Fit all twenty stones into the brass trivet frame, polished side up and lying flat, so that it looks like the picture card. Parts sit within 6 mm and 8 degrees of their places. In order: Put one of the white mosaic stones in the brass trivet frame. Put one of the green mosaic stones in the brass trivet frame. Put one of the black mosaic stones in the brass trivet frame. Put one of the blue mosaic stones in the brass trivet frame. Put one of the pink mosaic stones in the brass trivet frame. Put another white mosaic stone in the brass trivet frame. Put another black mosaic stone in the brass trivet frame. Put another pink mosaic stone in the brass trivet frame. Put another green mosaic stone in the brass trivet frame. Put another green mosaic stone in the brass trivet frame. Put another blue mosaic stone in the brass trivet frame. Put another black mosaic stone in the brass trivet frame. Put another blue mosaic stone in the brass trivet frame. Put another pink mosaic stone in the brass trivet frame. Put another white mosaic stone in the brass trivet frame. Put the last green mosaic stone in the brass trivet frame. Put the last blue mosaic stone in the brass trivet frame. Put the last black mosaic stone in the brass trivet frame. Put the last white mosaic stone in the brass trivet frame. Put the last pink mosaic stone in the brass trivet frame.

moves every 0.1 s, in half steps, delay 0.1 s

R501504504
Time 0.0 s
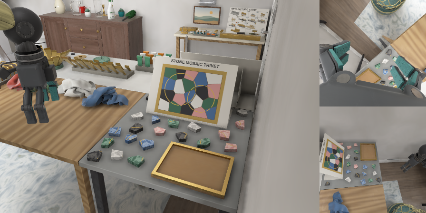C529 R418588405500600500490500599112e330476358

B503500498
B512500493
B523500487
B533499480
B543499474
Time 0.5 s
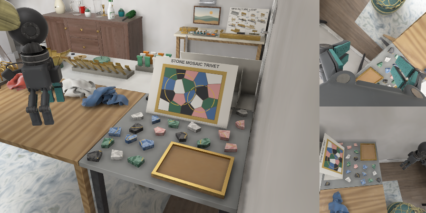C529 R425588401501600500493500600112e334476357

R504502499 B552499471
B559498466
B563498463
R479482465 B565498464
B565498464
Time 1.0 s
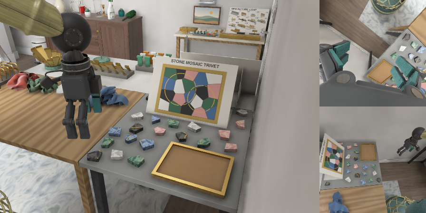C529 R453587383501600499505501600112e353475345

B563498465
R502504519 B559498467
B553499470
B544499475
B534499478
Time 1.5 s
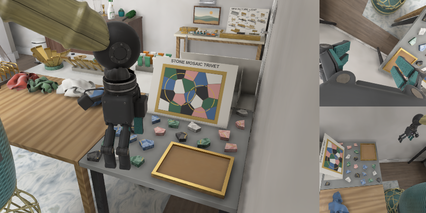C529 R481588358500600500518500598112e376475333

B524499485
R495498511 B512500494
R499500504 B503500502
B500500511
B500500522
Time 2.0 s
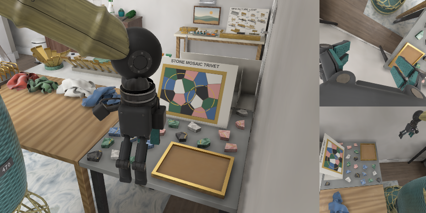C529 R489588353500600500520500598112e385475330

R501504504 B499500534
B499500544
B499500553
R502500502 B499500561
R502502502 B500500568
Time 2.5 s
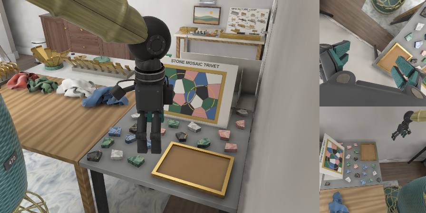C529 R495588381500600500502500600112e397475340

B500500572
R500502502 B500500576
B500500577
B500500577
B500500576
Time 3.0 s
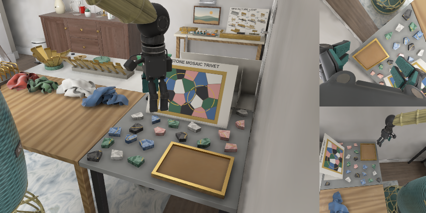C529 R494588427500600500474500597112e412475359

B500500572
B500500567
B500500561
B500500552
B500500543
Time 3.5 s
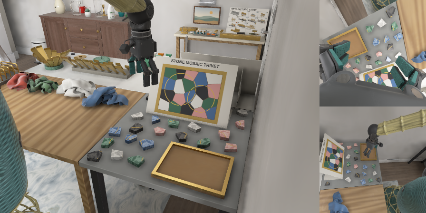C529 R484588462501600500453501588112e418475376

R500502498 B500500533
B500500522
R501502496 B500500510
hold
hold
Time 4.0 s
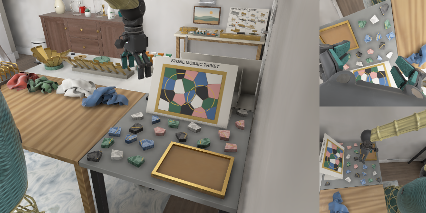C529 R478588474501600500445501584112e421475384

hold
hold
R497508497500494500460
R493518494500484500460
R487540487500464500460
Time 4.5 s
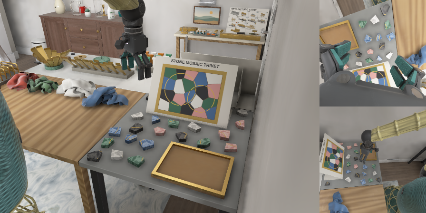C529 R477589473501600500440500580092e422475383

R480560481500444500468
R477574476500432500500
R473580473500424500500
R469582473500422500500
R469580473500422502500e573532467
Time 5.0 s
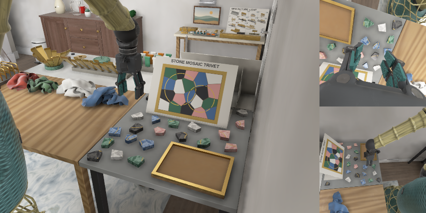C529 R470609467501600500404501528060e438480376

R471582473500422502500e576536472
R473584473502422500500e568538481
R471582473500422500500e563538486
R470580471500422500500e561540493
R471582473500422500500e558540499
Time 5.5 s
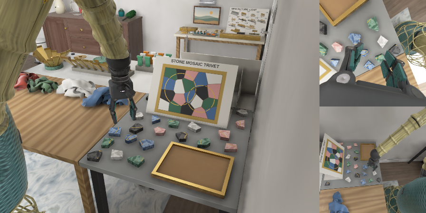C529 R462631459500600499411500454060e457491373

R471584473500422500500
R471582473500424500500
R473576473500428500500
R476564478500438500500
R481550483502452500500
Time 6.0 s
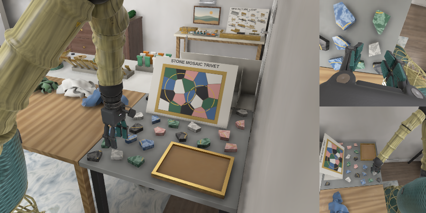C529 R456650453500600499457499410060e468501377

R488532489502472500500
R495516495500486500500e512510494
R498506498
hold
hold
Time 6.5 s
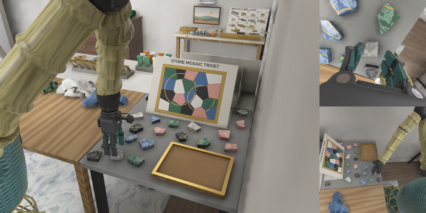C529 R454656451500600500476500403060e473505379

hold
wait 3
R500504502
hold
hold
R498502500
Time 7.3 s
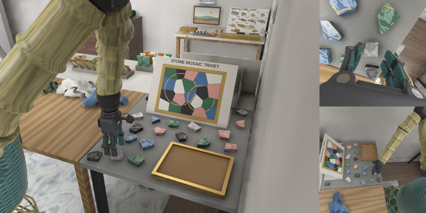C529 R454656451500600500475500403060e473505379

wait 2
R500508502
R497516503
R497528505
R497534503500500498500
R500528502
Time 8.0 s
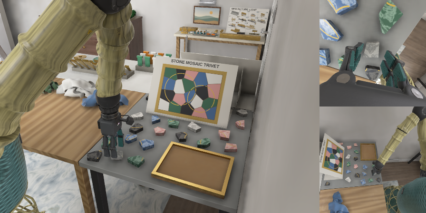C529 R453660451500600500475500403060e473506383

R498516502500500500481
R500508500
hold
R500504500
R500502500
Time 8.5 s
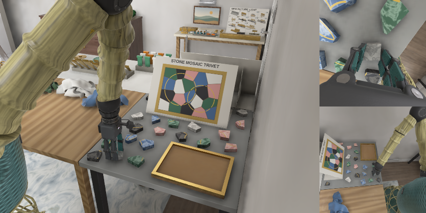C529 R453663451501600500475500403045e473507387

R500492500500500500495
R500478500
R507460495500502500500
R521446488500506500500e498484420
R553452473500514500500e507492399
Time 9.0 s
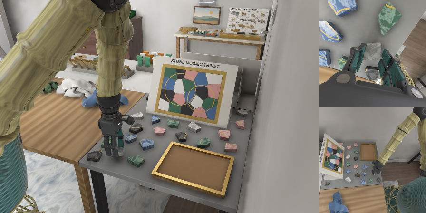C529 R455657451501600500474500403045e472505382

R585466458500524500500e512502394
R604486450500530500500e515512399
R613502444500532500500
R616514442500532500500
R613520446498530498500
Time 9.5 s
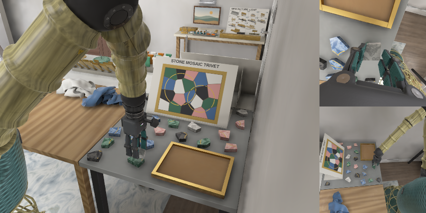C529 R483651436499600501449500414045e477509351

R595522452498526498500
R572518463498522498500e510516467
R544512477498514498500e504510480
R521508490
R507504497
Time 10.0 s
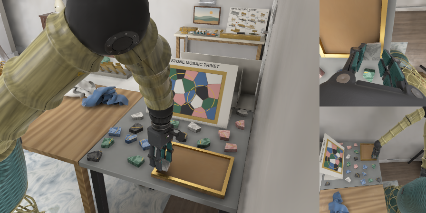C529 R500655428500600500435500424045e480514344

hold
R500502502
hold
hold
hold
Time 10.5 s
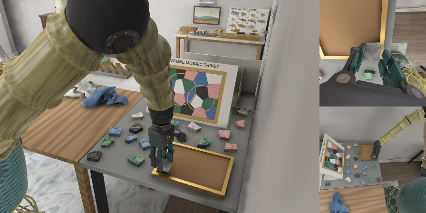C529 R500655428501600500435500424045e480514345

R500502502
R502506502
R502508502
R502508502
R500512502
R500518502
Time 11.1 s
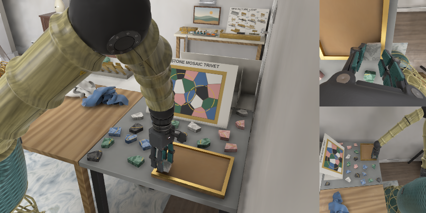C529 R501656428501600500435500424045e481514346

R498522500
R496520499
R496514499
R498508502
R498504502
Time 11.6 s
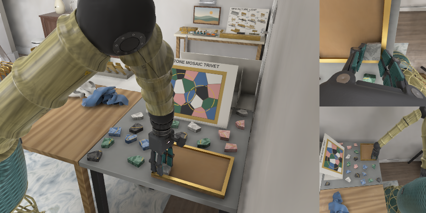C529 R500661428501600500435500424045e482516349

R498504502502502500500
hold
hold
R500502500500500500500
hold
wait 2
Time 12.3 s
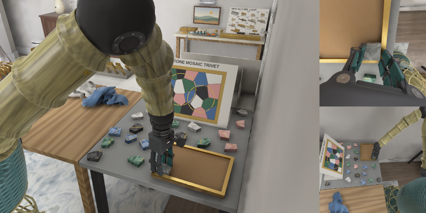C529 R500661428501600500435501424045e482516349

R500502502500500500514
R500502502500500500508
hold
hold
R498498500
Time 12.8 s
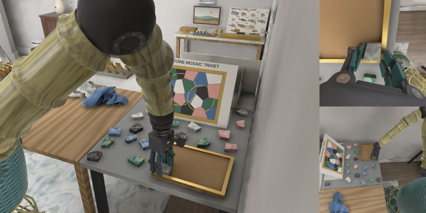C529 R500661428501600500435501424054e482516349

R498492500
R495480503
R490466508500504500500
R475462519500512500507
R448472537500524500500
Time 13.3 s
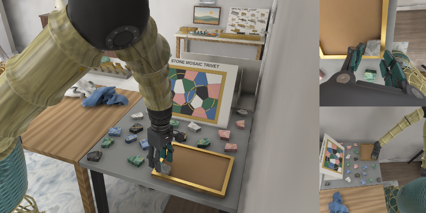C529 R499655429501600501433501426054e480513347

R426488555500536500500e465454574
R413498566500542500500e459452597
R408502569500544500500e450454610
R406502569500546500500e442456612
R404502570500548502500
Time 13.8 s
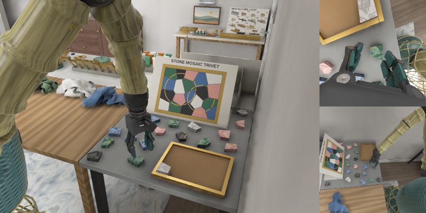C529 R475652447502600500409502459061e466499377

R406504571500546502500
R406512571502546502500
R408520569502546500500
R416524563502542500500
R430524554502534502500
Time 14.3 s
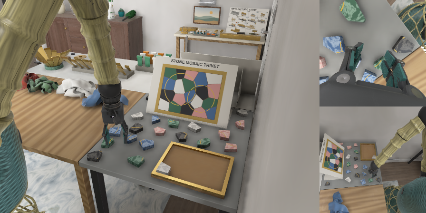C529 R452655464502600500400502497060e449493404

R450520538502524502500
R473514520502514500500
R485506511500506500500
hold
hold
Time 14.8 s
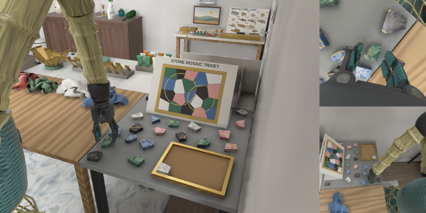C529 R442658472502600499401502513061e437494419

hold
hold
hold
R502508500
R504514501500498500500
R504520501
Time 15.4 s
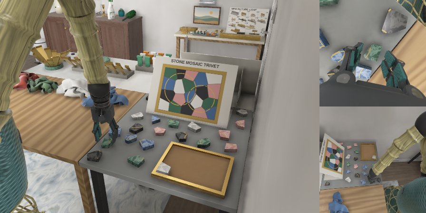C529 R443659472501600500401501513060e438495420

R502524500
R500522500
R500514500500500500481
R502506500
hold
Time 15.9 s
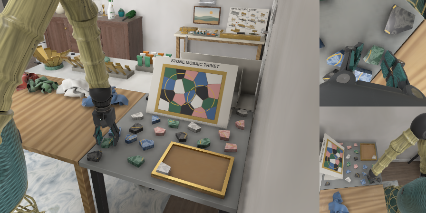C529 R443664472501600499401501512049e439497424

R500504500
R498500500
R498492500
R502478498502498500500
R507458495502496500500e514474438
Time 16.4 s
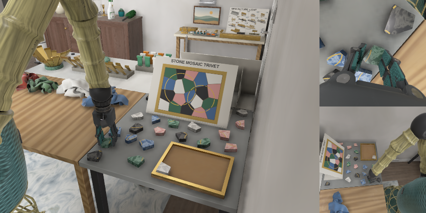C529 R443663472501600499401501512046e439496423

R517442488500490500500
R544444469500478500500
R570456452500466500500
R588478440498456502500
R595494435498452502500
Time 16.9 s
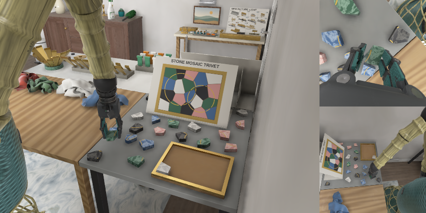C529 R452649466501600501400501496046e448491401

R597502434498450500500
R600502432498450498500e572538381
R599502434500450498500e567544378
R600504432500450500500e556546381
R597506434498448500500e548550388
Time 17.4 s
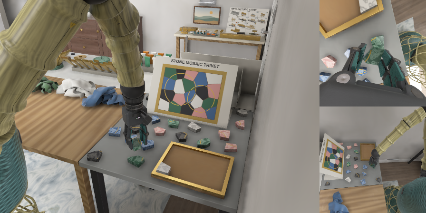C529 R479648447500600500413500451046e470501368

R597510434498450498500e540554394
R597518436500452498500e536556406
R592528439500452498500e533556417
R578530448498460498500e525550436
R560524460498470498500
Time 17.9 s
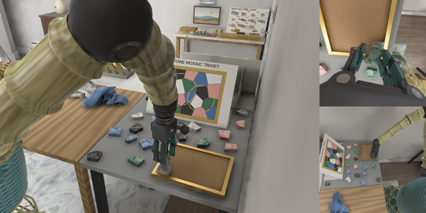C529 R507653428500600501448500415046e484520337

R536516475498480498500
R517508489500490498500
hold
hold
hold
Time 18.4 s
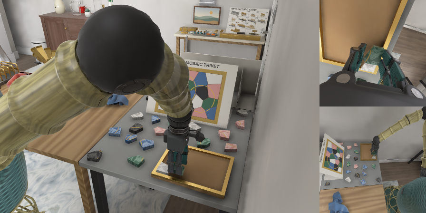C529 R514655423501600500459501409046e485524333

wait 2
R500504500
R498508500
R498516500
R498520500
R498520500
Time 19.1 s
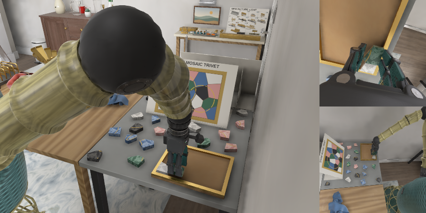C529 R514658423501600500459501409046e486524334

R496520499
R496514499
R498508500
hold
hold
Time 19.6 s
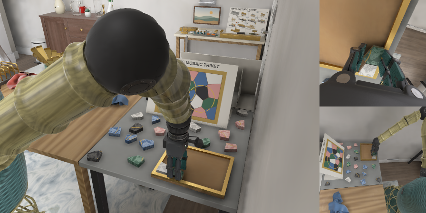C529 R514661422501600500459501409046e487525335

R500502502498500500515
R500502502498500500507
hold
hold
R500500500
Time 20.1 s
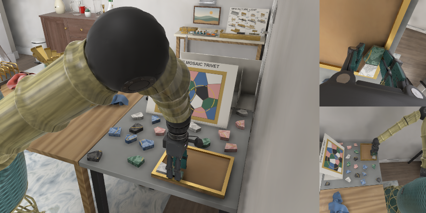C529 R514661423501600500459500409053e487525336

R500492500
R498480502
R494466509
R487460522500500500522e487482493
R470470549500502500500
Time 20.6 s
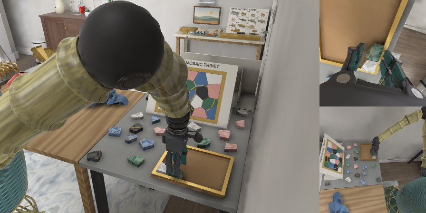C529 R513655424501600500459500409053e485523335

R456484576500504500500
R445496596500506502500
R439500607500506502500e500482600
R439502607500506500500e497486602
R439502605502506500500
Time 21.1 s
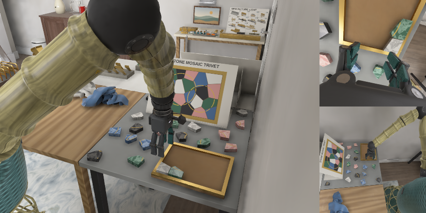C529 R498652450501600499454500411075e484517361

R438502609502506500500
R439502607502506500500
R439506607502506500500e484498599
R439510607502506500500e482506598
R441518606500506500500e479510602
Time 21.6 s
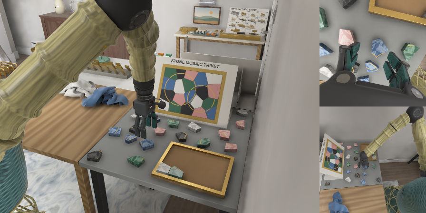C529 R481653480501600500449500414075e480515391

R442524602500504500500
R452526585502504500500
R463524563
R479514538502502500500
R489508520
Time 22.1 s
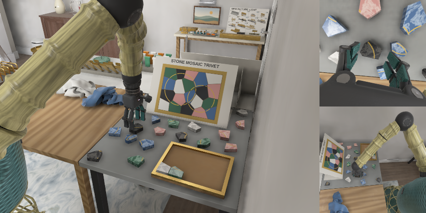C529 R470658500501600499447500415075e474520413

hold
hold
hold
hold
hold
R500506500502502500500
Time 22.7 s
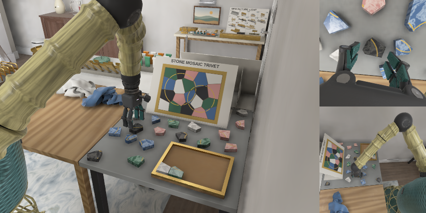C529 R469659501501600500447500415075e474520413

R502514498
R502522498
R500526500
R500522500
R500512500500500498481
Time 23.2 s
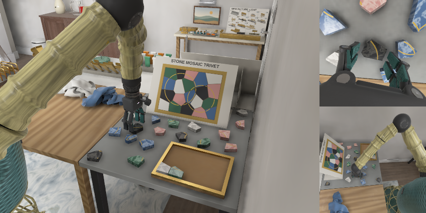C529 R470663501500600500446501416075e475522415

R500506500
hold
hold
R498502500
R498492500500500500495
R500478500500502500500
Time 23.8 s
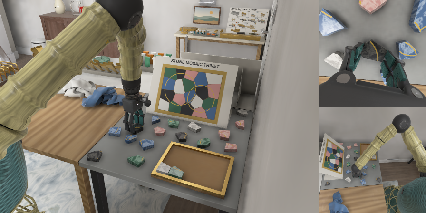C529 R470664501501600500446501416060e474521415

R506456493500506500500e500476463
R513442480500512500500
R529446455500528500500
R545460430500546502500
R556478414500558502500
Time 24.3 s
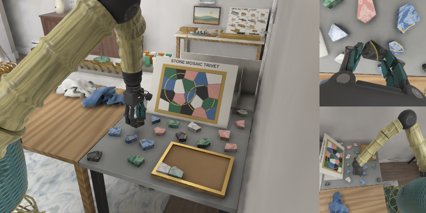C529 R473652496501600501436502423060e473515406

R563494406500564502500
R565500402500566500500e490468434
R563502402500566500500
R563504402500564500500
R565508404498564500500
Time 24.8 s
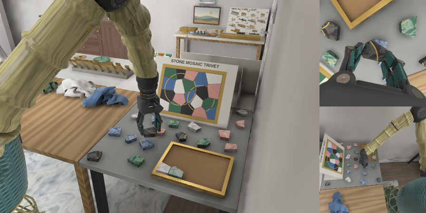C529 R490649470500600502404501472060e471506388

R563516406498564502500
R560524409498562502500
R550526423498552500500e499496477
R540520441498540500500
R524512465498524498500
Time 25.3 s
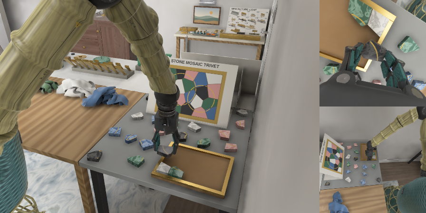C529 R507654443500600501406499533060e471503377

R512506484498510498500
R503504495498504500500
R500502500
hold
hold
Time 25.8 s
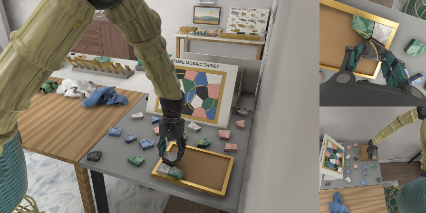C529 R510656440501600501409500541060e471503378

hold
R500502500
R500504498
R503506497498500500500
R502508498
R500512500
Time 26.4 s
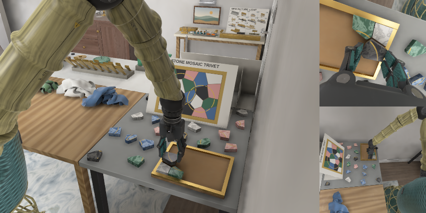C529 R510656439501600500409501541060e471504379

R498518500
R498522498
R497520497
R496514499
R498508500
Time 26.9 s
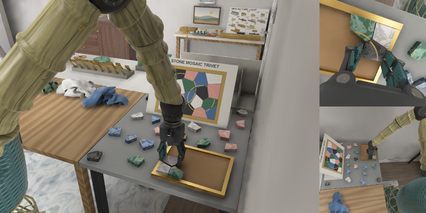C529 R510661439501600500409501541060e473506381

hold
hold
R500502500
hold
hold
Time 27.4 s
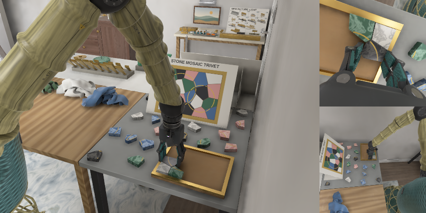C529 R510661439501600500409501541060e472506382

hold
R500502500500500500515
R500502500500500500507
hold
hold
R500498502
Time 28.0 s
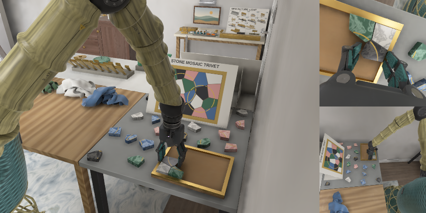C529 R510661439501600500409501541067e473506381

R498490500
R496480501
R490464508500498500500
R472460522500494500500
R444472547500490500500
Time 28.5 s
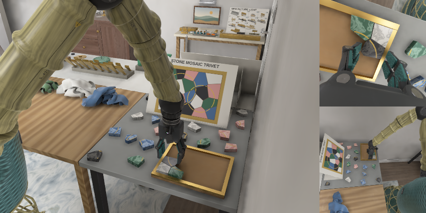C529 R508655440501600500408501540068e468501379

R421486566500486500500
R407496577500482500500
R401500582500480500500e463486561
R399502584500480500500e465490562
R399504584500480500500
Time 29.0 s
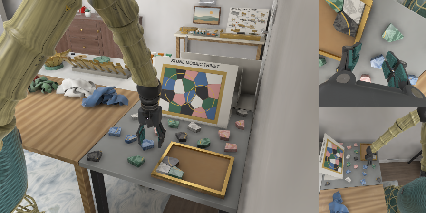C529 R488652457502600500404502527068e460497393

R399506584500480502500
R399512584502480502500
R401520582502480500500
R409526576502482500500
R424526563502484502500
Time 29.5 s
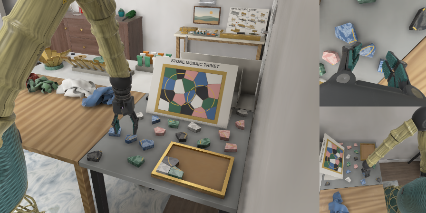C529 R458655482502600500400502506068e446498419

R447522545502488502500
R471514526
R487506511
R495502503
R500502500500498500500
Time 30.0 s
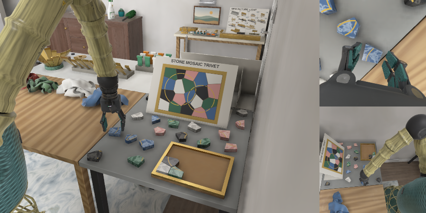C529 R447658491501600500400501500068e443501426

hold
R500502500500500500500
R500502500
Re507498489
hold
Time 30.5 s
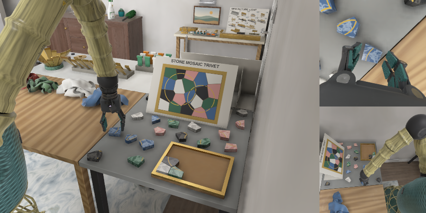C529 R447658491501600500400501499068e443501426

hold
R500506500
R500514502
R500522502
R502526500
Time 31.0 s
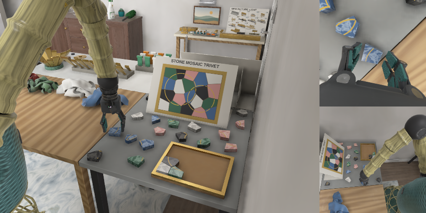C529 R448661491501600500400501499068e444502427

R500522500
R500514500500500500481
hold
R500504500
hold
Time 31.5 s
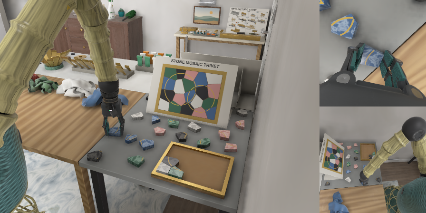C529 R448664491501600500400501499054e444504429

R500500500
R498492500500500500494
R500478500500498500500
R505456497500492500500
R512442491500484500500
R532446478500464500500
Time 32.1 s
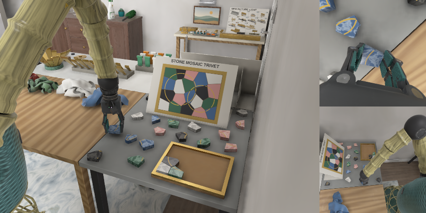C529 R448659491501600500400501496053e445501425

R550460468500442500500
R564478463500428502500
R567494458500422502500
R569500458500420500500e594544400
R569502458500418500500e588548401
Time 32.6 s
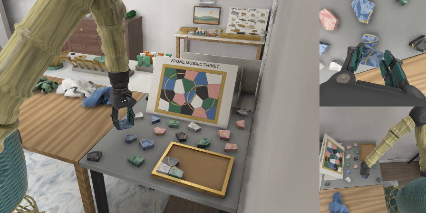C529 R462649482500600500417501444053e463503401

R569502456500418500500e575550404
R569502456500420500500e566550406
R567500458500420500500e557550410
R569500458500418500500e548550415
R569502458500418500500e541550417
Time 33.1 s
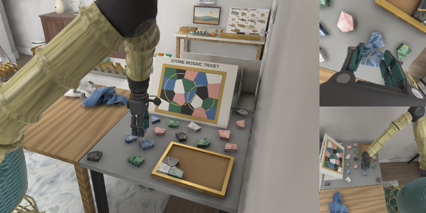C529 R481649470499600500480500402053e485518375

R567504456500418498500e536552422
R567504456500418498500e529548425
R567508458500418500500e526548432
R567516460500420500500e522548439
R564526461500424498500e520548447
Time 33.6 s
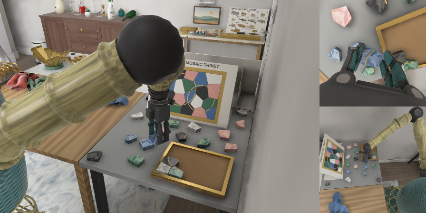C529 R502650457499600500562500421053e496536351

R555526467500436498500e516542456
R541520474500450498500
R524514485500468500500
R510506492500484500500
R504502499
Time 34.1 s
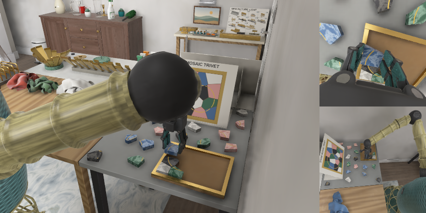C529 R513655450500600500591500458053e499544344

hold
hold
hold
hold
R500504500
R500510500
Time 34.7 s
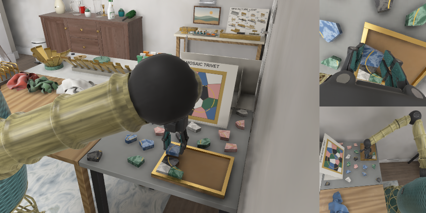C529 R514655450500600500591500459053e499544344

R500516502
R500520502
R498520500
R496518499
R496514499
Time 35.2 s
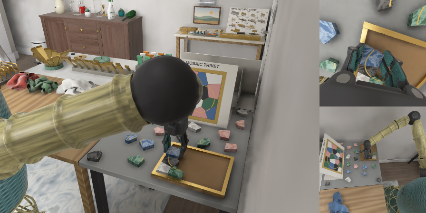C529 R514660450500600500591500459053e500545345

R496510501
hold
hold
hold
R500502500500502500514
R500502500500502500508
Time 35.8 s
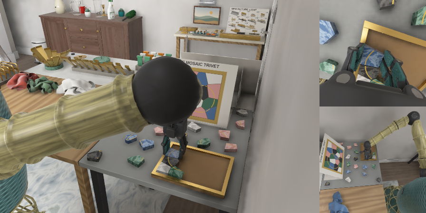C529 R513661450500600500591500459053e500546346

hold
hold
R500496500
R498488500
R497478505
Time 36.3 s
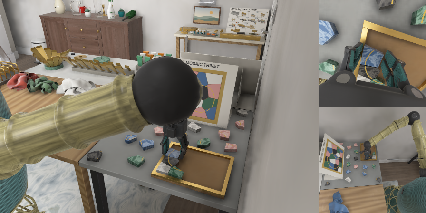C529 R513661450500600500591500458062e500545345

R495468513e494488499
R488470534500498500507
R476484560
R466496585498498500500
R463502598e503496595
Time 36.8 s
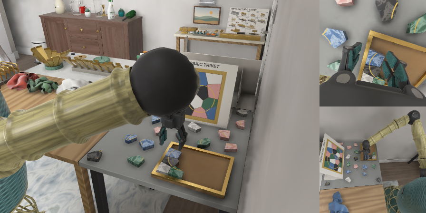C529 R510654459500600500591500459069e499541356

R463508600500498500500
R463516598502498500500
R465516589502498500500
R471514573
R481512549e498508545
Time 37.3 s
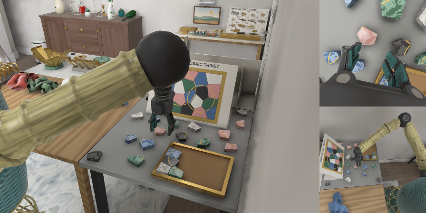C529 R500657485500600499592500461069e499543382

R490508526502498500500
R497504512
hold
hold
hold
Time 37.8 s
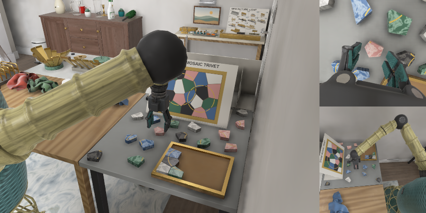C529 R498658491499600500592500462069e499544385

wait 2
R498508500
R498514500500500498500
R498522500
R498526500
R500522500
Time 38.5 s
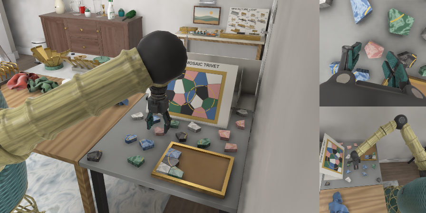C529 R498661491500600500592500462069e499545386

R500514500500500500480
hold
hold
hold
R500500500
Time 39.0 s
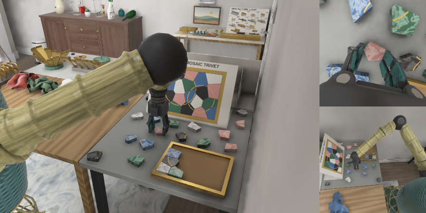C529 R498663490500600500592500462053e500546387

R500490500
R500478500
R501458496500506500500
R502444490500516500500e490468473
R507448477500536500500e488464464
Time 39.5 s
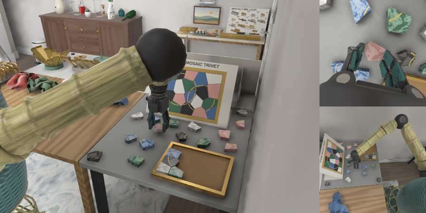C529 R498657490500600500591500458053e499543385

R514462464500558500500e484460462
R518480455500574502500e484462462
R519494451500580502500e483464465
R522500450500582502500e483464467
R520500449498582500500e482464471
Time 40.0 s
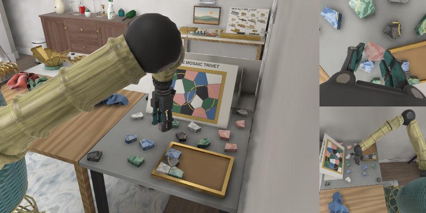C529 R503649477500600501543501409053e494532373

R520500449498582500500
R519502451500582500500
R520502449500584500500
R522500450500584500500
R520500449500582500500e476466480
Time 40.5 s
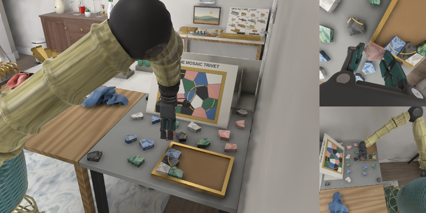C529 R509649463500600502465502406053e488522367

R520500449498582502500
R522502450498582502500
R521502452500584500500
R519500451498584500500
R520500449498582500500e467464501
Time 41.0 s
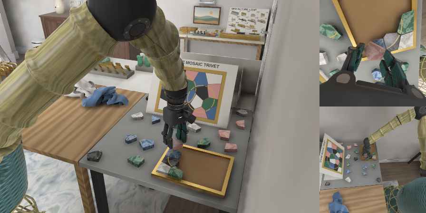C529 R515649449501600501408501460053e481512365

R520504449498582500500
R520508449500582500500
R519514451500580500500
R519520453498576502500
R517522461498566502500
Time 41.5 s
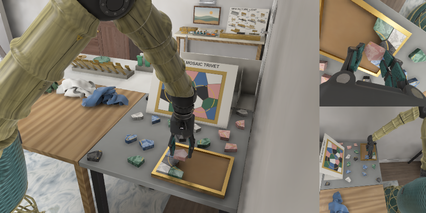C529 R520652435501600501406501535053e474506369

R513520470500550500500
R506512481500530500500e494494507
R502506490498514500500e496494501
R500502498498506500500
hold
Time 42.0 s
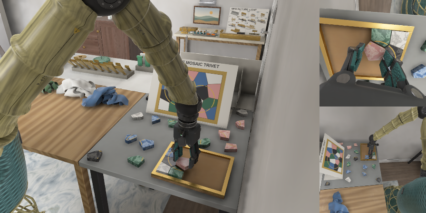C529 R522655430501600500419501559053e473505372

hold
R500502500
hold
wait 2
R500504500
R500508500
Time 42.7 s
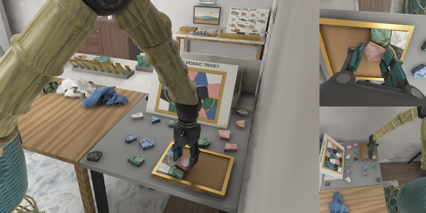C529 R522655430501600500419501559053e473505372

R500514500
R500516500
R498516502
R498514502
R496510499
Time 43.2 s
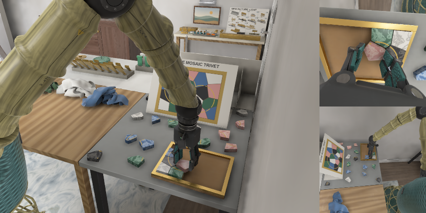C529 R522659430501600500419501559053e475507374

R498506500
hold
hold
R498502502500500498514
R498502502500500498507
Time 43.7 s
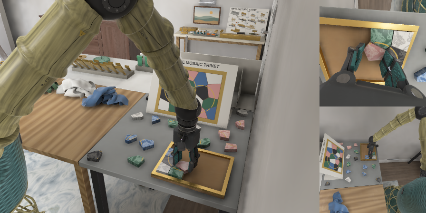C529 R522659430501600500419501559053e475507374

hold
R502502500
hold
hold
R498496500
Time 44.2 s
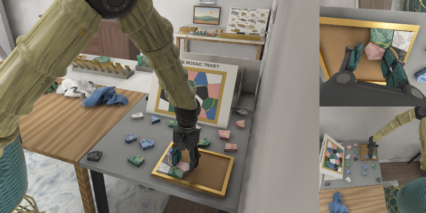C529 R522660430501600500419501559060e475507375

R498488500
R497478505500498500500
R493468515500496500500
R479470536498490500513
R464482568498482500500
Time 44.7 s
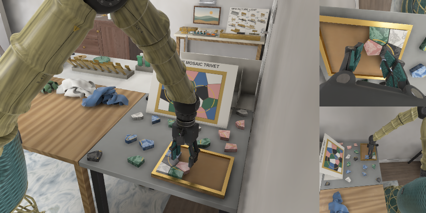C529 R521654433502600500418501557060e472504374

R450494595500476500500
R442500610500472502500e493504556
R439502613500468500500e494508560
R437504615500468500500
R437502615500470500500
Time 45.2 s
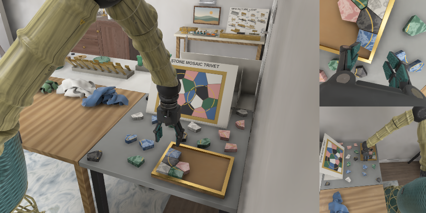C529 R506652460502600499406502535073e469504389

R439502615502470500500
R439502615502468500500
R439502615502468500500e492522562
R439502615502470500500e492526562
R437506615502470500500e489528567
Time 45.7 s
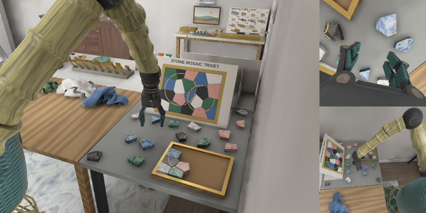C529 R488652495502600499400502503073e465510413

R439512613502470500500
R440522611502470500500
R446526601502472500500
R457524582502478500500
R471518555502486500500
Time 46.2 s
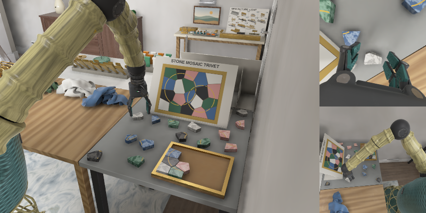C529 R474656521502600500402502478073e462519430

R485512529502492500500
R493506511
hold
R500502500
hold
hold
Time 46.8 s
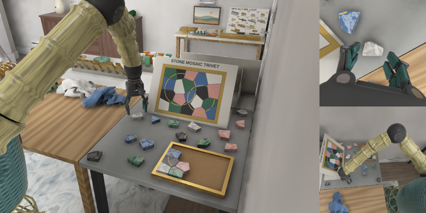C529 R471658527501600501404502473073e461523436

hold
R500506502
R500512502498500500500
R500522502
R500526502e505512505
R500522500e506510501
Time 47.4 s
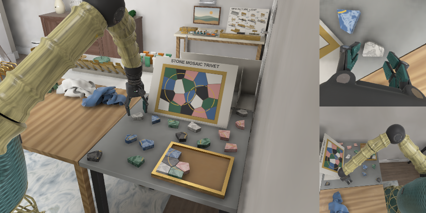C529 R471661528502600500404501473073e461526438

R500514500500500500481
hold
hold
hold
R500500498
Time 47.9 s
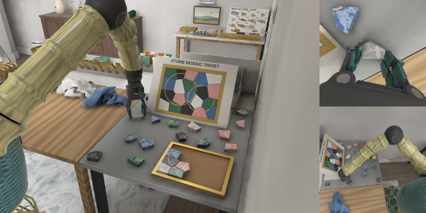C529 R471664528501600500404501473058e462527438

R500490498500500500495
R500476498
R504456493500506500500
R512442482500514500500
R529444455500532500500
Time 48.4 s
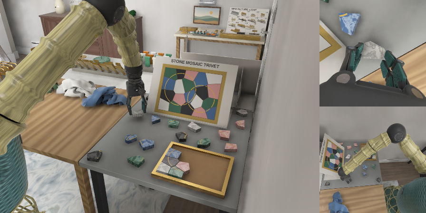C529 R471656527502600500403501477058e461524436

R547456427500550500500
R558476409500564500500e495448441
R563492402498570500500
R566500398498572500500
R564502398498572500500
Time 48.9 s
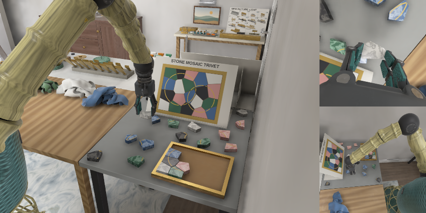C529 R486648504502600500405502530058e459510422

R564500398498572500500
R566502398498572500500
R566502398500572500500e494476462
R566502400500572500500e496478462
R564504400498572500500e496484470
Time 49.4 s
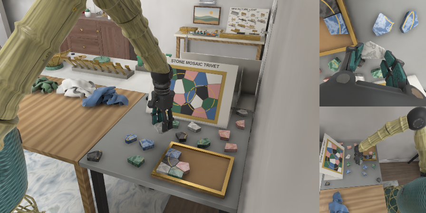C529 R506648473501600500452500588058e458502409

R564508398496572499500e499488477
R563518402498570500500
R561526405498566498500
R551528419498556498500
R539522439498544500500
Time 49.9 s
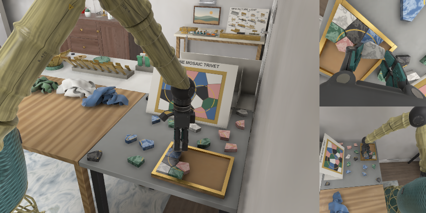C529 R522653447500600499514501599058e461502404

R524514465498526500500
R512508482498512500500
hold
hold
R500502500500500500500
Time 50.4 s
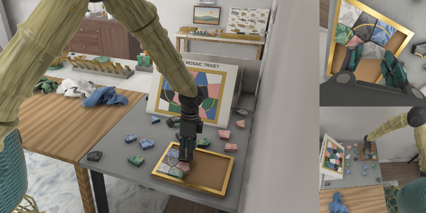C529 R526655442500600498527502596058e462503405

R500502500
hold
hold
R500502500
R502504498502500498500
R502506498
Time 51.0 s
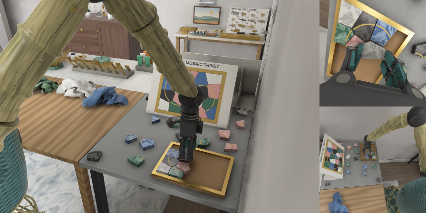C529 R526655442500600499527501596058e463504404

R500506498
R500510500
R500514500
R498516500
R496514499
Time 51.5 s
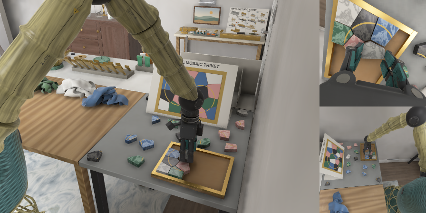C529 R526658441501600499527501596058e464505405

R496510499
R498506500
hold
hold
R500502500500500500514
R498502500500500500507
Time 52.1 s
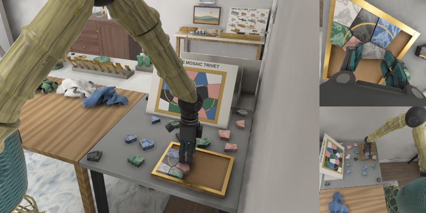C529 R526660441501600499527501596058e465506405

hold
hold
R500500502
R500492502
R500482502
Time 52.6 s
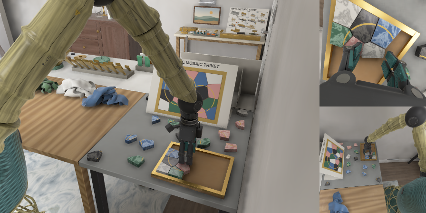C529 R525659441501600499527501596065e464506405

R496470507500496500500
R489462520500490500491
R474472550500480500500
R457488579500470500500e477492521
R445498598500468498500e473496537
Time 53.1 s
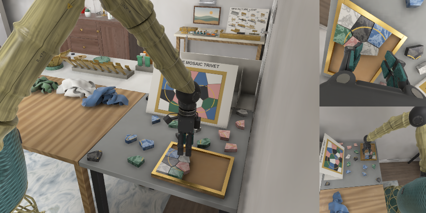C529 R521652449501600499516501599056e459502407

R437500605500472498500e466498550
R433500604500478498500e460500557
R431502603500484498500e458502558
R431502603500490498500e456502560
R431502603500494498500
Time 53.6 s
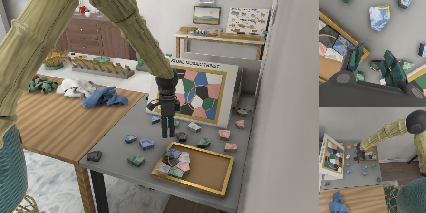C529 R504651477503600499495501600056e448503424

R431502605
R433502606502502498500
R435502606502506498500
R437502605500508498500e469520544
R441504607500512498500e502526527
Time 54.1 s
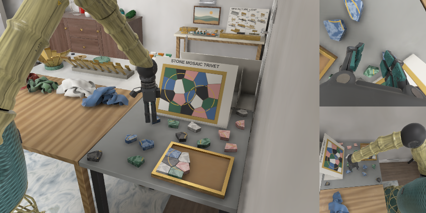C529 R486651507505600499496501600056e435507441

R446502609502516498500e520532521
R452502612502520498500e530540523
R457502617502524500500e535552528
R467502620500530500500e540566534
R479502620500534500500e545580537
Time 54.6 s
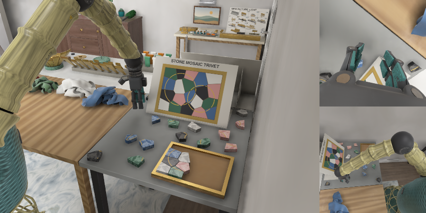C529 R472651538506600498515501599056e442522451

R498506618502538500500e548594542
R517510617502544500500e543610547
R535520608502544498500e534622551
R549530593502542498500e517622551
R550530567502536500500e500602545
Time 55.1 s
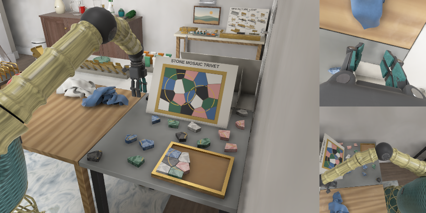C529 R474653567505600495548501588056e451546461

R541526544502526498500e492574535
R527516525502514498500
R514510511502506498500
hold
R502502500
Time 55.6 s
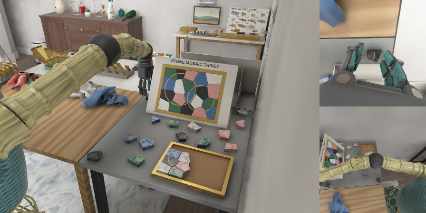C529 R483658578504600495566501576056e451566470

hold
hold
hold
R500506500
R500512502500502500500e506510499
R499520504e509516496
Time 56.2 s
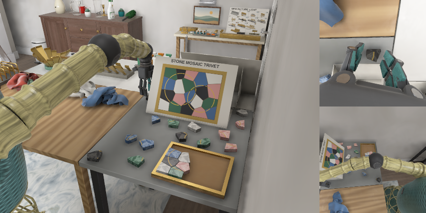C529 R483658578505600496565500576056e451566470

R500526502e509516496
R498522500e506510499
R500514500500500500480
hold
hold
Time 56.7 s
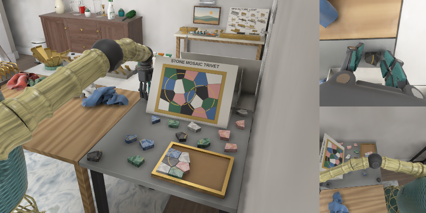C529 R483663579504600496566500575056e453571470

hold
R500500500
R500490500500500498494
R498476500500502498500
R491456494500504500500
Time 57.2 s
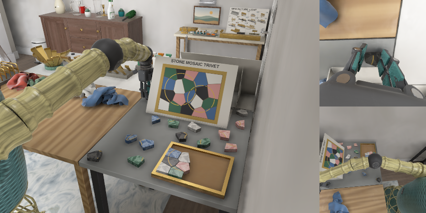C529 R483662579505600496566500575041e452570470

R483442486500508502500
R463442463500520500500
R446456440500530500500e503390451
R446474414500534502500e510390439
R457490394497534503500e509394432
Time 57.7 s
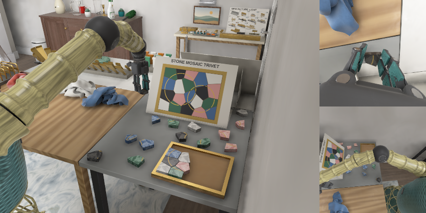C529 R474649569505600496578499562041e452550463

R482498383497526503500e514406427
R503500380498516502500e524420421
R526502379e533434417
R542502380498500502500e538446416
R553502385498494502500e542458415
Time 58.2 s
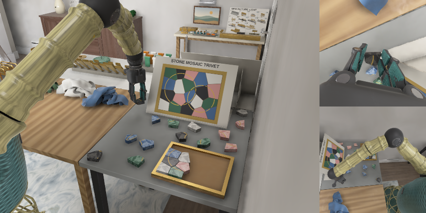C529 R475648534503600495587500549041e459523438

R558502390498488502500e544468414
R565502394498484502500e545474412
R569502395498482500500e545480412
R573502398500480500500e543486409
R572502400500478500500e542490407
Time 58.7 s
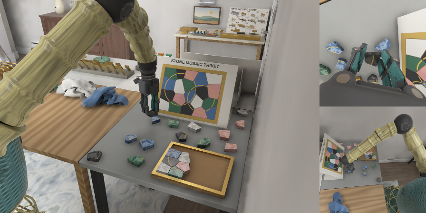C529 R493648504503600495579500561041e472517414

R572502400498476500500e542496405
R572502400498474500500e540498405
R572504400498472500500e536502404
R572510400498470500500e534508403
R568518401500470500500e532514403
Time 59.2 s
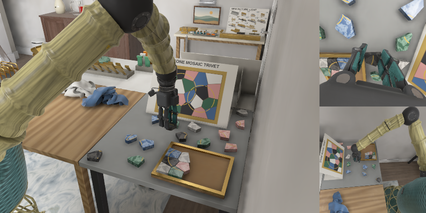C529 R512649476504600496561501580041e483519388

R561526403500470498500e529516408
R548526417498474498500e522516423
R534524434498478500500
R519516461498486500500
R508508483500494500500
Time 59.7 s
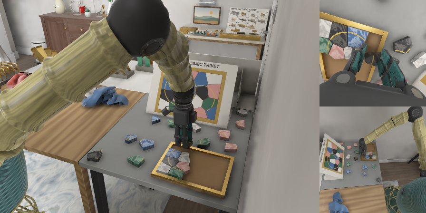C529 R524654457505600497542501591041e489523370

R501502494
hold
hold
hold
hold
R500506500500500498500
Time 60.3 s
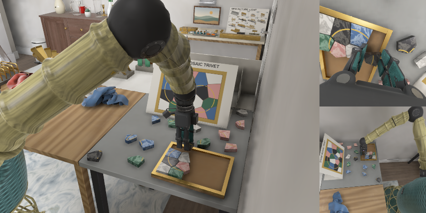C529 R524655455505600497541501591041e489524368

R500510500
R500512500
R500512500
R498512500
R496510499
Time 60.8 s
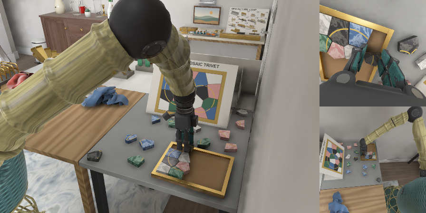C529 R525657455506600497541500591041e489524369

R496510499
R498508500
R500506500
R502502500
hold
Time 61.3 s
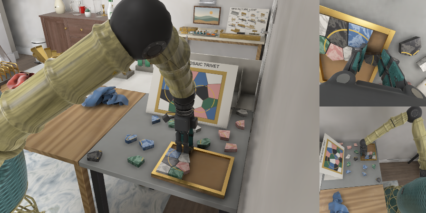C529 R524659455506600497541500591041e490525370

hold
hold
R500502502498500500514
R500502502498500500508
R498502500500500500500
R498502500
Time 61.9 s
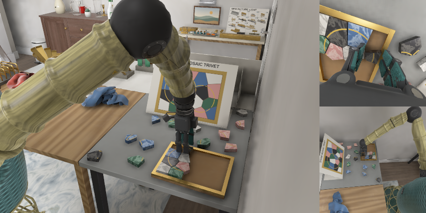C529 R525659455506600496541501591049e490525371

R500498500e500500490
R500492502
R504484501500498500500
R514476501500496500500
R538476505500492502506
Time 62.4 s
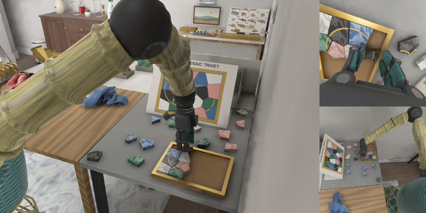C529 R525656455506600497540501592049e490524369

R572486508501484504500e523532481
R598500512503478505500e537556484
R614508514503476507500e540568495
R618510515503474507500e539572511
R618516515502474502500e534570522
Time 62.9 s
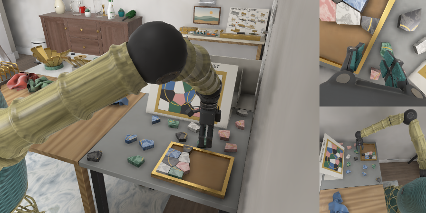C529 R552654458500600499520501598055e499540368

R606520514500476500500e528566529
R586520511500482498500
R560516507500488498500
R532508505500492498500
R511504505
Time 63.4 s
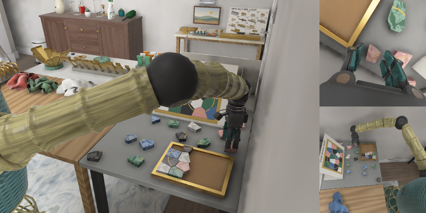C529 R572658460499600498505502600055e504553374

hold
R500502502500500498500
hold
hold
hold
R498506502
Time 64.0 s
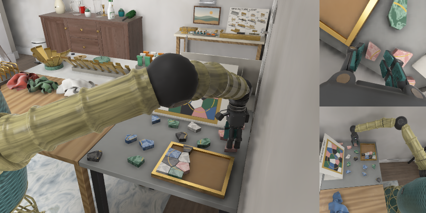C529 R573658461500600499505501600055e504554375

R498512502
R497522503
R497526503
R498522502
R500512500500500498480
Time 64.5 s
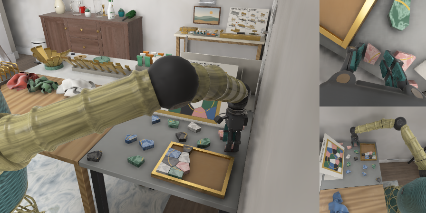C529 R573663461500600499505501600055e505556376

R500504500
hold
hold
hold
R500490500500500500494
R498478500500498500500e498490489
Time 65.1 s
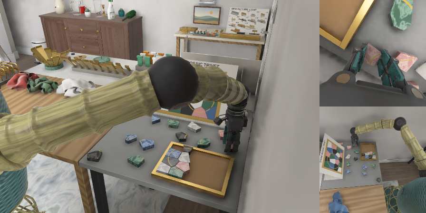C529 R573663461501600499504501600040e505555376

R496458499500492500500
R492446498500484500500
R482454496500464500500
R471470491500442500500e497486460
R468486489500426500500e500496455
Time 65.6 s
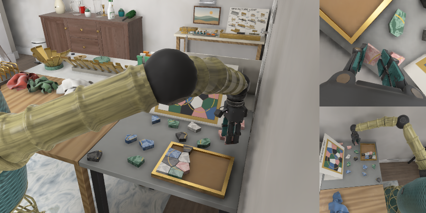C529 R570652460501600499483501599040e503550372

R466496486500418502500e501500459
R464500488500416502500e501502459
R462500487500418500500e501504459
R462500485500418500500e501506459
R462502485500416502500e501506461
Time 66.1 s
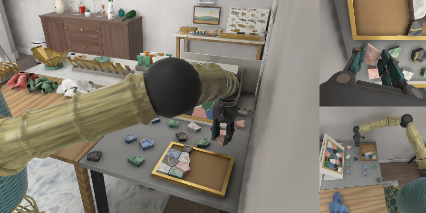C529 R559651456501600500415501552040e504552358

R464502488500416502500e500506463
R464502488500418500500e500508463
R464500488500416500500e500508465
R462500487500416500500e500508465
R462502487500418500500e499508467
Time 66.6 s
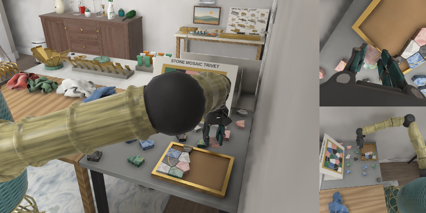C529 R550651453501600500402501482040e504554350

R464506486500418500500e499510469
R464510488500418500500e499512469
R466516488500422500500e500514473
R472516489500434500500e501514478
R477514493500450500500
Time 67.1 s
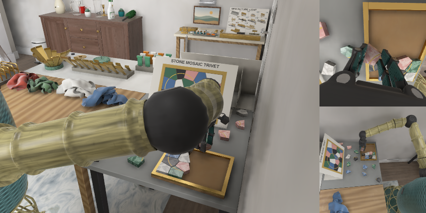C529 R541654449501600500441501419040e504557342

R484510496500468500500
R492506498500484502500
hold
hold
hold
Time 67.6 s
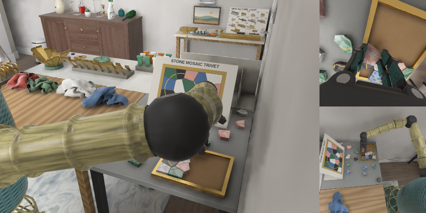C529 R538655449500600501459500409040e504559340

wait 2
R498502502500500498500
R497504503
R497506503
R498508502
R498514502
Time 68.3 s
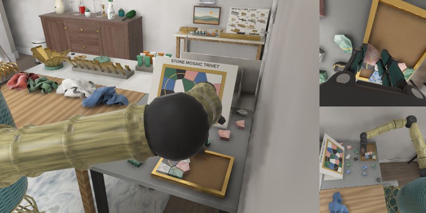C529 R538656449501600501459501409040e504559340

R498518502
R500520502
R500518502
R500514502
R500508502
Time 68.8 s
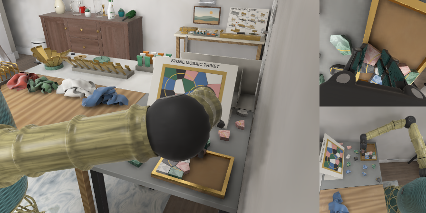C529 R538661449501600501459501409040e505561341

R500504502
hold
hold
R500502500500500500515
R500502500500498500507
hold
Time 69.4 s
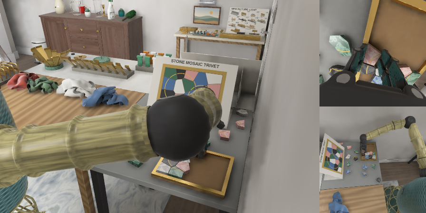C529 R538661449501600501459501409053e505561342

hold
R498500500
R498492500
R498480500e496492491
R490468500500502500500e494488490
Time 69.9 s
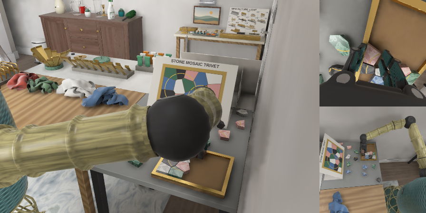C529 R538660449501600501460501408047e505560341

R476464499498504500511e491480486
R446472494498506500500
R416486489500510500500
R397496485500514500500e486478470
R389500485500514500500e487482475
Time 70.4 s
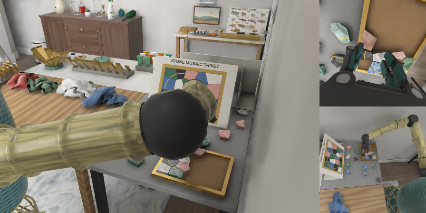C529 R524653447502600501454501411058e502555335

R385504484500514502500e488482481
R383508484498514502500e491484488
R385514484498514502500
R389520485500514502500
R407520487500512502500e497490503
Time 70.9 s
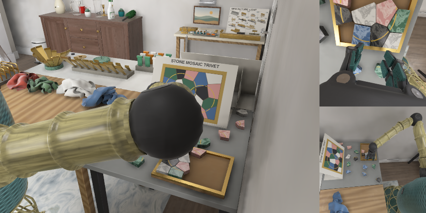C529 R493655443502600500442501418058e500550333

R428518490500508502500e499494506
R456514494500506502500e499496504
R478508497e500498502
hold
hold
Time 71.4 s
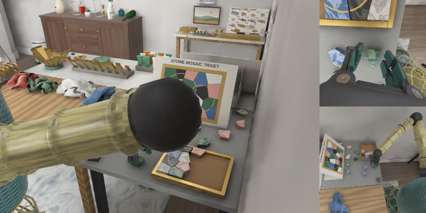C529 R479658441502600500437501422058e500550334

hold
hold
hold
R498506502
R498512502
R500522502
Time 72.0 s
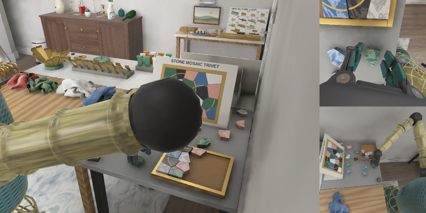C529 R479659441501600500437501422058e500550335

R502528502
R500522502
R498514500500500500481
hold
hold
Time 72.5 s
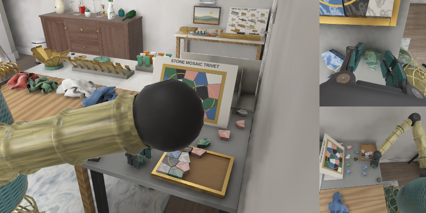C529 R479663441501600500437501422044e501552337

R500502502
R500500502
R500490502
R502478500e493492484
R511460498500504500500e489488475
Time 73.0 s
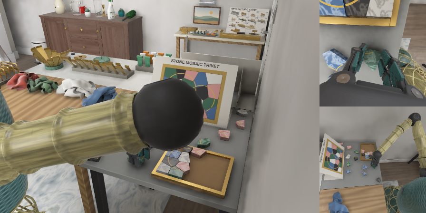C529 R479661441501600500438501422043e501551337

R525446498500512500500e485480468
R560450497500530500500e485484466
R595466495500546500500e489496467
R621486491500556500500
R632500489500562500500
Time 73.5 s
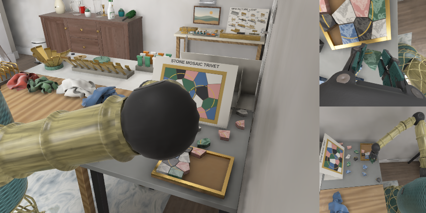C529 R499650440501600500416501446043e498549328

R633512491500564498500e503508497
R627520492498562498500e508514508
R609522492498552498500e508512510
R583518494500538498500
R550512497500524498500
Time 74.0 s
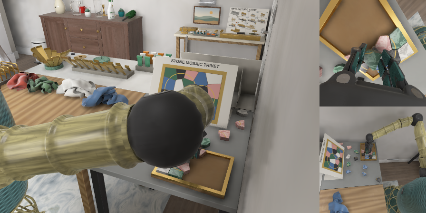C529 R530654437500600500400500495043e500553329

R523506499500512498500
hold
hold
hold
hold
hold
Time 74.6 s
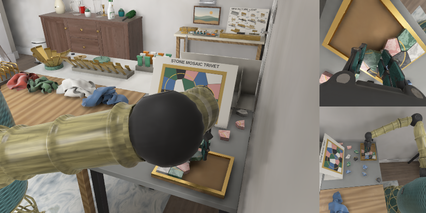C529 R533655437501600500400501500043e500553330

R500506502
R500512502
R500514502498502498500
R498514502
R498514502500500500500
R498514502
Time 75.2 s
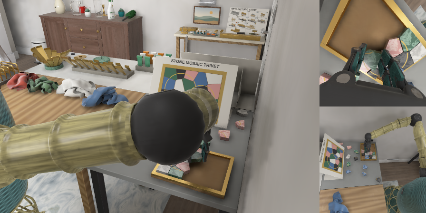C529 R533657437502600499400502501043e500553331

R497510503
R497506503
hold
hold
hold
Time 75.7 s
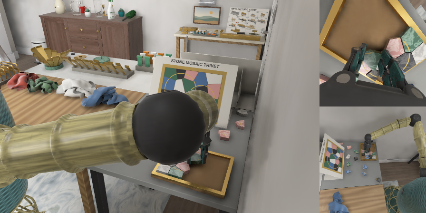C529 R533659438501600499400501500043e501554332

hold
R500502502500500500514
R500502502500500500507
hold
hold
R498496500
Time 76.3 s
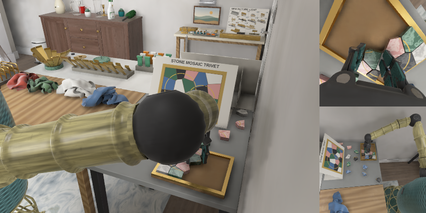C529 R533660438501600499400501500050e501554332

R498488500
R497476505500498500500e495492495
R495468513500494500500e496490499
R490472535500484500508e501486523
R482484568500470500500e508488553
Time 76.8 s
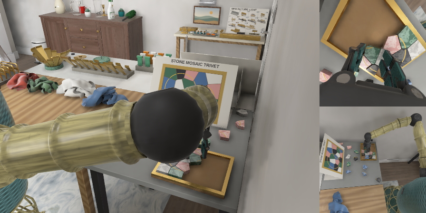C529 R532654440501600500400501497050e500553332

R474494595498458500500e514494581
R472500606500452500500e514496593
R468502612500450500500e511498597
R470500614500448500500e510508599
R470504614502448500500e506510598
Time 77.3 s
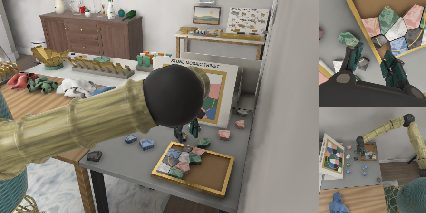C529 R524652470501600499413500451058e504553359

R468506614502448500500e503512597
R468512612502450498500e500518598
R471520610502452498500e497522596
R473524599502456498500e495524587
R480522580502464498500e494522570
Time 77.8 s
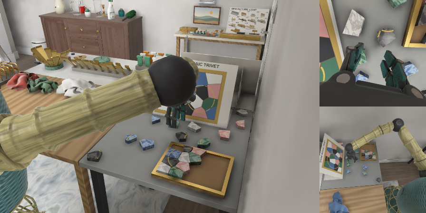C529 R516655500501600500444500417058e504559387

R486516554502474498500e495516548
R493510529502486500500
R497506512502494500500
hold
hold
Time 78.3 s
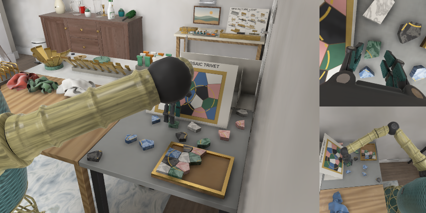C529 R514658508501600501456501410058e504562394

hold
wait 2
R500506500
R500512500
R500522500
R500526500500502500500
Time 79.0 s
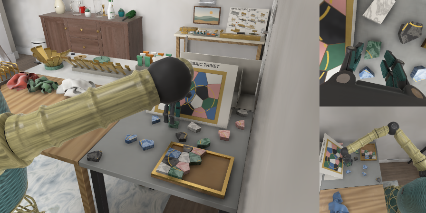C529 R514659508501600501456501410058e504563395

R500522500
R500514500500500500481
R500508500
hold
hold
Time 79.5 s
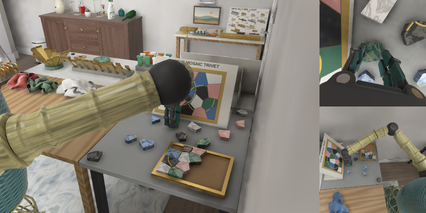C529 R514663508501600501455501411044e504564395

R500500500
R500492500498500500494
R498478498498502500500e497486493
R499458496500506500500e497478485
R500446492500516500500e494466480
R502450482500536500500e493460478
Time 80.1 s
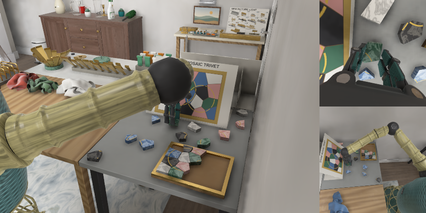C529 R514656507501600501452501412044e503560393

R502466472500556500500e494462472
R503484462500570500500e495464468
R503496458498578502500e493464470
R503498458500580502500e494470472
R503500458500580500500e493468470
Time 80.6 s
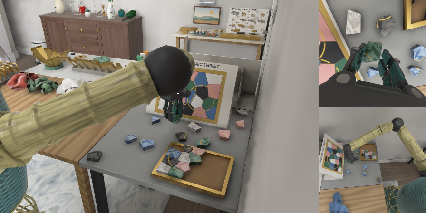C529 R515650498501600500410501456044e502551385

R505500458500582500500e490466471
R503500460500582502500e489466475
R503500460498580502500e489466475
R503500458498580500500e487466475
R504502456500580500500e487466475
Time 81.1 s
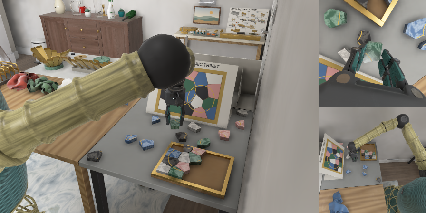C529 R516650486501600500405501531044e499542377

R503500458500580500500e485464474
R503500458498582500500e484464478
R503502460498582502500e482464480
R503500460500580500500e480462481
R503500458500580500500e480462481
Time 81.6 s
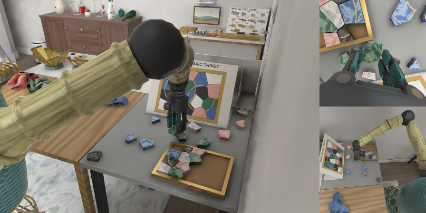C529 R517650476501600499448501585044e496535373

R503502458500580500500e479462485
R503506458498580502500e478464489
R503514460498580502500e479468493
R503516462500576500500e480470498
R501518467500564500500e484474500
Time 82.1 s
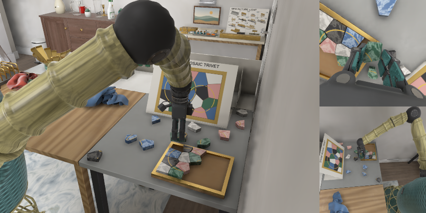C529 R519652463500600499529501596044e490525369

R501516476498550500500e487480501
R502512484498530500500e491488502
R500506492500514500500
hold
R500500500
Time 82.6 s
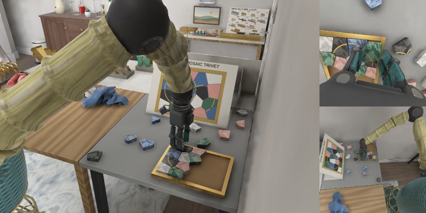C529 R519655458500600499558501581044e488522370

hold
hold
hold
R498504502
hold
R498506502498498500500
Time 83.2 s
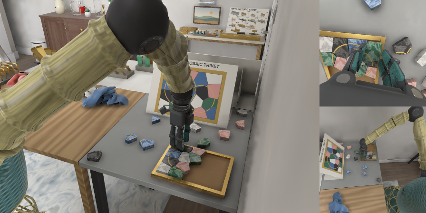C529 R519655458500600499558501581044e488522370

R498506502
R498510502
R500510500
R500510498
R500510498
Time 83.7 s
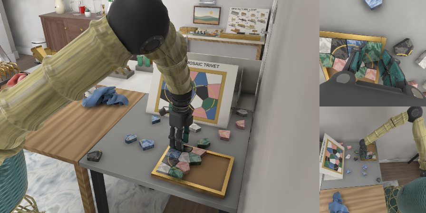C529 R519657458500600499557501582044e489523372

R500510498
R500510500
R500508500
R500506500
hold
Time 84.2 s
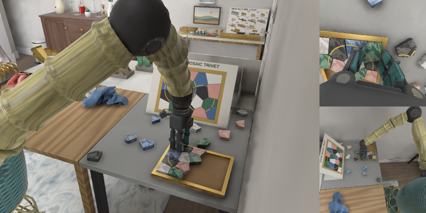C529 R519659458500600499557501582044e489524372

hold
hold
R500502500500500500514
R500502500500500500508
hold
hold
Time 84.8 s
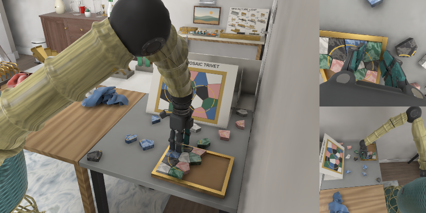C529 R519659458500600499557501582056e489524372

R498498502
R498490502
R495480503500498498500
R488472506500492500500e489484483
R468474513500478500505e493488486
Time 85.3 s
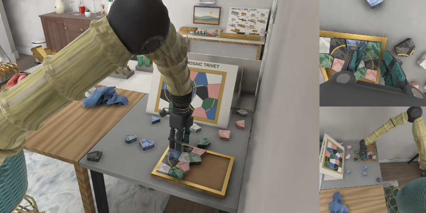C529 R519657458500600499557501582052e488522372

R441486525500458500500e492490498
R417496539500442500500e493492513
R404500544500434500500e496496520
R400502545500432500500e499500524
R400506545500430502500e499504531
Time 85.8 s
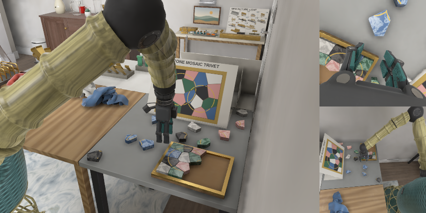C529 R498653467501600499511501599057e487521376

R400510545500430502500e500506537
R401516545500432500500e501510541
R413520540502440500500
R429520531502452502500
R452514522500466502500
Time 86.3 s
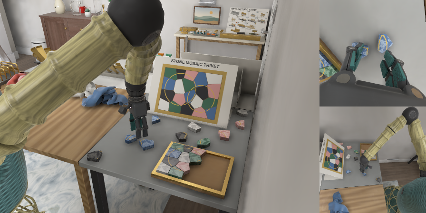C529 R475656478502600499455501589057e486523386

R473510512500480500500
R488506506502492500500
hold
hold
hold
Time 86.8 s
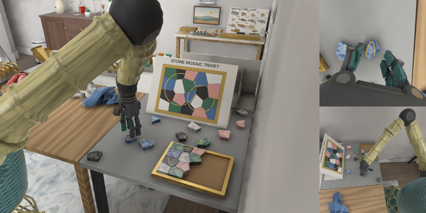C529 R468658481501600500440501580057e486524391

hold
hold
R500506500
R498512500
R498522500498502500500e505510507
R500528500
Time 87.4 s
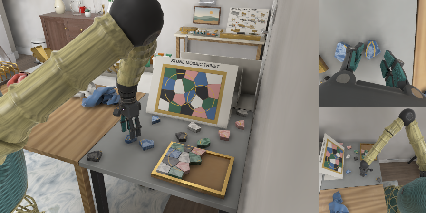C529 R467659481501600500441501580057e486525391

R500524502
R500514500500500500480
hold
R500502500
hold
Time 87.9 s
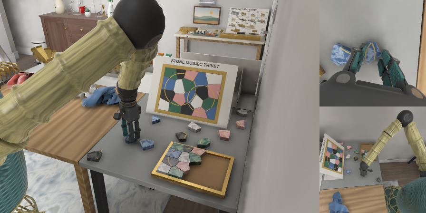C529 R468663481501600499441501581043e487527394

R500500502
R500490502
R500476498
R506458493
R518444484500498500500e498478444
R547446464500496500500e509488416
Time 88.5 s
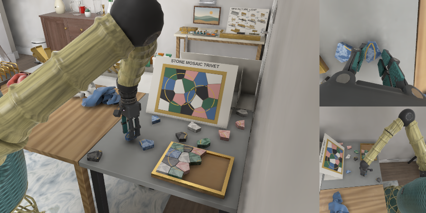C529 R468658481501600499441501581043e486524390

R577458442500496502500e515498397
R595476427500494502500e521510392
R600492422498494500500e520518396
R602502421498494500500e516524401
R605504419498494500500e512526404
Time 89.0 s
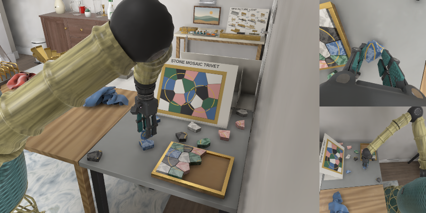C529 R491648463500600499437501578043e492527359

R605504419498494498500e508528410
R605510419498494498500e507530417
R604518421498494500500e507532426
R599526424498494500500e506534436
R582528437500494498500e503530449
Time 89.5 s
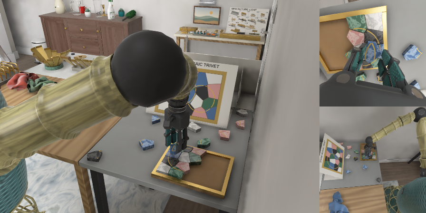C529 R520650440500600499432501574043e495538337

R563524451e502522466
R539514472498498498500e502512484
R519508488
hold
R500500500
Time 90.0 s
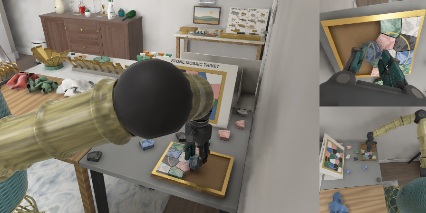C529 R532655431500600499431501572043e495542331

hold
hold
hold
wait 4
R497506503
R499510504
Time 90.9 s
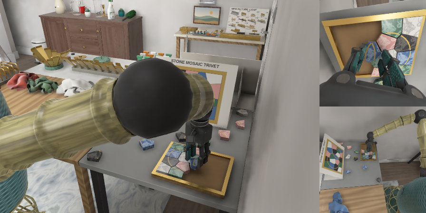C529 R532655431501600499431501572043e495541332

R499514504
R498514502
R498516502
R498514502
R497510503
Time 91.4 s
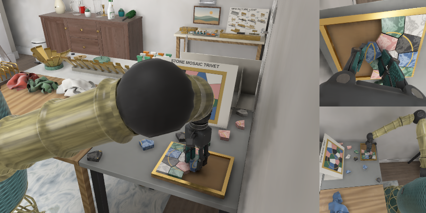C529 R532658431501600499431501572043e496542333

R498506502
R498504502
hold
hold
R498502500500500500514
R498502500500500500508
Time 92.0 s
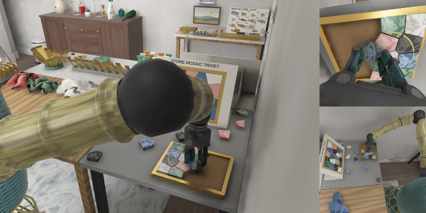C529 R532659432501600499431501572043e496543334

hold
R500500502
hold
R500492500
R498482500e494494488
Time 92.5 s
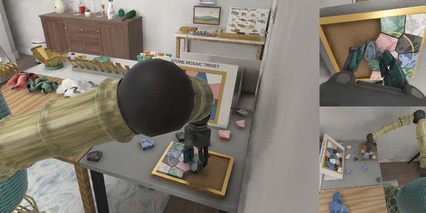C529 R532659432501600499431501572051e496542334

R489470502500498498500e491488486
R476468505500496500520e487482487
R446476510500490500500e485478493
R414488517500484500500e486476497
R393496521500480500500e488474506
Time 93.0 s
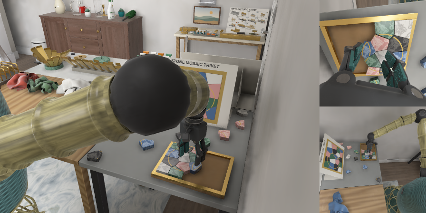C529 R523652433501600499427501568071e493538331

R384500521500478500500e489474512
R380502522500478500500e490476516
R380502522500478502500e492476525
R378502521500476502500e493474531
R378502521500476502500e494474537
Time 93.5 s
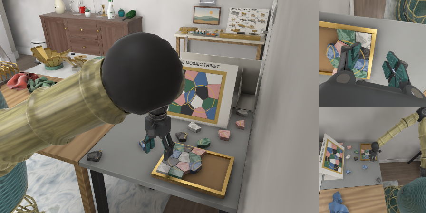C529 R495652438502600499415502553071e492532336

R380502522500478502500e492474545
R380504522500478502500e492474554
R380506522500478502500e492474564
R380510522502478502500e491474574
R382518522502478502500e491480586
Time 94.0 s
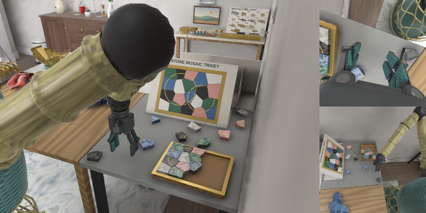C529 R462652444502600499406502534071e490525351

R388524522500478502500e491486594
R405528519500482502500e492494588
R427524514502486502500e492498570
R455516508502492502500e495500540
R478510505e496500516
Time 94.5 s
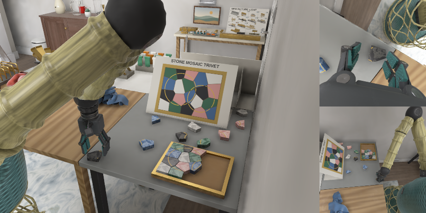C529 R434657449502600499401502516071e487521377

R491506502e498500502
R498502502500498500500e501500494
Re502500492
hold
hold
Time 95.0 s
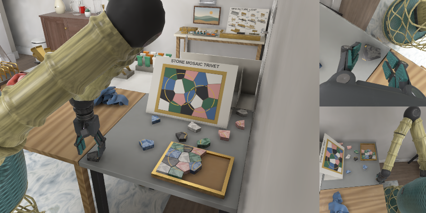C529 R431658450502600500401502514071e487522380

hold
hold
R500504500
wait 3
R500508500500502500500
R500514500
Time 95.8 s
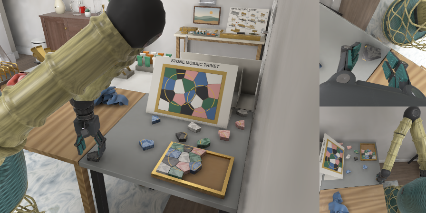C529 R431659450501600500401502514071e487522380

R498522502
R498526502500502500500
R500522502
R500516500500500500480
hold
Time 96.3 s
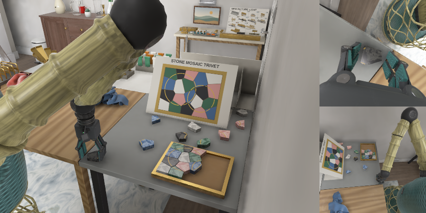C529 R431664450501600500401501516070e488524384

hold
hold
R500500502
R500490502500500500494
R500478500
R509458498500496500500e494478447
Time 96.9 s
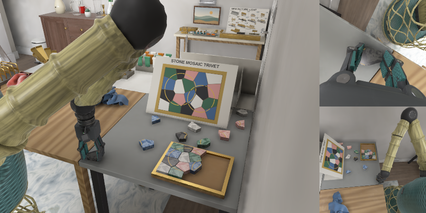C529 R431662450501600500401501516056e487523383

R522444495500490500500e497478421
R554444490500478500500e505494397
R586458485500464500500
R609478482500456502500
R617494480500452500500e523546390
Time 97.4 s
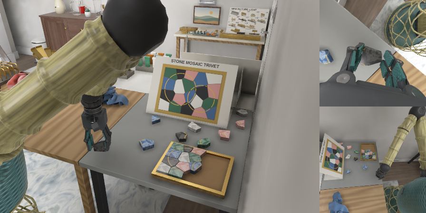C529 R443650448501600500400501499056e489523362

R620500478500450498500e520550404
R622502479498450498500e515548415
R622502479498450498500
R622504479500450498500
R622504479500448498500
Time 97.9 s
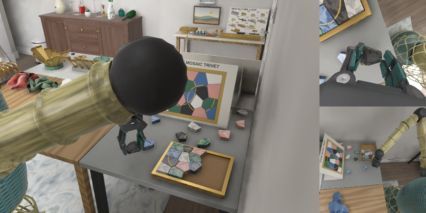C529 R479649441500600500414500449056e494539333

R622504479498448498500e506538456
R621502480498450498500e506538463
R621502480500450498500e507534471
R621504480500450498500e507530479
R621510480500450498500e509530490
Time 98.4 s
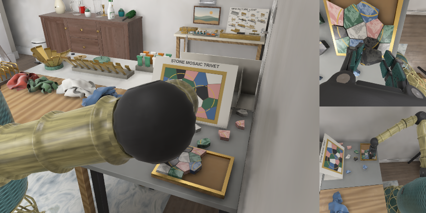C529 R509649435499600500443500418056e496548324

R619520480500450498500e511532496
R615526481501452496500e514534503
R596526483501460496500
R574522488501470496500
R546514494498482498500
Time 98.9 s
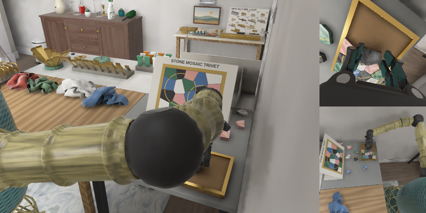C529 R542654429499600500487500401056e500558324

R521508499498490498500
R506504501
hold
hold
hold
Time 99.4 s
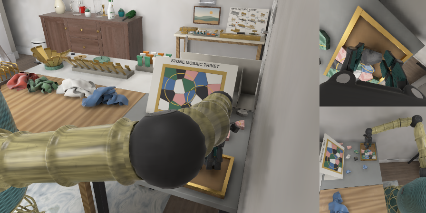C529 R547655429500600500494500400056e500559325

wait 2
R500506502
R500512502
R500516502
R500518502
R498520502
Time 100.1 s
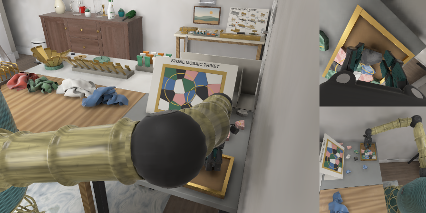C529 R547658429500600500494500400056e501560326

R498518502
R498514502
R498508502
hold
hold
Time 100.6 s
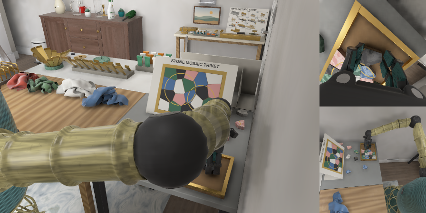C529 R546662429500600500494500400056e501560326

hold
hold
R500502502500500500515
R500502502500500500508
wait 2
R498496500e498502491
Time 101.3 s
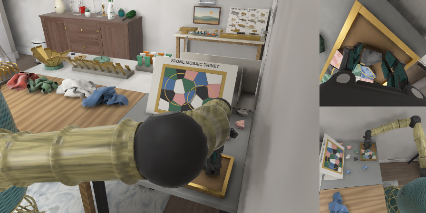C529 R546662429500600500494500400064e501560327

R498486500
R495474503500502500500
R488462509500506500500
R466462521500516500507
R440476538500530500500e494472515
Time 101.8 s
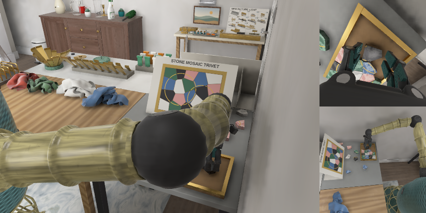C529 R544655430500600500490500401064e500557326

R420490554500540500500e499472531
R408498563500546500500e500466543
R403500564500550500500e499462551
R401502566500550500500e499466557
R401502566500550500500
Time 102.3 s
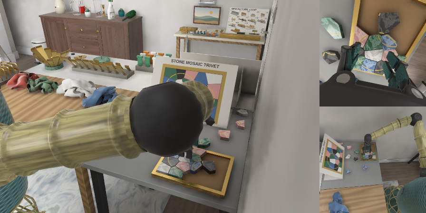C529 R521653446501600500451501413071e500548338

R401504566502550500500
R401510564502550502500e494464572
R403518564500548502500e496472581
R415524559500544502500e494476581
R430522546500536500500e493484568
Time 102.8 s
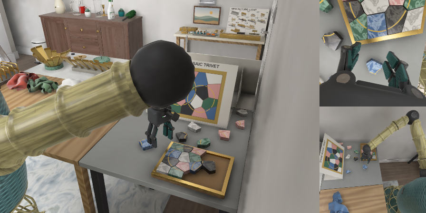C529 R494655463502600500417501444071e499539361

R450516530502524500500e492486543
R474510517502514502500e495492523
R490506508
hold
hold
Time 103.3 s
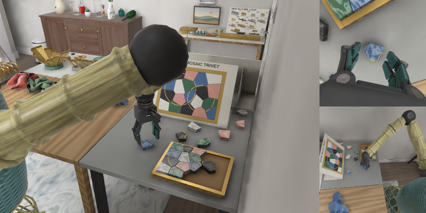C529 R485658469501600500409501459071e498538368

hold
hold
hold
R500506500
R500512500500502500500
R500522500
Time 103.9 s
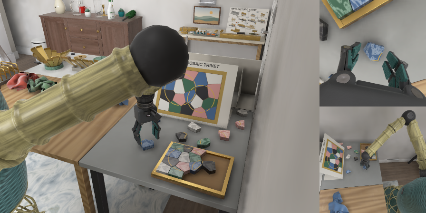C529 R485658469501600500409501459071e498538368

R500526500500502498500
R500520500
R500512500500500500482
R500508500
hold
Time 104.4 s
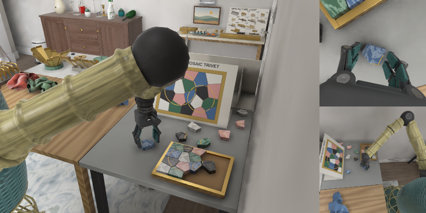C529 R485663469501600500408501460068e499540370

hold
R500500502
R500490500e498496489
R500478500500500500494e496490483
R507458495500496500500e492482472
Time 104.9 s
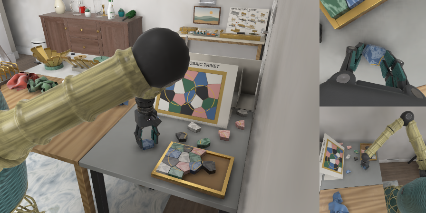C529 R485663469501600500408501460057e499540370

R523442491500488500500e491480459
R554446478500472500500e500496438
R584462464500456500500e507518426
R606482457500446502500e511532425
R615496452500440500500e513540433
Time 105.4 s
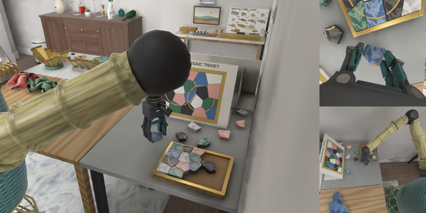C529 R500649463501600501422501438057e499542353

R618504451498438498500e512542439
R618508449498438498500e510542449
R618516451500440498500e510542457
R611522455500442498500e510540467
R593524462500450498500e509534479
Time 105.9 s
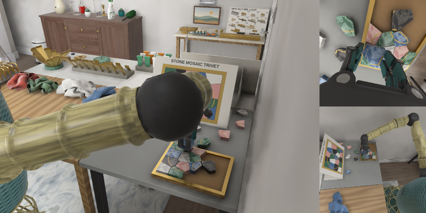C529 R532651450500600501468501405057e503554340

R572520471500462498500e506526485
R543512483500476498500
R520506492498488498500
hold
R500502502
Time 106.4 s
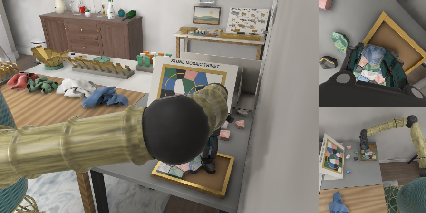C529 R546655443500600500494500400057e504559338

hold
hold
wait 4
R498500502
hold
hold
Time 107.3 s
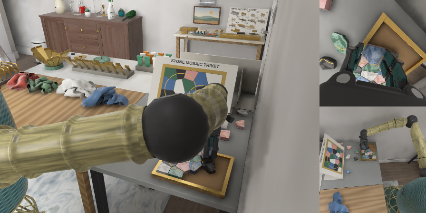C529 R546655444501600500494500400057e504559338

hold
R498504500
R498508500
R498510500
R498510500
R496510499
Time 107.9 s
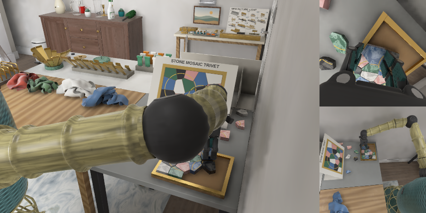C529 R546657443501600500494500400057e504559338

R496510499
R498510500
R498510500
R500508500
R500504502
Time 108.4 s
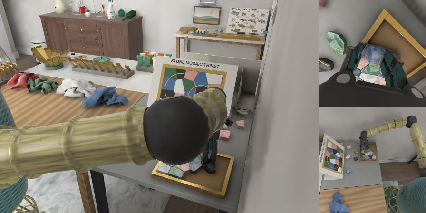C529 R545659443501600500494500400057e504560338

R500502502
hold
hold
R500502500500500500514
R500502500500500500507
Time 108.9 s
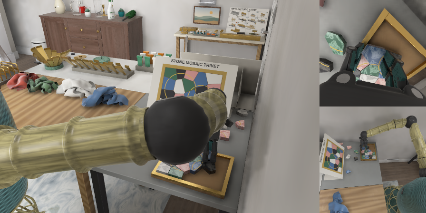C529 R546660443501600500494500400062e504560339

hold
R498500502
hold
R498494500
R500488500
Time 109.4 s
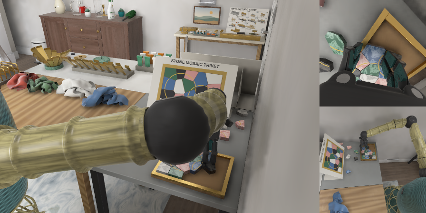C529 R546659443501600500494500400064e504560339

R502480502500506500500
R504476509500516500510e498490502
R510482519500538500500e501492515
R519492527500562500500
R523500534500576500500
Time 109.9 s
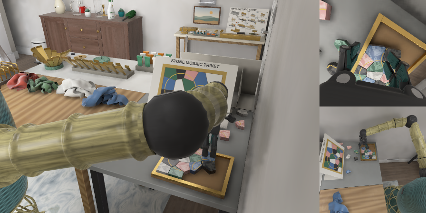C529 R547654446501600500473500404074e504558340

R524500538500584500500e501484548
R524500538500588500500e501488548
R526502537500588500500e501486551
R526502537500586500500e499484551
R524502538500586500500e496484552
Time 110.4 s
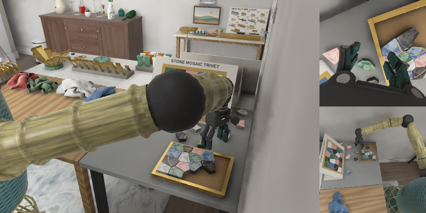C529 R555654457500600500408500461074e505554356

R524502538500586498500e496486552
R526500537500586498500e494484554
R526500537500586500500e493486556
R524500538500588500500e493490556
R525502536500586498500e493492556
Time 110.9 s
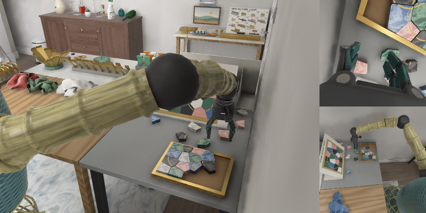C529 R562654467500600500409500542074e504552372

R526502537498586498500e491494557
R526502537498586500500
R524506538500586500500
R525512536500586498500
R523518534500582498500e492512554
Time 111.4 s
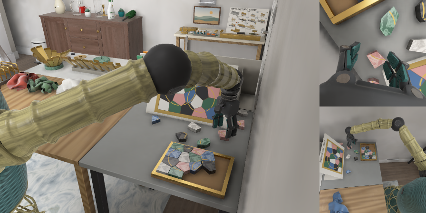C529 R569655476500600499462501593074e502552386

R520518531500568500500e494518544
R516516522500552500500e495514538
R509510514500532500500e495506523
R503506507500516498500e500502508
R502502502
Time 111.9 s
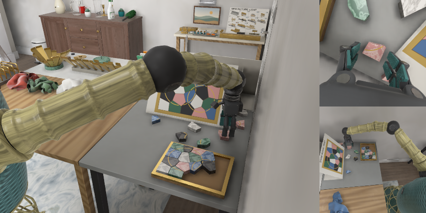C529 R573658482500600499512501599074e501556398

R500502500500500500500
hold
hold
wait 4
R500502498
hold
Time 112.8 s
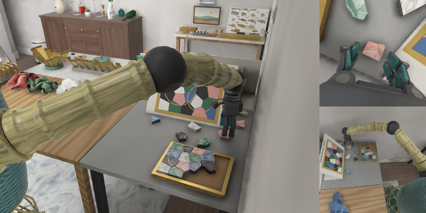C529 R574658483500600499513501599074e501557398

hold
hold
R498506500
R498512500
R500520498
R500526498
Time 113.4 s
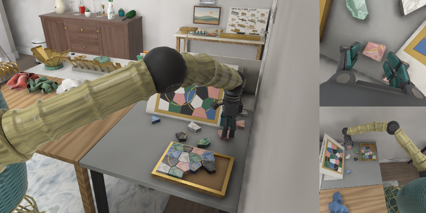C529 R574660482500600499513501599074e501558398

R498522500
R498514502500500500482
hold
hold
hold
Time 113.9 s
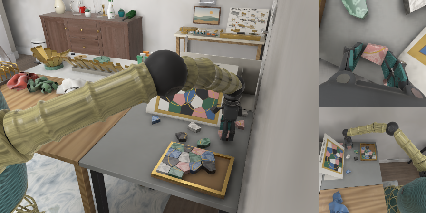C529 R573664482500600499513501599060e501559399

R500500500
R500490500500500500495
R498476498
R496456491
R492444480500502500500
R486446452500504500500
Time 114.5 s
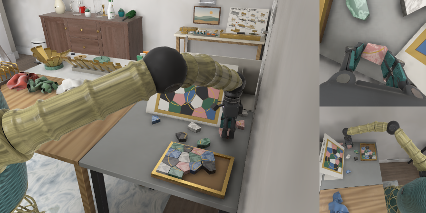C529 R573657481500600499513501599060e500553396

R478462423498504500500e493440421
R473480404500504500500
R469496394500506502500
R467504392
R469506394500504502500e487464405
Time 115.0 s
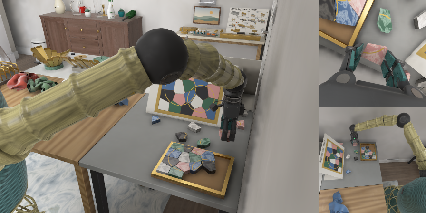C529 R566650457501600499517501599060e498538372

R469512394500506502500e487472405
R470520397498506502500e487478413
R476520415498504502500
R480518436
R488512460500502500500
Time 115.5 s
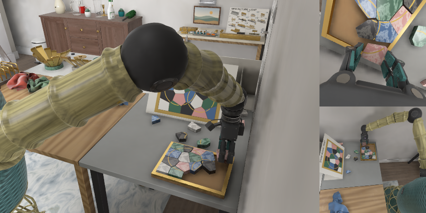C529 R559654431500600499521501598060e495533351

R494506480
hold
hold
hold
hold
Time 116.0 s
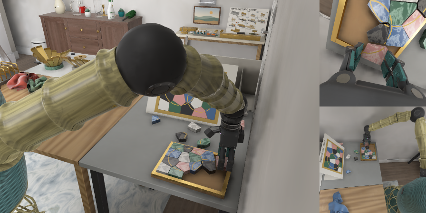C529 R558655427500600499522501598060e494533349

hold
R498504502
R500506502498502500500
R500506502
R500506502
R498508502
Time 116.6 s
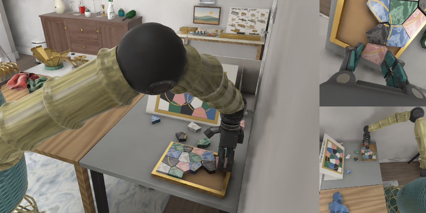C529 R558656427500600498523502597060e495533350

R498510502
R498510502
R498510502
R498510502
R498512500
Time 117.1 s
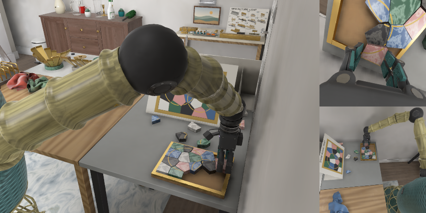C529 R558659428501600498523502597060e495534351

R498512500e503508495
R498510500
R500508498
R500504500
hold
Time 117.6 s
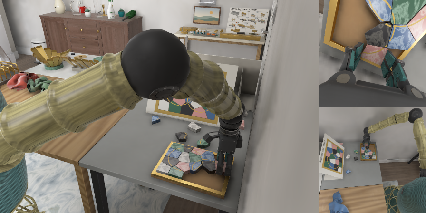C529 R558661427500600498522502597060e496536351

hold
R498504500500500500514
R498504500500500500507
hold
R500500502
hold
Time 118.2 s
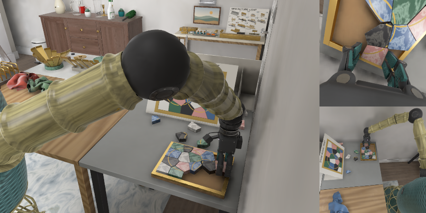C529 R557662427500600498522501597067e496536351

hold
R500496500
R500488500
R497474505500498500500
R495462513500494500500
R490462537500482500509
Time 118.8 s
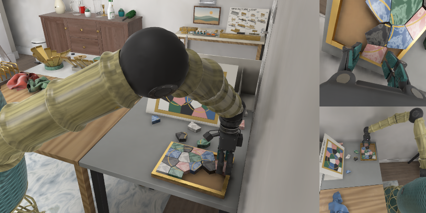C529 R557657428500600499521501598067e495533350

R482476570500466500500e501498531
R476492595500454500500e509510549
R476500607500448500500e512516562
R472502613500444500500e511518568
R469502616500444500500e510522572
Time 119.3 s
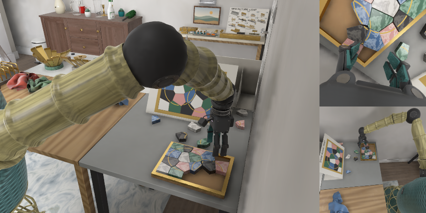C529 R552653450501600498483502599076e497536365

R471502617502444500500
R472506615502444500500
R470512612502444500500e505530577
R471518610500444500500e505538577
R475522599502452498500e502536570
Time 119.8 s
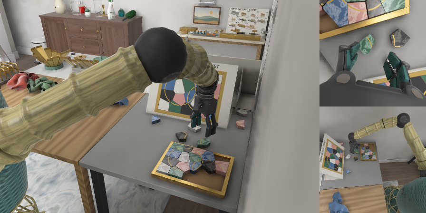C529 R545654479500600499439501579076e499543383

R479522581502462498500e499530557
R486516554502472498500
R493510529502484498500
R497506512
R499502504500500500500
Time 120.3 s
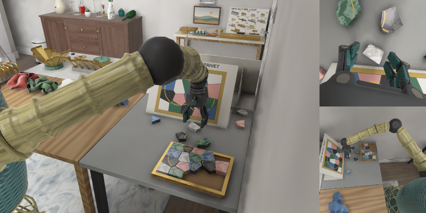C529 R540658498501600499416501554076e499551397

hold
hold
hold
hold
R500506500500498500500
R500512498
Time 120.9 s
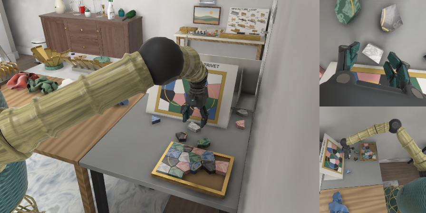C529 R540658499501600499416501554076e499551398

R502522498
R502526500500498500500
R500522500
R498514500500500500479
R498508500
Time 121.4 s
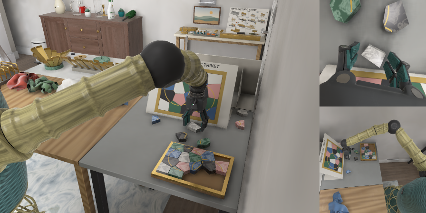C529 R540663498501600499415501553076e500554399

hold
hold
R500500500
R500492500
R500478500500500500493
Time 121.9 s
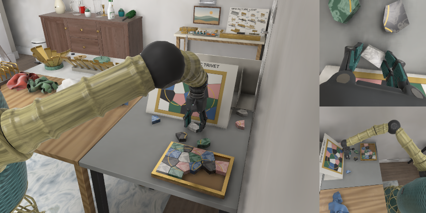C529 R540663498501600499415501553061e499553399

R502456492500498500500e497476477
R507442479500494500500e498470463
R518446449500486500500e501468441
R526462422500478500500e507476417
R533480399500474500500e512486402
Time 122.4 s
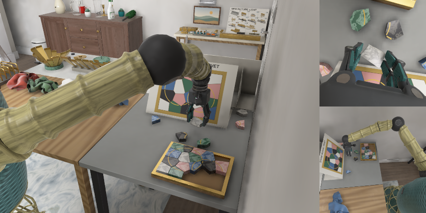C529 R544650488502600500410502544061e500547386

R538496388500472502500e511494398
R540504386500470502500e509502397
R538508386498468500500e507506399
R538514386498470500500e504512400
R537518392500472500500e502516408
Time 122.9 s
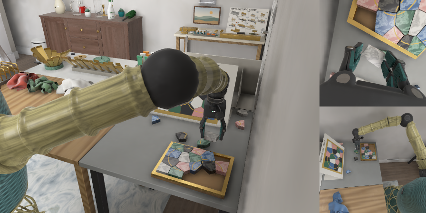C529 R553651460501600500402501519061e502548363

R531520409500476500500e501516424
R524518432498482500500e498512444
R513514460498488500500
R506508481
R501502494
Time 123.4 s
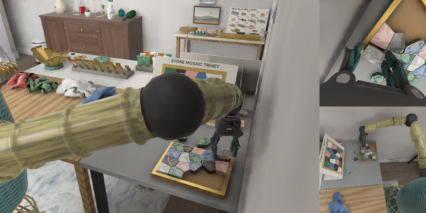C529 R560655440501600500400501502061e503552345

hold
hold
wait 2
R498504502
R498508502500498500500
R500510502
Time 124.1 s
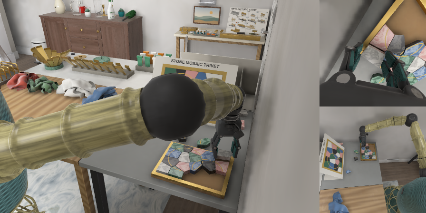C529 R560656440501600500400501502061e503553345

R500510500
R498510500
R497510497
R497510497
R498508500
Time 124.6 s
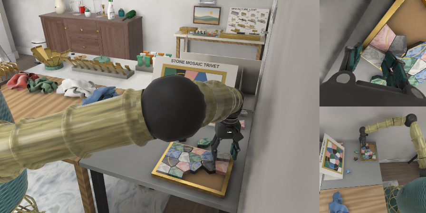C529 R560658440501600500400501501061e503554345

R500506502
R500506502
hold
hold
hold
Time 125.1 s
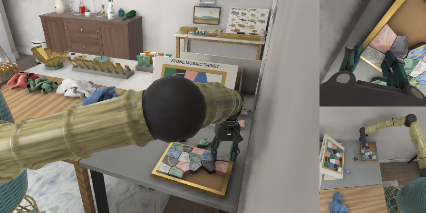C529 R560660440501600500400501501061e504554345

R500500500500500500514
R500500500500500500508
hold
hold
hold
hold
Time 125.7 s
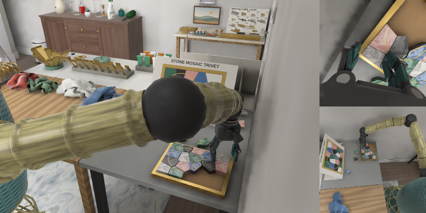C529 R560660440501600500400501501070e504554345

R498498502
R498492502
R497484503500504500500
R496476509500510500500
R488476524500524500485
R480486545500546500500e496478534
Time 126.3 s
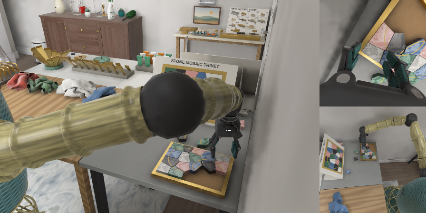C529 R559655441501600500400501507069e503552345

R472498559500564500500e497478551
R468504569500574500500e493472566
R465506572500578500500e492472572
R465508572500578500500e489472575
R469512563500570500500e488476569
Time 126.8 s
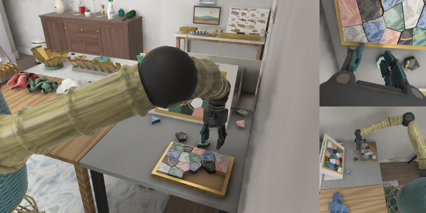C529 R550655460501600499430501571055e501544365

R474514550500556500500e489482557
R482510535500540500500e493490539
R491506521500522500500
R496504507500508500500
hold
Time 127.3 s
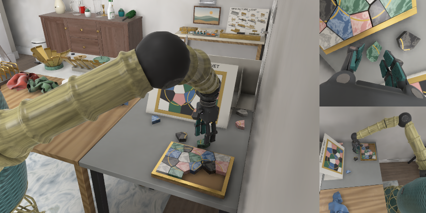C529 R547657469501600499457502590055e499542375

hold
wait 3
R500506502
R500514502
R500522500500502500500
R500526500
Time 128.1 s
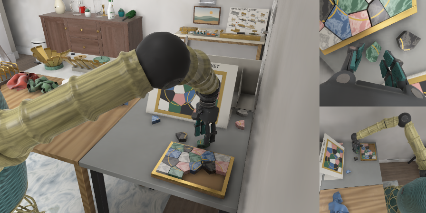C529 R546659469501600499456502590055e500543375

R500522500
R500514502500500500481
R498506502
R498502500
hold
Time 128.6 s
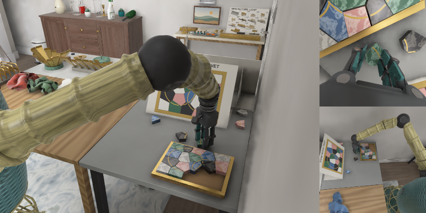C529 R546663469501600499457502590040e500545377

R500500500
R500490500
R500478500500498500500
R499458496500492500500e493480478
R498446491500484500500e493478468
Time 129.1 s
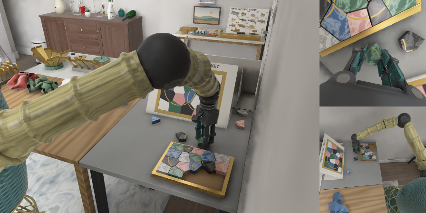C529 R547660468501600499456501590040e500543376

R501450476500462500500e497484452
R503466462500440500500e500496438
R502484453502428500500e505508431
R504496448502420500500e506514430
R502500447500416502500e505520431
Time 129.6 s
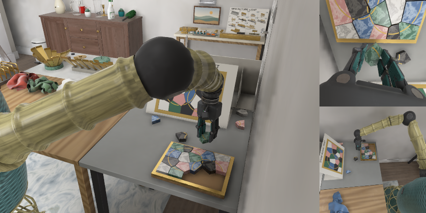C529 R547650458501600500414501551040e500543359

R502502447500416502500e505524433
R504500448500416500500e503522433
R502502445500416500500e501520434
R500502447500416500500e498520438
R502502447500416500500e497522440
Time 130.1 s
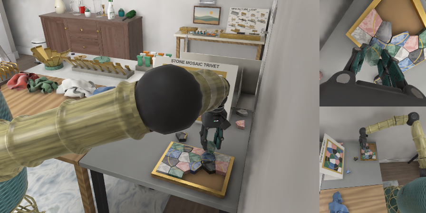C529 R548650443500600500404500473040e501550341

R504502448498416500500e495522441
R504500446500416500500e493520441
R502504447500416500500e492520443
R502506447500416500500e491522442
R501512449500418500500e491524449
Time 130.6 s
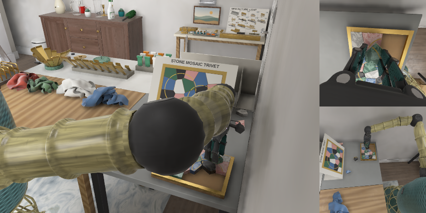C529 R549650428500600500452500412040e499557325

R501518451500422500500e491524451
R502518457500434498500e491520459
R501516467500448498500e493516470
R500510482500468500500e496510483
R500506492498486500500
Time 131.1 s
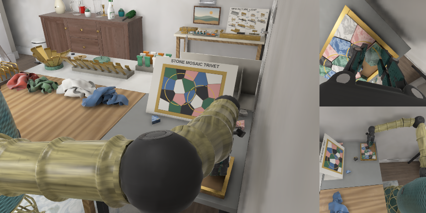C529 R549654418500600501506501400040e498562315

R498502498498494500500
R498500502500498500500
hold
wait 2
R498502502
R496504501
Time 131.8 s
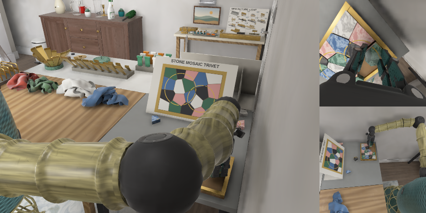C529 R549655417500600500508500400040e498562315

R496506501
R498508502
R498510502
R500514502
R500516502
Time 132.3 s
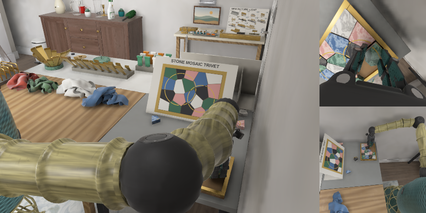C529 R549657418500600500508500400040e498563315

R502514502
R502510502
hold
R500502502500502498500
hold
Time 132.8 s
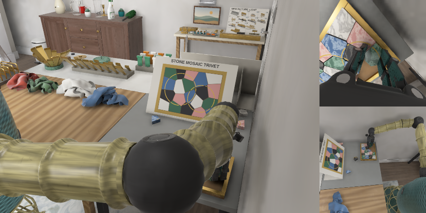C529 R549659418500600500508500400040e498563316

R498500500500500500500
hold
R500500500500500500515
R500500502500500500507
hold
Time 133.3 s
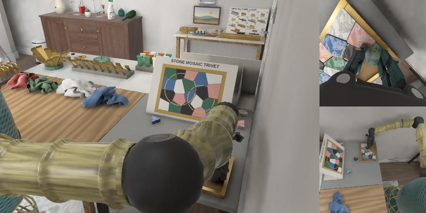C529 R549659418501600500508500400049e498563316

hold
hold
R498492500
R498482502
R494470509
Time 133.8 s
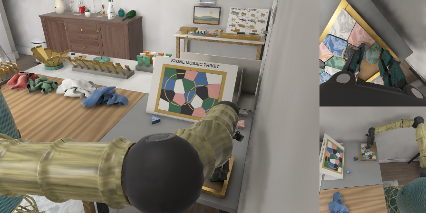C529 R549658418501600500508500400047e498563316

R487464522500498500515e499486506
R472472549500494500500e504482526
R456488574500490500500e513480552
R446498594500488500500e517482568
R438500603500486500500e517480578
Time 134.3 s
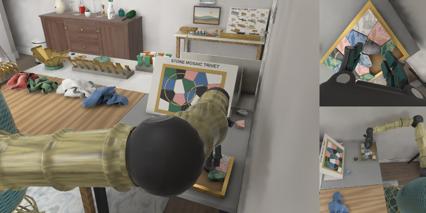C529 R542651431501600501513500401062e499559322

R435502604500486500500e516478584
R437500605500486500500e513480587
R439500605502488500500e511484589
R437502605502488500500e508488590
R437502605502486500500e505488594
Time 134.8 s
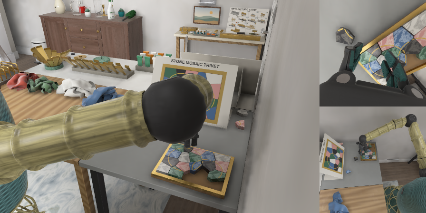C529 R523651462501600500527500404062e504554350

R437500605502486500500e501490595
R438502603500486500500e499494596
R437502605500486500500e496496600
R439504605502488500500e492498599
R437510605502488500500e488502598
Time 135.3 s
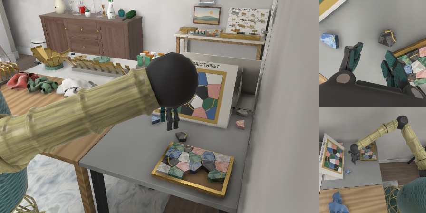C529 R506651492500600500539500408062e504553379

R440518601502486500500e486510599
R443524598502486500500e482512596
R451526581500490500500e483514582
R463520561500492500500e486514560
R477514538
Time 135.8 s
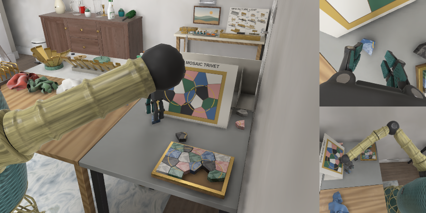C529 R492657515500600500549500413062e499557403

R490508518
R497504505
hold
hold
hold
hold
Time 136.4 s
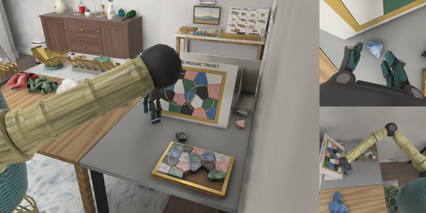C529 R490658518500600500549500413062e499558406

R500506502502498498500
R500512502
R500522500
R500528500
R498524500
R498514500500500500481
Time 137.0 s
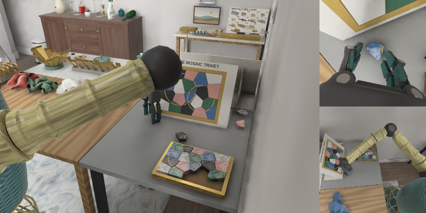C529 R490662518500600501550501413062e499559406

hold
hold
hold
R500500500
R500490500500500500494
R500478498e500488490
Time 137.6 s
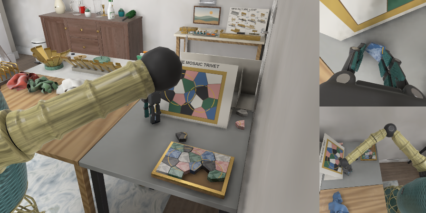C529 R490663518500600501550501413048e499559406

R504458493500506500500e498474481
R510442484500516500500e496462470
R521442462500536500500e499456452
R533456438500556500500e503456435
R542476423500570502500e505460425
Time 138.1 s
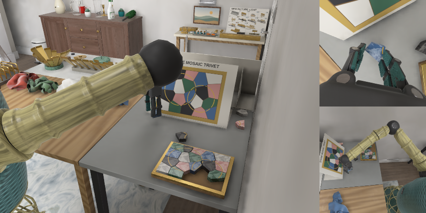C529 R494650511501600502532501405048e499550396

R546492416500578502500e503464425
R546500414500580502500e501468424
R548502415500580500500e498470426
R549502413498580500500e496472429
R547500412498580502500e494472429
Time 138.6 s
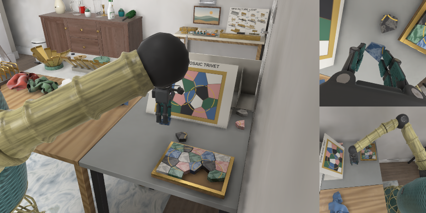C529 R507648488501600502459503409048e500542375

R546500414500580502500e491472430
R546500414500580502500e489474432
R548502415500580500500e488476436
R548500415498580500500e486476437
R546500414498580500500e483478439
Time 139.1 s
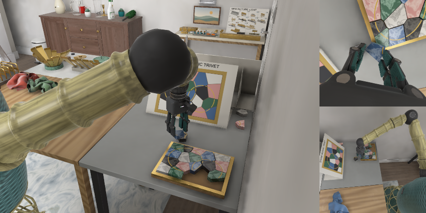C529 R519648466501600502410502457048e498538359

R548502417500578500500
R548502417500578500500
R546500414498580502500e481480448
R546500414498580502500e483484449
R548502415498580500500e480482452
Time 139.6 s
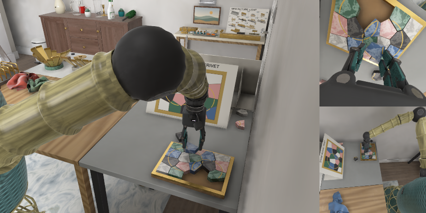C529 R532648443502600501405501531048e493533343

R548504415500580500500e481484459
R546508416500580500500e482488461
R546516416498578502500e485490468
R545524420498574502500e489494477
R538526433498562500500e492496482
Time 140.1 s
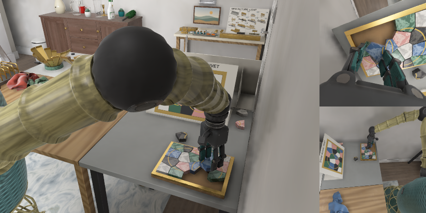C529 R546651416501600500459500591048e489531331

R528522449498548500500e495498487
R515514469498530500500e495496493
R507508485500514500500e497496497
R503504497500506500500e496496499
hold
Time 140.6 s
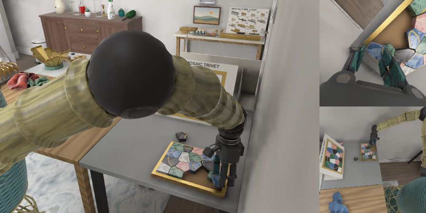C529 R552655406501600500491501600048e488531329

hold
R498500502
hold
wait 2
R500504502
R499508504498502500500
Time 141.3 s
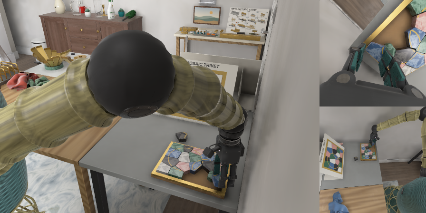C529 R552655406501600499491501600048e488531329

R497512503
R498512502
R500510500
R500510502
R499510504
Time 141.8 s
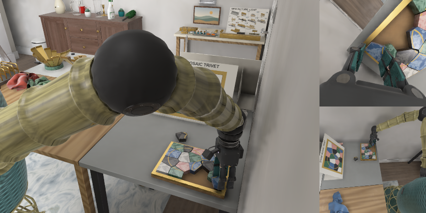C529 R552658407501600499492502600048e489531331

R500508502
R498506500
R498506498
hold
hold
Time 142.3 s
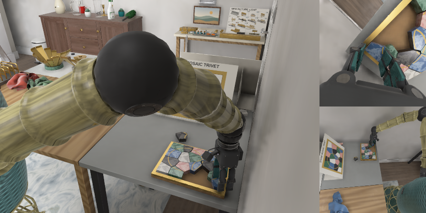C529 R552659407501600499492501600048e490532332

R500502500500500500515
R500502500500500500508
hold
hold
R498498502
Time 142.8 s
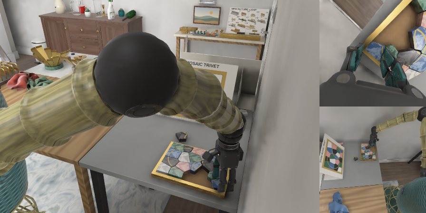C529 R552659407501600499492501600056e490532332

R498492502
R500482502
R496470509500504500500e491486496
R490464524500512500507e490478508
R479474557500528500500e494470544
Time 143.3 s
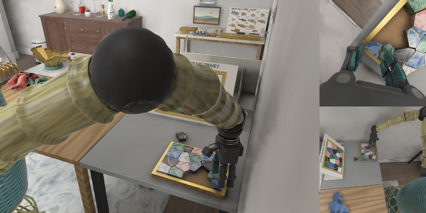C529 R551653409501600499497501600061e488529332

R467488589500544500500e496464581
R461498610500556502500e496462608
R457500617500560500500e491464619
R456500619500562500500e485468620
R456502621502562500500e480472623
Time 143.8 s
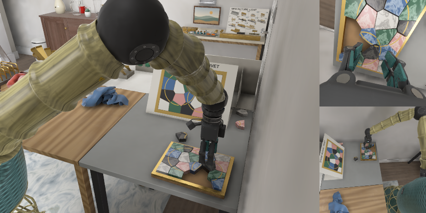C529 R542652434500600498541501591063e488521354

R456504623502562500500e476476624
R456508623502562500500e472482623
R456516619502562500500e468492622
R458522613500558500500e467500618
R466524595500548500500e471506598
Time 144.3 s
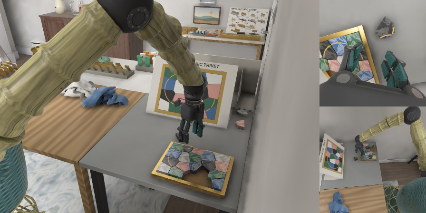C529 R530654467500600499585501553063e481517390

R473522574502538498500e477506575
R484514544502524498500
R492508519500512500500
R499502506
hold
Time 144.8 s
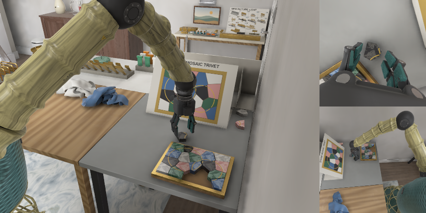C529 R525658482500600499596501529063e476519409

hold
R500502500
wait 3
R500506500
R500512498
R500522498
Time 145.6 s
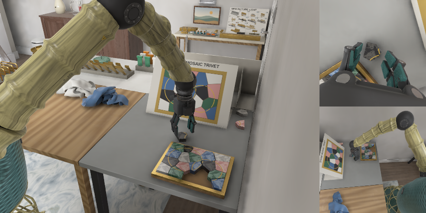C529 R525658482500600499596500529063e476520409

R500526498
R500522500
R500514500502500500481
hold
hold
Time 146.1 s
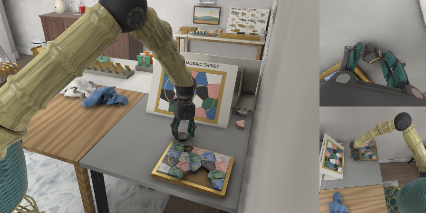C529 R525663482500600500596500529061e477522410

hold
R500500502
R500490502500500500495
R500478500
R498458489500496500500e490472473
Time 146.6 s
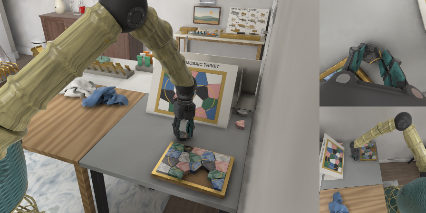C529 R525661482500600500596500529048e477521409

R499444475500490500500e488462454
R501446443500478500500e494458427
R500462408500466500500e504462400
R503480386500458500500e512472386
R503494378498454502500e515482380
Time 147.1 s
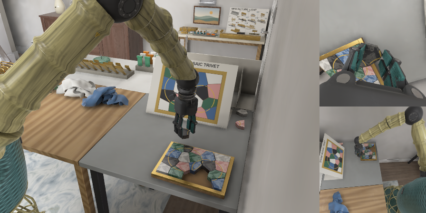C529 R525649463500600501586499552048e477511388

R502504373498452502500e513492378
R502510373498452500500e510496377
R502516373498452500500e507504381
R502520382498456502500e505510386
R502524400498462502500
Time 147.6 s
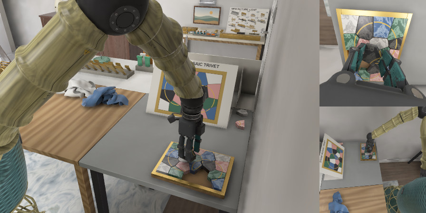C529 R526651429500600500555500584048e480512355

R501522422498470500500
R500514453498482500500
R499506477500492500500
R500504492
hold
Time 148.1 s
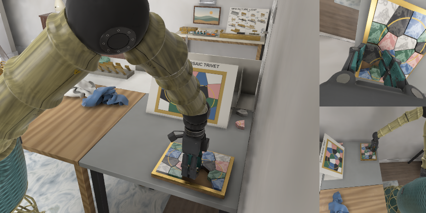C529 R526655417500600500541500591048e480514344

R500502500498500500500
hold
hold
R500506500
R502510500
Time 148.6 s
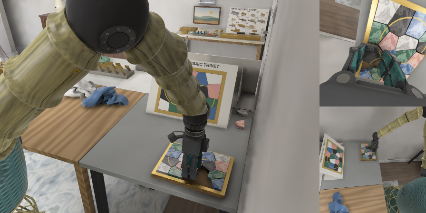C529 R526655417500600499541501591048e480514345

R502512502
R500510502e504504499
R500510502e504504499
R500510502e502502502
R499510504e502502502
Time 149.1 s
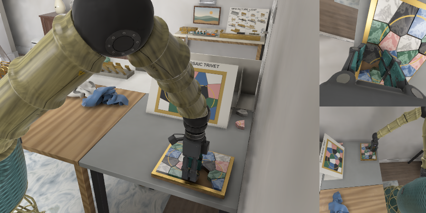C529 R527658417500600499541501591048e482515347

R498510502
R498508500
hold
R498502502
hold
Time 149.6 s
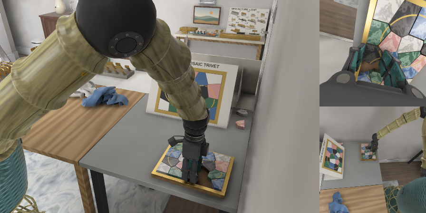C529 R526659417500600499541501591048e482516347

hold
hold
R500502500500500500514
R500502500500500500508
hold
hold
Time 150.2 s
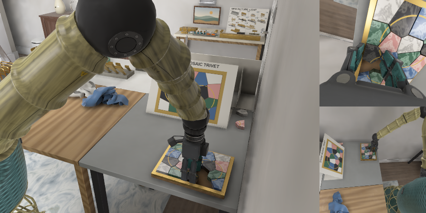C529 R526659417500600499541501591060e482516347

R500500500
R500490500
R500476502
R498454502e478480479
R498436500e470474469
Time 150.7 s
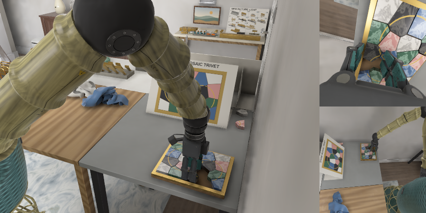C529 R526656417500600499541501591056e480513345

R498432500e468472470
R500440502e471476475
R500458502e479484483
R500478500e488492489
R500492500e495496495
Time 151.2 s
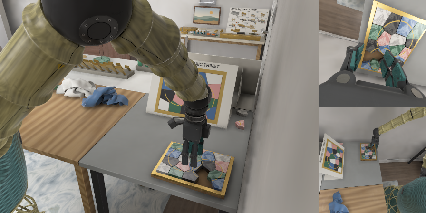C529 R526641417500600499541501591056e474509340

R500500500
hold
hold
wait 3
B500500503
B501500511
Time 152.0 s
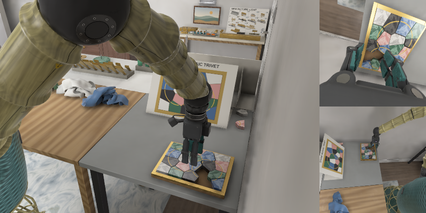C529 R526639417500600499541501591056e474508339

B502500523
R499502504 B502500535
R499502506 B502500546
B503500556
B504500564
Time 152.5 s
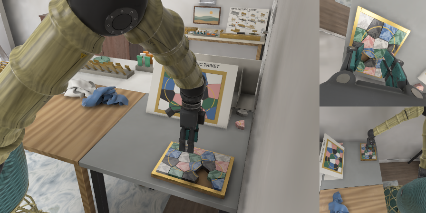C529 R523639442500600499529501596056e483508361

R499502504 B505500570
B505500574
B504500576
B504500576
B505500574
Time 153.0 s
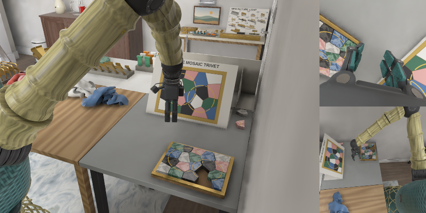C529 R507639493500600499502501600056e489508405

B505500569
B504500563
B503500556
R500500498 B503500546
R500502498 B503500535
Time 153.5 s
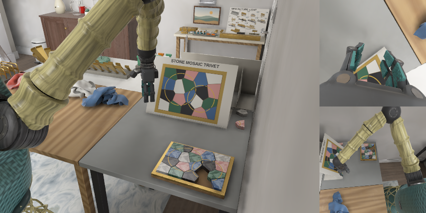C529 R484639530501600499480501598056e487508436

B502500523
R501502496500500500500 B501500511
R503500497
hold
R500502500
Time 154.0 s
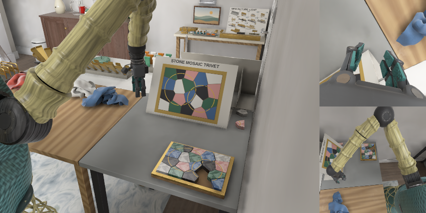C529 R474639541501600499472501596056e485508447

hold
hold
R502494498
R513484495500502500500
R539470482500508500500
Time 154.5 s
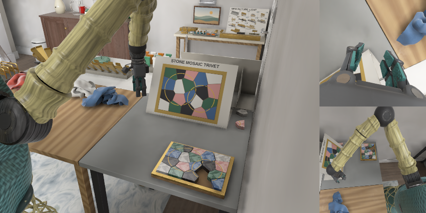C529 R475638540501600499472501596056e485508447

R566460472500514500500e518494438
R588456465500518500500e525500428
R601460461500520500500e524502430
R605464460500522500500e521502433
R606464458498522500500e520504441
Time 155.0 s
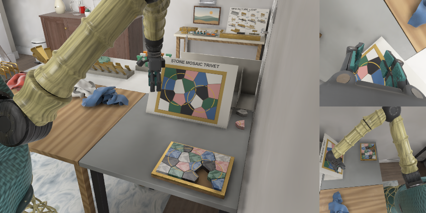C529 R497627531500600500487500599056e490508431

R608466459498522500500e516506446
R610468459500522500500e515508452
R612468460500524500500e514510458
R610468459498524500500e512510466
R609470461498524500500e512510474
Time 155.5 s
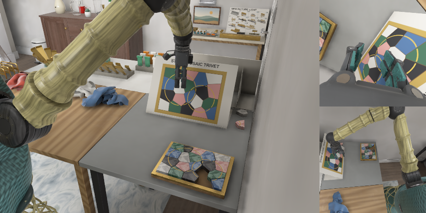C529 R530617519498600500511501599056e497512414

R609472463498524498500e513512478
R611474464500524498500e512514484
R610476468500524500500e513516495
R611478472500524500500e517520508
R616482477498526498500e518524519
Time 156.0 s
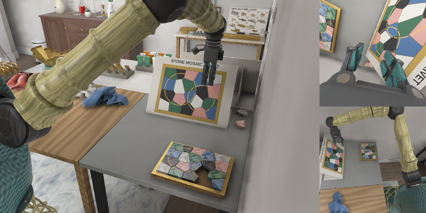C529 R561609509497600500534501594056e502517411

R616488485498526498500e522532532
R616494494500526500500e522538546
R606502510500526498500e523544563
R595510524500524498500
R577518538500520498500
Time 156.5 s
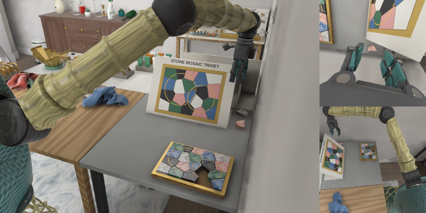C529 R591608509497600501555501583056e509530425

R563522547500518498500
R550528552501518496500
R539532556501516496500
R528538558500514498500
R521542554500514498500
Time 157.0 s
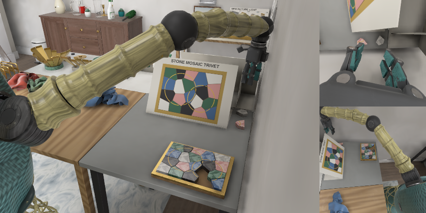C529 R606617522497600501568502573056e511546448

R514546548501514496500
R507548541501512496500
R503552531500510498500
R501556525500510498500
R498562516500508498500
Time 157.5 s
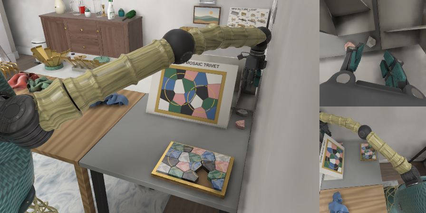C529 R610631532498600501576501565056e511562462

R499564504500506500500
R499566494500506500500
R499568487
R498566481502502500500e514518476
R501562480502502500500
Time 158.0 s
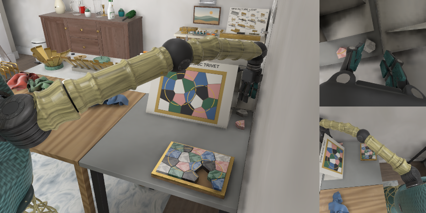C529 R609648531498600501578501562056e513569462

R501554480
R499544485
R498526491
R497510493
hold
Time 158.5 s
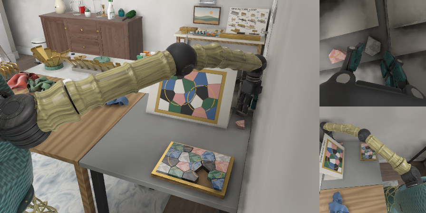C529 R610658528498600501579501562056e515571459

hold
hold
R496498499
hold
R496500501
hold
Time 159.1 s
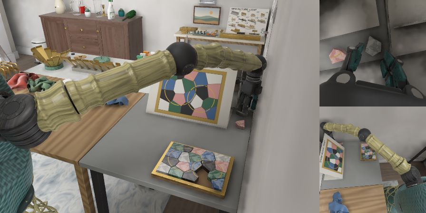C529 R609658528498600501579501562056e515570459

hold
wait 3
R496498501
hold
hold
hold
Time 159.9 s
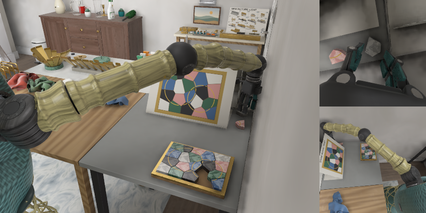C529 R609658528498600502579501562056e515570459

hold
hold
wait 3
R494502501
R491506502500502500500
R491510504
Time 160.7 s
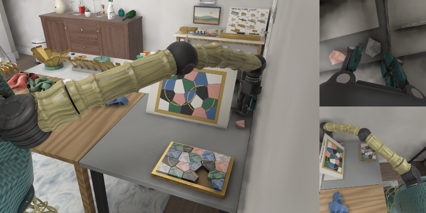C529 R608658528498600502579501561056e515569459

R491516504500502498500
R491518504
R493516503
R496512501
R498508500500500500481
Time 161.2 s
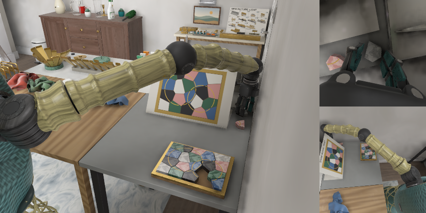C529 R607662530499600502580500560056e515570459

hold
hold
hold
hold
hold
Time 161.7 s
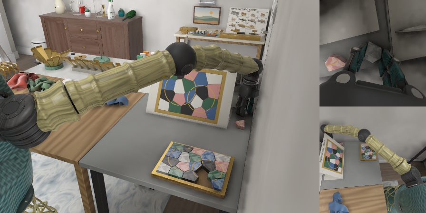C529 R607663529499600502580500560042e515571460

R498498500
R498490500
R498476500
R498454498500506500500
R497438495500512500500
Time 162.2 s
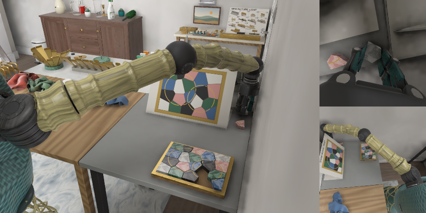C529 R607660529498600502580500560042e515569459

R492438492500526500500
R491450488498542500500
R488470481498554500500e502476482
R487486477500560500500
R487496468500562500500
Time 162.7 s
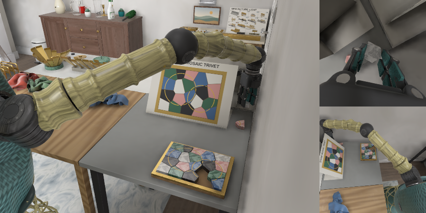C529 R606648525500600502598500521042e513555453

R483498465500562502500
R479500456500562502500
R474498445500562500500
R467498429500558500500
R459498419500552502500e488440446
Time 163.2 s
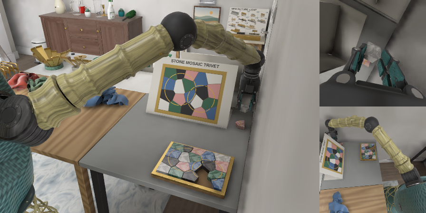C529 R601648513501600503595500469042e510544447

R453500411498542502500
R446500404498530500500e466430468
R439502398498518500500e448424494
R434500393498512502500e442426513
R432496394498504502500e444434510
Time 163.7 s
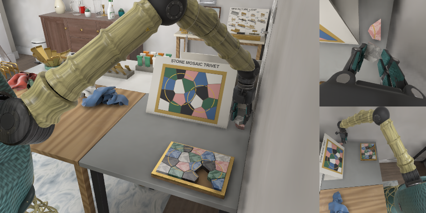C529 R585648484502600503580500440042e497518438

R430496394e455444492
R428498393498494500500e461450475
R427500397500492502500e463454471
R429504400500492502500e466458459
R429510398e464458461
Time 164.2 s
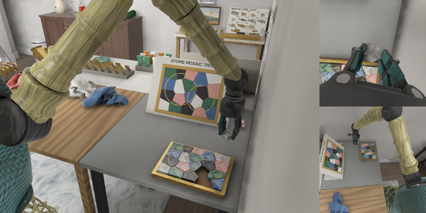C529 R565647455503600504582500443042e485502430

R425510399e460460470
R419508404498504502500e459462482
R415514407498512502500e463470490
R418522411498518502500e475478482
R431524427498520502500e486486478
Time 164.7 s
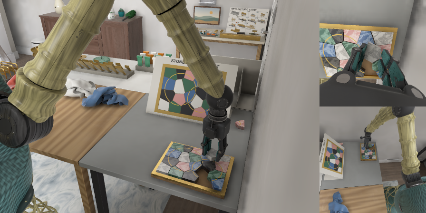C529 R546650431502600503578500437042e477495424

R449524445498520502500
R469520466500514502500
R483510486500508500500
hold
R498500500
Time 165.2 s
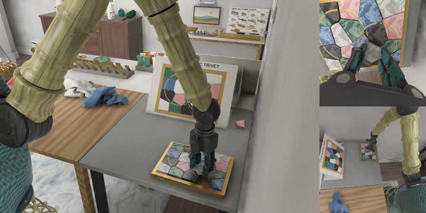C529 R535654420503600503569500427042e475493420

hold
hold
hold
hold
hold
R500502500
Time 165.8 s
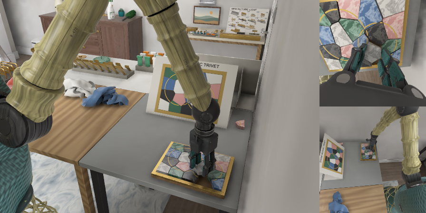C529 R535654420503600503569500427042e475493420

R502502502
hold
hold
R498500500
hold
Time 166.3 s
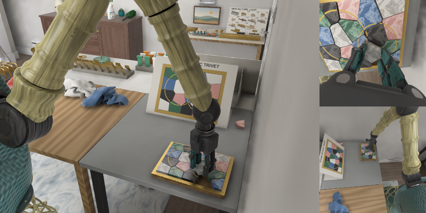C529 R536655420503600503569500427042e476493420

R500502500
R502502500
R502504500498500502500
R502504500498498502500
R502506500
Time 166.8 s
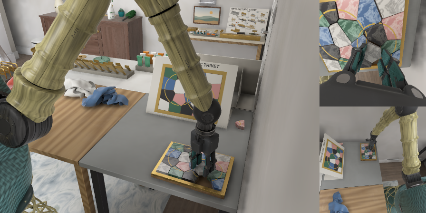C529 R536655420502600502569500428042e476494421

R500508500
R498510500
R498512500
R498512500
R498510500
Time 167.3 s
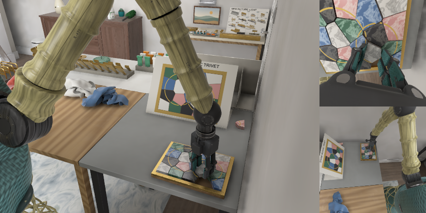C529 R536658420502600502569500428042e478495421

R498506500
R500504500
hold
hold
hold
R498500502500500500515
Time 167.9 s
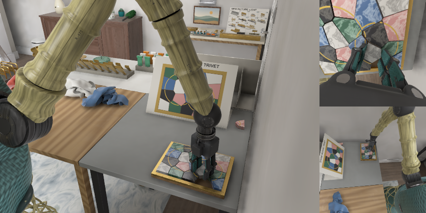C529 R537659420502600502569500428042e479496421

R498502502500500500507
R498502500
hold
hold
hold
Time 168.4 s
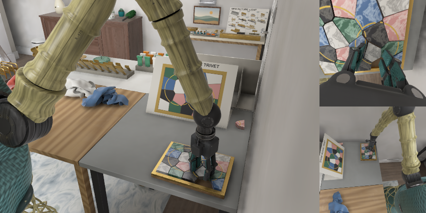C529 R536659420502600502569500428049e479496421

R500496500
R500488500
R501478504500498500500
R505470513500494500500
R521472534500480500529
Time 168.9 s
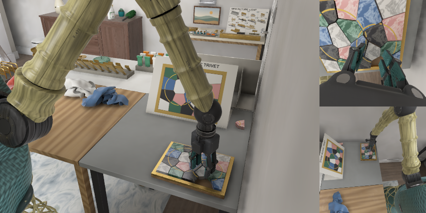C529 R537654421502600502571500429049e476494422

R542484561500462500500
R557496583500450500500
R566502597500442500500
R569502602500438502500
R569500602500436500500e537536517
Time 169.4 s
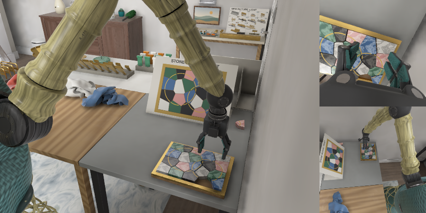C529 R553652444499600501595501470078e482499429

R571502602500436500500e539538511
R571502602500438500500e542542512
R571500604500438498500e542546514
R569500604500436498500e544550514
R567502601500436498500e546558515
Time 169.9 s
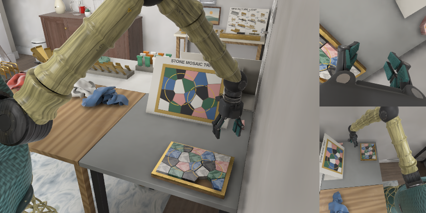C529 R570652469499600499597502524078e491510433

R569506602502438498500e548564515
R570512600502438498500e549572519
R568520598502440498500e547580527
R560524588502446498500e542580530
R550524569503456497500e531568526
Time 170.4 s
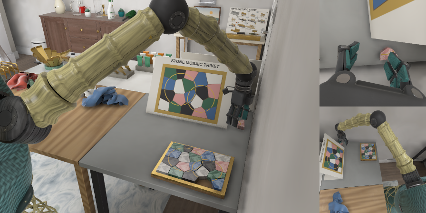C529 R589655497499600498567502574078e505530440

R533516546503470497500
R515508526502484498500
R503502515502494498500
hold
hold
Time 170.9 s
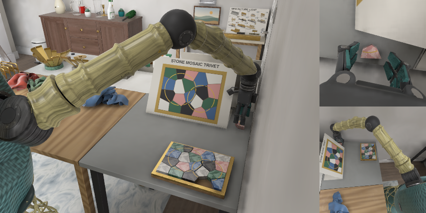C529 R597659506499600499551501586078e510542446

hold
hold
hold
hold
hold
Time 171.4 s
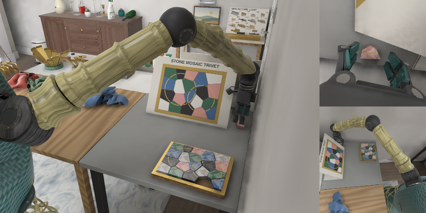C529 R596658506500600499551501586078e509540446

hold
hold
hold
R505506497
hold
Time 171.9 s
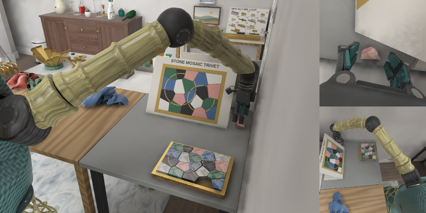C529 R596657506500600499551501586078e510542446

R503506497
hold
hold
hold
hold
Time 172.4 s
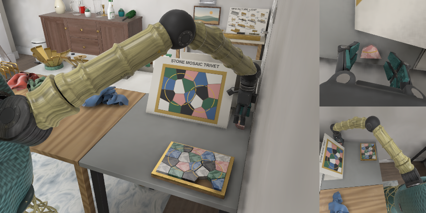C529 R597659505500600499551501586078e510542445

hold
hold
R496498501
hold
R496504501
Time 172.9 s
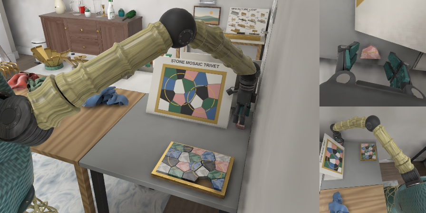C529 R596658506500600499551501586078e510541445

R496510501
R496518501
R498522502
R498520500500502500500
R500516498500502500481
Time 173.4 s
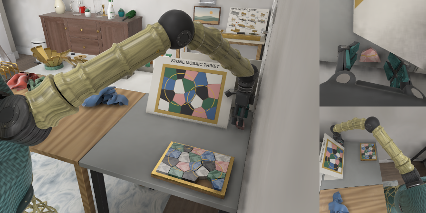C529 R595662506500600499552501586078e510544447

hold
hold
R498502500
hold
R498492500
R498478500
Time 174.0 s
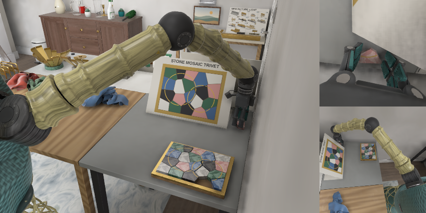C529 R595663506500600499552501585063e511544447

R495456495500502500500
R489440487500506500500
R477440468498516500500
R461448446498528500500e472430459
R449466425500540500500
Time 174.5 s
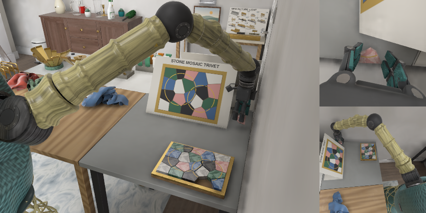C529 R594652502500600499557501582063e507535443

R441484409500548500500
R436496401498550500500
R435498397498552502500e463444465
R436498395498554502500e465450465
R437500391498554502500e466452468
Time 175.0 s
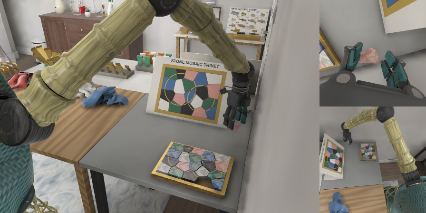C529 R579648478501600500587499550063e495514432

R440502392498554502500
R442506393500554502500
R444508393500554502500
R442508393500554502500e454462502
R438504396498554502500
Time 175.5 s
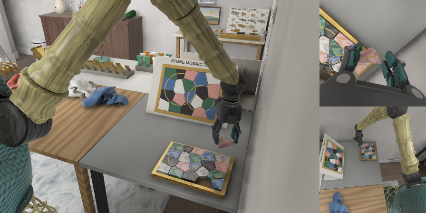C529 R560648446500600501600500496063e483499425

R435504397498554502500e461470510
R437512397498552500500e473480512
R441524400498550500500e485488501
R452528415498544502500
R464526432500534502500e498500498
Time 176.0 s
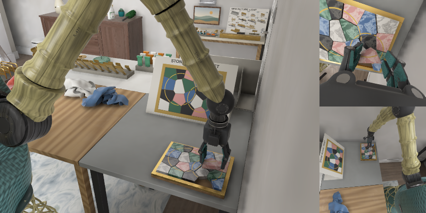C529 R545651420501600500588499452063e477495425

R474514459500522502500e498500510
R486506480498510500500e496500518
R494502492e494500517
hold
R500502498
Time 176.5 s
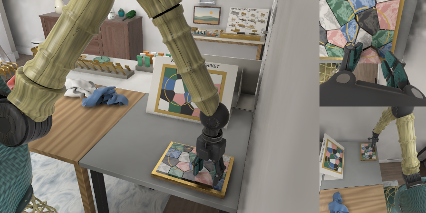C529 R539654410501600500578499437063e478496426

hold
R500500502
R499500504
hold
hold
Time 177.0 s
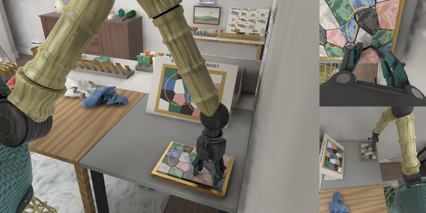C529 R539655410501600500578499437063e478496426

R498500500
hold
R498500500
R496498501
hold
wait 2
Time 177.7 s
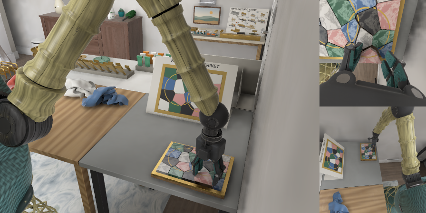C529 R539654410501600500578499437063e477495426

hold
hold
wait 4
R500502500
R502504498
R502506498500500502500
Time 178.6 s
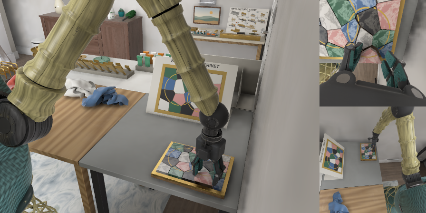C529 R539654410501600500578499437063e477495426

R502508498
R502510500
R500510502
R500510502
R501510504
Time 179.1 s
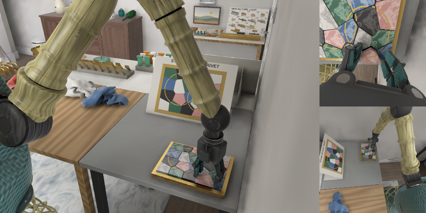C529 R540657410500600500578500437063e480497426

R501510504
R500510502
R498508500
hold
R498502500
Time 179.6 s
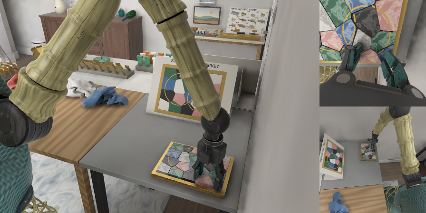C529 R540659411500600500578500437063e481499426

hold
hold
R498500500500500500514
R498500500500500500508
hold
hold
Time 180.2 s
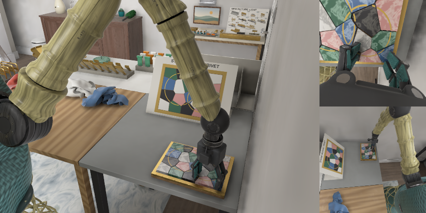C529 R540659410500600500578500437071e481499426

R500500500
R500488500
R500472500
R498450502
R498432500500500500540
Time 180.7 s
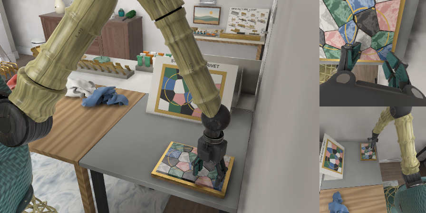C529 R540653411500600500578500437071e477495427

R498422500500500500540e439464535
R500422500500500500537e436472555
R500424500e440478558
R500426502e443484559
R500436500e453486543
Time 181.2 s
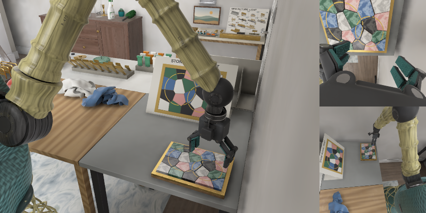C529 R540631411500600500578500437112e461488440

R500452500
R500476500
R500494500
R500500500
hold
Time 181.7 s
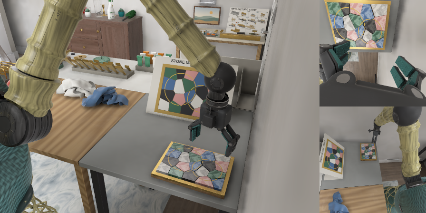C529 R540624411500600500578500437112e457487442

hold
hold
hold
hold
hold
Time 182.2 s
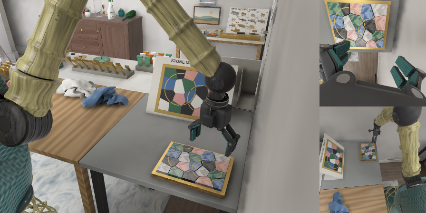C529 R540624411500600500578500437112e457487442

hold
hold
hold
hold
hold
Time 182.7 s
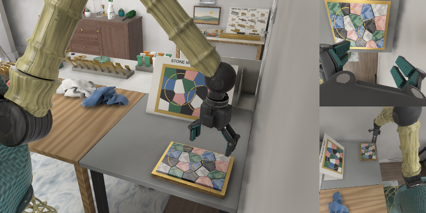C529 R540624411500600500578500437112e457487442

done
